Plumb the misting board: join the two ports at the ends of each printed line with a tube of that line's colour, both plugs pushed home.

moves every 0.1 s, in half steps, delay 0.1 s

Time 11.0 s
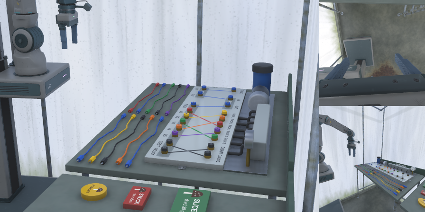C519 R409586696501600500484500401110e354495757

hold
R500494500
R500482500e500482500
R500464500e500464500
R500450500e500454500
R500448500e498456501
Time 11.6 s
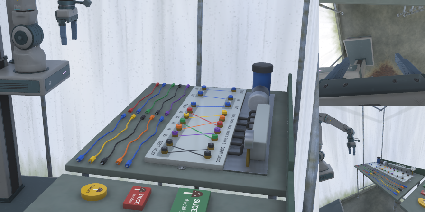C519 R409580696501600500484500401110e354491757

R500450500e498456501
R500456500e500456500
R500464500e502456499
R500478500e507464498
hold
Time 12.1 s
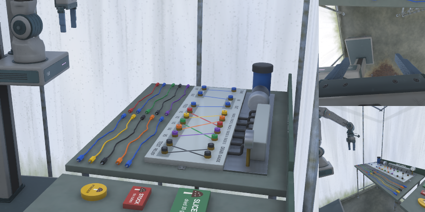C519 R409569696501600500484500401110e354478757

R500500500
hold
hold
hold
B501500498
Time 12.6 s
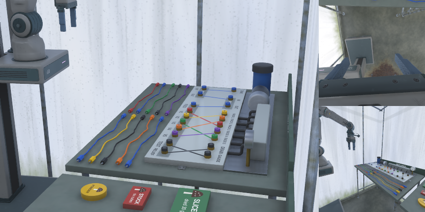C519 R409569696501600500484500401110e354478757

B502500491
B504500481
B507500469
B510500460
R501500498 B512499452
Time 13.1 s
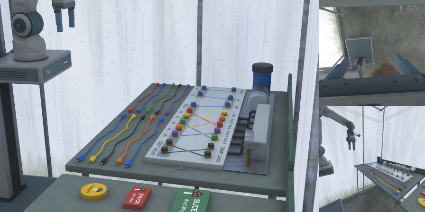C519 R407569691501600499478500402110e355478756

B513499445
B515499438
R498500499 B517499432
B518499426
B519499421
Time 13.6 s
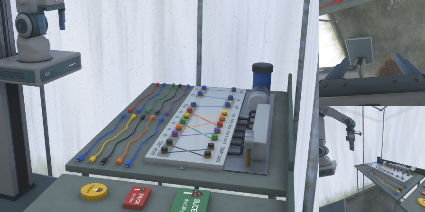C519 R396569675500600499458500409110e360478750

B520498417
B521498414
R501500498 B521498413
B521498414
B521498415
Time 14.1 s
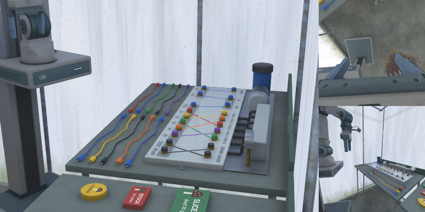C519 R374569656500600499431500428110e364478737

B520498417
B519498420
B518498424
B517498430
B516498437
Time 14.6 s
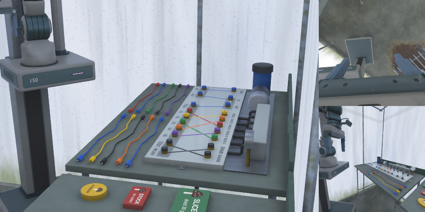C519 R351569646500600499413500450110e364478727

B514499444
B512499451
R502500501 B510499459
B508499467
B506499477
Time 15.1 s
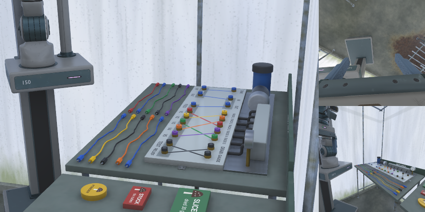C519 R338569643500600499406500465110e363478722

B503499486
B502499497
R502500501 B507499511
B518500528
B529501547
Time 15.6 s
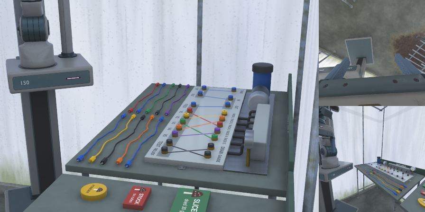C519 R336569642500600499406500467110e363478719

R503500495 B538502564
B544503574
R502500499 B548503580
B549504581
B547504577
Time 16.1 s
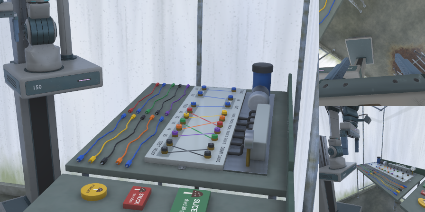C519 R373569617500600499417500445110e380478699

B542503570
R499498504 B534503556
B525502542
B515501524
R496500501
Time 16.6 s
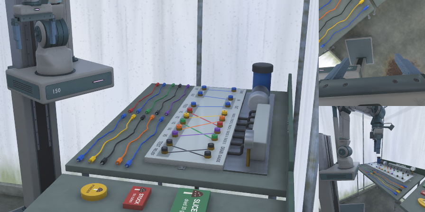C519 R402569606500600499428500430110e394478688

hold
hold
R500498500
hold
hold
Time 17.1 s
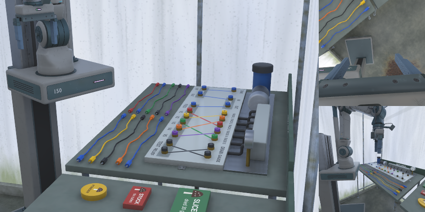C519 R401569606500600499428500431110e394478688

hold
hold
R512500509499494498460
R524500519497486495460
R539498531495478495460
R550498538494472492500
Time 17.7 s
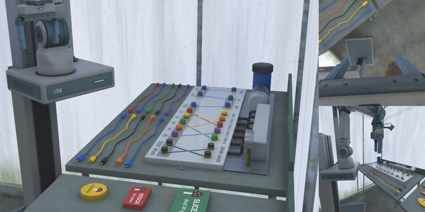C519 R403569608502600498431500428110e392477690

R558498545492468490500
R562498548493466488500
R563498550493466488460
R564498548495466488471
R563498550495464486500
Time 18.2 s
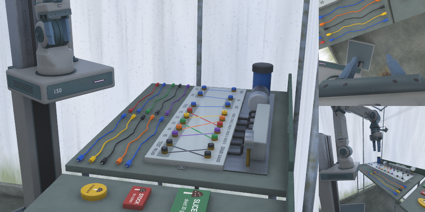C519 R420568620513599493456500410049e384478701

R564498548497464487500
R564498548497466487500
R564498548497466487500
R564498548498464485500
R563498550500464485500
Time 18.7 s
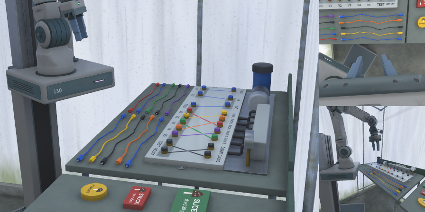C519 R435568632524597496483500401044e379478704

R564498548502466486500
R562498548502466486500
R557498542502468486500
R550498538501472488500
R538500529502480492500
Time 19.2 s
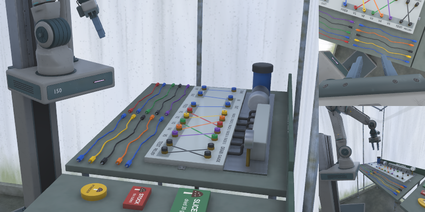C519 R452567645536593506516500401044e378478702

R524500519502486494500
R512498509
R503498503
hold
hold
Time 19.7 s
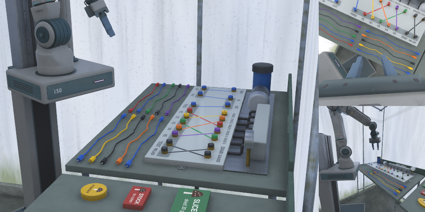C519 R456567648539592510525500403044e378478701

hold
R504514509499494502500
R508532523498486506500
R517552538497478510500
R520564547497474512500
R524576556494468513500
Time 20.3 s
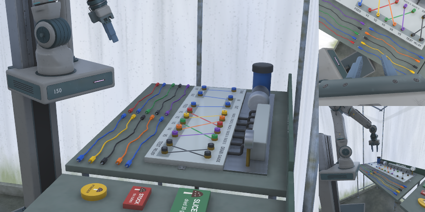C519 R459576655532594513538500407044e384478698

R527584561492466514500
R526586563492464514500
R525584561490466516500
R522578556487468517500
R521570551483470518500
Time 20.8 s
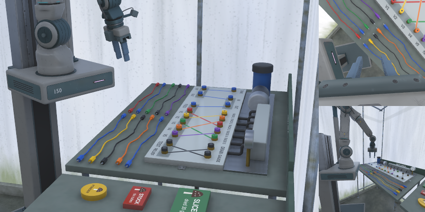C519 R466598670514598512564500423044e403478692

R519562545480474521500
R516558540477478523500
R516554533475480522500
R514550531474480520500
R513546530474480520500
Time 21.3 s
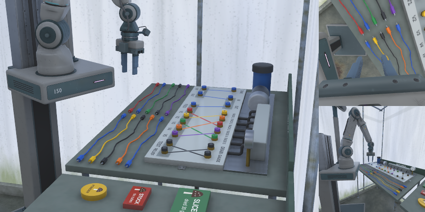C519 R470612680495600495577500436044e420481693

R513546530472480519500
R513548530470482519500e581542567
R514548531470482519500
R514546531471482517500
R513546528469480516500
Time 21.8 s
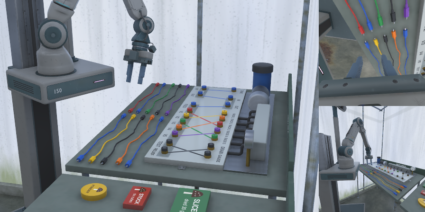C519 R474625689481592465587500452044e445493710

R511548528469480514500
R513548530469482514500
R511546528470482513500
R510540525472484511500
R507530521478486506500
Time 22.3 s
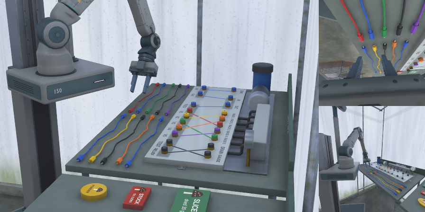C519 R477637696478576439594500466044e457511732

R505522514484490504500
R502512507
hold
hold
hold
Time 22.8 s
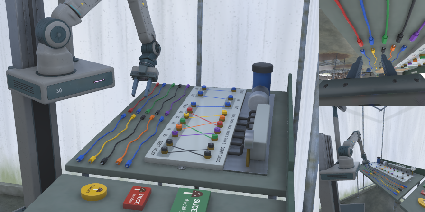C519 R478640698479571433596500470044e459516737

R500522494500498500484
R499542489
R497550487500498500500
R497544489500498500500
R496534491
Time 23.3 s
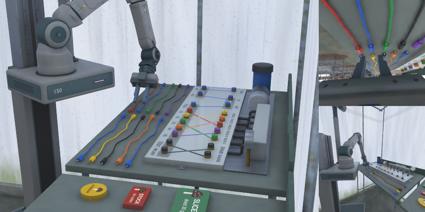C519 R478649696480571432596500472028e463524740

R498526493500498500500
R500522494e505518512
R498520493
R499520496
R499520496
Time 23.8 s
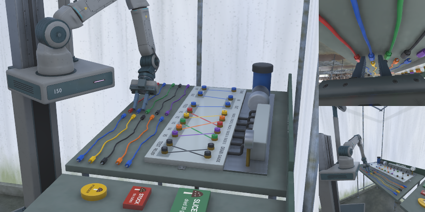C519 R477654694481571432596500473028e465528742

R499512496
hold
hold
R499506498
R499502498502500501472
hold
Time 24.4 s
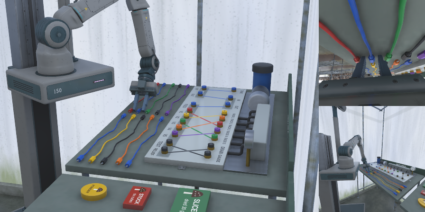C519 R477655694481571432596499473028e465530742

hold
hold
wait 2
R499480498506500500500
R499454498511500499500
R503424495514504495500
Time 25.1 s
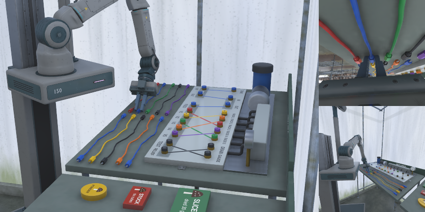C519 R477653694481573434596500473014e463524739

R508408494516508496500
R516400488518514495500
R522400481516520494500
R529400477516524494500
R533402476516528494500
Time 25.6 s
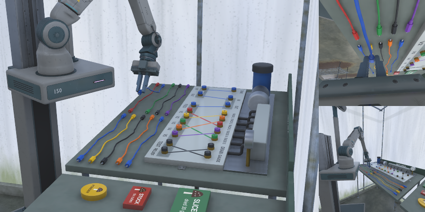C519 R481629691479582447593500462014e452501719

R537404477517528492500
R543410485520528489500
R556424499523524485500e467472462
R567444512526522482500
R579470530526516480500
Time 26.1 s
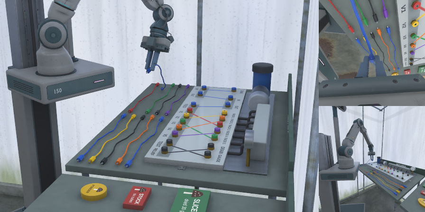C519 R491608687477591466582500443014e443492707

R584492543529512479500
R589510553529508477500
R590518557530506475500
R592522560530506473500
R592522560530506473500
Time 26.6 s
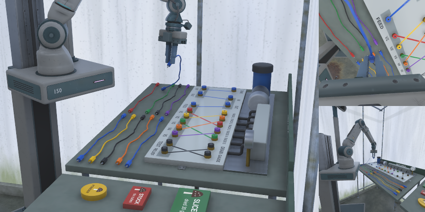C519 R512605698492599491576500435014e447494703

R592524560530506473500
R591524562530506473500
R591522562528506472500
R592522560528506472500e541538480
R592522560528504472500
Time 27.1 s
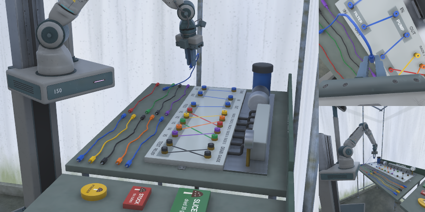C519 R538611715518597519572500431014e459503696

R591522562528504472500
R591522562528506472500
R591522562529506470500
R591524562527506470500
R589524561526506472500
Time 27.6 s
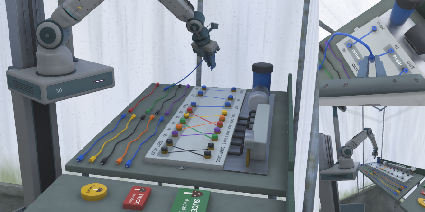C519 R560616729538584538570500428014e468514690

R586530565520504479500
R582536566514502485500
R570542564
R557542559
R535540540
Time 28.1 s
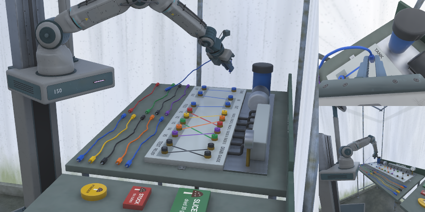C519 R583625746552571548567501426014e482540692

R517538521
R505524505501502498500
hold
R498500499500500500500
hold
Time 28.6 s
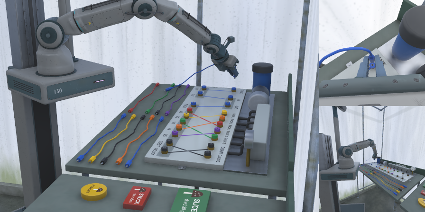C519 R586631750553570548567500426014e484545695

R500500500
hold
R500502500
R499514502
R498528501
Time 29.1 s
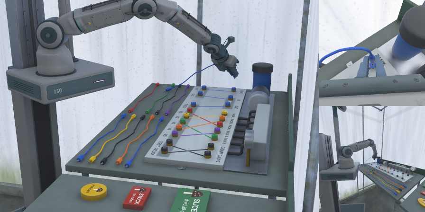C519 R586631750553570548567500426014e485546695

R497534503
R498530501
hold
R500504500
hold
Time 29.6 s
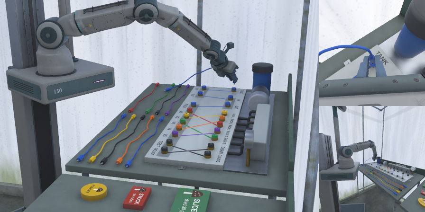C519 R586637750553570548567500426014e486550695

hold
R498512499
R496524499
R499528498
R501520498
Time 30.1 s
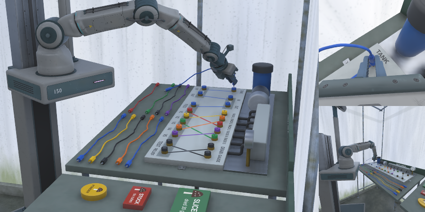C519 R586641750553570548567500426014e486553694

R498510499
hold
hold
hold
R498516499497500503500
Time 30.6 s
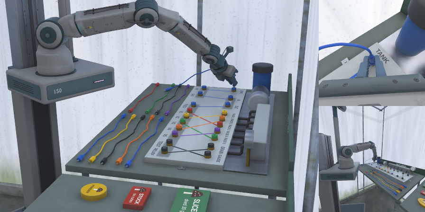C519 R586642750553570548567500426014e486553693

R498524499497500505500
R498532499495500505500
R496540499494500507500
R496544499
R497550497
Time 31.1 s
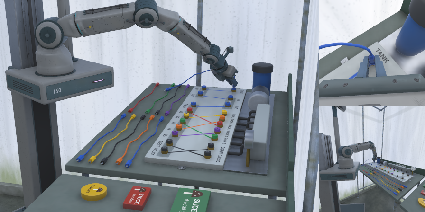C519 R586643750553571547567499426014e487554695

R497550497
R496550499494500509500
hold
R496540499
R496528499496500507500
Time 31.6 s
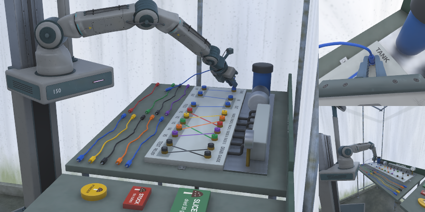C519 R586644750553570547567499426014e487556695

R498514499499500504500
R498504499499500502500
R498494499500500500500
R498492499
hold
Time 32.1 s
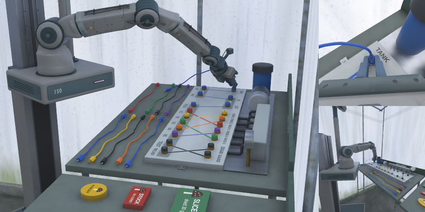C519 R586644750553570547567500426014e487554694

hold
R498492499502498501516
hold
R498492499500500500500
hold
R493490494
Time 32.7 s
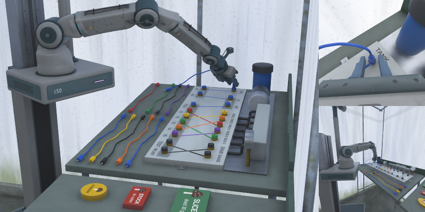C519 R586643750553570548567500426030e487554694

R480472480
R459458474497500503500
R437456481491502512500
R421462495482506522500e460388570
R415472508476508527500
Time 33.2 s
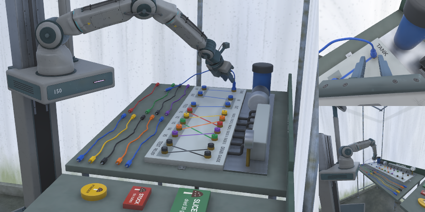C519 R578636746551573545567500425030e483542691

R415478514473508530500
R416482513475510533500
R411478513475510531500
R400478517476510529500
R391480518481512526514
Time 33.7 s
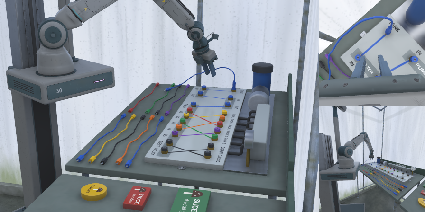C519 R554629749531592523560500420030e468519722

R385482521487512519500
R383484520493512511500
R385486521498512501500
R389490520501512496500
R393490519503510495500
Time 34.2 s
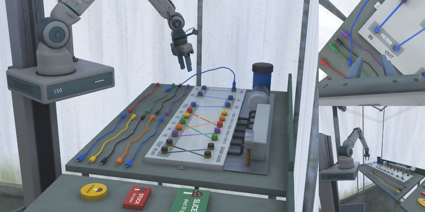C519 R528625754523596514552500415044e454507730

R409492515503508495500
R433494511503506497500
R461498506501504498500
R483498502
R496500501500500500500
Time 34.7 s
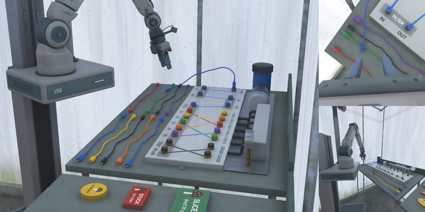C519 R508624758528595515546500411044e442498731

R500500500
hold
R501502502499502504500
R500506506495506511500
R501510513490510520500e498526553
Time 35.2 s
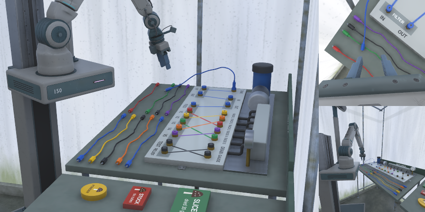C519 R507624758527595514545500411044e441498731

R502514517486512527500
R503516519485514531500
R503520519485516533500
R503520519487518534500
R501522521489518534500
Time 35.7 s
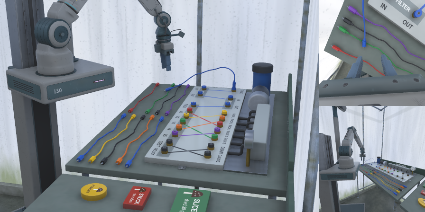C519 R508627762505600502535500406044e444507745

R501526519491516535500
R501532519490516537500
R503536519493516535500
R503538519493516533500
R500532515495514528500
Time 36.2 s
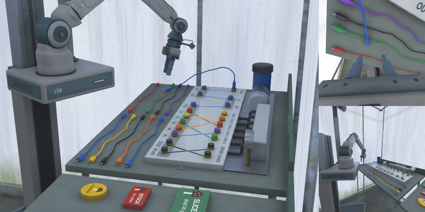C519 R509636768471595494519500402044e459530751

R499524510496510522500
R498514506501506513500
R499506504500502506500
hold
hold
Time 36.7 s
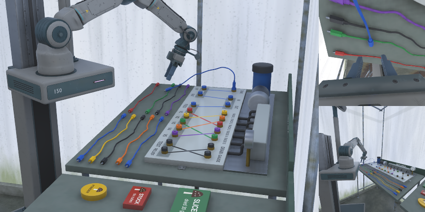C519 R509640770457590494513500401044e464538751

hold
R502518499499500502484
R504534501501500504500
R504542501
R504538501499500502500
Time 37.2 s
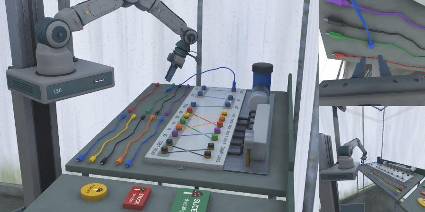C519 R509644770456590494513500401028e466542751

R500532500499500502500
R500530500
R502526501
R500524500
R500514500
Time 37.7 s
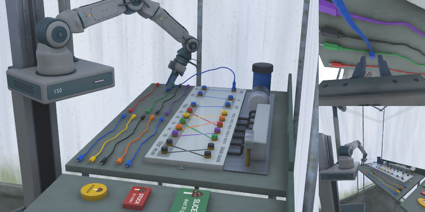C519 R509652770454589494513500401028e468549751

hold
hold
R498500499500500500472
R500500500
hold
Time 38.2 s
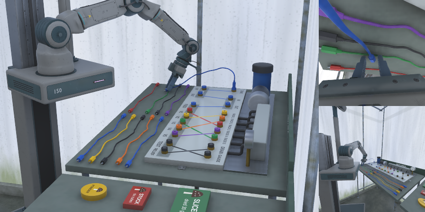C519 R509654770454589494513500401019e469550751

hold
hold
hold
R498486499502496494500e485478510
R500472500502490486500
R500454500504484476500
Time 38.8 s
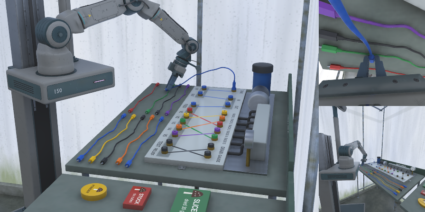C519 R509652770457590494515501401014e468549751

R501446498506482471500
R507444496507482467500
R516448496509484465500
R529460493510490463500
R540470490510496463500
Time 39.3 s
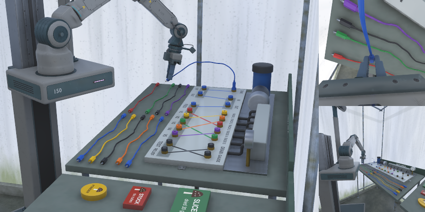C519 R513639769487599496530500404014e455525752

R549480488510502461500
R556486486512506462500
R560490485512506462500
R560492485510506461500
R559492487510508461500
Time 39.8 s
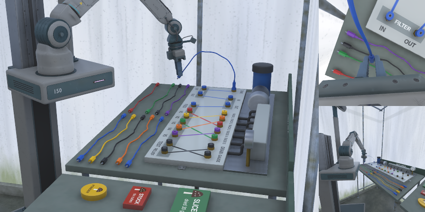C519 R525635766518598505527500404014e452518748

R558492485510508461500
R560492483508508461500
R560492485508506461500
R559492487508506461500
R559492487508508461500
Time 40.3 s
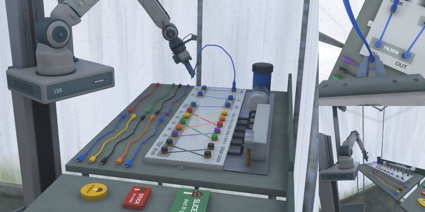C519 R541633763550586510521500402014e455517744

R555496488507506465500
R546502490506506471500
R529516491503504480500
R513526497501502488500
R504522499
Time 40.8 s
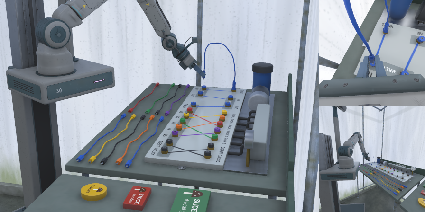C519 R552636760571570511515500401014e462522739

hold
hold
hold
hold
hold
R500512500
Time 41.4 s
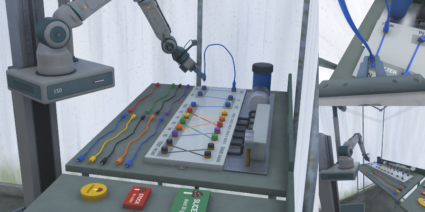C519 R552637760571569511515500401014e463523739

R500522500
R500524500
R498518499e513512491
R498516499e511510490
R500514500501500502500e507508496
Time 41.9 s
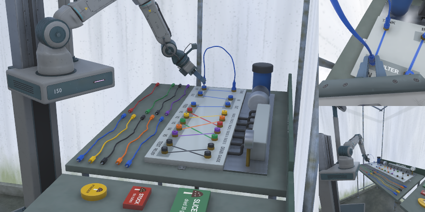C519 R552641760571569511515500401014e465526739

Re504506499
R499508502
hold
hold
R498520501
R498532501498500506500
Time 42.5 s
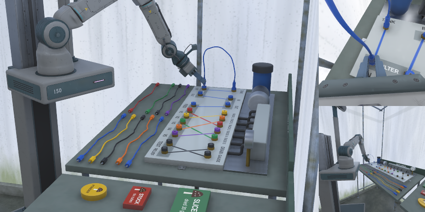C519 R552642760571569511515500401014e466527738

R498540499498500508500
R498548499499498510500
R496548499499498510500
hold
hold
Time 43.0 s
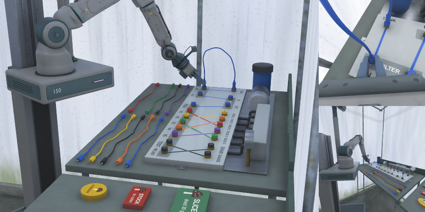C519 R552644760572569512516500401014e467529738

R496536501
R496526501498500508500
R498514501498500506500
R498504499499500504500
R498496499499500502500
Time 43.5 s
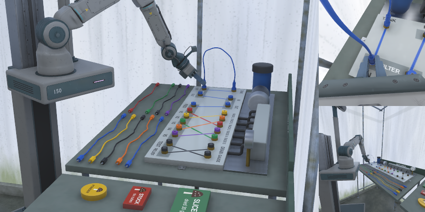C519 R552644760572569511516500401014e467529738

R498494499
hold
hold
hold
R498494499500500500516
hold
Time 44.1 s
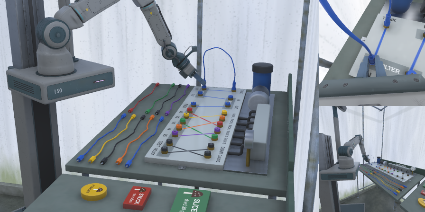C519 R552644760571569511516500401014e467528738

hold
hold
R490492499
R471472494
R449456480499498504500
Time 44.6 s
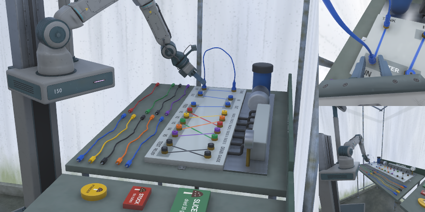C519 R551642760571569511516500401030e466527738

R435452458497492510500
R428458435497488518500
R427466418496484522500
R427474410495482526500
R426476407493482525500
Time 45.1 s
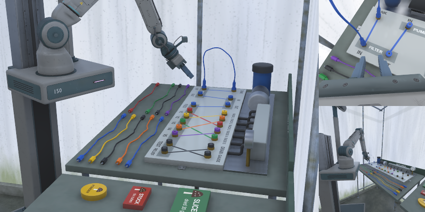C519 R534631746561578516525500403030e460510724

R426476407491482525500
R426476407491480527500
R426476407491480527500
R426476405491482527500
R426476405489482526500
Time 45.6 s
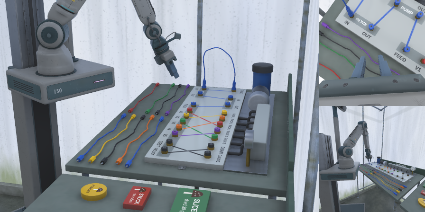C519 R513624720537591517541500409030e449495694

R429478404487480525500
R434482399487480524514
R442488393487480524500
R452498388485480525500
R460506386483480524500
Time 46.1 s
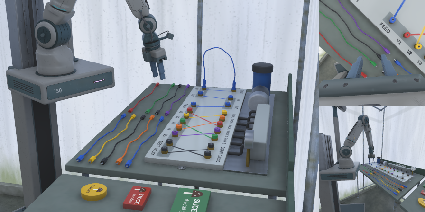C519 R497621693515598510556500417044e439491679

R469514384484482522500
R476518382484482521500
R478520380482482520500
R480520381480482520500
R480520383480482520500
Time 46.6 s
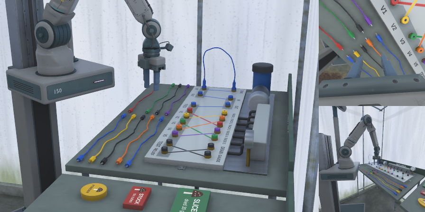C519 R490625663496600496569500428044e442495670

R480520381480480520500
R480520381479480517500
R480520381477482517500
R480520381477482517500
R480520381477482515500
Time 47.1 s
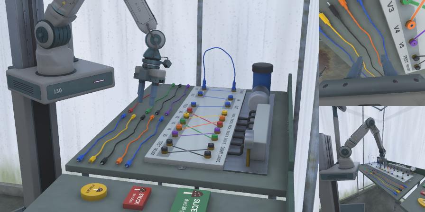C519 R485630636483596479579500439044e447501665

R480520381477480515500
R480520383476480512500e534534490
R480522383476480512500e537538493
R482520383476482512500e538542491
R482520381474482512500e537546487
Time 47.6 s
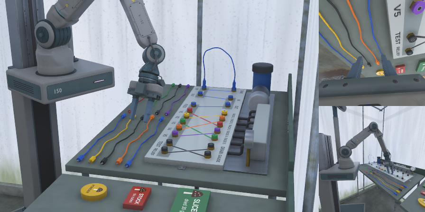C519 R479635602476586455589501455044e456512659

R482520381475480510500e538550490
R484520390475480508500e538552491
R485518401478482506500e535552493
R489514418482486505500e532546496
R493510442487490503500
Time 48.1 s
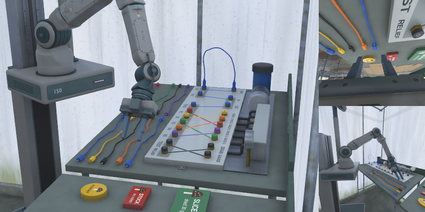C519 R474640575478573436595501468044e465524656

R499506466492494500500
hold
hold
hold
R499518496500498500484
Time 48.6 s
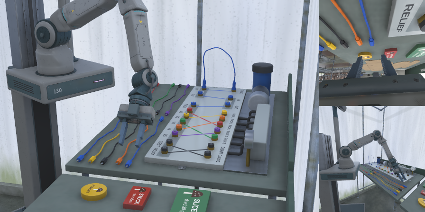C519 R474641571480571433596500471044e467527656

R499536489
R497546487500496500500
R499542489
R498536491
R498532491500498500500
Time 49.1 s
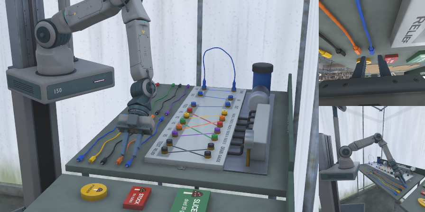C519 R474650568481571432596500473028e471536655

R496528493
R500524494
hold
R501506498
R498504499500500500473
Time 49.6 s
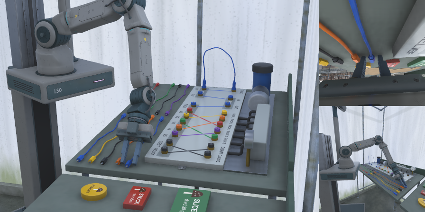C519 R474655567481571432596500474027e472540654

hold
hold
hold
hold
hold
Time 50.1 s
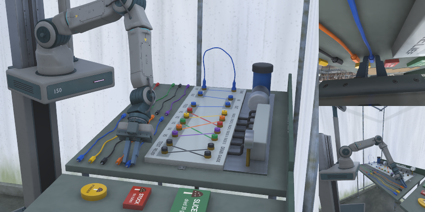C519 R474655567482571432597500474014e472541655

R496504499
hold
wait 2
R496482499506500500500
R497456503511500499500
R501424519514502495500
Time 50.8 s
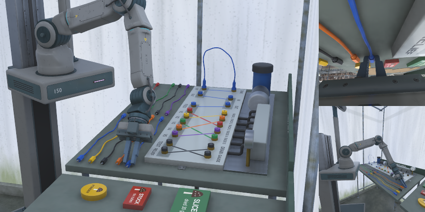C519 R474654567482572433597500474014e471539654

R507414543514502495500
R514422572511502497500
R518442594509502498500
R519456607506502500500
R520460609506502500500
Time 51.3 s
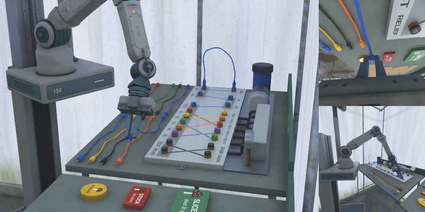C519 R476636580484578440596499473014e459517657

R518462609
R520462609504502499500
R520462609504502499500
R519462607504502499500
R519462607504502499500
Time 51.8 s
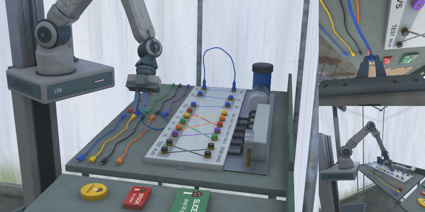C519 R481625608484581444596500472014e454504671

R521462607504502499500
R520462609506502500500
R518462609
R519460607504502499500
R521462607504502499500
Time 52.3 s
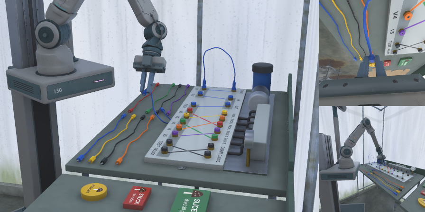C519 R487615639484583447596500470014e446494685

R521462607504502499500
R521462607504502499500
R521462607504502499500
R519462607504502499500
R518462609504502499500
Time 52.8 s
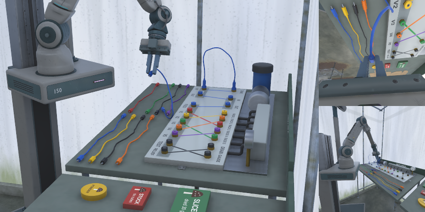C519 R492605667484585450595500469014e441490694

R520462609504502499500
R521462607504502499500
R519462607504502499500
R519462607504502499500
R520462609504502499500
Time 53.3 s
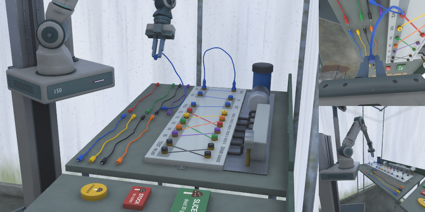C519 R497595695484587454595500467014e440490702

R521462607504502499500
R521462607505502497500
R521462607507502498500
R523464608507502498500
R532472606511504497500
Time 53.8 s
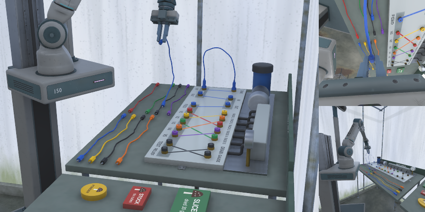C519 R502586720485589457594500466014e443492708

R544482597516508494500
R556502563526512488500
R564522525533514486500
R565538489536514483500
R567548468536514483500
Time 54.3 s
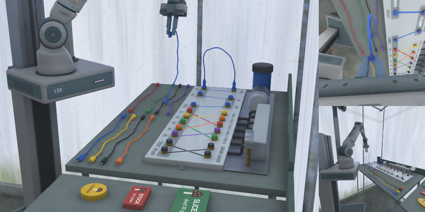C519 R515584740489597478591500458014e451498710

R565554459534514482500
R563554457534514480500
R561554457534516480500
R561552457533516478500
R563554457531514477500
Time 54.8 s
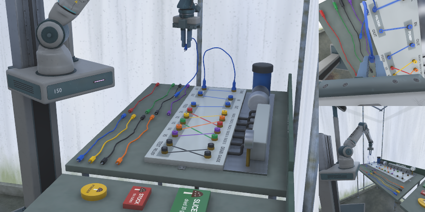C519 R532598730504600508584501446014e456501696

R563552457531514477500
R563552459531516477500
R563552457532516475500
R563552459530514475500
R561552458530514475500
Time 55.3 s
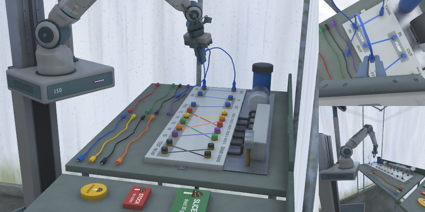C519 R548611719527591532577500436014e463511677

R563552459528514472500
R564554463528514472500
R569556481525514476500
R576558504520510480500
R574554532509506488500
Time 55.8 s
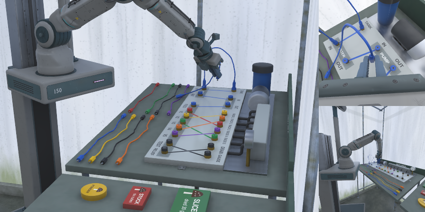C519 R563624711548575546569500428014e469529658

R564548548503502495500
R542542543
R520538524
R507522506
hold
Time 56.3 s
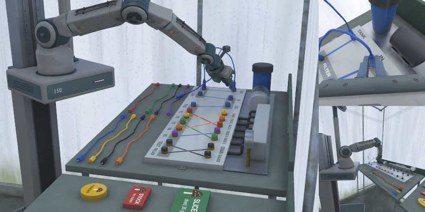C519 R577636719553570548567500426014e478546663

hold
hold
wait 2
R499512502
R500522500
R500524500
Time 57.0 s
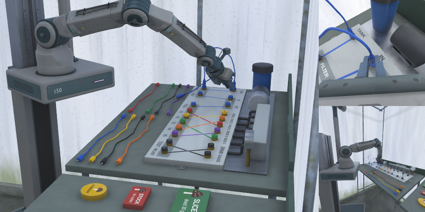C519 R577638719553570548567500426014e479548663

R498518499
R498514499
R498514499
R499510502499500502500
hold
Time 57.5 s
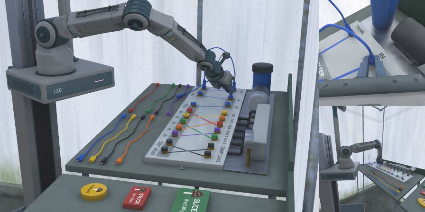C519 R577642718553570548567500426014e480551662

hold
R500516500498500501500
R498524499497500503500
R498532499
R498538499497500505500
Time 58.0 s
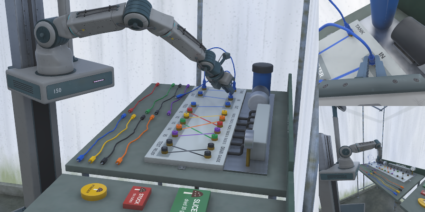C519 R577643719553571547567500426014e480551663

R498544499496500507500
R498548499494500509500
R496542499
hold
hold
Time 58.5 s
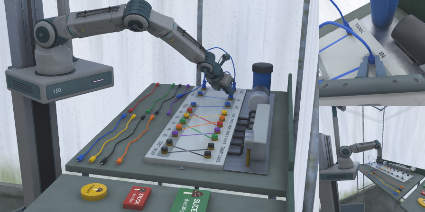C519 R577644719553570547567499426014e480553664

R498540499
R498530499496500507500
R498516499499500504500
R498504499499500502500
R500496500499500502500
R499494502500498500500
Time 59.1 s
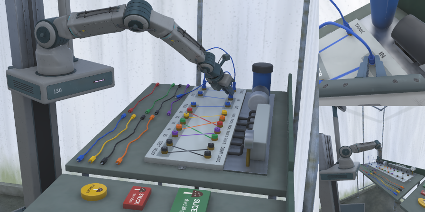C519 R577644719553570547567500426014e480552663

hold
hold
R500494500502500501516
hold
hold
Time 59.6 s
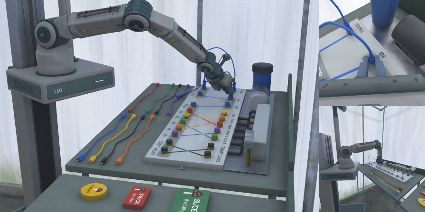C519 R577644719553570548567500426028e480552663

hold
R497498497
R485482488
R469464477498502499500
R443452482495504505500
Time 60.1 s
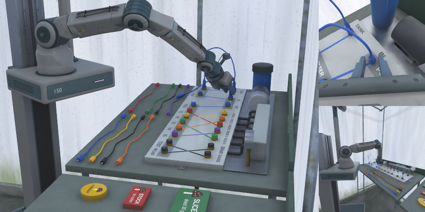C519 R575641717553570548567500426030e477548660

R421448495491508512500
R405456516487510517500
R397464528484514521514
R394472532482516522500
R392474533481516524500
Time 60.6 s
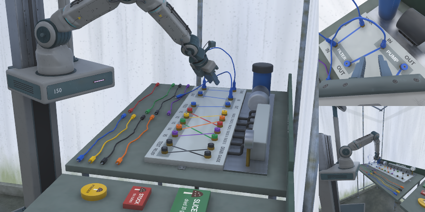C519 R554630719547580536560500420044e468518675

R390478532483514524500
R392480533485514525500
R401482529486514523500
R412486526488514522500e448456602
R433490519491510516500
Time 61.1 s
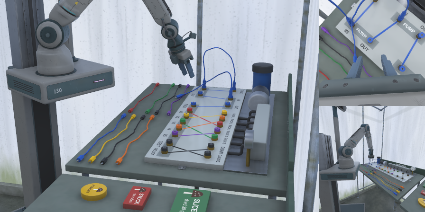C519 R527625727534592519550500413044e455500702

R455494515493506511500
R478498506
hold
R500500500499500502500
hold
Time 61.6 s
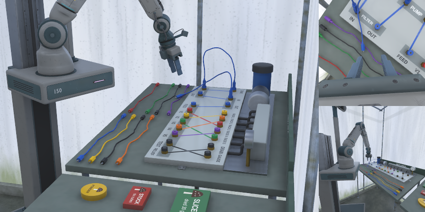C519 R519624729529595515546500411044e451498708

R500500500
R500502500499500502500
R501504504496502507500
R502508509492502514500
R502514517487502524500
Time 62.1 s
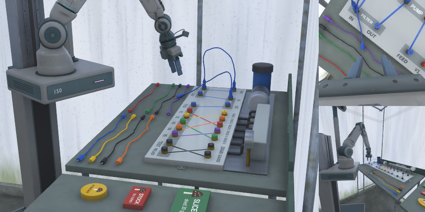C519 R519624729526596513545500411044e451498710

R504518518485502531500
R503518519482502535500
R503518519482504535500
R503520521482504535500
R503524519482504535500
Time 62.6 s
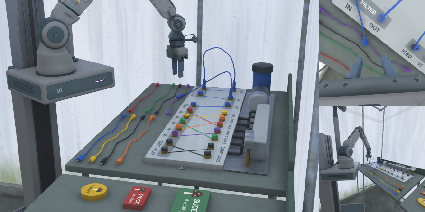C519 R520628734500600500544500410044e458508724

R503532521484502537500
R503536521484502535500
R503538519485502533500
R502536517485502531500
R501528513489502524500
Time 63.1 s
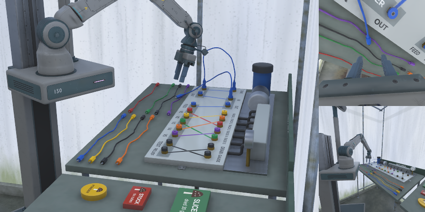C519 R521636740470594486541500409044e470528732

R500520508493502517500
R499508504
R499504502499500504500
R500500500500500500500
R500500500
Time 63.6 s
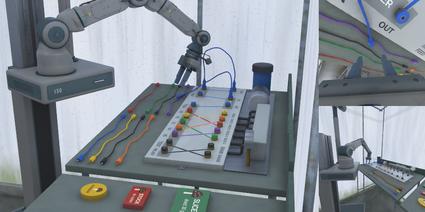C519 R521640742457588481540500408044e475541734

R500500500500500500484
R503514503499500504500
R505530503498498506500
R505540503496498507500
R506538502497498505500
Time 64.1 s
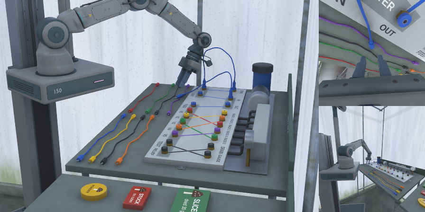C519 R522643742455587481540500409028e476545735

R504534501
R500530500499500502500
R498528499
R498526499
hold
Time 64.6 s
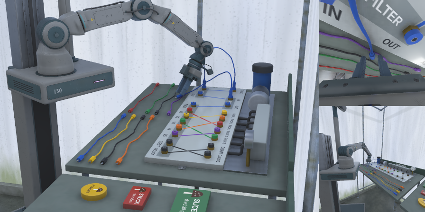C519 R522653743453585479541500409028e479556735

R500504500
hold
R500500500500500500472
hold
hold
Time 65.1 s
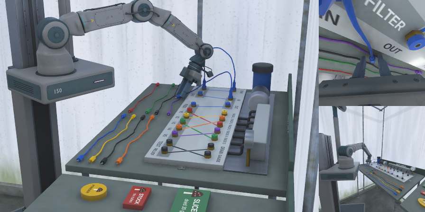C519 R522654743453585479541500409014e479556735

hold
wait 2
R498488499503504495500
R500472500506510487500
R501454498508516477500
R501446498510518472500e468396496
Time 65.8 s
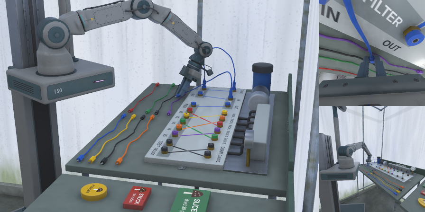C519 R522650743457589483537500407014e477546734

R502446499510520470500
R507450498509520467500
R512460495509518467500
R516468496507518467500
R522480496507518465500
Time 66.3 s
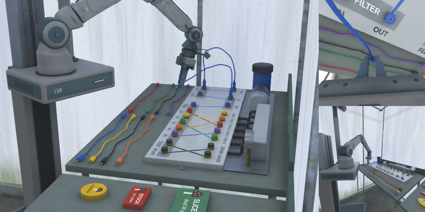C519 R524638742482598496521500402014e467524732

R526486495506516464500
R527488491504516464500
R527490491504516464500
R527492493502514461500
R529492491502514463500
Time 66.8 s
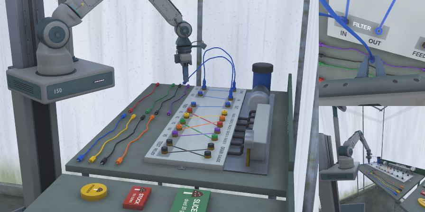C519 R530635740510599501507500400014e462516731

R529490491500516463500
R529490491500516463500
R527492491498516462500
R527492491498516462500
R529492493495516464500
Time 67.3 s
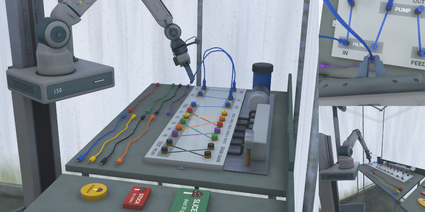C519 R538633738542591497494500400014e456513737

R529492491495516464500
R527496493493514465500
R523502492494512469500
R516514496496508478500
R507526496497506489500
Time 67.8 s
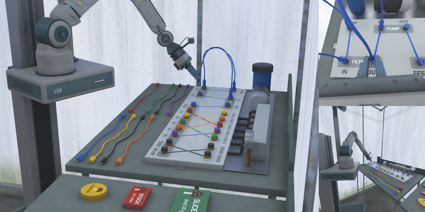C519 R544632736566574487481500402014e451520752

R503522497
R500510500
hold
hold
R500512500
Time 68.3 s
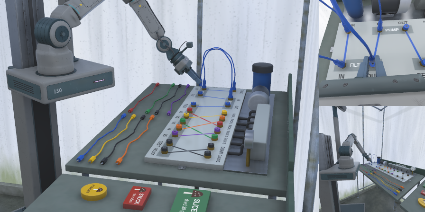C519 R546636736570570484478500402014e451526757

R500522500
R500524500
R500518500
R498514499502500501500
R498514499
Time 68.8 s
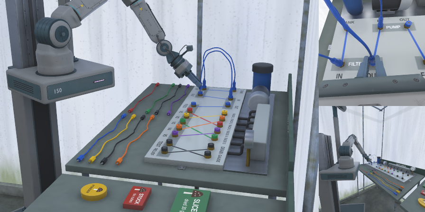C519 R546640736570570484478500402014e453529757

hold
hold
hold
R498518501501500504500
R498528501500500506500
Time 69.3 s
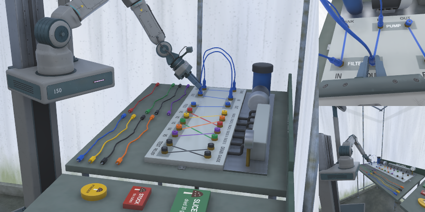C519 R546641736570570485478500402014e454529757

R498536501
R498542501502498509500
R496536501
R496534501
R498524501500500508500
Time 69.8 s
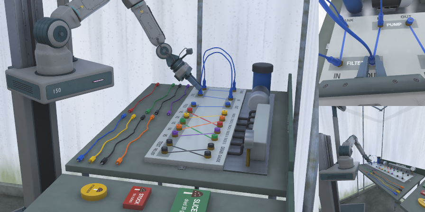C519 R546643736570570485479501402014e455531756

R498512501498500506500
R498502501499500504500
R499496502499500502500
R499494502
hold
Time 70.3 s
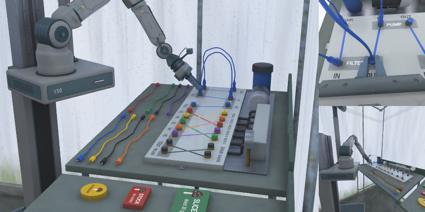C519 R546643736570570485479500402014e454530756

hold
R498494501501500498516
hold
hold
hold
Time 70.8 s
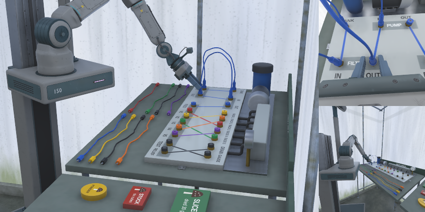C519 R546642736570570485479500402030e454530757

R490492499
R472474503
R454462494501496504500
R439462471501490511500
R436474439504484518500
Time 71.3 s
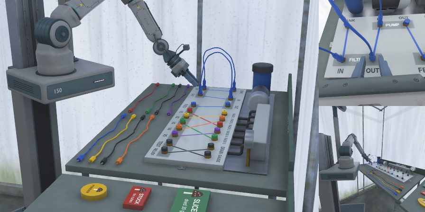C519 R540638736569571486480500402030e451524756

R435488418504478524500
R438498409503476528500
R438500407503474528500
R436500408502472530500
R437500404500472529500
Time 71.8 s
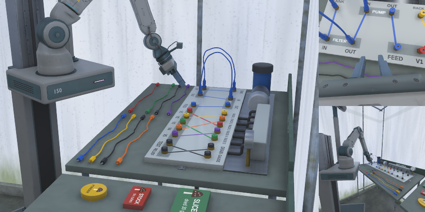C519 R524634717556583498497500400030e456505723

R437500404498474529500
R439502405497474528500
R437502404497474528500
R437500402495472528500
R435500402493472527500
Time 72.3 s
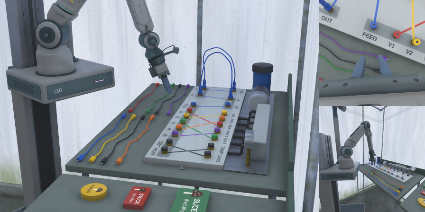C519 R508635693533594507521500402030e453499684

R435500402490474528500
R435502402490474528500
R435502402489474526500
R436504400489474526514
R435504402485474525500
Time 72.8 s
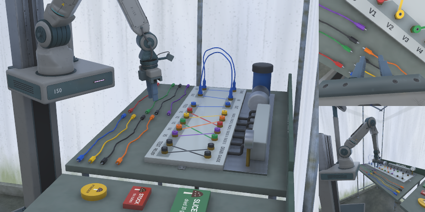C519 R491635668508600504544500410030e443500659

R435506402485474525500
R435506402483472524500
R435508402481472524500
R435508402480474521500
R435508404480474521500
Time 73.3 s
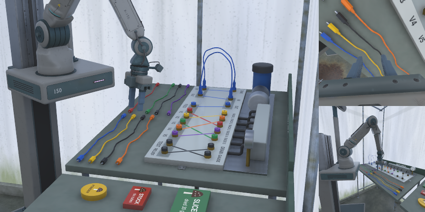C519 R475636642487599489565500424044e439502652

R435506402478474519500
R435506402476472518500e508510494
R437506404476472518500
R437508402475474516500
R437508402475474514500
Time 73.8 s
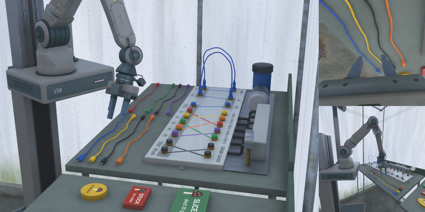C519 R458638617475591467581501441044e441504650

R437508404475472514500
R439506405474472512500
R443506410475474510500
R449506422477478508500
R459506437482482505500
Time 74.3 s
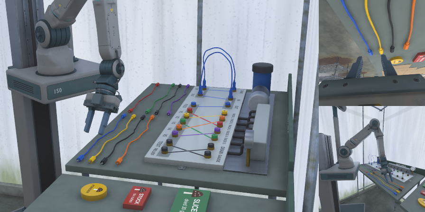C519 R442640592476578442592500462044e444509647

R471504455487488503500
R484500473491492502500
R492500490
hold
hold
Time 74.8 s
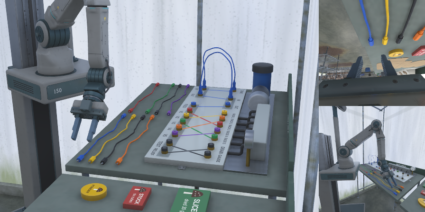C519 R435641582480571432596500471044e442513640

hold
R499520496500500500484
R496538491500498500500
R495546488
R495542488500498500500
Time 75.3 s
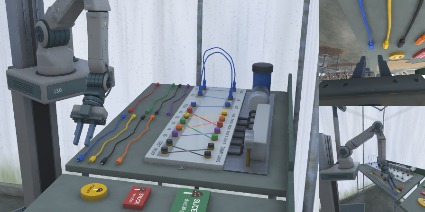C519 R434647580480571432596500472028e443519636

R498536491
R498532493
R498526493
R498522493
R499514496
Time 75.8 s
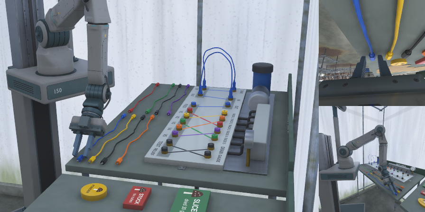C519 R434655578480571432596500473028e444526631

hold
hold
hold
R500504500500500500472
hold
R496504499502500501500
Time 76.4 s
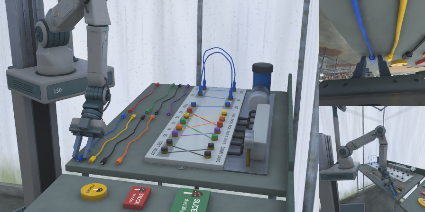C519 R434655578481570431596500473014e444527631

hold
hold
hold
R498480501504500499500
R499454504509500498500
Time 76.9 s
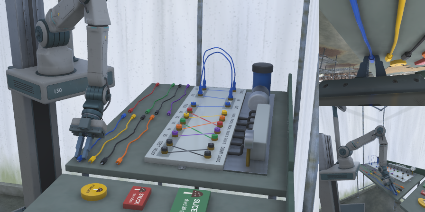C519 R434655578481571432596500473014e444527630

R506426516513502497500
R515414535516502496500
R529420562513502497500
R538436581509502498500
R543448593506502500500
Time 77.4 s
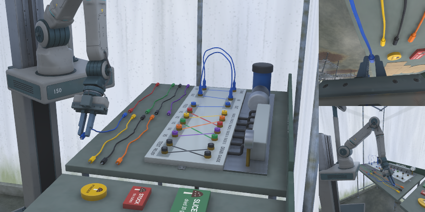C519 R439635590483578440596500472014e440505648

R545454595506502500500
R542456596504502499500
R544456597504502499500
R544456597504502499500
R545456595506502500500
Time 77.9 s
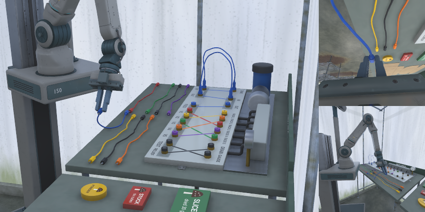C519 R450624612483581444596500471014e439495664

R545456595507502498500
R545456595507502498500
R545456595504502499500
R545456595504502499500
R545456595504502499500
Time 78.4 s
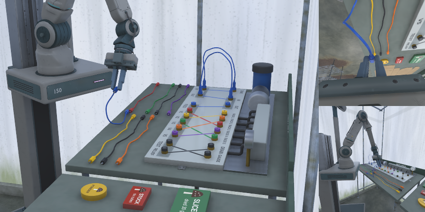C519 R461613637483583447595500470014e432487678

R545456595507504498500
R545456595
R547456595504502499500
R545456595504502499500
R545456595507502498500
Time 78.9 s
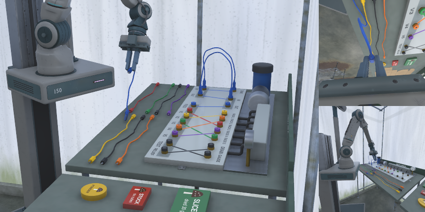C519 R474600664484586452595500468014e426483689

R545456595507502498500
R545456595504502499500
R547456595504502499500
R547456595504502499500
R547456594507502498500
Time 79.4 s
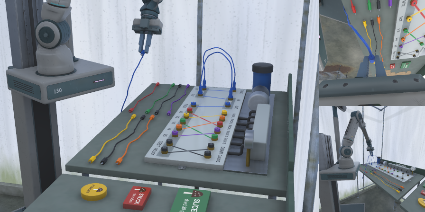C519 R485590686484588456594500466014e427483693

R550458592509504496500
R561470587514506493500
R574482578521508491500
R579506546528512489500
R577526515533514486500
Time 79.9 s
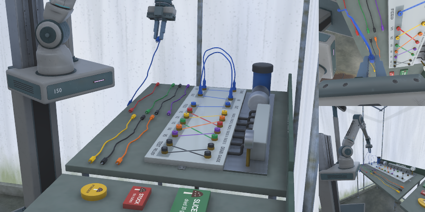C519 R500582709487594468592500462014e435487697

R573542484536514483500
R568548471536514483500
R565552466534516482500
R563554465532516480500
R563554465533514478500
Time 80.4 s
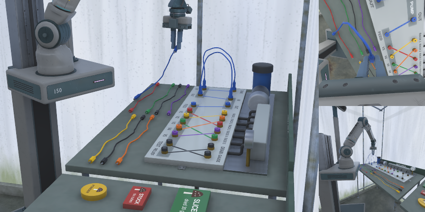C519 R520594703500600501586501449014e445493685

R563552465533514478500
R565552466531514477500
R565552466531516477500
R563552467531514477500
R563552467531514477500
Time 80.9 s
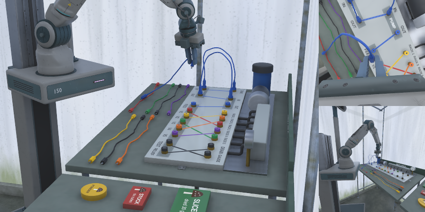C519 R536608695520594526579500439014e453504668

R565552468530514475500
R564552470528516474500
R563552467528516474500
R564552472528514474500
R572556488523512475500
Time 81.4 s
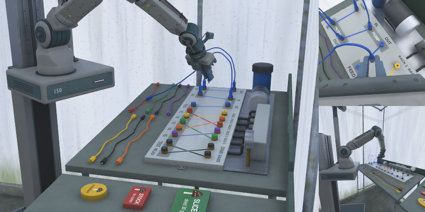C519 R551620687541580543571500430014e457519650

R577558513518510480500
R573554538509506488500
R563546550
R540540542
R520536524
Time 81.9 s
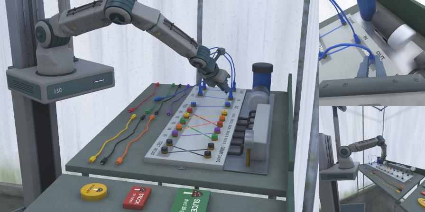C519 R569633693553570548567500426014e466543643

R505522505
R499508502
hold
R499500502
hold
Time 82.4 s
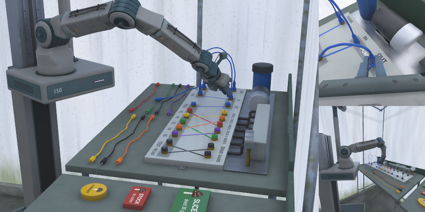C519 R571637695553570548567500426014e470547646

hold
hold
R498510499
R498522499
R499524498
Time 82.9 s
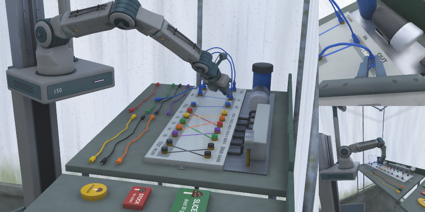C519 R570639695553570548567500426014e470548646

R501518498
R500512500
R500512500499500502500
R500510500
hold
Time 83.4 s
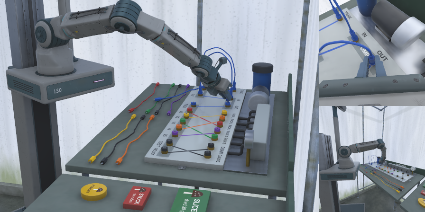C519 R570642694553570548567500426014e470551645

hold
R498516499
R498524499497500503500
R498532499497500505500
R498538499
R496544499494500507500
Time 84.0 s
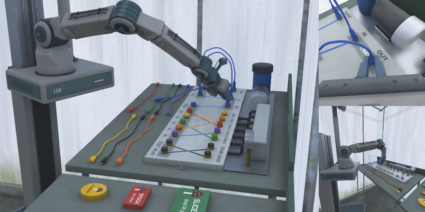C519 R570643694553570548567500426014e471552645

R497550497
hold
hold
R496542499495500509500
R497540497
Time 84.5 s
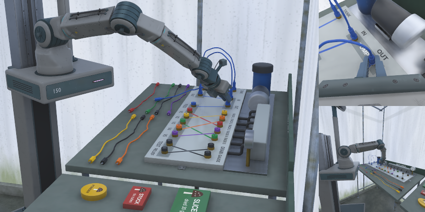C519 R570644694553570547567499426014e471553646

R499530498497500505500
R499516498499500504500
R499504498499500502500
R498496499502500501500
R499494498
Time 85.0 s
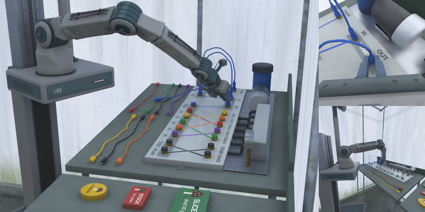C519 R570644694553570547567499426014e471553645

hold
R500494500
hold
R498494499500500500516
hold
R498498499
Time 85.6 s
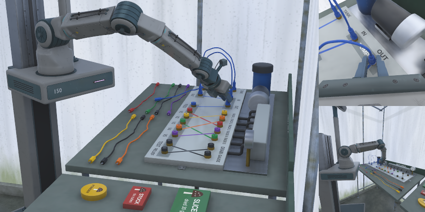C519 R571644694553570548567500426030e471552645

hold
R499498498
R487484488
R470466480
R446454483497502503500
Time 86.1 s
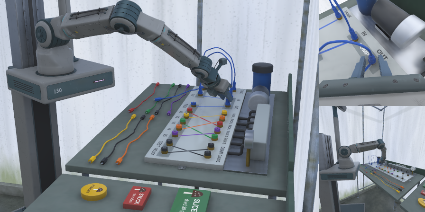C519 R569642693553570548567500426030e470551644

R424454496494506507500
R410462517491508512500
R403472530488510513500
R402476540488510515500
R400480539487510517514
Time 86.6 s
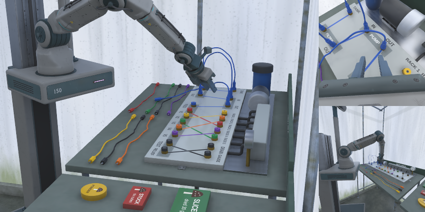C519 R551632694550576541563500422030e461529646

R400480539489510518500
R400482539489510518500
R400484541489510518500
R400486541487510517500
R397488543489510518500
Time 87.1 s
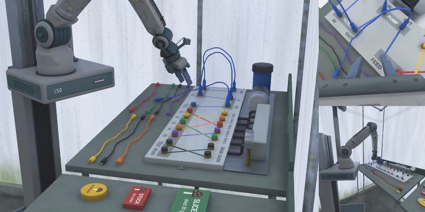C519 R522627706541587527554500416044e452502671

R398488541489510518500
R405490537490510516500
R417492531492508514500
R437494525494506513500
R457496515495504509500
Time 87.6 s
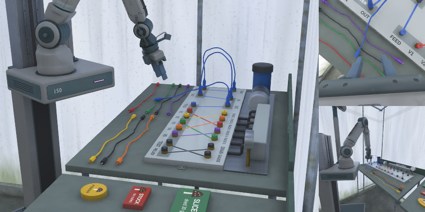C519 R499624715531594516547500412044e442491692

R477498508
hold
hold
hold
R501506504498506508500
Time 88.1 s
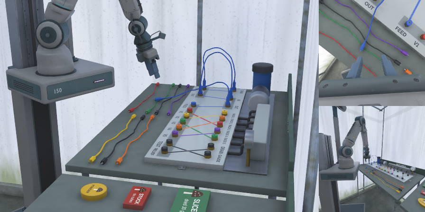C519 R495624716528595515546500411044e440490695

R502510509494514515500
R502512515490520520500
R501512519489524524500e506518601
R502514517489526526500e512524594
R503514519490528528500
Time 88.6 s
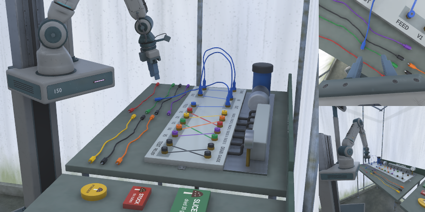C519 R495626719517598507534501406044e442492710

R502516517492528529500
R502516517494526529500
R501520519494526529500
R501524519496528530500
R501528519498528529500
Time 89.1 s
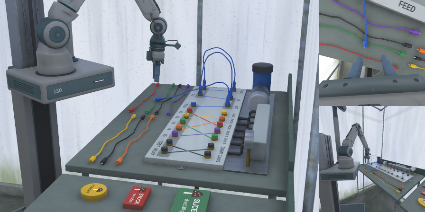C519 R495630724492600499510500401044e449500725

R502532517500526529500
R501532519503526528500
R502532517503524526500
R501524513503518521500
R500518508502512515500
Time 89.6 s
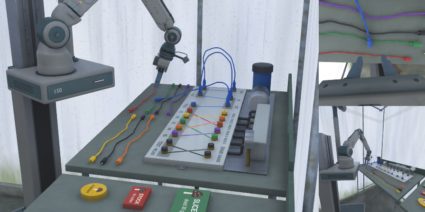C519 R496638729467594505487500401044e461513729

R500508506502508507500
hold
hold
hold
R502510499502496507484
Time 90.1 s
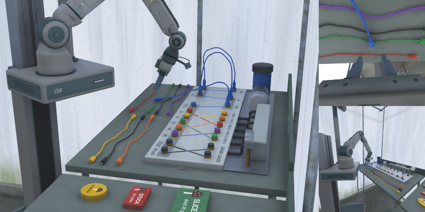C519 R496640730461592508480500402044e464517728

R505522497502492515500
R507534498503490521500
R506536500504488524500
R502536499504492518500
R501534498501496511500
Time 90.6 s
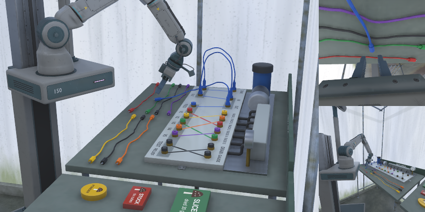C519 R497646730449586507487500401028e472528728

R498532499
R498530501e508526508
R498520499
hold
hold
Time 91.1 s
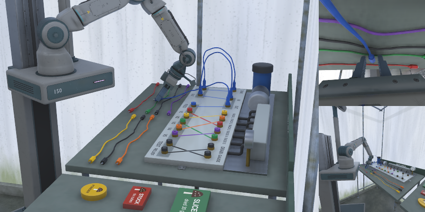C519 R497654730444583506489500401028e475536728

R500500500500500500472
hold
hold
hold
hold
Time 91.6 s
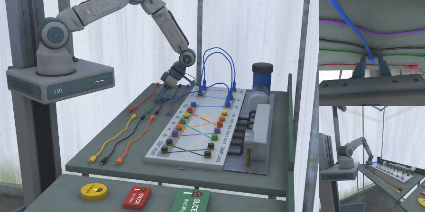C519 R497654730445583506489500401019e475536728

hold
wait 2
R500486500500504494500
R500472500498508485500
R498456499496514476500
R499448498495518474500
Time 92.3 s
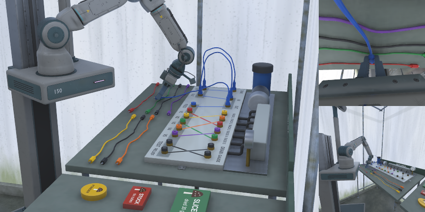C519 R497651730449586507486500401012e473532728

R506446493494518469500
R513450489492516467500
R522460481491510464500
R530470475490504462500
R538482467488500461500
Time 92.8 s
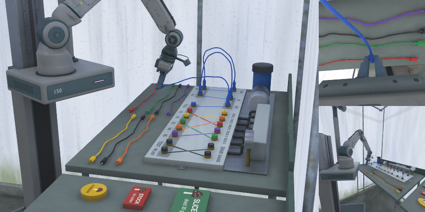C519 R499639728475597507473500404012e461513728

R543488462490498462500
R546492459490496462500
R546494459490494462500
R546494461490494462500
R546494461490494462500
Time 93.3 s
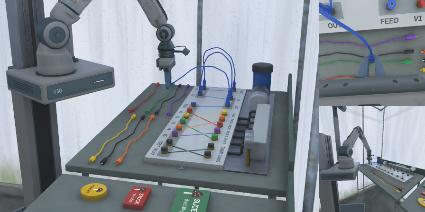C519 R512636717512599497476500403012e454505726

R546494459491494462500
R546494459491494462500
R546496459492496461500
R546496461492496461500
R546494459494494461500
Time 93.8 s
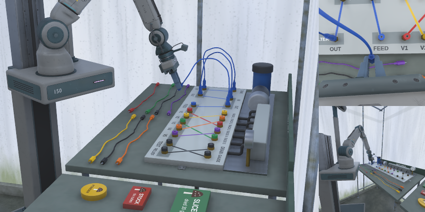C519 R522634708542591491480500402012e456504718

R548494461493494463500e530514434
R543498464495494465500e532522444
R537502471496496470500e531528461
R524516482497498479500
R511528490
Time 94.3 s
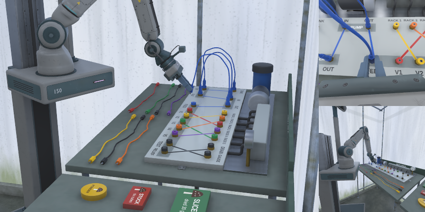C519 R533634698568573489484500401012e463509704

R503524497
hold
hold
hold
R500510500
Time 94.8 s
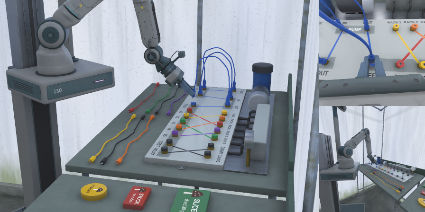C519 R535638697571570489484500401012e467513703

R499520502
R499522502
R500518500
R498514499
R498512499
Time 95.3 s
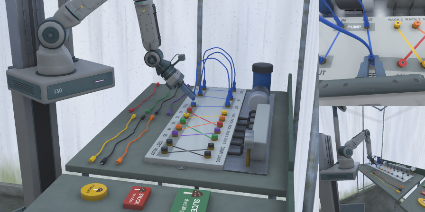C519 R535642697571570489484500401012e470516703

R500510500
hold
hold
R502504499
R506498500
R506504500
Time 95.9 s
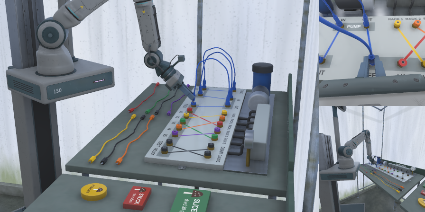C519 R535642697571570489484500401012e470517703

R502508499
R499510502
hold
hold
R498504501500498494500
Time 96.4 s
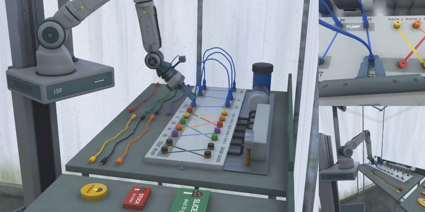C519 R536643697571569488484500401012e471517703

R496504501498498483500
R496502501497500479500
R496504501497500481500
R496514501
R498526501
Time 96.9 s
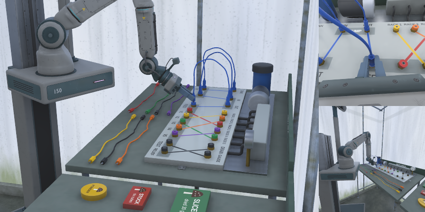C519 R535643697581557487485500401012e474523703

R498534501500500506500
R498540501502500509500
R498536501
R496534501
R498524501502500509500
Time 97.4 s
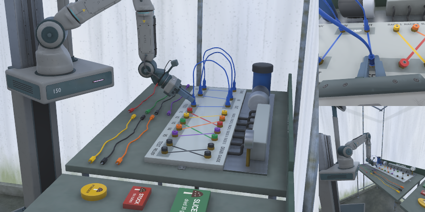C519 R535644697582556487485500401012e476525703

R498512501500500506500
R498504501501500504500
R498496501499500502500
R498494501500500500500
hold
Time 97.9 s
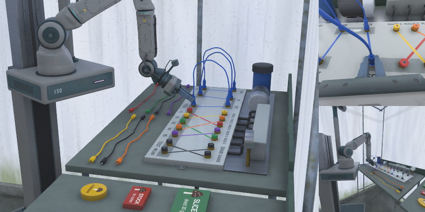C519 R535644697581557487484500401012e475524703

hold
R498494499501500498518
hold
hold
hold
R498498501
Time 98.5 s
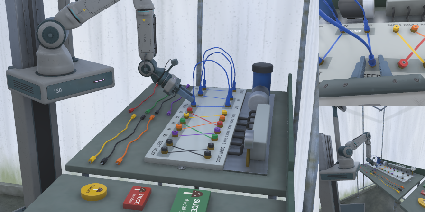C519 R535643697582556487484500401030e475523703

R478486504
R459468507501498502500
R448450509501496511500
R448440507503492521500
R459438507502488530500
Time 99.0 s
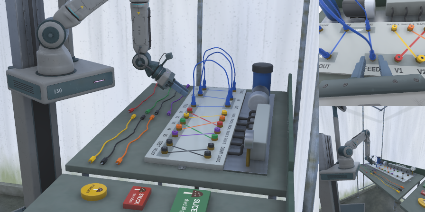C519 R527636698579560489486500401030e470516703

R469440506503486534500
R476442506502486538500
R476442506502486538500
R475442508502486538500
R474444505500484537500
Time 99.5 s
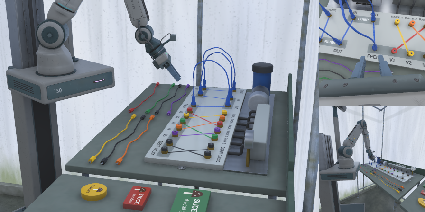C519 R519621700558582499499500400030e449495699

R472448497498484539500
R469456485498482539514
R463470469496480536500
R458486449497478534500
R452502431496476530500
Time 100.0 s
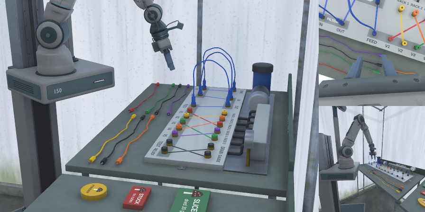C519 R509610695525597504517500401044e436487693

R448514416495474528500
R445524404493474527500
R444528400491472525500
R445530398491472525500
R443528398489472524500
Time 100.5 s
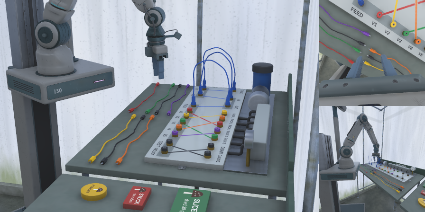C519 R497615674504600502537500407044e438489684

R445528398487474524500
R445528398486474521500
R443528398486472521500
R443528398484472521500
R443530398484472521500
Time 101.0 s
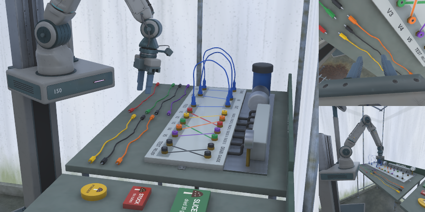C519 R482622647485598489559500419044e442494675

R444528400482472520500
R445528398480472520500
R445528398479472517500
R445528398479472515500
R445528398479472515500e544536499
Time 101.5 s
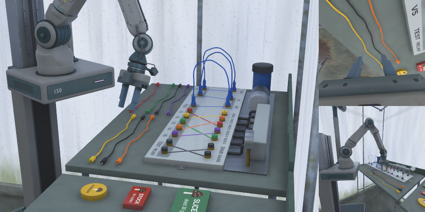C519 R468629621474591469577500436044e449500670

R444528400477472515500
R446528401476474512500
R446528401477474510500
R448530401477474510500
R453526415479476509500
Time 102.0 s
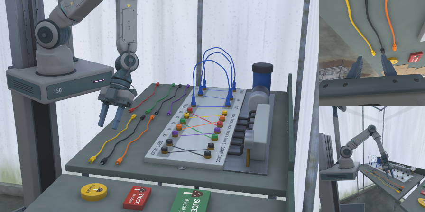C519 R453637595474580446590500456044e463512671

R463518430482480505500e612678590
R475506446486484505500e575654568
R482504458489488501500e542616536
R492504477494494500500
hold
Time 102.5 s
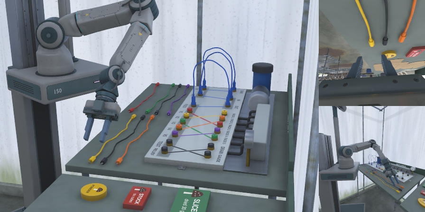C519 R445641580479572434595500470044e485548686

hold
hold
hold
R497518495500498500484
R494538490500496500500
R495546488500494500500
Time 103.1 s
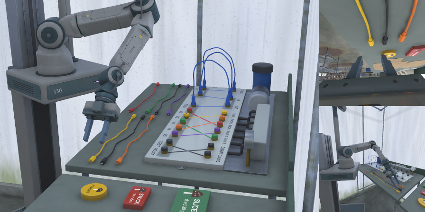C519 R445643579479571433596500471028e487557687

R497542489
R496536491
R498532493500498500500
R500528494
R497524495
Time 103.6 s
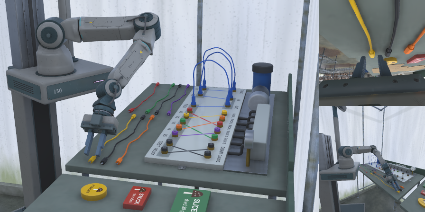C519 R444652576481571432596500473028e488568686

R497514495
hold
hold
R499504498500500500472
hold
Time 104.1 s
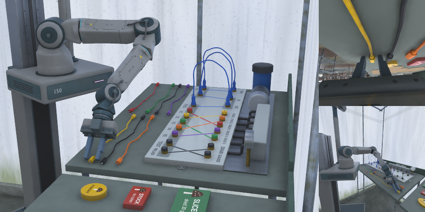C519 R444655576482571432596500474028e488572686

hold
hold
hold
hold
R498482499504500501500
R499458502511502499500e493422479
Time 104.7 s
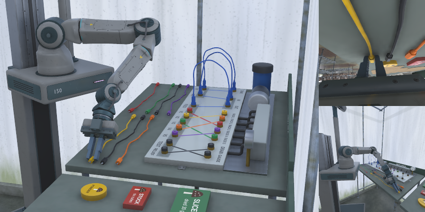C519 R444655576482571432597500474014e488572686

R511434507516506496500e483374473
R521426516521508493500e470354473
R534440526523512492500e468372487
R543462532521514493500e481430509
R550478538521518493500
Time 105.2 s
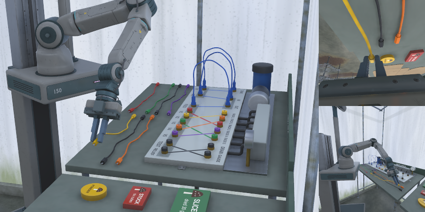C519 R450640580481583447594499466014e482542682

R558482547523522492500
R563482552525526490500
R566482555524526488500
R568482556525528486500
R570482556525528484500
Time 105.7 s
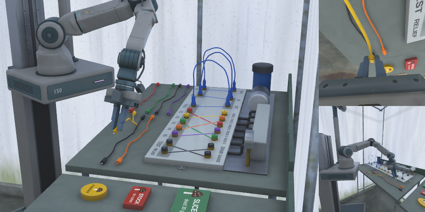C519 R465635592481592467586500449014e484544690

R570482556525526484500
R570482556524526482500
R570482556522526481500
R572484557520526479500
R573486559520524479500
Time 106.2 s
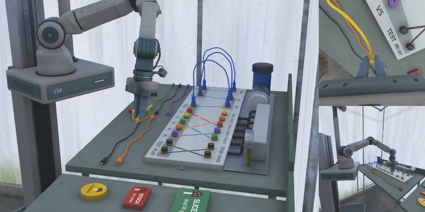C519 R485630608492599492570500428014e482537694

R577486560521522477500
R580486563521520475500
R585490569522516471500
R590492572523512469500
R592496573523508469500e490480506
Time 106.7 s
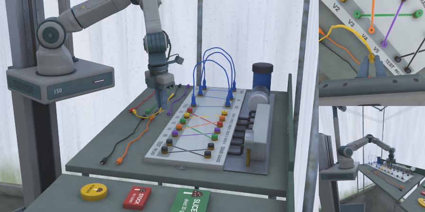C519 R504627623512599509558500419014e479531695

R592496573521506468500e494486507
R591498576521504468500e495490505
R592498574521504468500e495490503
R592498573521504468500e498496499
R592498573521504466500
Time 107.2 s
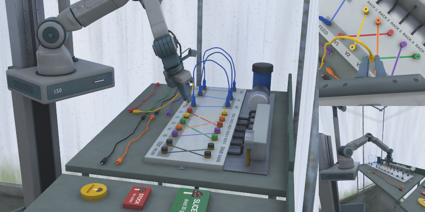C519 R528626642539588526554500416014e477528696

R592500574519504468500
R590502572519506470500e507516506
R590514566513504476500e515530512
R585528560508502486500e519540513
R577536552504500493500e520544512
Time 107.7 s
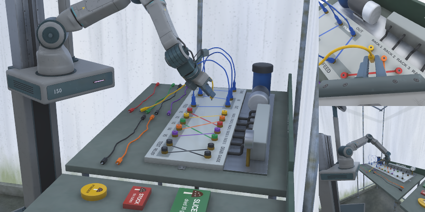C519 R551628660560572536551500414014e479530697

R564540540e520548512
R541538524
R520534512
hold
R500506500
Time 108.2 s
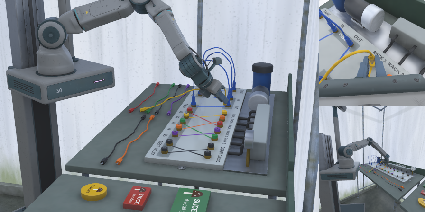C519 R563637668561570537551500414014e483541699

hold
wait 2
R498502499
R499510502
R499520502
R499520502
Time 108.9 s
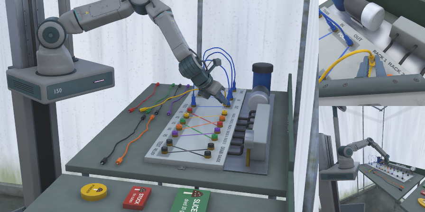C519 R563638668561570537551500414014e483542699

R498516499
R500514500
R500512500
R498510499
hold
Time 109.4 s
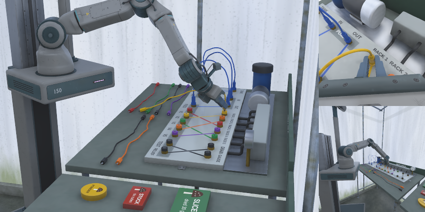C519 R563642668561570537552500414014e484544698

R500508500
hold
R500508500
R498516499497502503500
R498524499497502505500
R498532499497500505500
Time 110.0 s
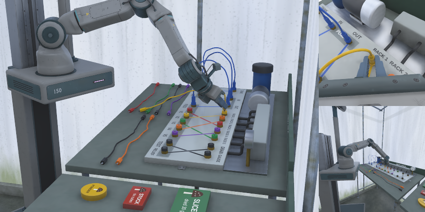C519 R563642668562570537551500414014e484544698

R498538499496500507500
R497544497495500509500
R497550497
hold
hold
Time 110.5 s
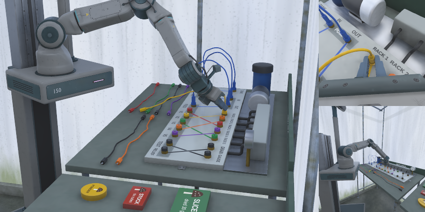C519 R563644668561570537551500414014e485546698

hold
R497540497
R497530497498502508500
R497516497498502506500
R499506498499502504500e500500508
R499496498499500502500e501500504
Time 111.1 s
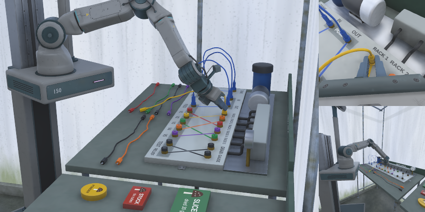C519 R563644668561570537551500414014e484545698

R499494498500500500500
R498494499
hold
hold
R499494498500500500516
hold
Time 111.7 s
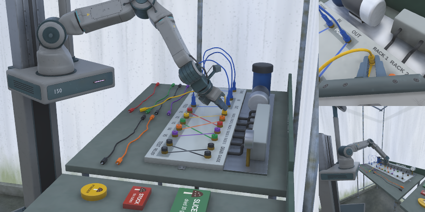C519 R563644668561570537551500414014e484545699

hold
hold
R492492498
R476474487
R453458483499500502500
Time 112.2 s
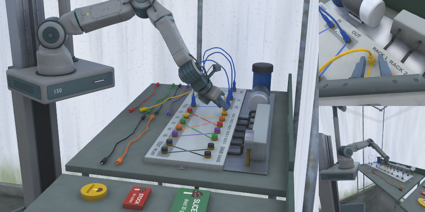C519 R562642668561570537551500414030e484542698

R426454488497502505500
R408458504495502511500e470432535
R396468517492502514500e467434547
R394476525491502516500e462436550
R391480527489502518500e458438547
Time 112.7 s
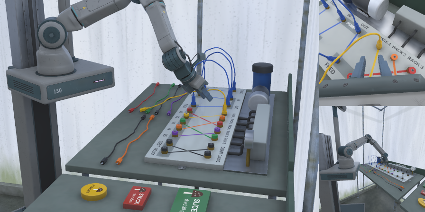C519 R544632667557575533550500413030e478529704

R389480526491502518514e455440546
R389482526491502518500e453444543
R389484526490502520500e450446540
R389486526488502520500e446448539
R387488526489502518500e444450537
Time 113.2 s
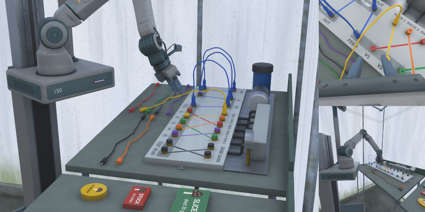C519 R516627674546585525548500412044e466514715

R387490527491502518500e444454532
R391490527491500518500e445456529
R399492522491500518500e446460525
R416494519492502514500e452468518
R439496512495502511500e463478513
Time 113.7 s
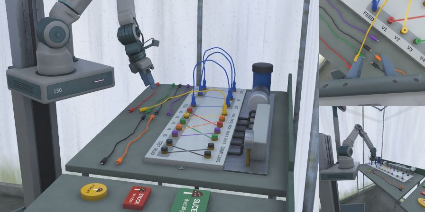C519 R488625681533593517547500412044e451502723

R465496507
R485498502499500504500
hold
hold
R501504504497506505500
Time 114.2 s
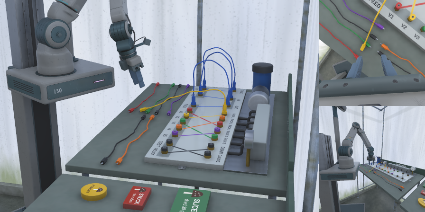C519 R479624683528595515546500411044e446498725

R500508508494512513500
R500512515490518520500
R500514515489522526500
R502514517488524528500
R502514517490526528500e512552572
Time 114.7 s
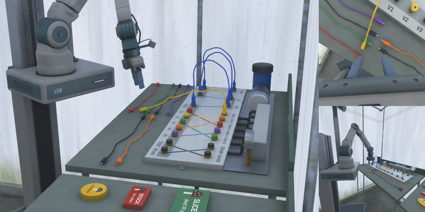C519 R479626685514599505533500406044e445503736

R502516517492526529500
R500518516494526529500
R500520516496528530500
R499524518496528530500
R501528519498526531500
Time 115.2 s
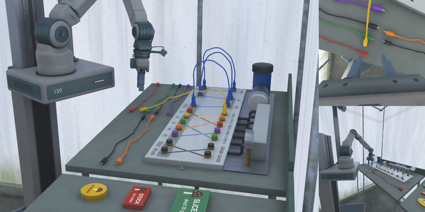C519 R479631690488599499510500401044e452519750

R501532519500526531500
R500532515500524529500
R500530515501522525500
R499524512503518519500
R500516508502512515500
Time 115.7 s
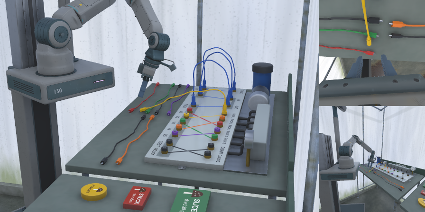C519 R480639694464593504489500401044e461534751

R499508504502506507500
hold
R498500499500502500500
R500500500
hold
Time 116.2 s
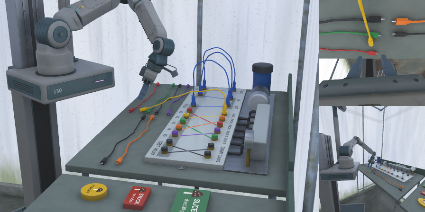C519 R479640695459591506485500401044e463535750

R500502500500498500484
R502518499501498502500
R504534499501498504500
R506542500500500506500
R504538501500500506500
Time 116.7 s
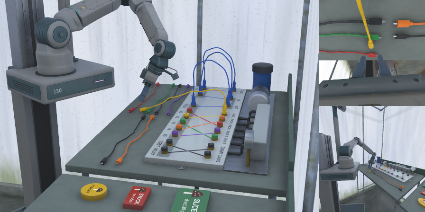C519 R480645695457590506486500401028e466540750

R502534501
R500530500
R500528500
R501526498
R502516499
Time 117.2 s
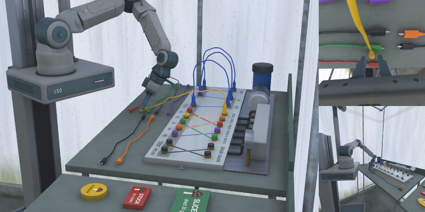C519 R481652695455589506486500401028e468546749

hold
hold
R498498499500500500472
hold
hold
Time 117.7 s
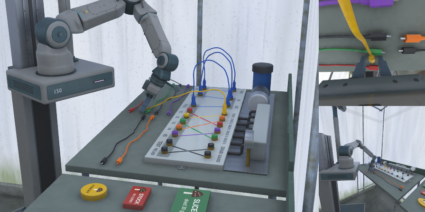C519 R481654695455589506486500401012e469547749

hold
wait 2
R500488500500494494500
R500474500500490485500
R500456500498484477500
R501446498497482472500
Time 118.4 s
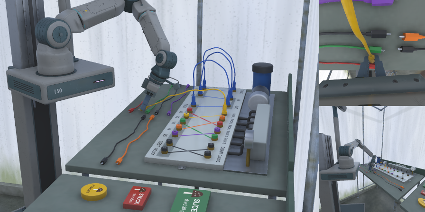C519 R481652695459591505489500401012e467543750

R508444494498482468500
R516450488499484465500e456428501
R529460477500490463500e471438486
R541470470500494461500e486446469
R554482461501500459500e500456454
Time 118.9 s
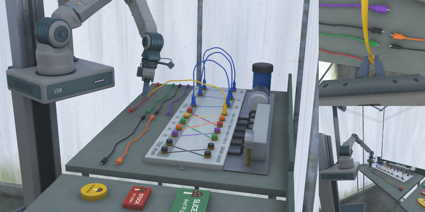C519 R484639693487599500503500400012e456525751

R560488456503504459500e512468449
R562492455502506461500
R562492455500506461500
R562492455498506460500e521496460
R561492452498506460500e527512470
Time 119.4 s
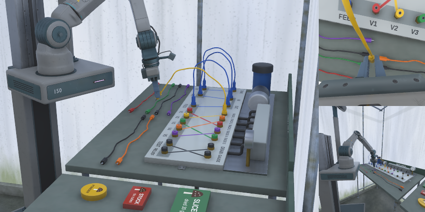C519 R501636681525597500500500400012e460517736

R562494453499504458500e533528478
R564492453499504458500e536538483
R564492453499506458500e537546487
R562492455498506460500e539550488
R557496459499504465500e537552487
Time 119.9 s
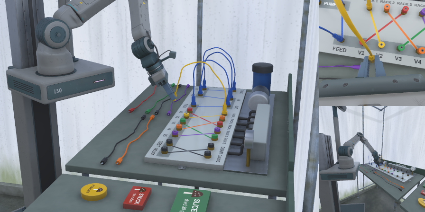C519 R515634670554584498496500400012e467524733

R547502465498504470500
R529518479499502479500
R513528491499502489500
R503522497
hold
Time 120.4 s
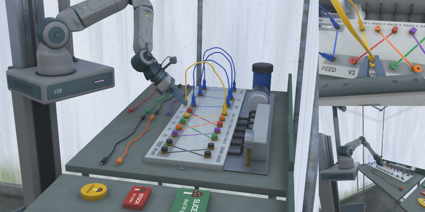C519 R525637662572570495493500400012e475536730

hold
hold
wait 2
R500512500
R499522502
R499524502
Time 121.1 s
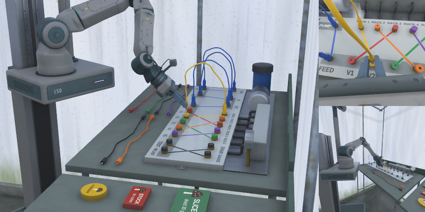C519 R525639662571570495493500400012e476538730

R500518500e508520502
R500514500e506518502
R499512502e504514501
R499508502e502508499
Re502504499
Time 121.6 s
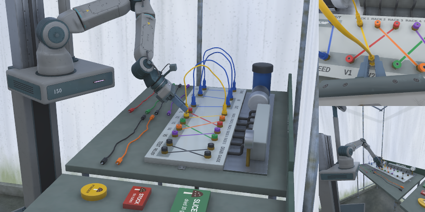C519 R525643662572569494493500400012e477542730

hold
R499506502501500502500
hold
hold
R499516502501498504500
R498526501
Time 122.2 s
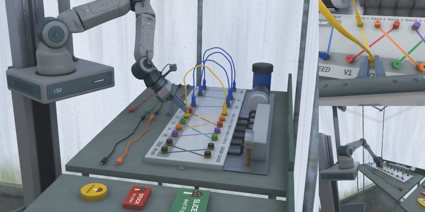C519 R525643662572570495493500400012e478542729

R498534501500500506500
R498540501502500509500e508526500
R498534501
hold
R498524501500500506500
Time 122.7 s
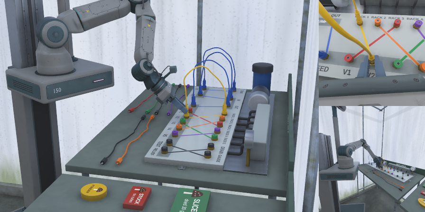C519 R525645662572569495493500400012e478544729

R499512502501500504500
R499502502499500502500
R499496502
R499494502
hold
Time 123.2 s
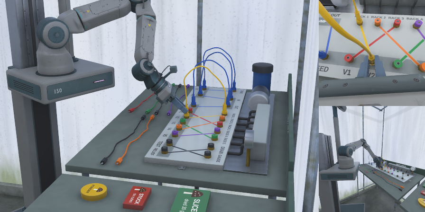C519 R525645662571570495493500400012e478543729

hold
R499494502501500498518
hold
hold
hold
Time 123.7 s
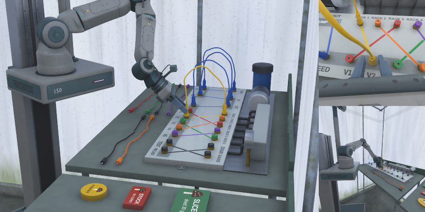C519 R525644663572570495493500400030e478543730

R490490499
R473474501e489478503
R456454503501494502500e482458504
R447440506500488508500e474438497
R446432508500480515500e467424491
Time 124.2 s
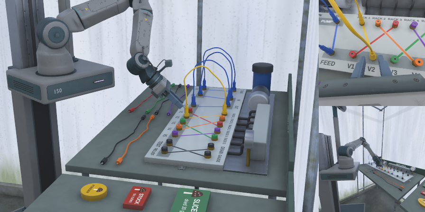C519 R519637663571571497495500400030e476538730

R449434511499472518500e464424486
R455438513499468520500e460428485
R458438511498468522500e458432489
R458438511496468522500e456438494
R458436509496468522500e454444500
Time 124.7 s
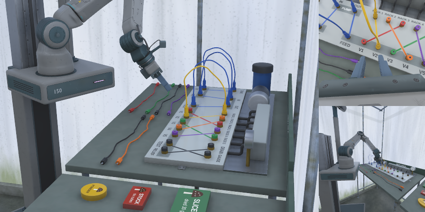C519 R507621666557581511520500402030e466519728

R458438509494468523500e453450506
R458438509492468523500e453456512
R458440509490468520500e456462517
R459442507490468520500e460472518
R459452497488468520514
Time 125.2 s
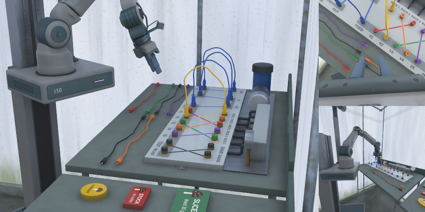C519 R496605669536591519546500411030e454507730

R463464484486470521500
R465482468486472523500
R468500448483474524500
R472520428481478524500
R474538412477480523500
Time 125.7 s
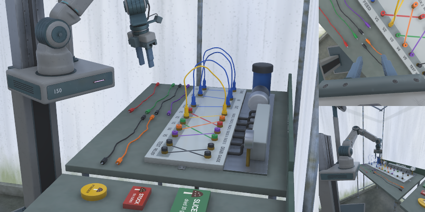C519 R486599661513598512567500426044e452506731

R475548402475480522500
R476550398475480522500e568562464
R476550396475480522500
R478550399474480520500
R478550399472480519500
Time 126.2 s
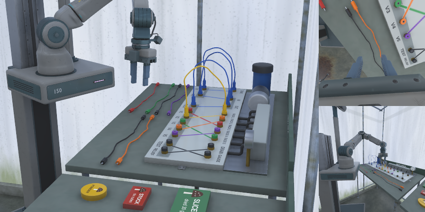C519 R480613633491599490580501440044e471522720

R476550398471480517500
R476550398471480517500
R476548398471482517500
R476548398469480514500
R478550399468480512500
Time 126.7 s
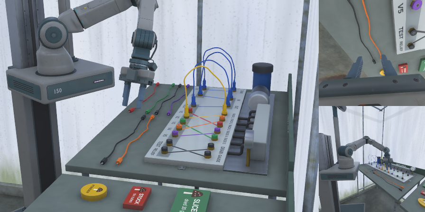C519 R474625609481592466588501453044e480535712

R478548399468480512500
R477548401468480512500
R479544407470482511500
R482538421475486508500
R488528439480488505500
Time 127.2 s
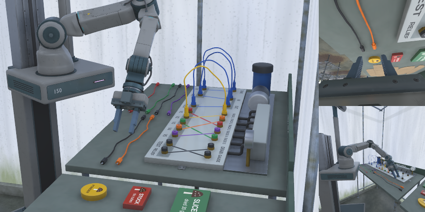C519 R468638582480576439595501470044e486551695

R491520456485490502500
R495510474489494501500
R499504489
hold
hold
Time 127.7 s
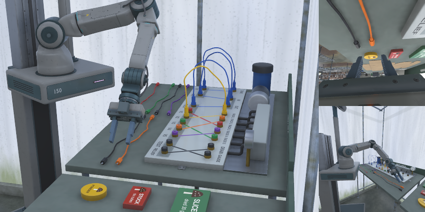C519 R466641576481571432597501474044e485549688

hold
R499518496500500500484
R499536489500498500500
R497546487
R497542487
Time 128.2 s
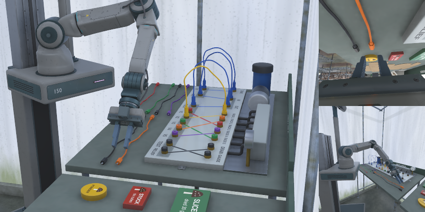C519 R466646575482571432597500475028e485550685

R500536492
R500530494500498500500
R500526494
R500522492501500498500
R501516496
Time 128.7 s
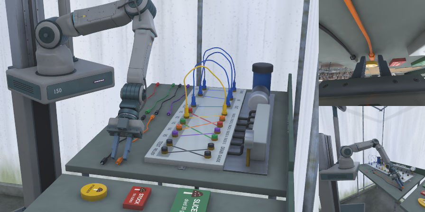C519 R466654572483571431597500476028e482547673

hold
hold
hold
hold
R500504500500498500472
Re500500500
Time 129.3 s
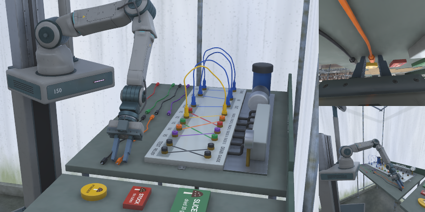C519 R466655572483571431597500475028e482548671

R500504500502500501500e503506505
Re504508507
hold
hold
R500480500506500500500
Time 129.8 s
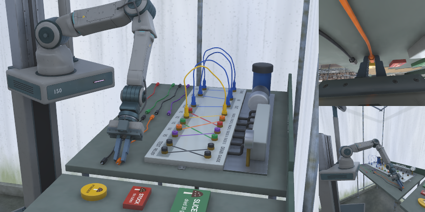C519 R466655572483571431597500476014e481548671

R501454502511500497500e511496544
R514428510518502495500e514498564
R523420521525506492500e511494561
R543434539531510492500
R558454553534514490500
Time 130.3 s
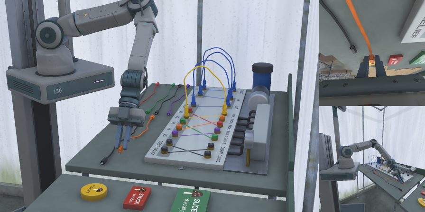C519 R470641575485581443596499473014e484547684

R567470559536516489500
R571476561537516487500
R573478561537514487500
R573478561537514485500
R573476561536514483500
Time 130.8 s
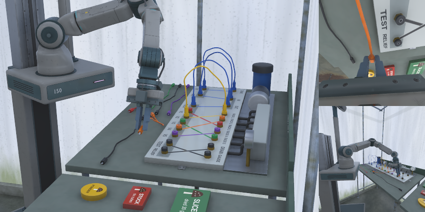C519 R485634589487594469593500462014e483544687

R572478563536516483500
R572480563534516482500
R573482561534514482500
R573486561534514480500
R573490561533514478500
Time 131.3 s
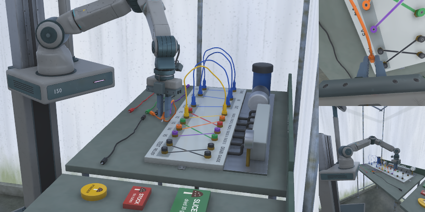C519 R504628605500600500587500450014e480537683

R572492563533516478500
R572494563531516477500
R571498561531516477500
R571498561531514477500
R570498562530514475500
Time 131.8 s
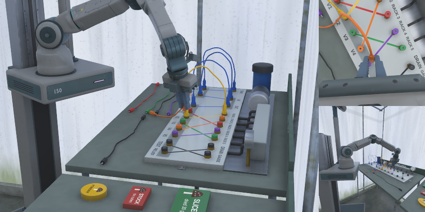C519 R524626622523593529578500438014e478534677

R570498562528516474500e500502494
R570498562528516474500e501504496
R573500561528514474500e503508497
R575510566523512477500
R577522568517510482500
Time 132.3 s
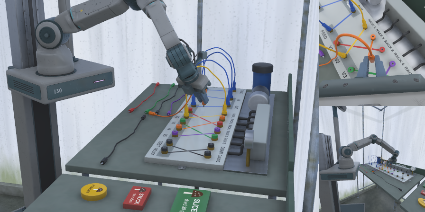C519 R543626638546576546570500429014e479536677

R575532568
R563538558
R541540540
R520538520
R507522504
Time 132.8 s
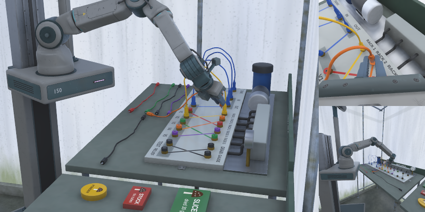C519 R558634652552571548568501427014e482542680

R500508500
hold
hold
hold
hold
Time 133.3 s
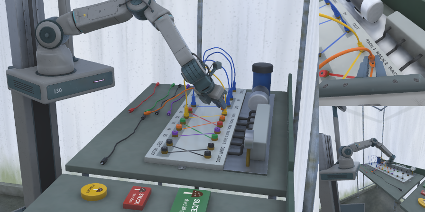C519 R559637653552570548568500426014e483544680

R500510500
R500522500
R498524499
R498518499
R498514499
R500514500
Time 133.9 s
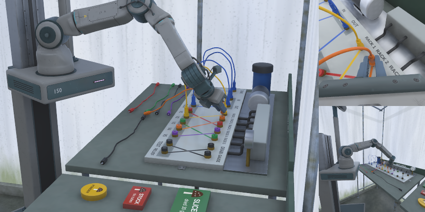C519 R558641653552570548568500426014e483547679

hold
hold
hold
R500516500497500503500
R500524500
R498530499497502505500e508522508
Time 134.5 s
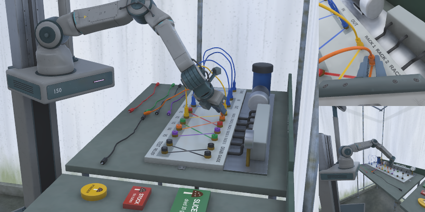C519 R559642653552570548568500427014e484548678

R498538499497502505500
R498544499494500507500
R499548498494500509500
R496542499
hold
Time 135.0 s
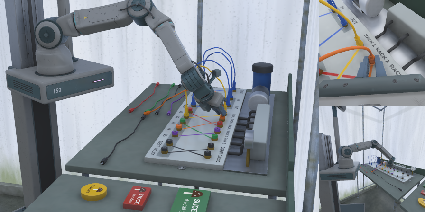C519 R559644653552570548568500427014e484550679

hold
R498540499
R498528499496502507500
R498516499499502504500
R500504500499500502500
R500496500
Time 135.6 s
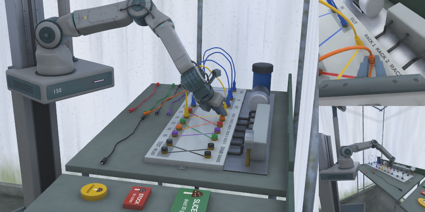C519 R559644653553570548568499426014e484550679

R500494500502500501500
hold
hold
R500494500500500500516
hold
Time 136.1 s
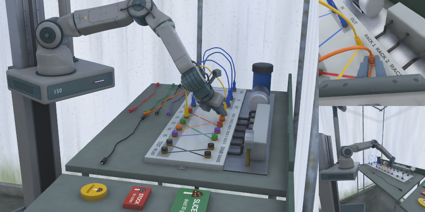C519 R559644653552570548568500426014e484549679

hold
hold
R497498497
R485482488
R469466477
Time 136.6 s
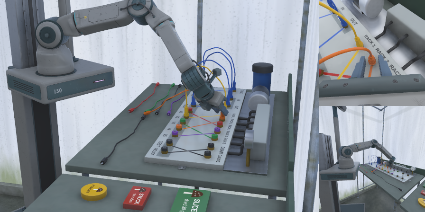C519 R558642652552570548568500426030e483548679

R442456470497504503500
R419458470494506507500
R401466475491508512500e478432527
R391478483488508513500e479436534
R388482493488510515500e475438539
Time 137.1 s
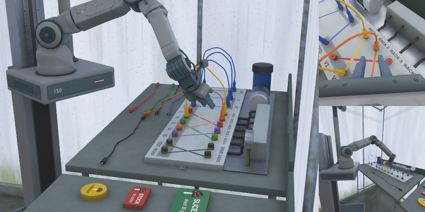C519 R540633645551575542564500423030e478532682

R386482500487510517514e473438540
R387482511487510517500e471440546
R392482525487510517500e467440553
R395486542489510518500e462442562
R402486556489510518500e457442569
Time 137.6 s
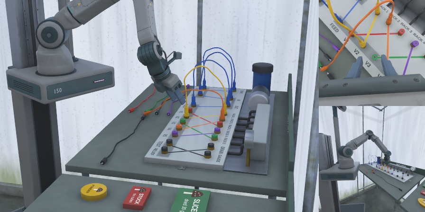C519 R514629647544584530557500418044e472519692

R408486566489510518500e451442574
R414486572489510518500e445444574
R421488572491510518500e444450570
R428488566491508516500e444456562
R443492549494506513500e453468545
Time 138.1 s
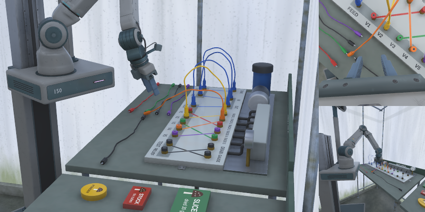C519 R490625665532593518548500412044e456502712

R462494533495504509500e466478528
R481498516e484490514
hold
hold
hold
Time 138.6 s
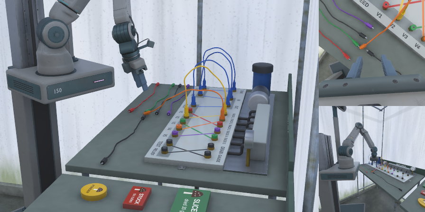C519 R483624671528595514546500411044e452499716

R499502502499508504500
R500504506496516507500
R501508511495524511500
R501510513494530515500
R501510513493532517500
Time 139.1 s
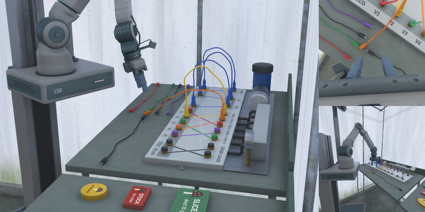C519 R483625673525596510537500407044e451500720

R500510515495532517500
R500510515497532518500
R500510515497534518500e510538555
R500512515497534518500
R500512515499534518500
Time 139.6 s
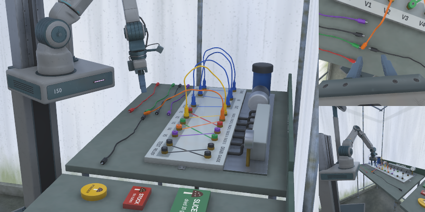C519 R483627676511599501509500400044e452506732

R500512515501534519500
R501512513501534519500
R500514515504532518500
R500518515505532518500
R500522515505534518500
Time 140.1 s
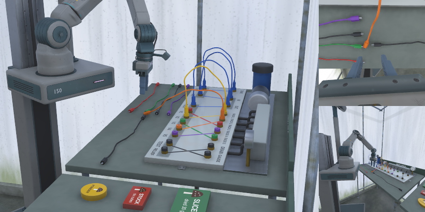C519 R483631680494600501480500402044e457517741

R502524515506534516500
R500524515508532517500
R499524512508532517500
R501524513508532515500
R501520513509530513500
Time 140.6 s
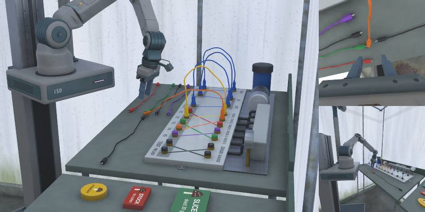C519 R483637684479597512449500414044e466528740

R499516510508522510500
R500512506506516508500
hold
hold
hold
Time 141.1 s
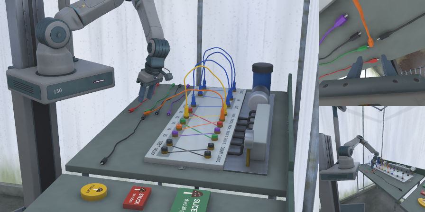C519 R483640686475595520437500422044e469532738

R505516497500498500484
R510532492
R511540490502498501500
R510536492502498501500
R505532495
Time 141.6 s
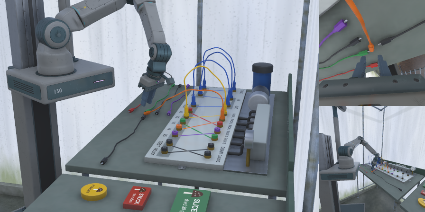C519 R485646685474595520438500422028e472536736

R505528497
R505526497
R503524497
R501514498
hold
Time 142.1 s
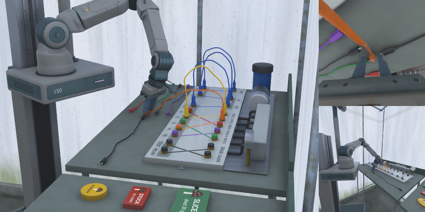C519 R487653684474594521438500421028e475542734

R501500498
R501500498500500500472
R500500500
hold
hold
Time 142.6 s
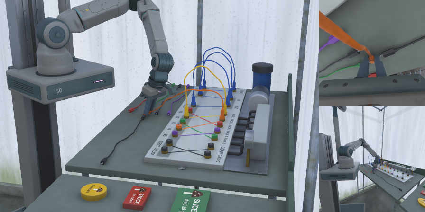C519 R487654684474594521438500421014e475542734

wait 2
R500478500497500497500e488486513
R500452500492500492500e473464524
R500424500488498484500e453436535
R501406498485498479500e438420539
R502394494483498477500e425414540
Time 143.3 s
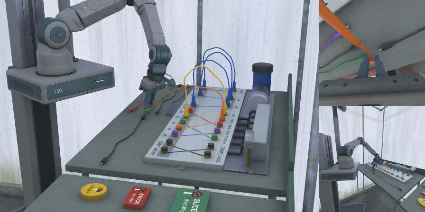C519 R487643684482597514439500421014e467530740

R503392488480498476500
R510408472478494473500
R519432453479490471500
R525462436479484470500
R530482427479482470500
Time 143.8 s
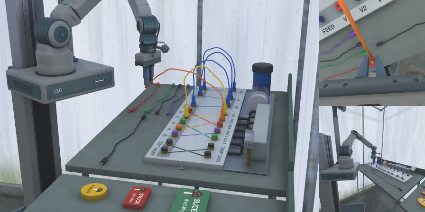C519 R489621678502600499442500419014e453516745

R532492422482482468500
R532494420482482468500e514474442
R532494420484482469500e519482439
R532494422484482467500e528494441
R532494422484480467500e540510444
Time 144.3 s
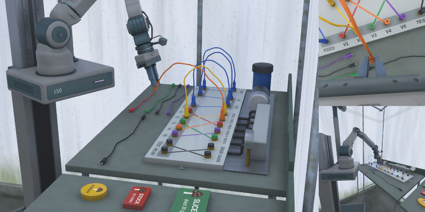C519 R497618659531594485456501410014e454509732

R532494420486480467500e550528447
R534496420487480465500e559544443
R537502423489482466500e562554438
R547530434489486470500e570574440
R554560452494492478500e569592450
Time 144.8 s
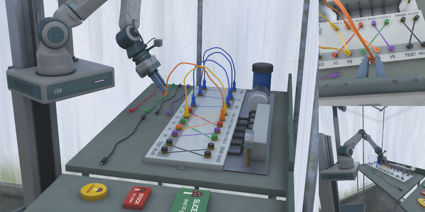C519 R506618637562577483472500404014e471520714

R549572472496496484500e557590466
R537568487498498491500e541574480
R522556496e528556489
R511546499e519542497
R504526501e509524496
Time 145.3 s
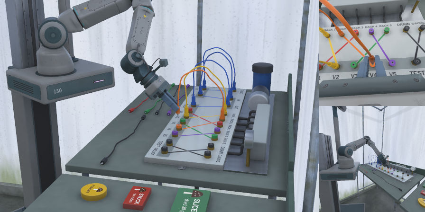C519 R516634631569570482475500403014e481538709

hold
hold
hold
hold
R500510500
R500522500
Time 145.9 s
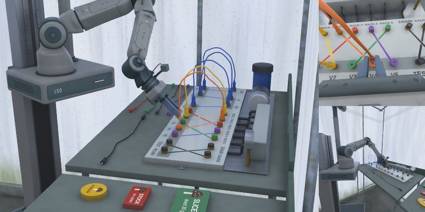C519 R516636631569570483475500403014e482539709

R500524500
R499518502
R499514502
R500512500
R500508500
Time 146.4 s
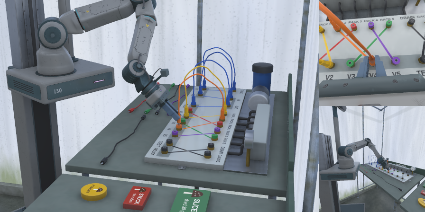C519 R516641631569570482475500403014e483543708

hold
hold
hold
R500518500501500504500
R500528500e507522504
R498536499502500507500
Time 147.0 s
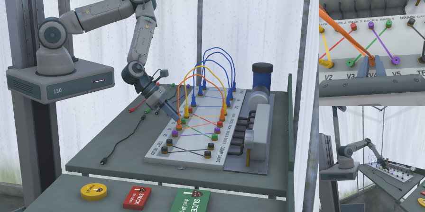C519 R516641631570570482475500403014e483543707

R498542501502500509500
R498542501
R499538502
R499522502
R499510502503500505500
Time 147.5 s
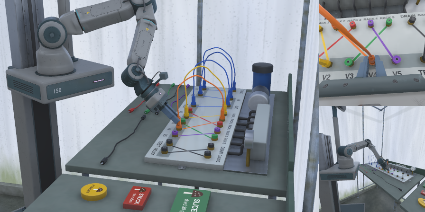C519 R516643631570569482475500403014e484546707

R499500502501500502500
R501492502500500500500
R500490500
R500490500
hold
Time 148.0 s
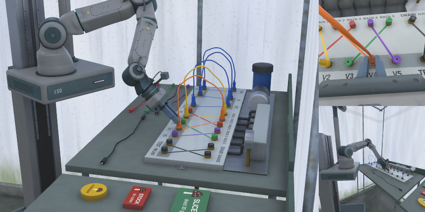C519 R516643631569571482475500403014e483544707

hold
R500500500e503508505
R500508500500500500500e505516505
R499518502e506518502
R498528501501500504500e505518497
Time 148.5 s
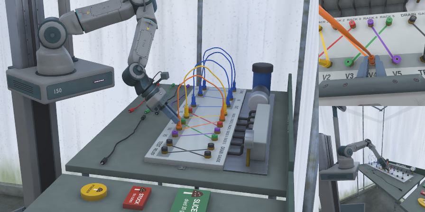C519 R516643631569570483475500403014e484545708

R498536501502500507500
R498544501
hold
hold
R498526501502500509500
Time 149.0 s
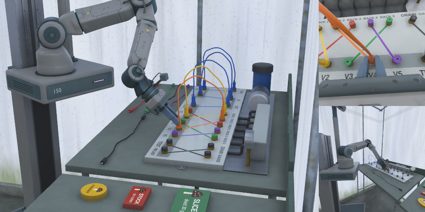C519 R516644631570569482475500403014e484547707

R499512502502500507500
R499502502501500504500
R499494502500500500500
R499492502
hold
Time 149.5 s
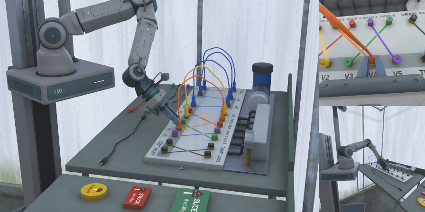C519 R516644631569570482475500403014e484545707

hold
R500490500499500498516
Re501502504
hold
R495504503
R489494503
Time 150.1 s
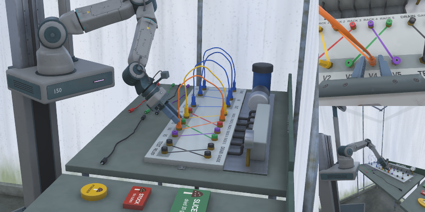C519 R517643631570570482475500403030e484545708

R471474507
R456454511501496502500e484458504
R447442513504486509500e478444498
R449438513504478516500e473436493
R456440511504472522500e472436490
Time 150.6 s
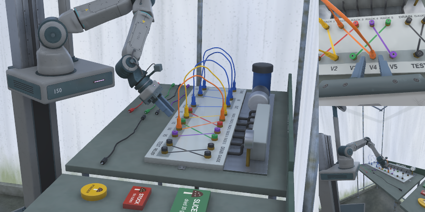C519 R507633633568573487481500402030e479533708

R460444510501468525500e472444495
R464446511501466525500e475452500
R462446510500468525500
R462446510500468525500
R462446509498468524500
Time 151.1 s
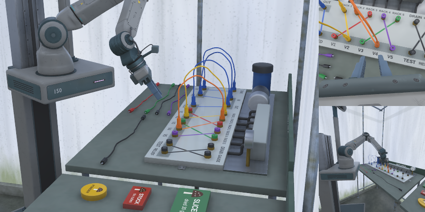C519 R498620636554584503506500400030e474523708

R462446509496468524500e479474517
R464446511494468523500e481480524
R463448513494468523500e483482526
R465450513491468525500
R465456515491470525500
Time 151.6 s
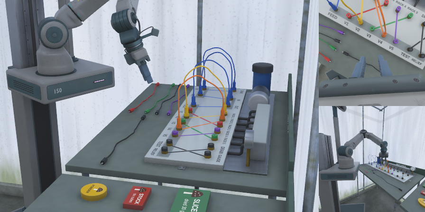C519 R487605639531595512536500407030e467515714

R474468514493476519500e477480525
R486486507495488509500e464460496
Re453442475
R498500499e450438464
Re450444462
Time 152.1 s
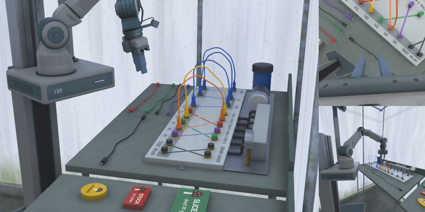C519 R483600641519598510549500413030e457504713

Re449450459
Re449456457
Re451460458
Re455466459
Re457470459
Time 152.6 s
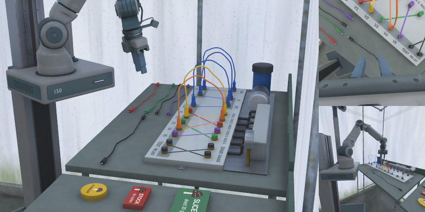C519 R483600641519598510549500413030e447494705

Re461474460
R499500502500498500514e462478463
R492498512495490509500e472484488
R482498528489482518500
R477508548483476524500
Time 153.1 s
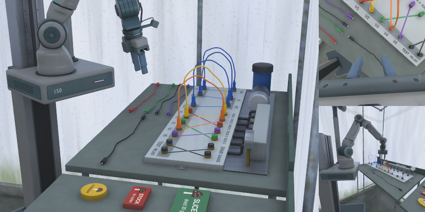C519 R482599642517598510551500414044e438488696

R478524560481476526500
R482542566478480527500e526522581
R485554572478482527500
R485560577476482527500
R485560577476480527500
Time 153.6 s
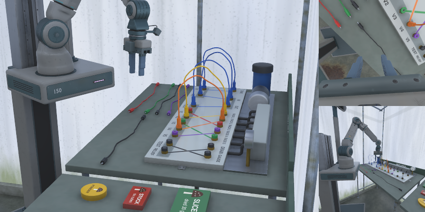C519 R477608659491599492567500426044e442493719

R484560574474480526500
R486560575473482524500
R485560577473482522500
R485560577473482522500
R486560575473482522500
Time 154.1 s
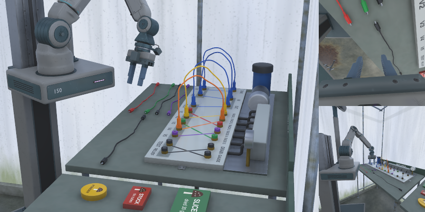C519 R474622677475592469578500437044e446508743

R486560575472482519500e477596608
R486556569473482517500e471592594
R488550561475484514500
R492538545482488512500
R494526531488492507500e474554543
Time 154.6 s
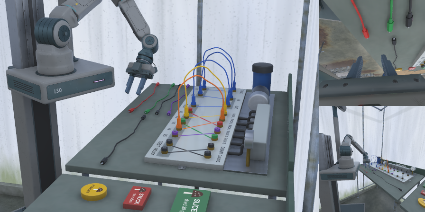C519 R470637695468576443587500450044e440532769

R496512515e481534526
Re491516512
R500500500500500500500
hold
R500502500500500500484
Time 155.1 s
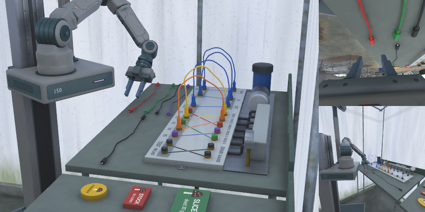C519 R470641699468571438589500454044e436540776

R499514498500498500500
R500532494500496500500e503538511
R498542491500496500500e496556522
R498542491500496500500e502554515
R498538491500496500500e506540508
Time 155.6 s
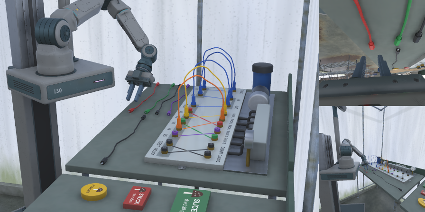C519 R469646698469571437590500455028e437547778

R498532491e507532504
R496528493e500532508
R495526495e500532506
R497518495e501522504
hold
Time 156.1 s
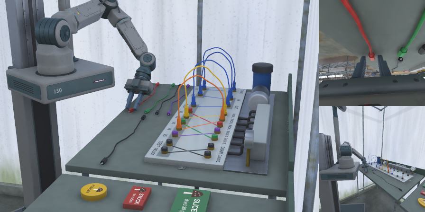C519 R469655696470571436590500457028e437557780

hold
hold
R501502498500500500472
hold
hold
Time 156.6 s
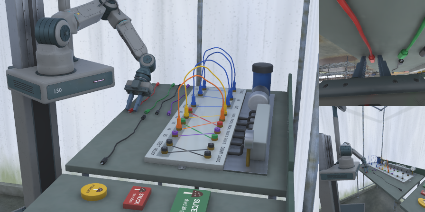C519 R469655696470571436590500457015e437557780

hold
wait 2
R501478498504500499500
R499454496509500496500
R498426483512502493500
R497412466512502493500e497416472
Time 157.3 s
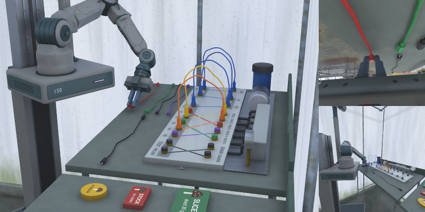C519 R469649696471574439590500457014e437552779

R497416441512504495500e508430469
R495428420509506496500
R494436407507508498500
R495440403505508497500e545462448
R496444401505508497500e546476452
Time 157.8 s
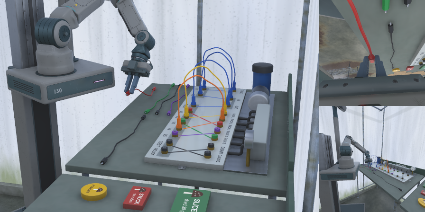C519 R468630678471581448588501452014e442533769

R495444403503508497500e546472444
R496444401503506497500e545472440
R494444401505506497500e546478438
R494444401505508497500
R495444403505508497500
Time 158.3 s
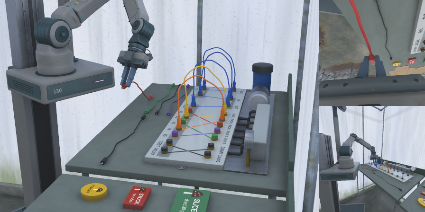C519 R466615652471584454585500447014e454526754

R495444403505508497500e542484428
R496444401503506497500e540488428
R496444401503506497500e534482420
R494444401505508495500e533486416
R494444401505508495500e533498416
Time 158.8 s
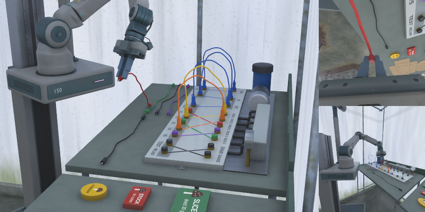C519 R465599625470587460580501441014e466520730

R496446401503508495500
R497446404503508497500
R497446402505508495500
R508450403510508492500
R520458410514508487500
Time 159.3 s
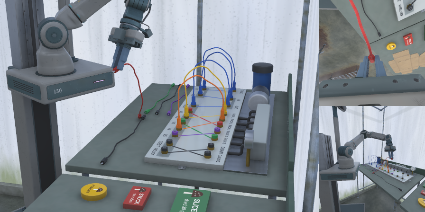C519 R464585600471590468576501435014e470517705

R544480437520508480500
R566506472525506476500
R582532510528504472500
R588548534528504472500
R589554547528504472500
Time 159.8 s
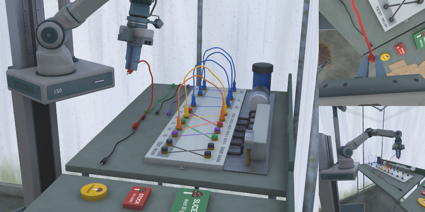C519 R478587593487598487573500431014e469516687

R590556549529504470500
R589556547529504470500
R589556547529502470500e496504462
R591556547529502470500
R591554547529504470500
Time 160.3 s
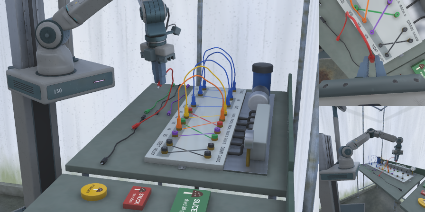C519 R504602606514598514571500429014e469518677

R589556547529504470500
R588558549529504470500
R589558547527504470500
R589556547527504470500
R590556549527502470500
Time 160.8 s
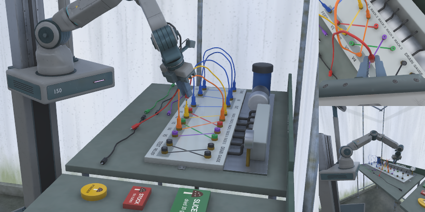C519 R527616618538585536569500427014e472527668

R588558549526502472500
R585558554520504479500
R581554559514502485500
R573550561506502491500
R562546554
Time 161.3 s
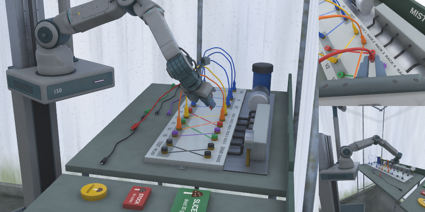C519 R547628630552571548568500427014e476538664

R540542538
R520536520500500500500
R505522505
hold
hold
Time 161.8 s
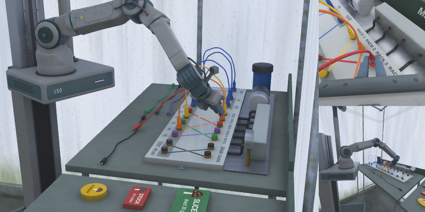C519 R554637637553570548567500426014e479546666

R500500500
hold
R500502500
R498512499e505512503
R498522499
R499524502
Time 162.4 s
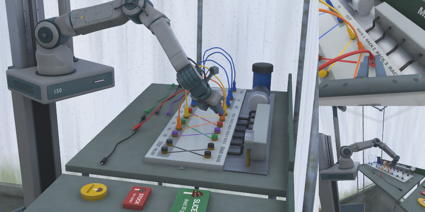C519 R554639637553570548567500426014e480548667

R500516500
R500514500
R500514500499500502500
R500510500
hold
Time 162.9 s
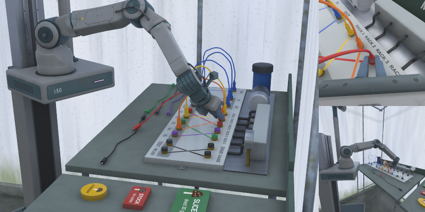C519 R554642637553570548567500426014e480550666

hold
R500518500498500501500
R498526499497500503500
R498532499497500505500
R498540499496502507500
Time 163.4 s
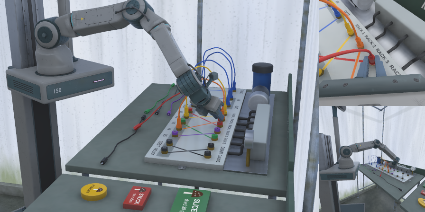C519 R554643637553570548568500427014e481551666

R498546499494502509500
R498552499
hold
hold
hold
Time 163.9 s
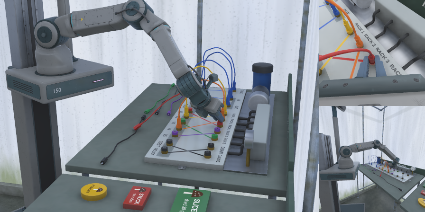C519 R554644637553570548568499426014e481552666

hold
R498530499496500507500
R498516499498500506500
R499506502499500504500
R499496502500500500500
R499494502
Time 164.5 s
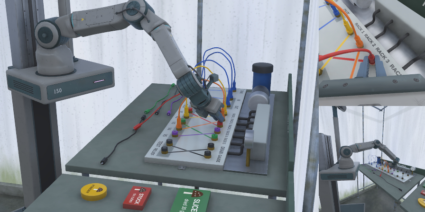C519 R554644637553570548568500426014e481551666

hold
R500494500502500501500
hold
hold
hold
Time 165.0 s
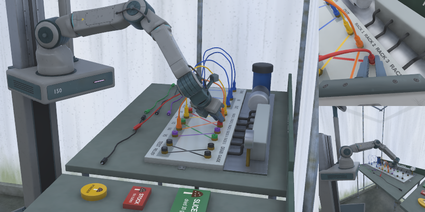C519 R554644637552570548568500426014e481551666

R498494499500500500516
hold
hold
hold
R497500497
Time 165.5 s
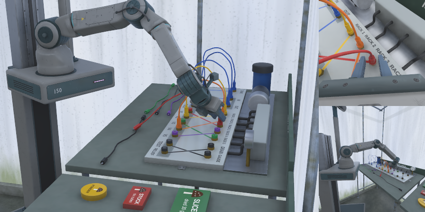C519 R554643637552570548568500426030e480550666

R487482488
R472462474
R456442457498502501500
R444430446495504505500
R442424439494508509500
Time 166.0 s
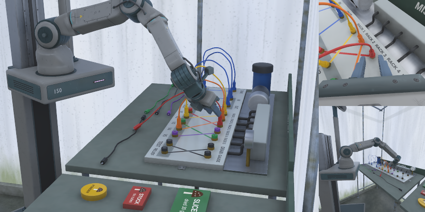C519 R548634631552571547567500426030e478544664

R441426436491508512500
R439428436490508514500
R433430441490508514514e477450508
R419438453490510514500e477448517
R405454468488510515500
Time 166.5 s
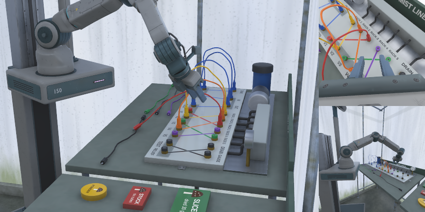C519 R529614614547581535560500420044e471527665

R394478492487510517500
R390500516489510518500
R391520535491510516500
R395530544492508514500
R396536547492508514500e487468546
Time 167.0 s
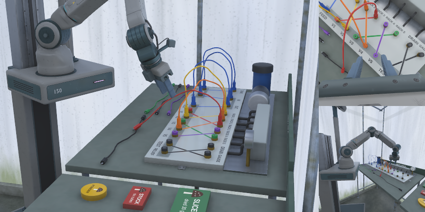C519 R504614617539589524553500415044e466515674

R398536547492508514500e490474543
R403536546492508514500
R410532542492506514500
R429524533495504511500
R453516522498502508500
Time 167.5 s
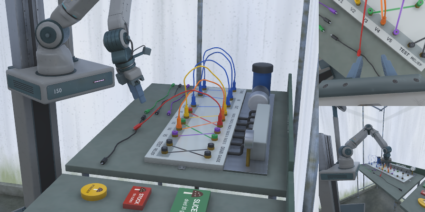C519 R478623629530594515547500411044e461507684

R477510510499502504500
hold
hold
hold
R499504504496504507500
R500508508494508515500
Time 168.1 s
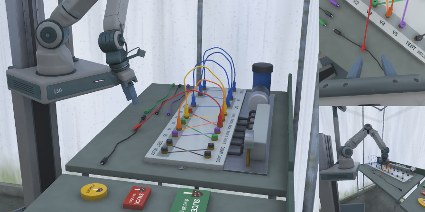C519 R475624630528595514545500411044e461507685

R500514516490512520500
R500516516489516526500
R499518520488518528500
R501518521488518530500e535546576
R501522521490518530500
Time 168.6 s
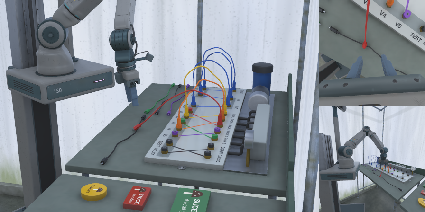C519 R475627634511599505535501406044e466511697

R501524519490518530500
R499530518492518531500
R499536520492518531500
R499538520494518529500
R499534518495516526500
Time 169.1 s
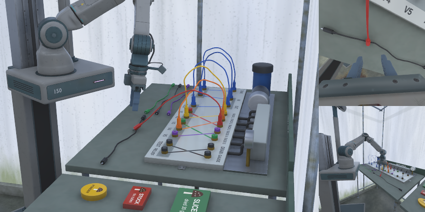C519 R475635639481598496518500402044e477531716

R499526512499512520500
R500520508498508514500
hold
hold
hold
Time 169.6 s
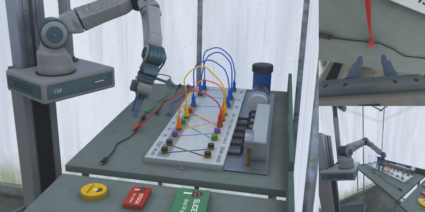C519 R475641642468595496510500401044e480540719

R500500500
R500502500500500500484
R500512500502504494500
R502522499501506488500
R502530499501508482500
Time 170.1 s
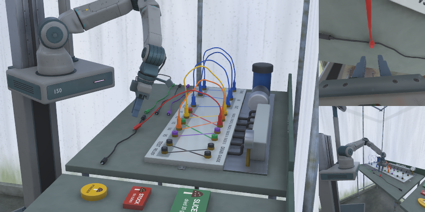C519 R475642642470596498508500400028e480539717

R502532501501510482500
R504532499502508486500
R508532500500504492500
R510532501501502496500
R510528501
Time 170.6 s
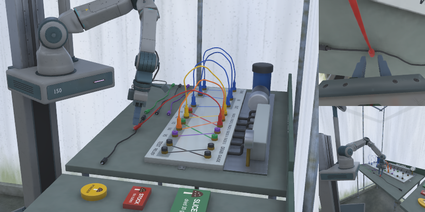C519 R476650642481598499503500400028e481539712

R504518499
hold
hold
R500498500498500499472
hold
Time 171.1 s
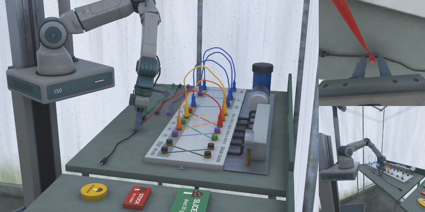C519 R477653642482598500502501400028e482542711

hold
hold
hold
hold
R500480500502504494500
R500456500501508488500
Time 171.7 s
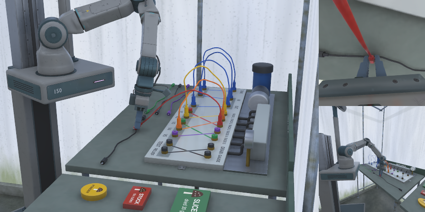C519 R477653642482598499502500400014e482542712

R498428499501512482500
R500410500500514477500
R504396501499518475500e447406513
R509394506497520472500e438408523
R520410518496522470500e435420532
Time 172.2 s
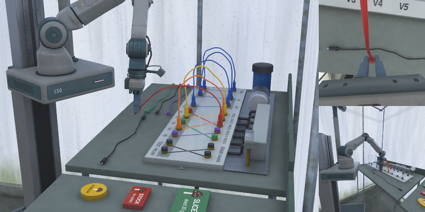C519 R478635642499600500491500400014e473523712

R531432531494524469500
R548460544493526471500
R560478555491526471500
R568492562491526471500
R570496564489526472500e465498569
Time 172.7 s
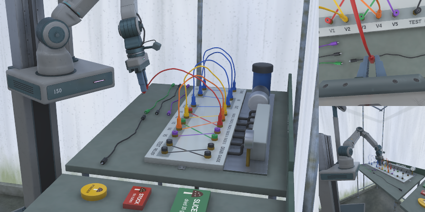C519 R487619651524597492470500405014e458508723

R570498564488528474500e468512578
R570496564486528474500e469520585
R570496564484526473500e469528585
R570496562484526473500e468538587
R572500563482526474500e471548583
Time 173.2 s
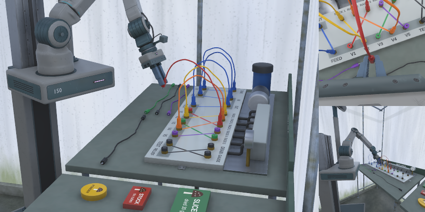C519 R507618669543586472446500416014e448513747

R573506559482524476500e481558578
R572534540485514479500e510598579
R570562517488504484500e532636573
R558574499492496490500e539644554
R541566493495494495500e533620532
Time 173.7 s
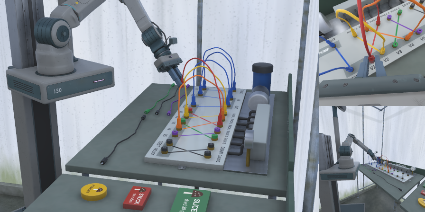C519 R525627679552572455435500424014e451538764

R521554491
R510544494498496499500
R502526499500498500500
hold
hold
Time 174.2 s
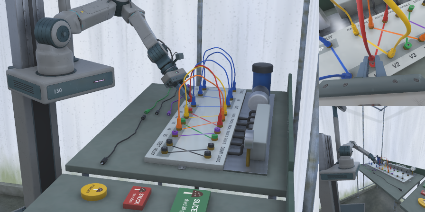C519 R530638678555571455437500422014e454552767

hold
R498510499
R499520498
R501524498
R500518500
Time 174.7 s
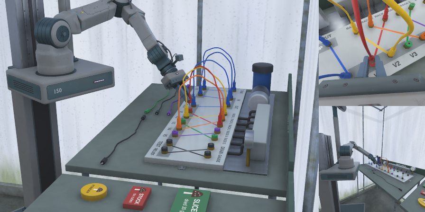C519 R529640678555571455437500422014e455555767

R499514502
R500512500
R498510499
hold
hold
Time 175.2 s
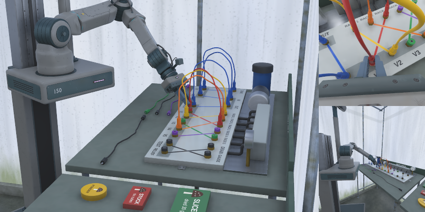C519 R530643678555570455437500422014e455557768

R498516499503500503500e505508497
R498526499503500505500
R498534501505500505500
R498540501504500507500
R498536501
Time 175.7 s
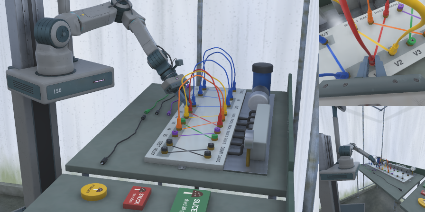C519 R530645678555571456437501423014e456559768

R498532501
R498522501503498505500
R498510501501498504500
R498502499499498502500
R498494499
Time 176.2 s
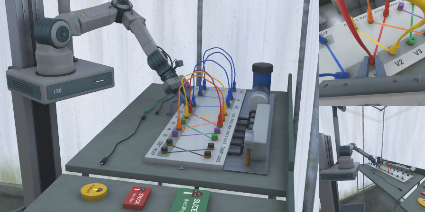C519 R530645678555571456437500422014e455559768

R498492499500500500500
hold
hold
R498492499498500499516
hold
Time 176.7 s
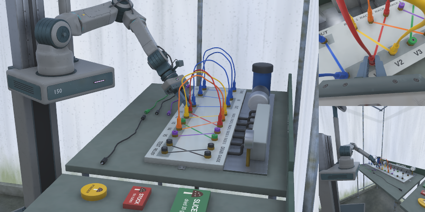C519 R530645678555571456437500422014e456558767

hold
hold
R498500501
R484482512e482488512
R471464523502498501500e468468520
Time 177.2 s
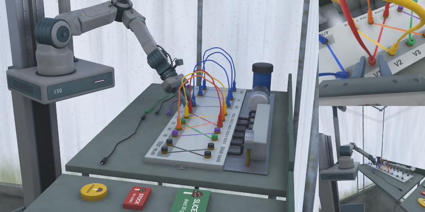C519 R528642679555571455437500422030e454557769

R464454527503490503500
R463456523506478508500
R467464516509470513500
R473474509508466515500
R478480506508466517500e513464475
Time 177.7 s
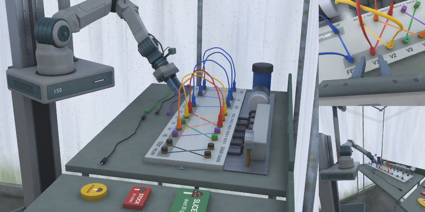C519 R520632684557577470454500411030e449545769

R480480505508464517500e516464471
R479478507508464517500e517462467
R478478506505464518500
R479480507504464518500
R479480507504464518500e510464472
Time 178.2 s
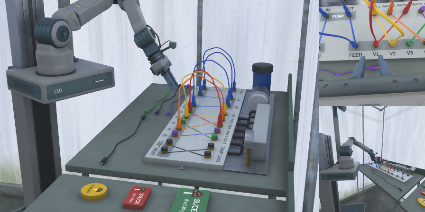C519 R515627686551585490481500402030e452537763

R480480505502466517500e509472473
R478478504501464519500e506474477
R478480506499464518500e506478479
R479480507499464518500e502480484
R479480507498466516500e499482487
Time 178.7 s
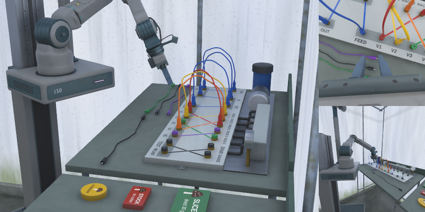C519 R509622687536593506516500401030e454529756

R480478505495466517500e497482489
R479478507495464517500e496486493
R479478507493464517500e494490498
R479480507494464515500e494492500
R478480506492464514500e491492504
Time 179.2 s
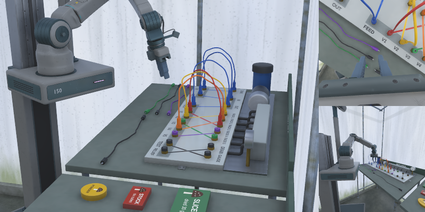C519 R504617689521597510543500410030e453526755

R478480506491464516500e490494508
R479478507490464516500e487496511
R479478507490464514500e484496512
R480480505488464513500
R482486505486466513500
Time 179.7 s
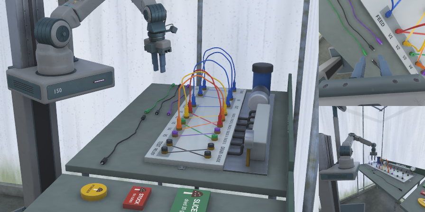C519 R498611691505600505572500430030e449524757

R486494505484468514514
R493504504481470516500
R499514502477470515500
R506528500475474514500
R513538499471476515500
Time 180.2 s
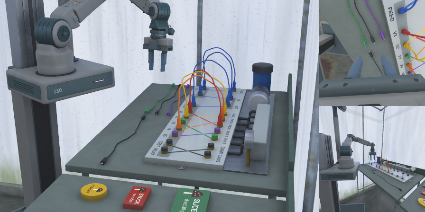C519 R497613691493599487588500452044e446531764

R518548496469480514500
R523554498467480514500
R524556496468482512500
R524558496468482512500
R524556496466482510500
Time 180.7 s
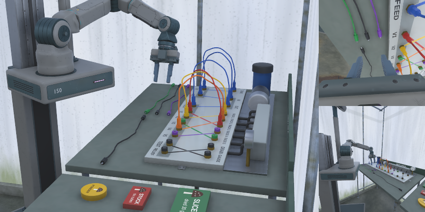C519 R502625691486591460594500467044e447547771

R524556496466482510500
R521552497467484508500
R520548495471484507500
R515538498478488504500
R511526499485492502500
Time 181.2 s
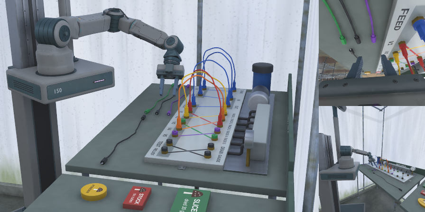C519 R507638690487575435598500481044e445572777

R506512500492496500500
R502504499
hold
hold
R499518496500500500484
R499536489
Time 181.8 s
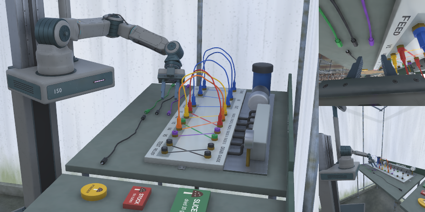C519 R509641690488571431599500483044e444579777

R499546487500502500500
R499542489
R499536489
R498532491
R498528493
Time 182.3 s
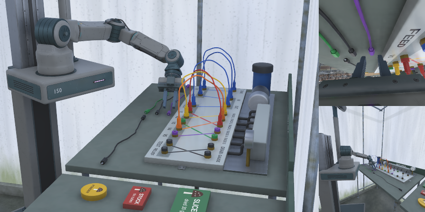C519 R508650687488571431598500482028e446584776

R500522494
R500514494
hold
hold
R498502499500500500472
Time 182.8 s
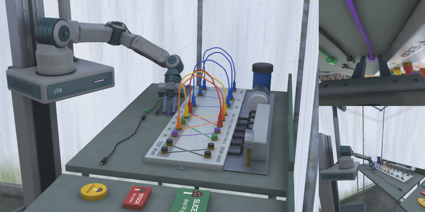C519 R508655686488571431598500482028e446587775

hold
hold
hold
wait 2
R501480498504500499500
R499454496509500498500e508458500
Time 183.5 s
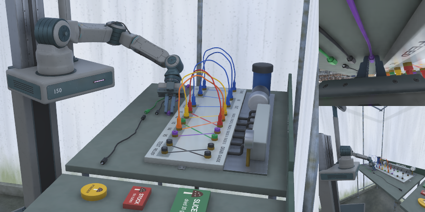C519 R508655686488571431598500482014e446587775

R494424484513502497500e510430501
R485412471515502498500e516416496
R475414448513504499500
R467424429511504499500
R460434417508504500500
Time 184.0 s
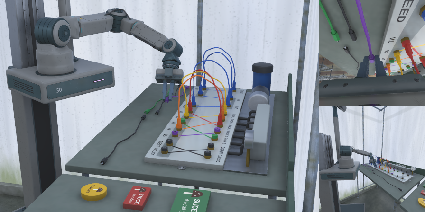C519 R505636678488579439598500481014e451566772

R459438412506504500500
R459440412504506499500
R459440412505506497500
R459442412507506498500
R457442412506504500500
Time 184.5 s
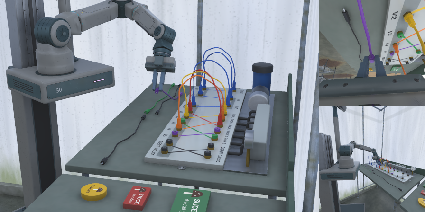C519 R495622658487582444597500477014e458552764

R459442412506504500500
R459440412504504499500
R459440412505506497500
R459440412505506497500
R459440412507506498500
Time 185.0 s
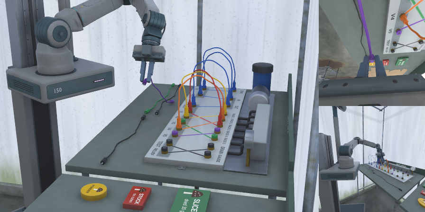C519 R485607636486585450596500473014e466536746

R459442412506504500500
R457442412506504500500
R459442412505504497500
R462442411507506496500
R468446411511508497500
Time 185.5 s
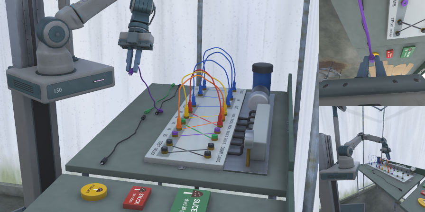C519 R473590611485589456595500468014e470520720

R485458417518510495500
R507476429525512490500
R534502459528514487500
R557526488531514484500
R572544511534514482500
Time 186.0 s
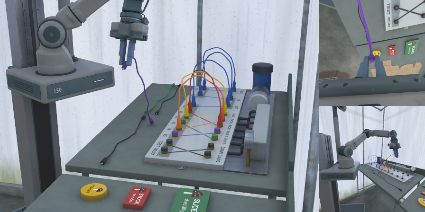C519 R473583594488596473592501460014e471517697

R576550518534514482500
R578552519534514482500
R579552521532514482500
R579552521532514480500
R577554523531516477500
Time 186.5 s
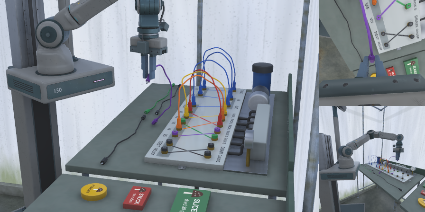C519 R492595598501600503586501449014e473522681

R577552521531516477500
R577552521531514477500
R577552521529514477500
R577552521529514477500
R577552523528514474500
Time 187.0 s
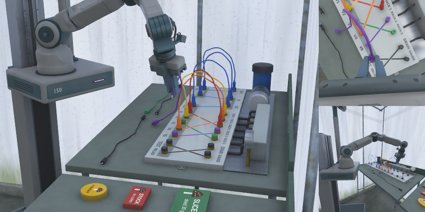C519 R514610604524592530578501437014e474532665

R577554521528516474500
R579554521528516474500
R579554523526514474500e504556468
R580554534520512479500e510554484
R581556547513510483500e518550503
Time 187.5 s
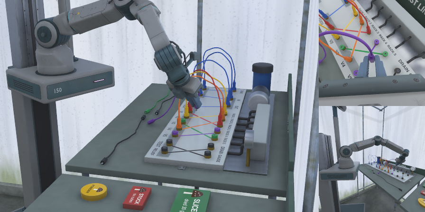C519 R532622609545577546571501429014e474542657

R574550555506506491500
R562546554
R540540538
R520536520
R505524503
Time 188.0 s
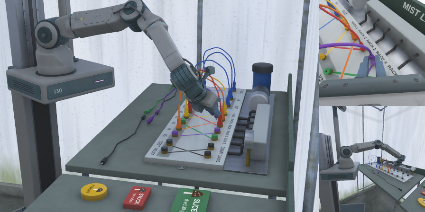C519 R549635621552570548568500426014e479554660

hold
hold
hold
R500500500
hold
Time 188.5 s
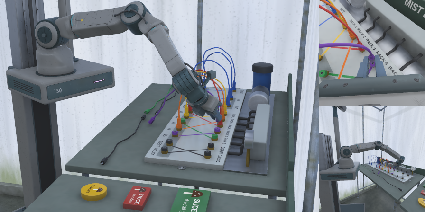C519 R550637621552570548567500426014e479554660

hold
hold
R500512500
R499522502
R498524501
R498516499
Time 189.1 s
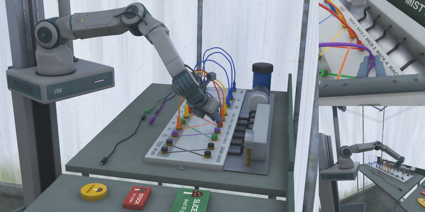C519 R550639622552570548568500426014e479556660

R498514499
R500514500
hold
hold
hold
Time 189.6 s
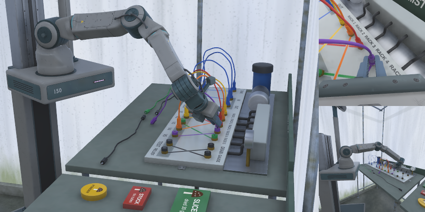C519 R550642621553570548567500426014e479558659

hold
R500516500499500504500
R498524499
R498530499497500503500
R498536499497500505500
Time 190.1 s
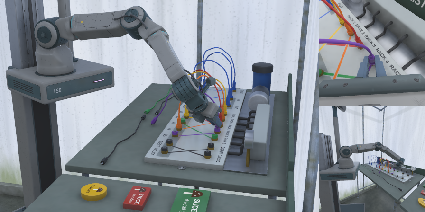C519 R550643621553570548568500426014e479559658

R498542499495500509500
R498542499
hold
R498544499
R498544501494502509500
R498542501
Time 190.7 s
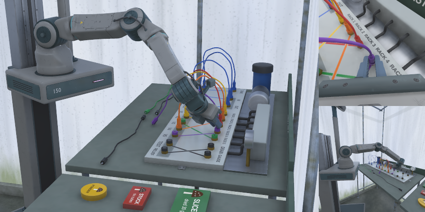C519 R550644621553570548568500427014e479560658

R498530501496502507500
R499516502498500506500
R499506502501500504500
R499496502501500502500
R499494502502500501500
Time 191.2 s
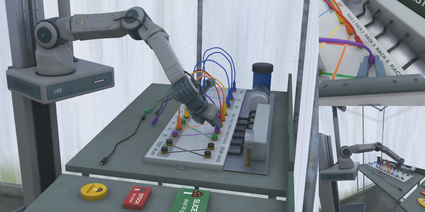C519 R550644621553570548568500426014e479559658

hold
hold
R499494502500500500516
hold
hold
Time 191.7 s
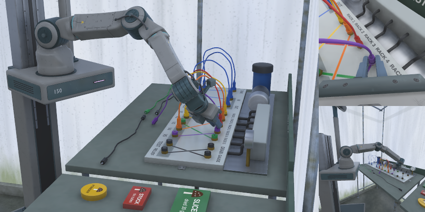C519 R550643622553570548567500426030e479558659

hold
R490494491
R479474480
R454458469499502502500
R428456468494504507500
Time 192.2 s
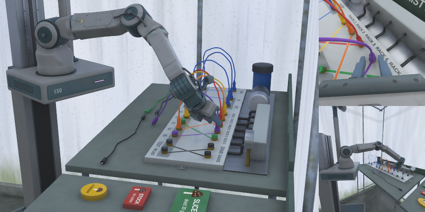C519 R547640619553570548567500426030e479556658

R403462474491508510500e493434525
R391470481488510513500
R387478490487512517500
R386480500487512519500
R389480520486512521514
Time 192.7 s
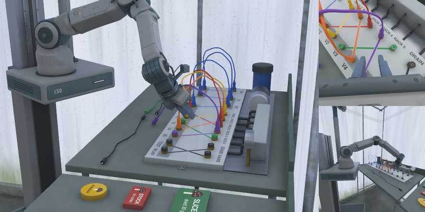C519 R521631614549579537561500420030e476540664

R398480541486512523500e495438579
R412480565486512523500e494440598
R429480586486512521500e491442611
R443482595488512522500
R456484594490510520500
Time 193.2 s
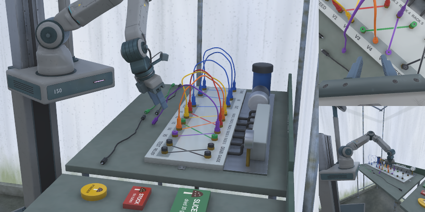C519 R499626628537590521551500414044e474524684

R466488580491508516500
R476492560495506511500
R484496535496504507500
R494498515
R499500504
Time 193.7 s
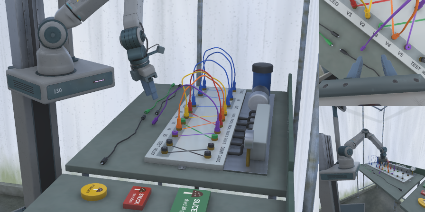C519 R492624644528595514546500411044e469515705

hold
hold
R499504504499508502500e505508514
R497506510498516506500
R496510515498526508500
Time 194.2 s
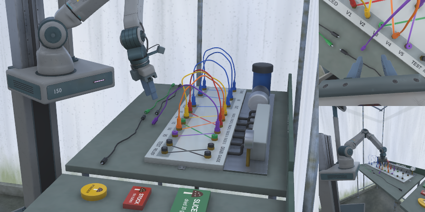C519 R492624644527595513542500409044e469515706

R496510515495532509500
R495512517495536509500
R495514519497536512500
R493514519499536512500
R495514517499536512500e503524544
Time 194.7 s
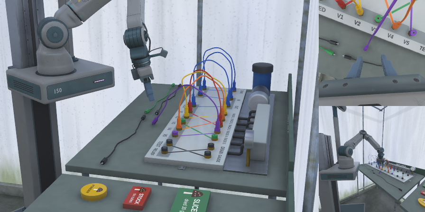C519 R491627649521598503515500401044e468517716

R495514517499538510500e505526543
R495516519499538510500
R495520519501536511500
R495524519503536513500
R495528517503536511500
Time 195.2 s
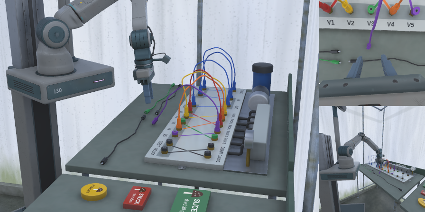C519 R489632654511599498482500402044e469523726

R495530517503536511500
R493528517504536509500
R495526517504532509500e510532517
R496520514502524507500
R497514510503516505500
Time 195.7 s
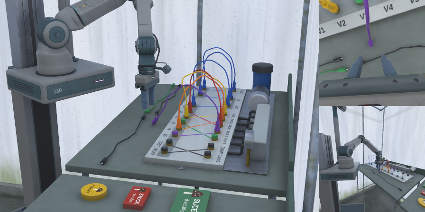C519 R488639659502600499453500412044e472531731

R497506503501510502500
hold
R500500500
hold
R501502498501500498484
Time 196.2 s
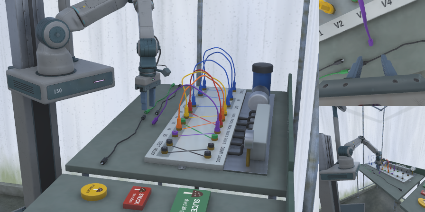C519 R488640659500600500448500415044e473533732

R505512497497500495500
R510524494494500490500
R515534492491500487500
R515536490492500485500
R517534490494500490500
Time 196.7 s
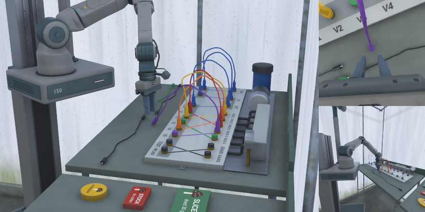C519 R491646658508600495448500415028e474536731

R517528490497500495500e514526495
R517524490499500498500e514528495
R512522493
R507514496
hold
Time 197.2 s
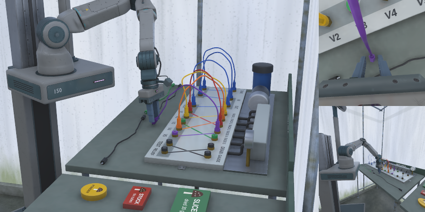C519 R494653656511599493447500415028e477541729

hold
R498500499500500500472
hold
hold
hold
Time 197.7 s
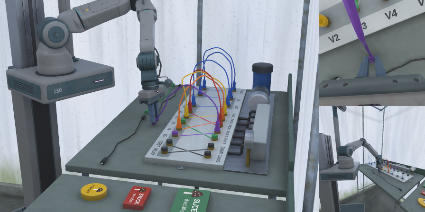C519 R494653656511599493447500415012e477541729

R500500500
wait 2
R500478500497500495500
R500452500494500490500
R500424500490500483500e464442527
R501406498487500480500e451434535
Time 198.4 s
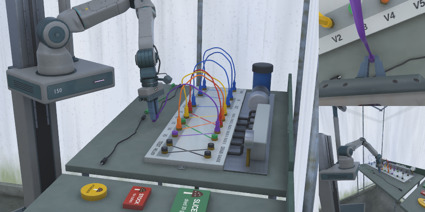C519 R494646656515598491447500415012e473534732

R502392492484500475500e441426534
R503390480483498473500e442430524
R509408451483492471500e470454496
R519434422483488471500e507484465
R525464399485486471500e542516435
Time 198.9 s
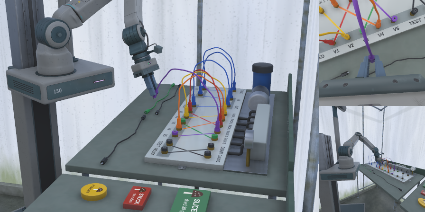C519 R495623651536591480450500414012e463521736

R526486389486484474500e561536413
R527500385486482474500e566550395
R532508390488484474500e558552391
R541536416491488479500e550564408
R551562443494492484500e543576433
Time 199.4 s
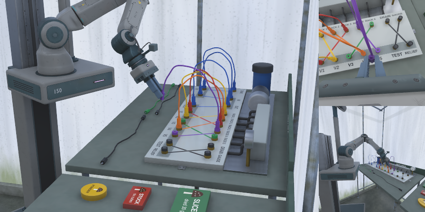C519 R502619624559577476462500407012e476529714

R548574469497496489500e535578462
R537568485498500491500e526566480
R521558497e517550490
R510546501e512538495
R502526501e506522500
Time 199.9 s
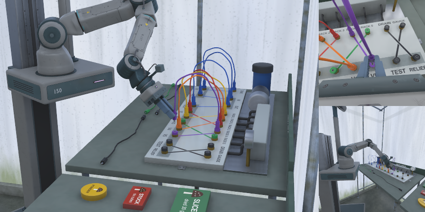C519 R512634615567570475465500406012e485546703

Re502508499
hold
hold
R500514500
R499522502
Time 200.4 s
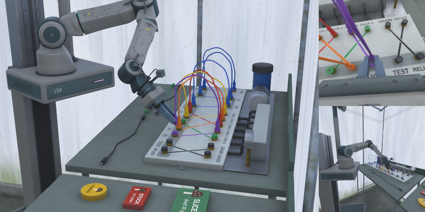C519 R512637615567570475465500406012e485549703

R499524502
R500518500
R500514500
R500512500499500502500
R502510501
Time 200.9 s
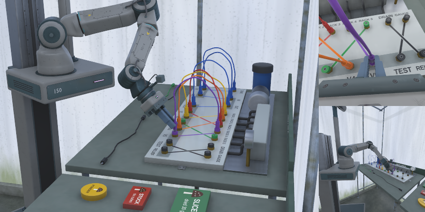C519 R512642615567570475465500406012e486552702

hold
hold
R502518501501500502500
R500528500503500505500
R499536502e504522499
R498542501502500507500e505530497
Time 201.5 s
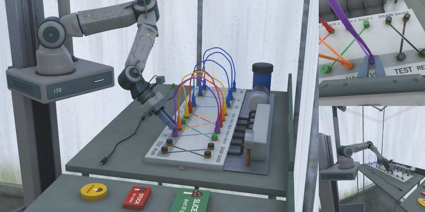C519 R512643615567570475465500406012e486553701

R498538501
R499534502
R500524500
R500512500502498507500
R500504500501498504500
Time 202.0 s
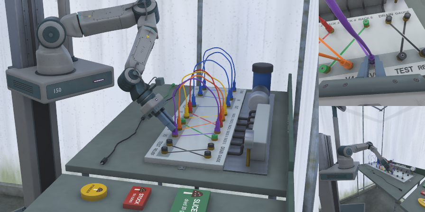C519 R512644615567570475465500406012e487554701

R502496501501500502500
R502496501500500500500
R500494500500500500500
hold
hold
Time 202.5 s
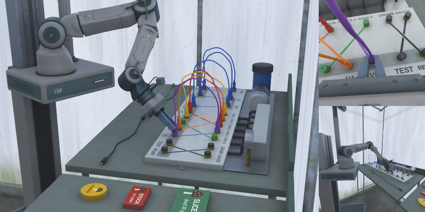C519 R512644615567570475465500406012e486553701

R500494500501500498518
hold
hold
hold
R496500501e501508504
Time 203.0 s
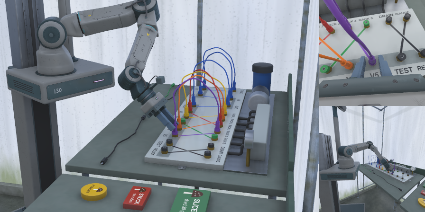C519 R512643615567570476465500406030e486553701

R482484505
R465464513499498502500
R454444517502494509500
R450438518505488518500e481438507
R455440515510484525500e481440503
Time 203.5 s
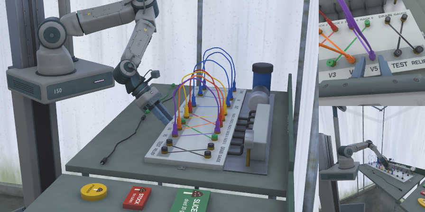C519 R506637617566572477467500406030e485547703

R461444512510480532500e481446503
R464448509508478533500e481452503
R464448509507478535500e483462508
R462448509505480535500e485470508
R464446509505480535500e489478511
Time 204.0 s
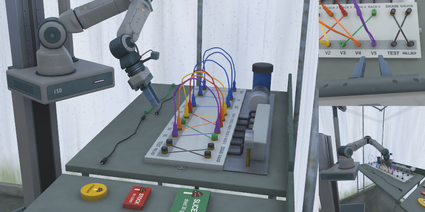C519 R496623621547588492483500401030e480534704

R464450509503478534500
R464448509501478535500
R464448509501478535500
R466448511501480535500
R466452511499480533500
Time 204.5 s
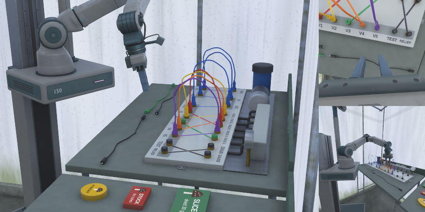C519 R485608623516599501504500400030e477529709

R468458512498480531500
R479474509497486520500e490488514
R491490502e482466499
Re473448486
R500500500502500501500e470444481
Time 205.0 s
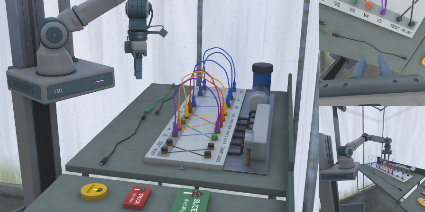C519 R480600625498600500515500401030e473523711

R499500502501498502514e469450483
R494492513497490512500e479474507
R485488525494482521500
R486496544493474527500
R492510554493472527500
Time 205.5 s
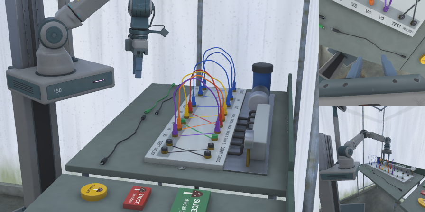C519 R478599629488599497524500403044e469518716

R501528566491470525500
R506544576492468523500
R511554584490466520500
R513556584490466520500
R513554584489466518500
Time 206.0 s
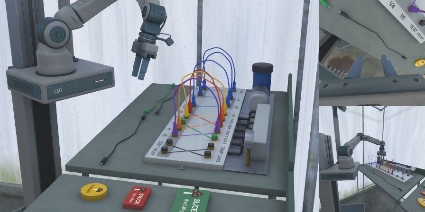C519 R479607645472595485548500412044e467525733

R513556584487466517500
R511556584485468517500
R513556584485468517500
R513556584486466515500
R513556584484466514500
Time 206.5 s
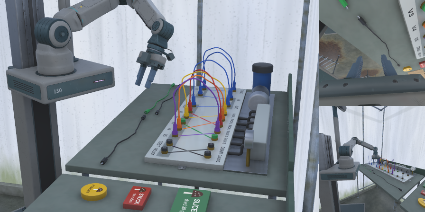C519 R483623669465586462573500432044e456542762

R513554582482468512500
R513554582482468512500
R511550575485470510500
R509544567485474508500
R507534550488480505500e464526526
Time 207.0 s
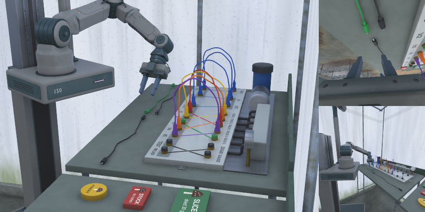C519 R486635688469576442589500453044e443556776

R506524533493486502500e480500511
R504512516498492501500e493490502
hold
hold
hold
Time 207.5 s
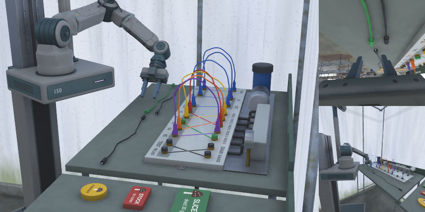C519 R487641696474571434593500464044e438559780

hold
hold
R497518495500502500484
R496536491500504500500
R495544486500506500500
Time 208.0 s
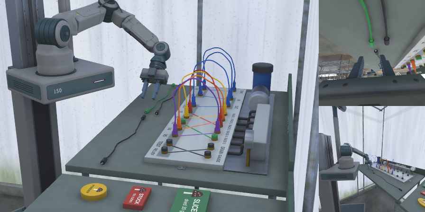C519 R486643695474571435593500463028e438560780

R497542489
R496536491500502500500
R496532491
R496526491
R496524493
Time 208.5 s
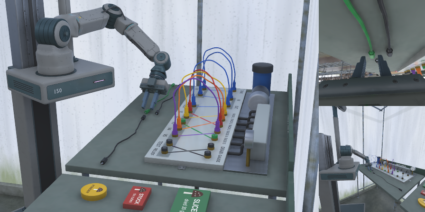C519 R486653692472571435592500460028e443568778

R499514498
R500506500
hold
R500502500500500500472
hold
hold
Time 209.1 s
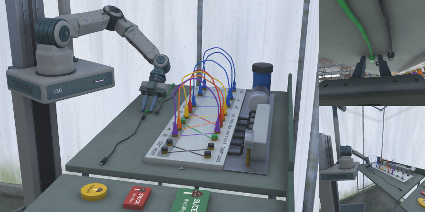C519 R486655692472571435592500461014e443569778

hold
hold
R498502499502502501500
hold
hold
R498480499505500497500
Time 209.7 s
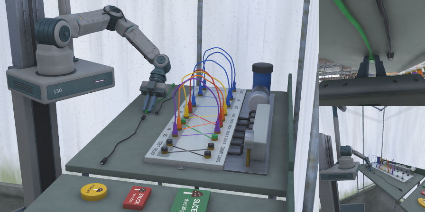C519 R486655692472571435592500460014e443569778

R497454497509500496500
R496424484512502495500
R492412467514502495500
R489416441512504495500e523406463
R482428421509506496500e533420453
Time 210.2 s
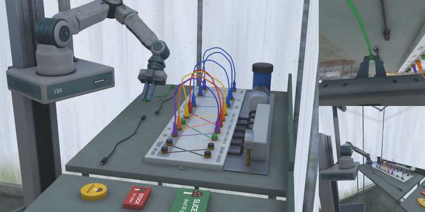C519 R484638686474578443591500459014e445550774

R481438410507508498500
R480442406505508497500
R479442403505508497500
R479444403505508497500
R478444405505508497500
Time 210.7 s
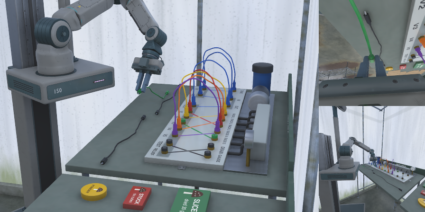C519 R479623661472582450588501452014e455535759

R478444405505506497500
R479444403505506497500
R480444404503508497500e531470430
R480444404503508497500e531478430
R480444406505508497500e527474424
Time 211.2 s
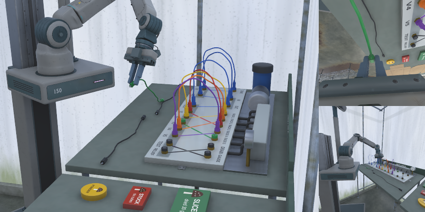C519 R474610639472585455585500447014e462526743

R480444404505508497500e524472417
R479444403505508497500e527488422
R478444405505506495500e525492422
R480446406505506495500e517484413
R479444403503508495500e509476407
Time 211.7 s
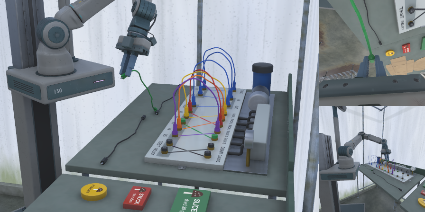C519 R468595615472588461581500442014e469521723

R481446402505508495500e504476402
R489450402508508494500e500480394
R501458405513508489500
R523480421519508482500
R546504444525508478500
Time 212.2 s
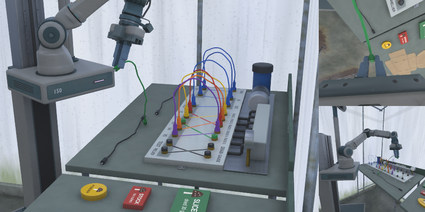C519 R466583590475592471577501436014e470516697

R566530476528506474500
R577546500530506473500
R580554511530504473500
R581554514528504472500
R583556516529504470500
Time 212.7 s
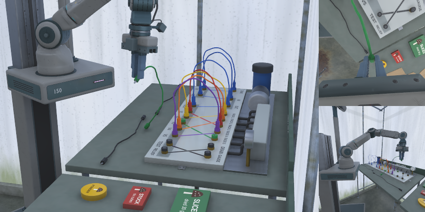C519 R486593586498600498573501432014e468519672

R582558518529504470500e493522440
R581558516531504471500e490526437
R581558516531504471500
R581558516529506470500
R582558518527506470500
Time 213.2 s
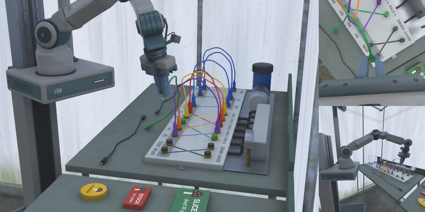C519 R504606589520596521571501430014e467525659

R583556516527504470500
R583558516529504470500
R583558516528506472500
R582560520526506472500
R583558531521504477500
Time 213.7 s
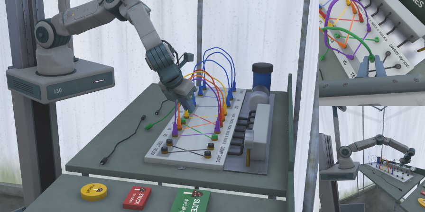C519 R527621594546578543568500427014e466544643

R584560543515504481500
R576554556509502490500
R563548556
R541540540
R520538520
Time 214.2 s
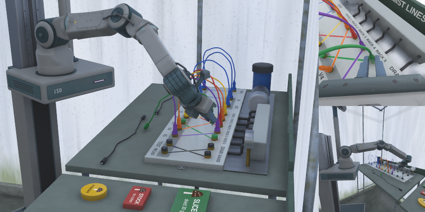C519 R544633604552570548568500426014e470554643

R507524506
hold
R500500500
hold
hold
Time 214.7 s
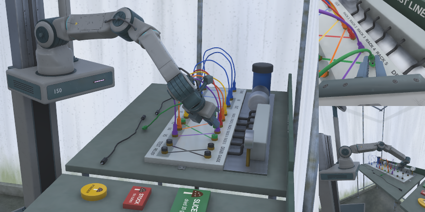C519 R545637606553570548567500426014e471558644

hold
hold
hold
hold
R499510502
R498520501
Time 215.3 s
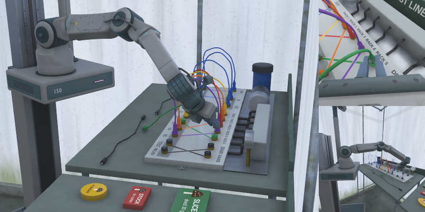C519 R545637606552570548567500426014e471558644

R498524499
R501518498
R500514500
R499512502
R499510502499500502500
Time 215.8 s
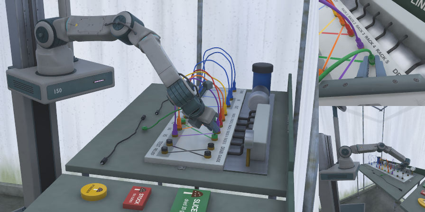C519 R545642606553570548567500426014e471561643

hold
hold
R498516501
R498524499497500503500
R498532499497500505500
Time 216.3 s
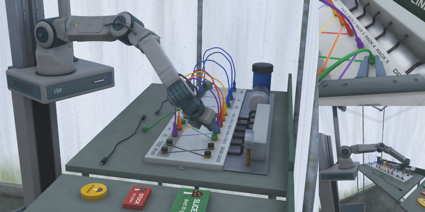C519 R545642606553570548567500426014e471562643

R498538499496500507500
R496544499496500507500
R496550499495500509500
hold
hold
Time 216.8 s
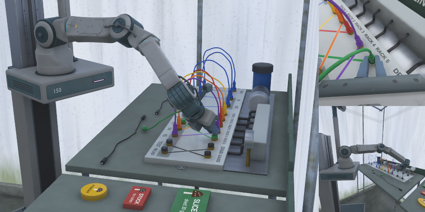C519 R545644606552571548568499427014e471564643

hold
hold
R498528501498502506500
R498516501499502504500
R498504501499500502500
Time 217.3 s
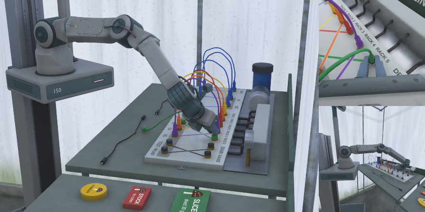C519 R545644606552570548568499426014e471564643

R498496501502500501500
R498494501
R498492501
hold
hold
R498492501500500500516
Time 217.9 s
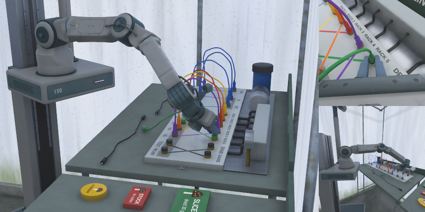C519 R545644606553570548567500426014e471562643

hold
R498494499
hold
R493494494
R481474485
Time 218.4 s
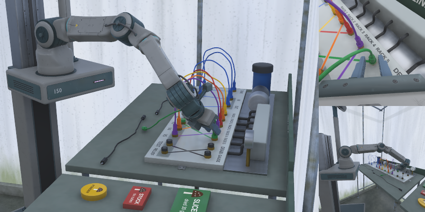C519 R545643606552570548567500426030e471562643

R460460473499500502500
R436456468497504505500
R417460471494506509500
R402470480491508512500
R395480488488510513500
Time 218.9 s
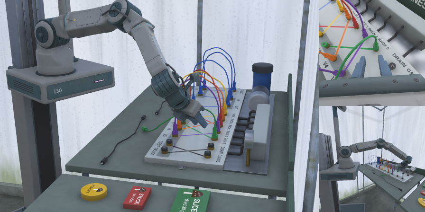C519 R530634599551574544565500424030e469550643

R392484494488510515500
R395482505487510517514
R397482520488510520500e498434553
R404482540488512520500
R414482558487512519500
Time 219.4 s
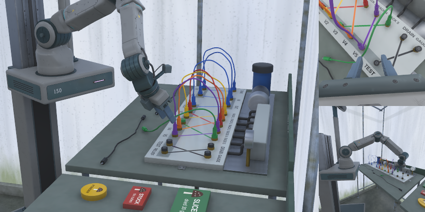C519 R501629602543585529556500417044e467528656

R424484573488510520500
R436484584489510518500
R444486584491510518500
R450488580491508516500e488452584
R459490566494506515500
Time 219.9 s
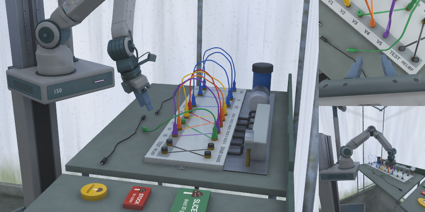C519 R486625620533593518548500412044e464514673

R472494550495504509500
R484496529498502506500
R492498512
R499500502499500502500
R500500500
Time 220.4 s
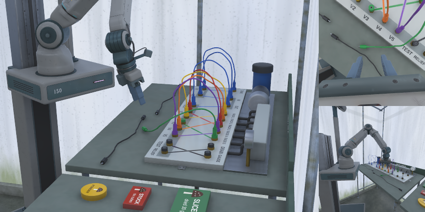C519 R481624629528595515546500411044e461507684

hold
R500500500499504502500
R501502502498512506500
R503506505495520511500
R502508507494528515500
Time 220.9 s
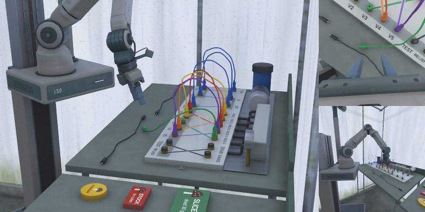C519 R481624629526596512541501409044e462508685

R502508509493532517500
R502508507495534519500
R502508507495534519500
R502508507497534520500
R502506507497534520500
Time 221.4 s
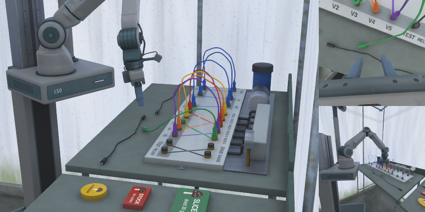C519 R482626631512599502513500401044e466512696

R502508507499534518500
R502510509501534519500
R502508507501534519500
R502508507503534519500
R504508507503534519500
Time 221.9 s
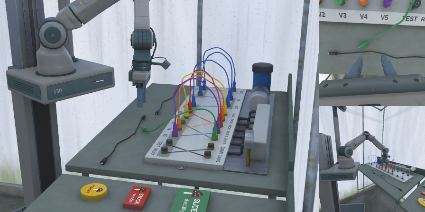C519 R482628633495600501483500401044e473521705

R502508507505534518500
R502508509505534518500
R502508507508534517500
R502510507510534517500
R502514507510534517500
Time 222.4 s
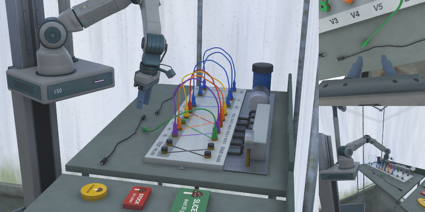C519 R483630635479597512451500413044e480534705

R502516509510534517500
R502516509512534516500
R502518507513534514500
R502518507513534512500
R502518509515534512500
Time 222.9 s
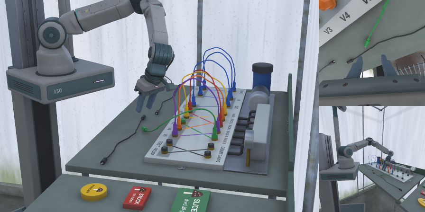C519 R484635637472592529427500431044e484542698

R502518509515534512500
R502520507516534510500
R504518507516532509500
R502516507516532509500
R500514506514528508500
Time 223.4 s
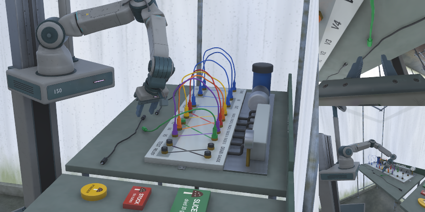C519 R485639639475584548412500453044e485548689

R501510504511520505500
R501506502506512502500
hold
R500500500
R500500500500500500500
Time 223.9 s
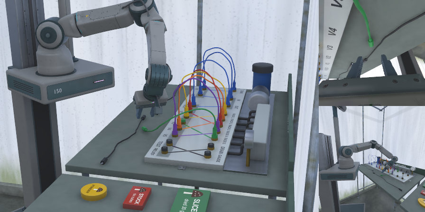C519 R485641640479580556406500465044e485551683

hold
R500508500502500501484
R498524501506500502500
R499536504508500502500
R499540504509500505500
R499536504
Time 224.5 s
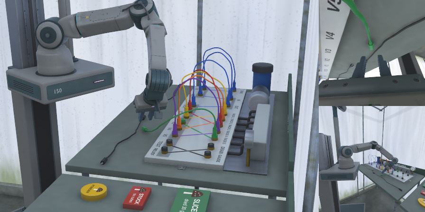C519 R485646640478577559406500465028e485556679

R497534503504500501500e504532493
R499528504
R498528506
R499520504
R498510501
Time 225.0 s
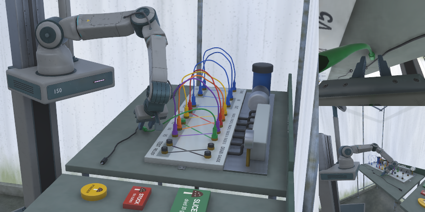C519 R484654641477576561406500465028e486562678

hold
hold
R500500500500500500472
hold
hold
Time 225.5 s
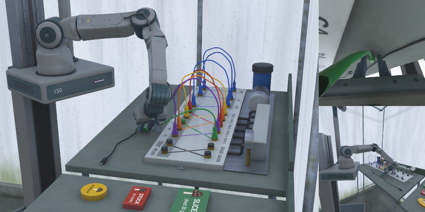C519 R484655641477576561406500465014e486562678

hold
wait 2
R500480500496498499500
R500458500490494497500
R500432500483488493500
R500414500480484490500
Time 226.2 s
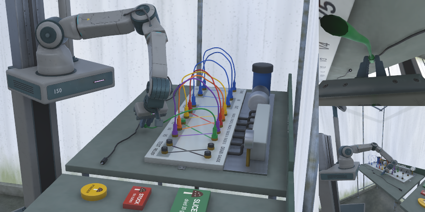C519 R484647641476580555408500461014e486555683

R502400501476482489500
R502398501475482487500
R508410502473482484500
R514428504471482484500
R519452505471484484500e477458579
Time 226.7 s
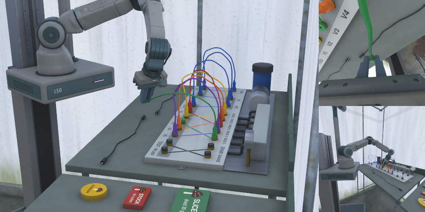C519 R485626642480592534414501449014e482537698

R523470508470484481500
R527486507470486480500
R529492508471488478500
R529496508471488478500
R529496508471486476500
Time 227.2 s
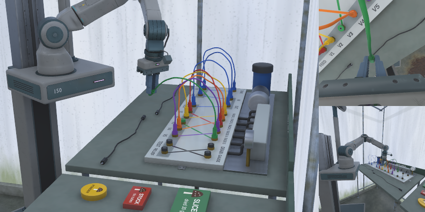C519 R493620644496600505422500437014e474528720

R528496510471486476500
R529496508471488476500
R531496508472488474500
R531496508474488472500
R528496510474486472500e473490540
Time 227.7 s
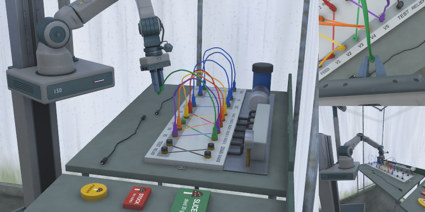C519 R500619646517597483429500429014e468524731

R528494510474486472500
R528496510476488473500
R529496508476488473500
R531502506477488471500
R536508506477490471500e510576555
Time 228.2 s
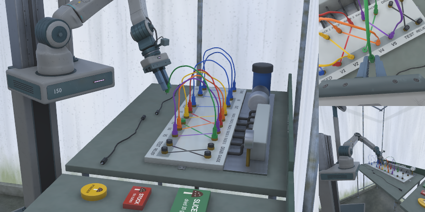C519 R507618648542584466438500422014e462523740

R546534498482496476500e526608550
R556560492486502482500
R551572489491506487500
R536566491494506492500
R518552496e515564504
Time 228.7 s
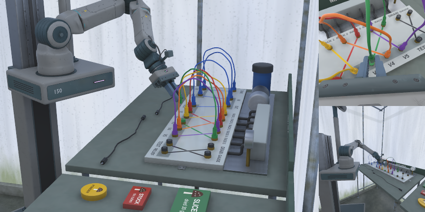C519 R520632647555570455438499422014e469551750

R509542498501502498500e510548503
R502524499
hold
hold
hold
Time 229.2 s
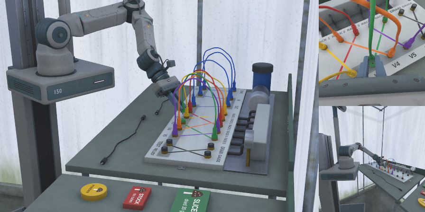C519 R521637647556570455437500422014e471557750

hold
R500512500
R500522500
R500524500
R500516500
R500514500
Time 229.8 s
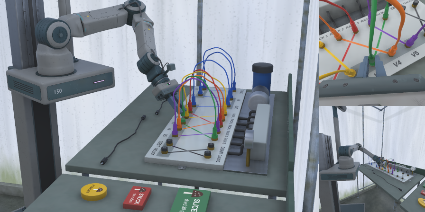C519 R521641647555570455437500422014e471561750

R500512500
R499510502
hold
hold
hold
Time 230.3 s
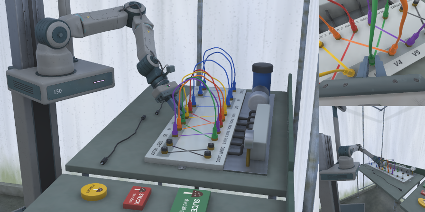C519 R521643647556569455437500422014e471562750

R500516500503500503500e506504493
R499526502505500505500e506514493
R498534501e506516491
R498540501504498507500e509512488
R498538501e509508488
R498530501
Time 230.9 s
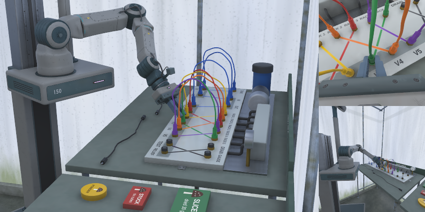C519 R521644647556570455437500423014e472565750

R498522501505500505500
R499510502503500505500
R499502502501500502500
R499494502
R500492500500500500500
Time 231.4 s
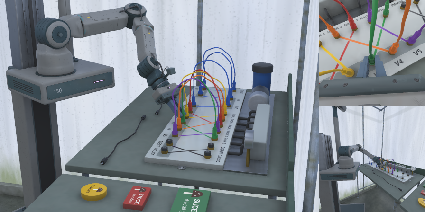C519 R521644647556570455437500422014e472564750

hold
hold
R500492500498500499516
hold
hold
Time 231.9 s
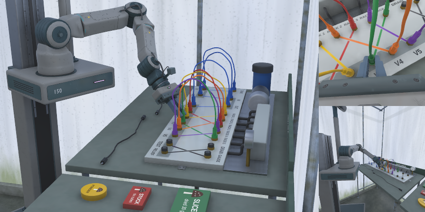C519 R521644647555571455437500422014e472563750

hold
R495500503
R482484512e488492515
R469462523502498501500e477472525
R460444533503490503500
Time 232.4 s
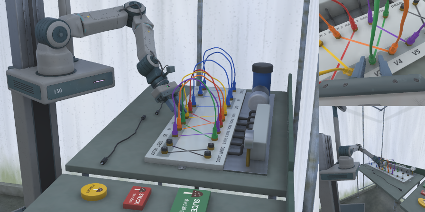C519 R520642648555570455437500422030e471562751

R455436536506480508500
R456438532509472513500e483418493
R460442526508466515500
R464444526508464517500
R464444526508464517500e484422475
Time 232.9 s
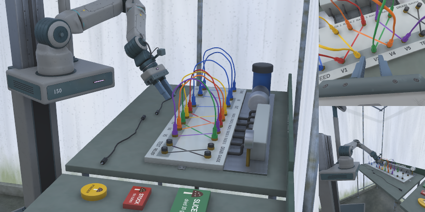C519 R509627656557576469452500412030e465544753

R464444526508464517500e481430478
R466444526505464518500
R466444526505464518500
R464442526504464518500e466440487
R464444526501464519500e464450494
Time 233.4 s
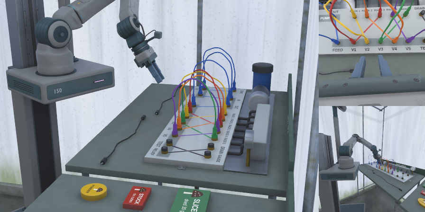C519 R499611663550586493486500401030e457522747

R466446526501464519500e465458499
R470454525501466521500e471468500
R473466524498468522514e478480504
R481480524496468524500e487494509
R487496525495468526500e497508512
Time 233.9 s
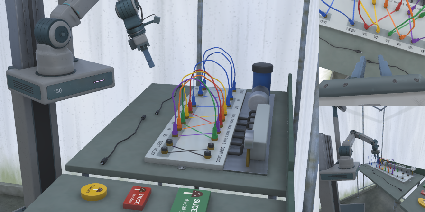C519 R491600669536593505513500401030e451516747

R494512521495472528500e507522514
R499526520493474527500e514532516
R503536519490474528500
R505542520488474528500
R507546521486476527500
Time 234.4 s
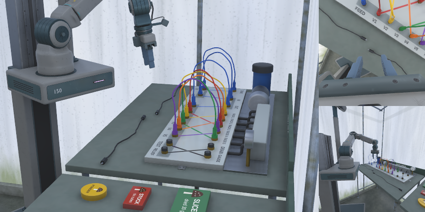C519 R490604675509600504540500409044e453524752

R507546521484476527500
R507544519484476527500
R507544519483476526500
R507546519483476526500
R507546521481476526500
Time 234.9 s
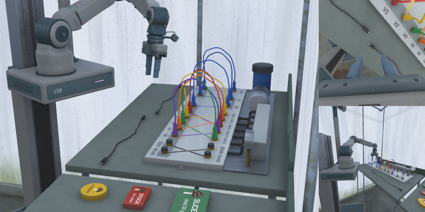C519 R492616680485598489559500419044e456538760

R507544519479476523500
R505544518478476521500
R505544518478476521500
R507546521478474521500e482578537
R507546519476474520500
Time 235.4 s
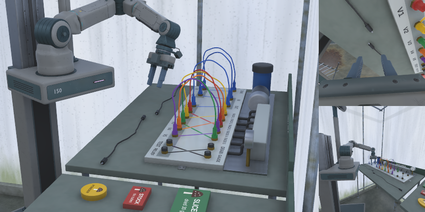C519 R494628685470589466575500434044e453556770

R507544519474476518500
R505542518475478516500
R506540516477478515500
R505530512482482512500
R504520509488488507500
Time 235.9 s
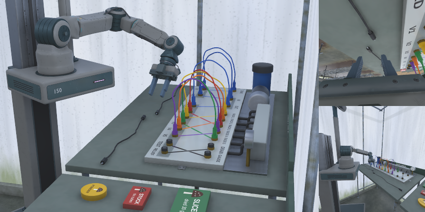C519 R495639690467574442587500451044e446574776

R501510504
R499504502498498501500
hold
R500500500500500500500
R500500500500500500484
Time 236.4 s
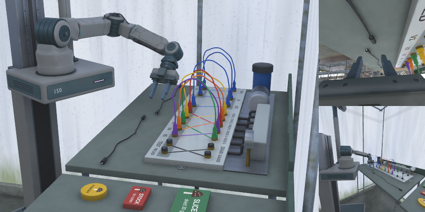C519 R496641691468571437589500454044e445577777

R501508498500494500500
R501516498500486500500
R501526498500478500500
R503532497500472500500
R501534496500474500500
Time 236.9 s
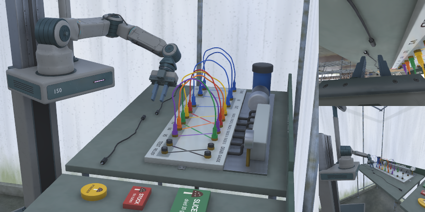C519 R496645691475571434594500465028e441579779

R501530496501478498500
R499528496501486498500
R500528494
R500528492500498500500
R500526492
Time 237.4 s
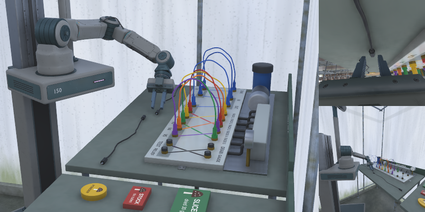C519 R496653689484571431597500478028e439583780

R497516495
hold
hold
R500502500502500501472
hold
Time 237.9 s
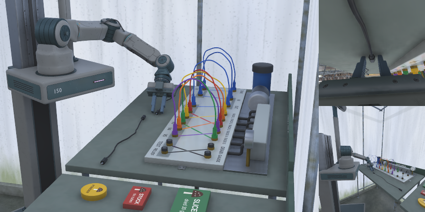C519 R496655689485571431598500478022e439584780

hold
hold
hold
hold
R498478499504500499500
R497452497509500498500
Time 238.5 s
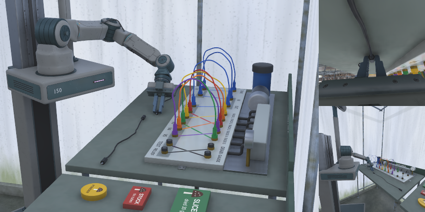C519 R496655689485571432598500478014e440583780

R492424483513500497500
R482414466515502498500
R470418444513504497500
R460432425509504498500
R455442413505502497500
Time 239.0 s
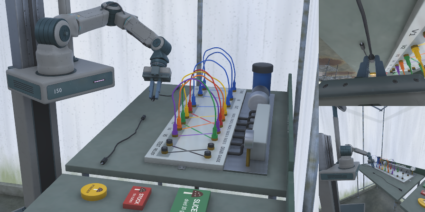C519 R492636680486579440597500477014e443564778

R452446410504502499500
R452446410504504499500
R452448408504504499500
R452448408504504499500
R450448410504504499500
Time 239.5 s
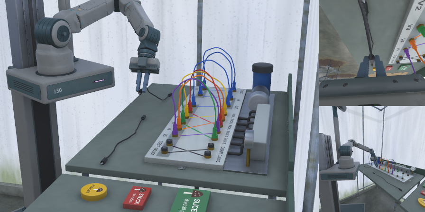C519 R479623657485582445597500474014e453547767

R450448410504504499500
R452448408504502499500
R452448408506502500500
R452448408505504497500
R452450410505504497500
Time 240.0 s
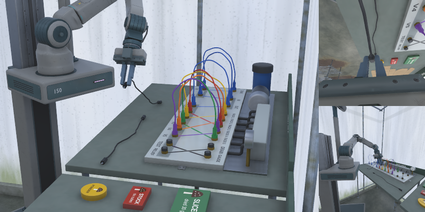C519 R467609634485585450596501472014e462528747

R452450410504504499500
R454448409504504499500
R454448409504504499500
R452448410505502497500
R452448410505502497500
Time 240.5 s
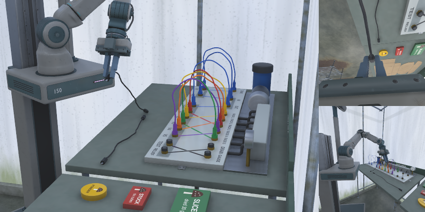C519 R453595608485588454595500468014e464513717

R452448408505504497500
R454450409506504500500
R463454405511506497500
R478462405516510494500
R509484422522514489500
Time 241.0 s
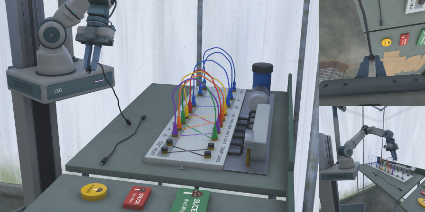C519 R444583587485591461594501465014e463508697

R540508444526518486500
R567528473531518486500
R582542489531518484500
R589548499530520481500
R590550504530520481500
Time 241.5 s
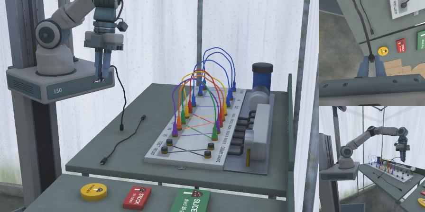C519 R459589576494599490586500449014e465516669

R590550504530520479500
R588550503529520479500
R588550503527520476500
R590550504527518476500
R591550502527520476500
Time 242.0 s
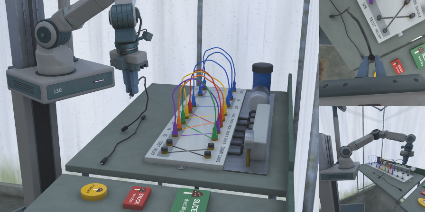C519 R482602577512598515576501435014e465527654

R589550501525520476500
R590548504524520473500
R590548504522520471500
R591550502522520471500
R591550502522520471500
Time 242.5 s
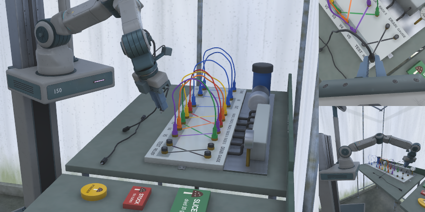C519 R503613578535589530565500424014e464537644

R591550502520522470500
R590550504518522472500
R593552515515518475500
R595554526511512482500
R590550537505506489500
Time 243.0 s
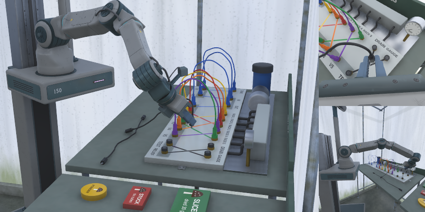C519 R528627580560571537552501414014e464554635

R576546539
R550542530
R524538517
R507522504500502500500
hold
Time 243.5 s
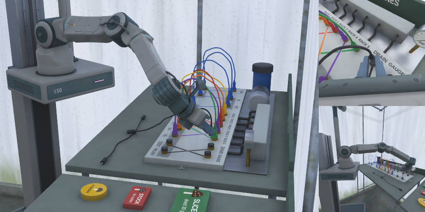C519 R540637586561570537551500414014e467561637

R502500501
hold
R500502500
R498510499
R500520500
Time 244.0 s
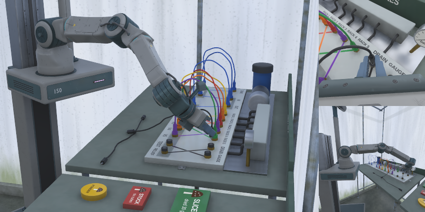C519 R540638587562570536551500414014e467563637

R500522500
R500520500
R498514499
R500512500499500502500
R500510500
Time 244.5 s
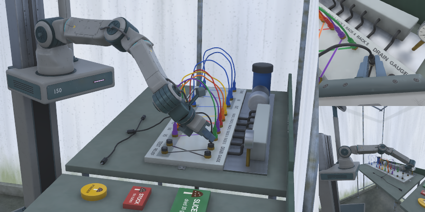C519 R540642586562570536551500414014e467565637

hold
hold
R500516500498500501500
R498524499497500503500
R498530499
R498538499498500506500
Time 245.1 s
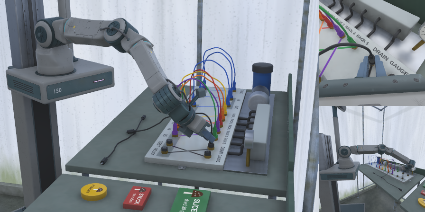C519 R540643586561570536551499414014e467566636

R498542499498502508500
R498540499497502510500
R498542499
hold
hold
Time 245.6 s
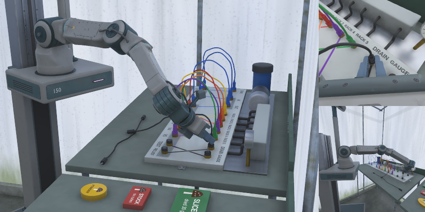C519 R540644586561570536551500414014e466568636

R498540499
R498528499498500506500
R500516500499500504500
R500504500499500502500
R500496500502500501500
R500494500
hold
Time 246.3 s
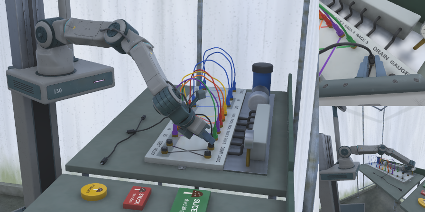C519 R540644586561570536551500414014e467567636

hold
R500494500501500498516
hold
R500494500
hold
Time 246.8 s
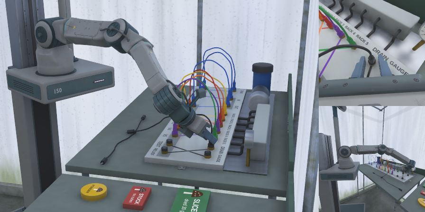C519 R540643586562570537551500414030e466567636

R491494495
R476476487
R456458486497502503500
R434450492496502507500
R419450509495500511500
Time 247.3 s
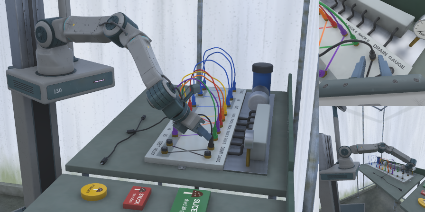C519 R534637584561571535550500413030e466561636

R408456525492500514500e511408551
R406462535491502516500e514412564
R402466540491502518500
R401468537491502518514
R401468537490500520500
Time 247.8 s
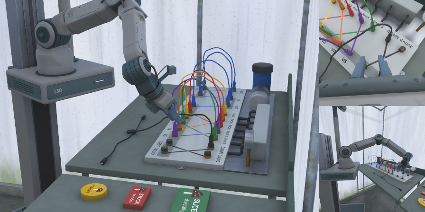C519 R510627591552580529548500412035e468539649

R400470539490500520500
R400472541490500520500
R398474541491502518500
R398476539491502518500e490452553
R403478536491502518500e491460549
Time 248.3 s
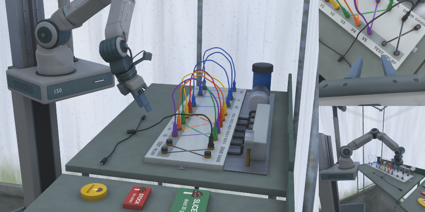C519 R482619602538590520546500411044e465519665

R412480534491500518500
R426484528494500515500
R445488520495500511500
R466494511498500508500
hold
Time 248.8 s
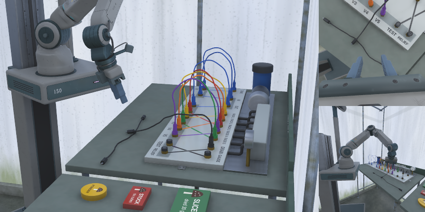C519 R466615609529595515546500411044e463512672

R496500499499500502500
hold
R500500500
R501502504499504504500
R502506509495510509500
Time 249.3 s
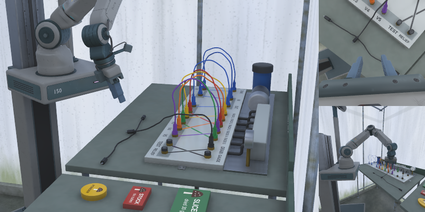C519 R465615609528595514545500411044e462512673

R504510516494516515500
R506514524491522518500
R507518527492528523500
R507518529491530525500
R507520527493530527500
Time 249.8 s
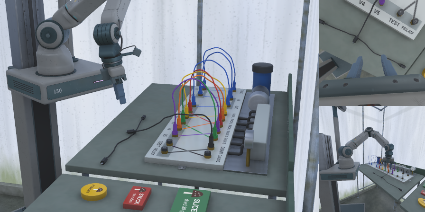C519 R466619614514599505528500404044e467514684

R507520527495528526500e541550565
R507518527497528526500e538556558
R507518527497530526500
R507520529499530527500
R507524529501530527500
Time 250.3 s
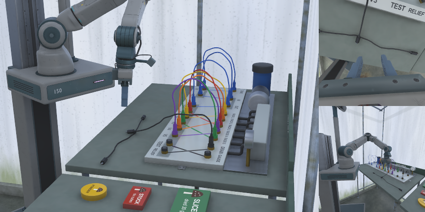C519 R468624622489599500500500400044e478529702

R507530527501530527500
R507536527503528526500
R507540529505528526500
R507540529506530524500
R507540527506530524500
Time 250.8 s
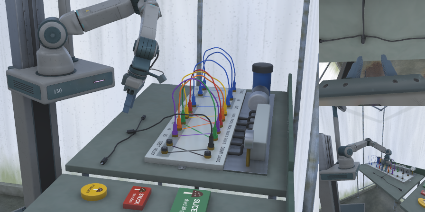C519 R470632628469595508476500403044e483542706

R505538526508528523500
R505534520507522519500
R504526516507516514500
R501514511504510507500
hold
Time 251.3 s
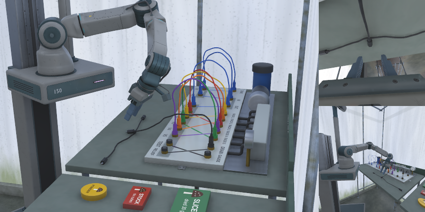C519 R472640634456587521457500410044e487556703

R500500500
R500500500500500500500
hold
hold
R500516500499500498484
R500532500499500496500
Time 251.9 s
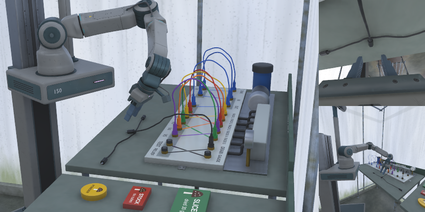C519 R472642634456587521456500410028e487556703

R499540502499498496500
R500538500499498496500
R502534501
R500530500
R500526500498500499500
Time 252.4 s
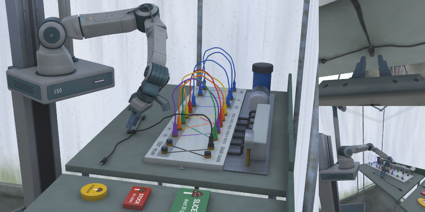C519 R472650634458589520457501410028e487560702

R500524500
R502514501
R500506500
hold
R500500500500500500472
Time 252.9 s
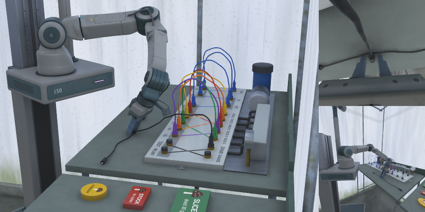C519 R472654634459589520457500410028e488563701

hold
hold
hold
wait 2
R498478499497496495500
R498456499496492491500
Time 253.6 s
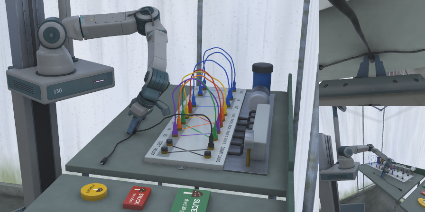C519 R472653634459589519458500409014e488562702

R500428500494488484500e487434532
R500410500491486479500e481422540
R502396499491482473500e472406544
R502394494489482470500e464400534
R508408477490486468500
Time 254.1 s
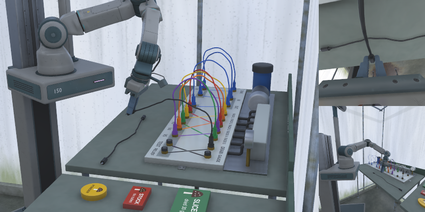C519 R472633634474596509469500405014e484546710

R512430462490490466500
R521458446490494462500
R525478436490498460500
R527488431490500460500
R528494429490500462500
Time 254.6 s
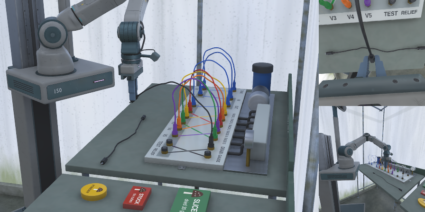C519 R477620622506600499475500403014e476526705

R528496429490500462500e487480432
R528496429490502460500e488486430
R528494429490502460500e488490428
R528494427488502460500e487494426
R529496429488500460500e489504427
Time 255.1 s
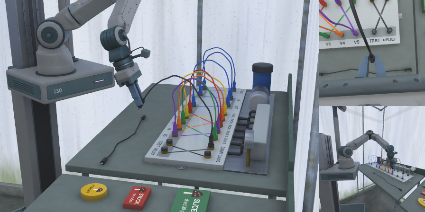C519 R484618604539591490475500403014e473521687

R529496429490500460500e489512425
R528498429490502460500e491520425
R531506430490502462500e495530426
R542534443490506468500e506548439
R553560456492508475500e518566455
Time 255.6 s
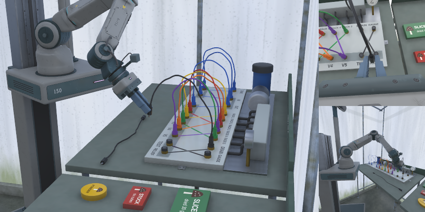C519 R492618585567571481474500404014e470525668

R550572474496510484500e522566473
R539570488498508491500e521558485
R521558497e517546492
R510546501
R504526501
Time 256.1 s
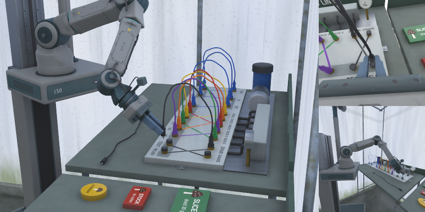C519 R501635580573563475468500405014e475540660

R500510500
R498500499500502500500
R500500500
hold
hold
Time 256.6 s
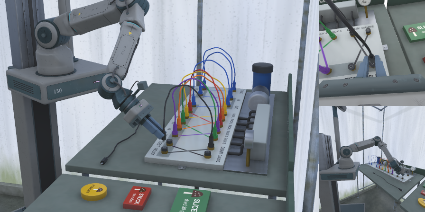C519 R502637580573563475467500406014e475542660

R499510502
R499522502
R499524502
R500518500
R498514501
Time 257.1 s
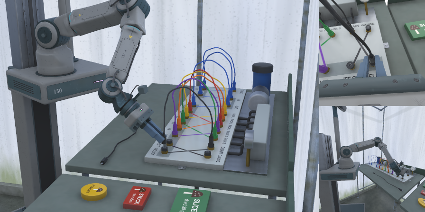C519 R502641581573563475467500406014e476544659

R498512501
R500508500
hold
R499506502
hold
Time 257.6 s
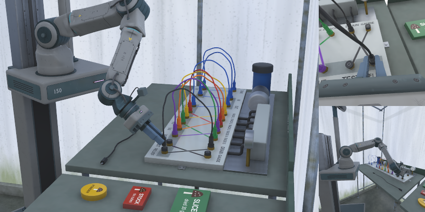C519 R502642580574563474467500406014e476546658

R499508502
R499516502503500505500
R499528502502500507500e508522502
R498536501502498507500
R497540503504500509500
R497542503
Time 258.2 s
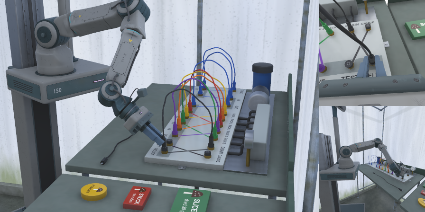C519 R501643580574562474468500405014e477548658

R499538504
R499528504504500507500
R499516504503500505500
R499506502
R501498502501498502500
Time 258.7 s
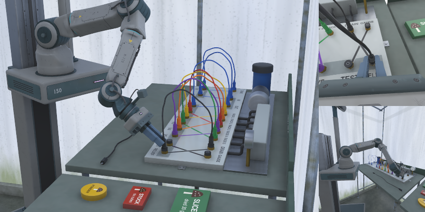C519 R501643580573563474467500406014e476547658

hold
R499496502
hold
hold
R499508502502500501500
R499520504501500502500
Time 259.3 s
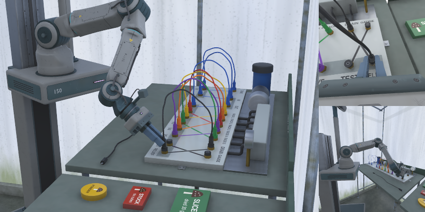C519 R502643580573564475468500405014e476547658

R499532504503500505500e506522500
R497542503504500507500e508524502
R497544503
R499540504
R499528504504500509500
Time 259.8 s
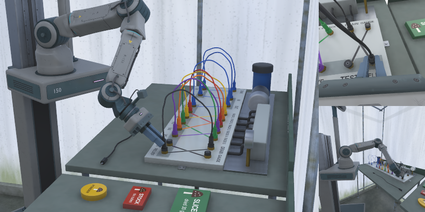C519 R502644580574562474467500405014e477548658

R499516504504500507500
R501504504503500503500
R501496504502500501500
R501494502
hold
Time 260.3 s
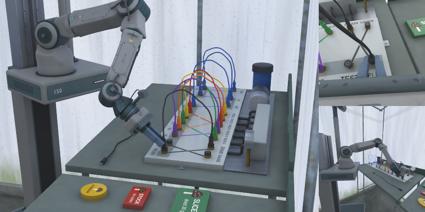C519 R502644580573564474467500406014e476547658

R499494502
hold
R499494502501498498516
hold
hold
hold
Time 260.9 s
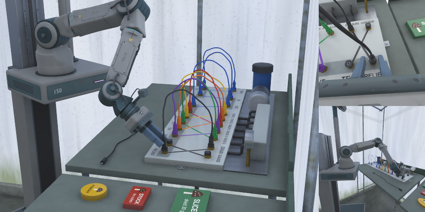C519 R502643581573564475468500405030e476546658

R498502501
R488498505
R477496508e501496504
R475496508e501500502
R479498507
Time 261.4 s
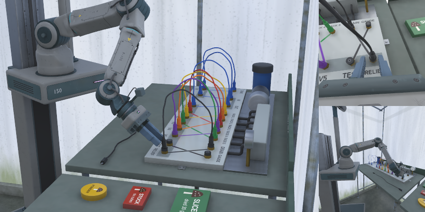C519 R499642582573564475468500405030e476546658

R487498503
hold
hold
hold
R507502498501500504496
R514504495504500509500
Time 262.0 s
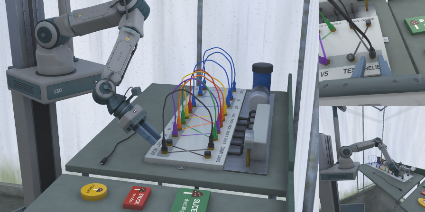C519 R497642582573564475468500405027e476545658

R519504493503500511500
R519506491503502511500
R519506491
R518506495
R511504497
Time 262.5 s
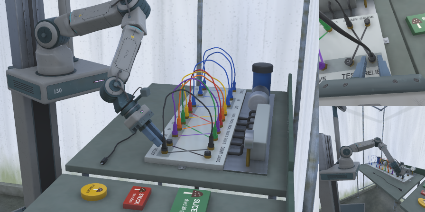C519 R501643581568570477467500406026e477545660

hold
hold
R500500500500500500474
hold
hold
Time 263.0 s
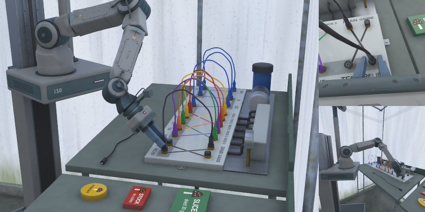C519 R502644580568570476467500406023e477546659

hold
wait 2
R500510500501498502500
R500518500503498505500
R498526499502500507500
R498534501502502509500
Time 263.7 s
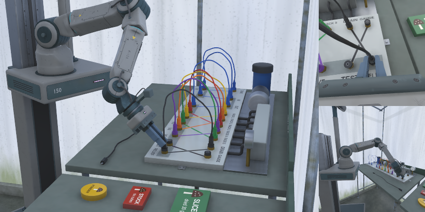C519 R502644580567570477468500405014e477546659

hold
hold
R499522502503500505500e505514503
R499512502503500503500
R499502502502500501500
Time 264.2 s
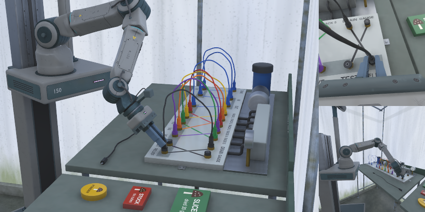C519 R502644580567570477467500405014e477546660

R500496500
R500494500500500500500
hold
hold
R500494500499500498516
hold
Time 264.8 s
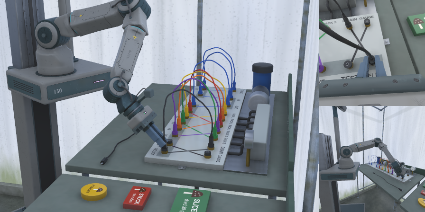C519 R502644580567571477467500405014e477546660

hold
hold
R498498501
R481482507
R463462513502498501500
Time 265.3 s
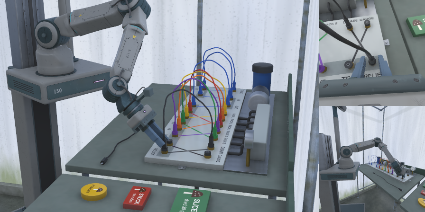C519 R501642580567570477467500405030e476544660

R450444516503490505500e486454507
R446434516503480511500e482450505
R450432516504472516500e479452501
R453434514504468518500e478458498
R456438511503464519500e480464497
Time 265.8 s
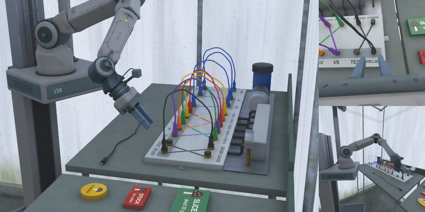C519 R490628584564576488481500402030e473534661

R458438511503464519500e482468499
R458438511501464519500e483470502
R456438511499464520500e486474505
R456438511499464520500
R458440511497464520500
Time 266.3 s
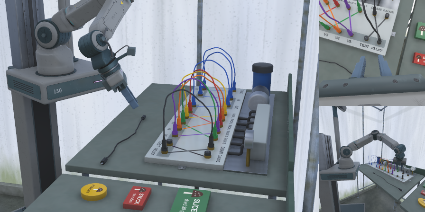C519 R478611587550586506513499401030e468526661

R460444512497466520500
R462450510495466519514
R465464505492466521500
R469480500489468524500
R474500497489470526500
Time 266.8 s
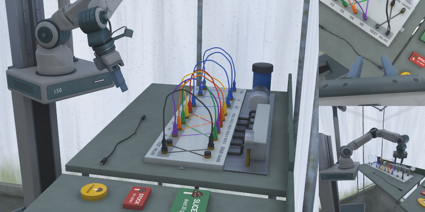C519 R468599589531594514542500409044e466520664

R479516494487472525500e524526519
R482530491483476526500e532536521
R487538488481476526500
R489544487481476526500
R487548486479476525500
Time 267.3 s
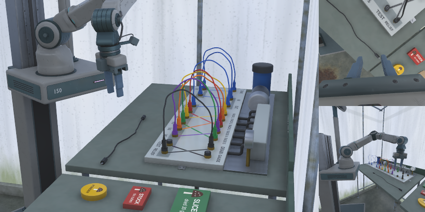C519 R464605587506600505562500422044e472526669

R487548486477478525500
R487546486475478522500
R490546485475478522500
R487548486475478522500
R489548487474476520500
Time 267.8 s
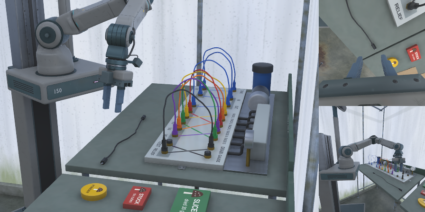C519 R460619583484597481578500437044e481539679

R487546486472476519500
R487546486473476517500
R487546486473478517500e519554536
R489546487471478515500
R490546485469476514500
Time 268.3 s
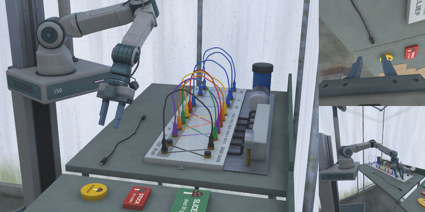C519 R457630580477587457588500453044e485549687

R489544487470478513500
R489542489472480511500
R492532492479484509500
R491520494486490507500
R495510495493494502500
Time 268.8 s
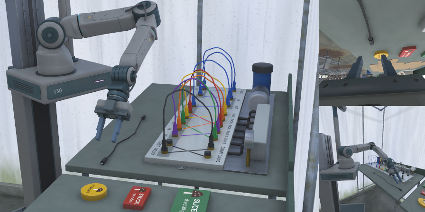C519 R455640577478572434595501469044e487557691

hold
hold
hold
R499518496500498500484
R498536491500496500500
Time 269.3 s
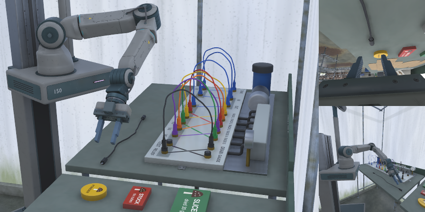C519 R455642576480571433596500471044e488560691

R499546489500496500500
R499542489500496500500
R498536491
R498532491
R498528493
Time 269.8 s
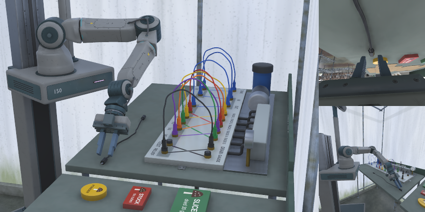C519 R454651574481571432596501474028e488570690

R498524493
R499514496
hold
hold
R500502500500500500472
hold
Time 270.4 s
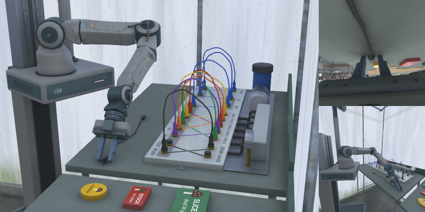C519 R454655573481571432596500474028e488575688

hold
hold
hold
hold
R498478499504500499500
R499452498509500498500e498436485
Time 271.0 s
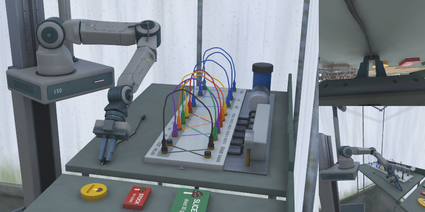C519 R454655573481571432597500474014e488575689

R498420491514500495500e490398468
R498404483516502496500e481386462
R498396470516502496500e477396463
R496396460514504495500e477426463
R494398455513504497500e479448463
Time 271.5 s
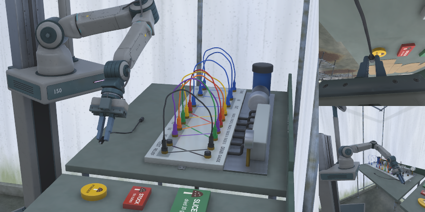C519 R454633568483579441596500473014e485552682

R493398450511504497500e479460461
R491398448511504497500
R492400446511504497500
R494400447511504497500
R496400447511506497500
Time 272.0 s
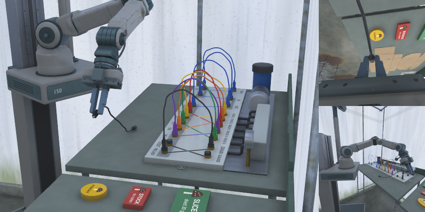C519 R452607556484585451595501469014e479541671

R501400449512506495500
R507406450517508492500
R523428461523514490500
R538454475528520487500
R553492496529522485500
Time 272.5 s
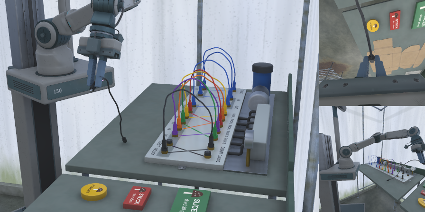C519 R454584544485593466592500461014e469534654

R559518512529522485500
R565538520529522483500
R567544522527524483500
R564546524526524480500
R565546526527524478500
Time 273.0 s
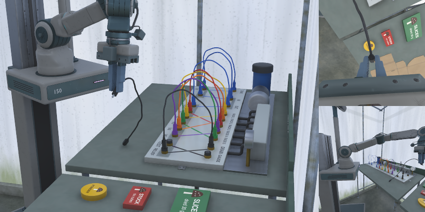C519 R471592548496600495581501441014e461540638

R566544524527524478500
R565546522525524478500
R564546524523522475500
R566544524521522475500
R564544524521524475500
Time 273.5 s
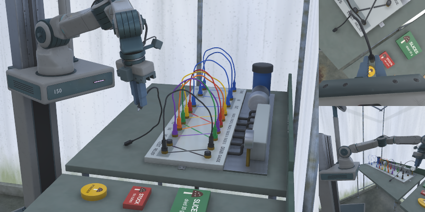C519 R486602554514598514568500427014e457546631

R564544524521524475500
R564546524519524474500
R564546524518524472500
R564544524516524471500
R564544524514524471500
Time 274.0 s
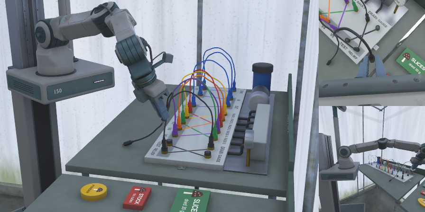C519 R505615560543587525549500413014e458552630

R564544524514524471500
R566546524514524473500
R576548527511520476500
R585552531507514481500
R587548532503508488500
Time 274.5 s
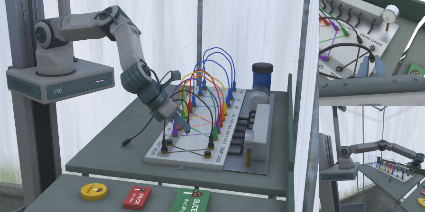C519 R524627567566572524533501406014e462557633

R578544527
R553538518
R527536509
R508522502
R500508500
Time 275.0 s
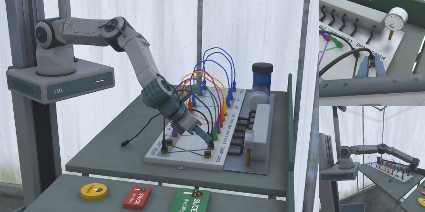C519 R536637571567570523532500405014e465565634

hold
hold
hold
R500510500
R500520500
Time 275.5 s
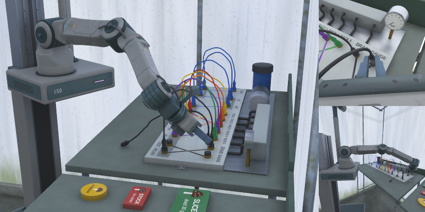C519 R536637571567570523532500405014e465565634

R500524500
R499518498
R498514499
R500512500
R500510500499500502500
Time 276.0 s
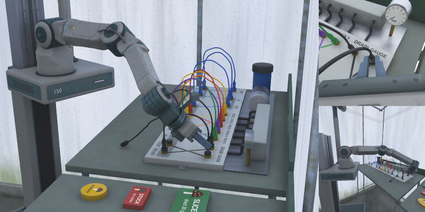C519 R536642571568570523532500405014e464569633

hold
hold
R498516499
R498524499499500504500
R498532499498500506500
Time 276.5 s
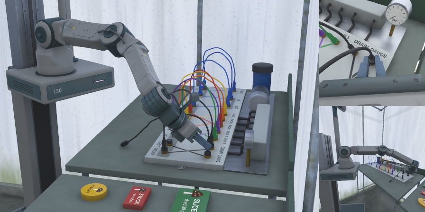C519 R536642571568570523532500405014e464569633

R498538499498502508500
R498544499500502508500
R498550499499500510500
R498550499499500510500
hold
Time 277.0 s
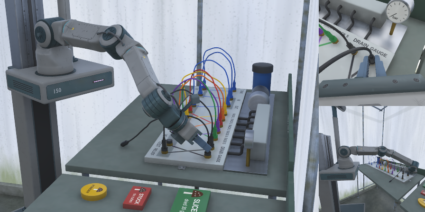C519 R536644571567571523532500405014e463572632

hold
R498540499
R498528499500502506500
R498514499501502504500
R500504500501502502500
R499494502502500501500
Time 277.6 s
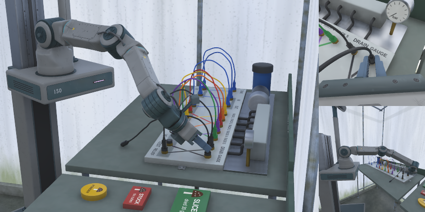C519 R536644571567570523532500405014e464571633

hold
R500492500
R500492500
hold
R500492500501500498516
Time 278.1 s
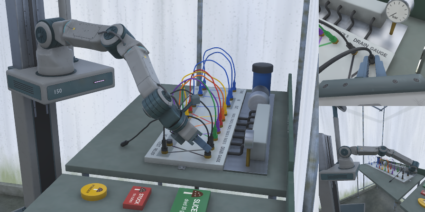C519 R536644571567571523532501405014e464570633

hold
hold
hold
R496502499
R481484495e504488507
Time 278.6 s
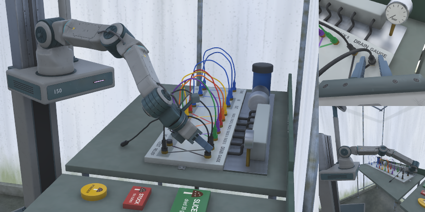C519 R536643571567570523532500405030e464570633

R462464486500502500500e503468505
R445454465501506496500
R432456444503512490500
R425468426504520486500
R424474421504522485514
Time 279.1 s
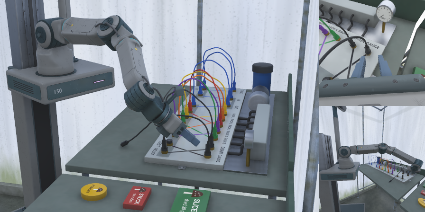C519 R523634562572567519526500403030e461563631

R414478433503520488500
R407478454501514496500
R404480501497502510500
R407484543496490524500
R414486574494484531500e539436554
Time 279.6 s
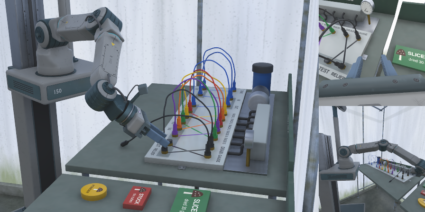C519 R498628554573567512517500401044e455552627

R419488586493480533500e546442566
R424490589493478535500e545448570
R424490589491478535500e542452574
R424492589491478535500
R427490588489478532500
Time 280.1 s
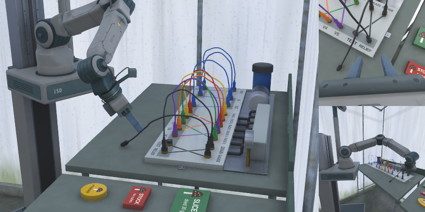C519 R480625574551584516531499405044e463541641

R434492577490480530500
R443494565491482527500e528478566
R458496549493486519500e521488551
R472496534494490513500
R485498517
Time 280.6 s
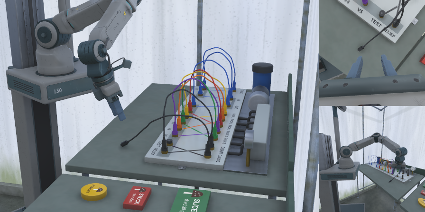C519 R465624591529595514545500411044e471532660

hold
hold
hold
R499502504499508504500
R500506508495516509500
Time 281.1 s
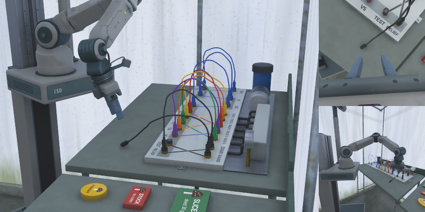C519 R464624592527595514544500410044e472532661

R501508513494524513500
R500510515494530515500
R500512515495534517500
R500512515495534517500
R502512515497534518500e527528547
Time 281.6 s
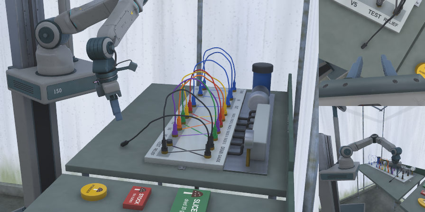C519 R465626595517599504519500402044e477535672

R500512516497534518500
R500512516499534518500
R500512516499534518500
R500514515501534519500
R500518515501534519500
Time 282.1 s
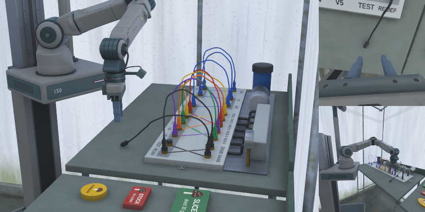C519 R465629599502600500492500400044e481541680

R502522515504534518500
R500524516505534518500
R500526516506534516500
R500526516506534516500
R500526515506534516500e509544498
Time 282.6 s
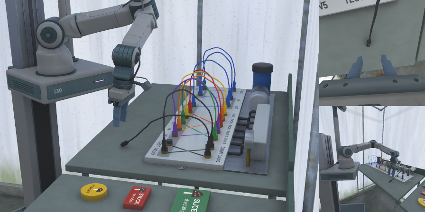C519 R465635603487599505462500408044e485550683

R501524513508530515500
R499520510508524510500
R500512508504516507500
R499506504501510504500
hold
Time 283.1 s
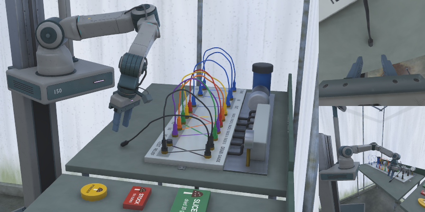C519 R465640606479597514443499418044e486559682

hold
hold
R504516499501502498484
R509534496501504498500
R510542494499504498500
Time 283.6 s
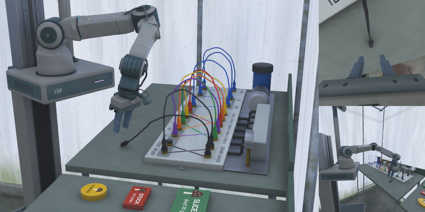C519 R466643606480597515441500419028e486560681

R508538494499504498500
R507532496
R505530495
R505528495
R505524495
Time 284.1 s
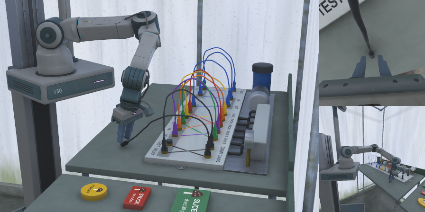C519 R468652604481597515439500420028e486565678

hold
hold
R500500500
R500500500500500500472
hold
hold
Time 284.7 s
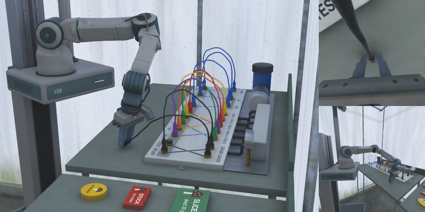C519 R468654604481597515439500420025e486566678

hold
hold
hold
R500486500495500495500
R500468500489500487500e502472523
R502450501483500479500
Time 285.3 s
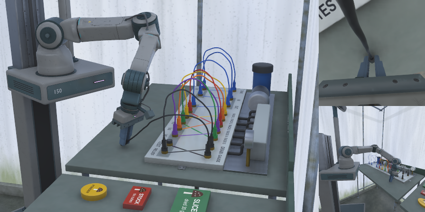C519 R468651604485598511439500420012e486563680

R504440499480500474500
R516440496477498469500
R527448493477496469500
R542462491477494469500e494460529
R557474488478492467500e497474528
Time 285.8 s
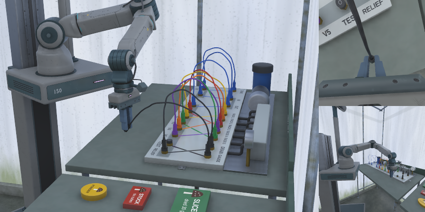C519 R473638603511599492441500419012e485549688

R566484487476492467500
R570488486478492467500
R571490484478492467500
R573490484478490465500e502504509
R573490484478490465500e504514507
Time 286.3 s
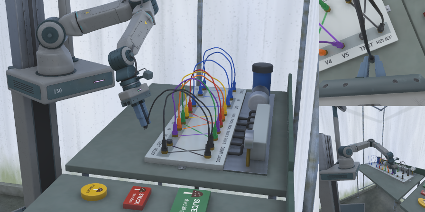C519 R491634599540588475448500415012e485546692

R572492486480492466500e505518503
R566494487484492469500e506520500
R555500490486492474500e506526493
R535516493490496483500e506530493
R516528496494498490500e506530493
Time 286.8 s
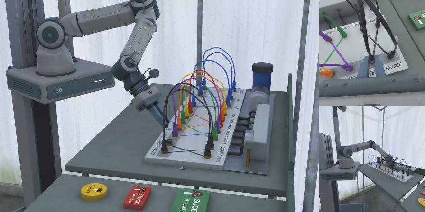C519 R506634596561572468453500411012e486550692

R504522499e505524497
Re502508501
hold
hold
R498512499
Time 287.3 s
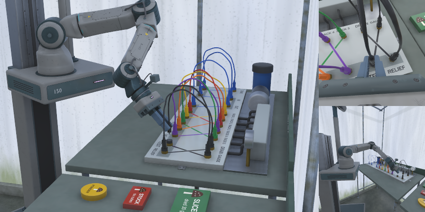C519 R507637596563570467454500411012e487554691

R498522499
R500526500
R500518500
R500514500
R500512500
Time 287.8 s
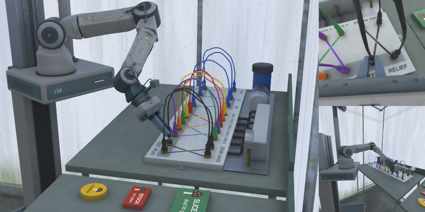C519 R507642596563570467454500411012e487557690

R499510502
R499508502501500502500
hold
hold
R499518502503500503500e502518499
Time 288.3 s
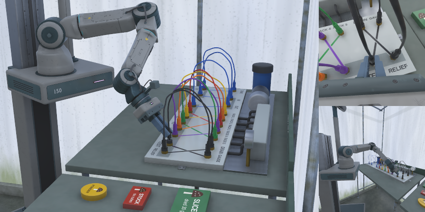C519 R507642596563570467454500411012e487558690

R498528501503500505500
R498536501502500507500
R498542501504500507500
R498542501
R498540501
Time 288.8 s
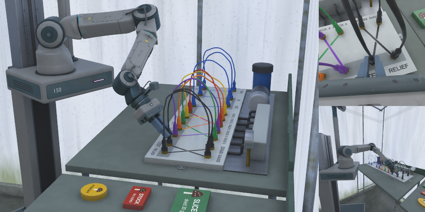C519 R507643596564569467454500411012e487560690

R498524501504500507500
R498512501503500505500
R500502500501500502500
R500496500
R500494500
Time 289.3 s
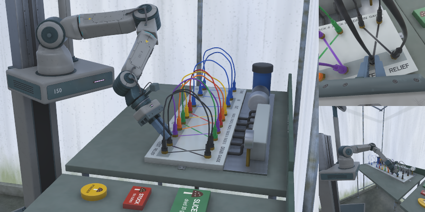C519 R507644596563570467454500411012e487559689

R498494499500500500500
hold
hold
R498494499499500498518
hold
R498498501500500500500
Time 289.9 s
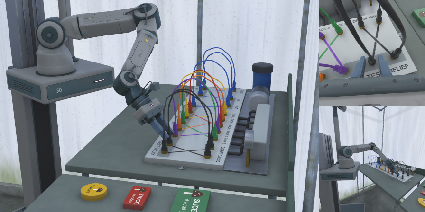C519 R507643596563570467454500411030e487558689

Re501506504
R493492504
R478478513
R459458520499500502540
R439448525503500505500e492456514
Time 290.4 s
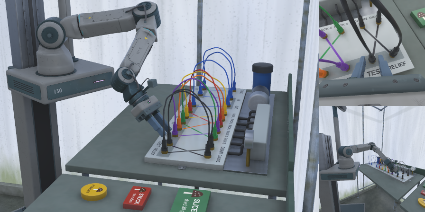C519 R504640597563570467454500411033e487557691

R425444523504500507500e491452512
R415446523507500512500e488448507
R409450521508500515500e485448500
R407450521510500517500e485450496
R412452518508500515500e485456494
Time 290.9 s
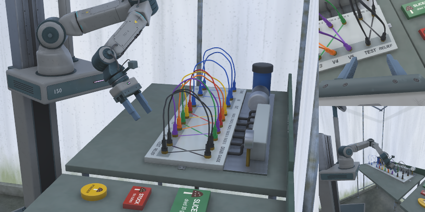C519 R483626603556577470454500411070e484544693

R419454517508500515500e485460494
R432464515507500512500
R452474510506500510500
R472486505
R487494501
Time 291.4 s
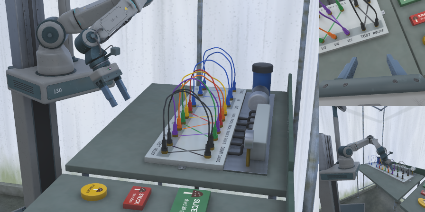C519 R466617607548584475453500412070e481535692

hold
R500500500
hold
hold
hold
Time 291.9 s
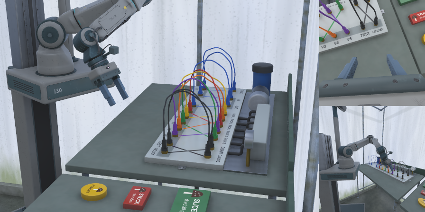C519 R465617607547584475453500411070e480534691

hold
hold
hold
hold
hold
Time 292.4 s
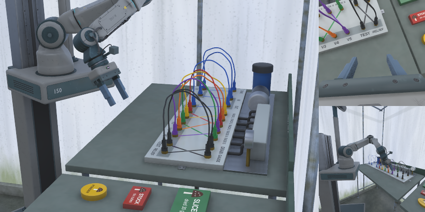C519 R465617607547584475453500411070e480534691

done
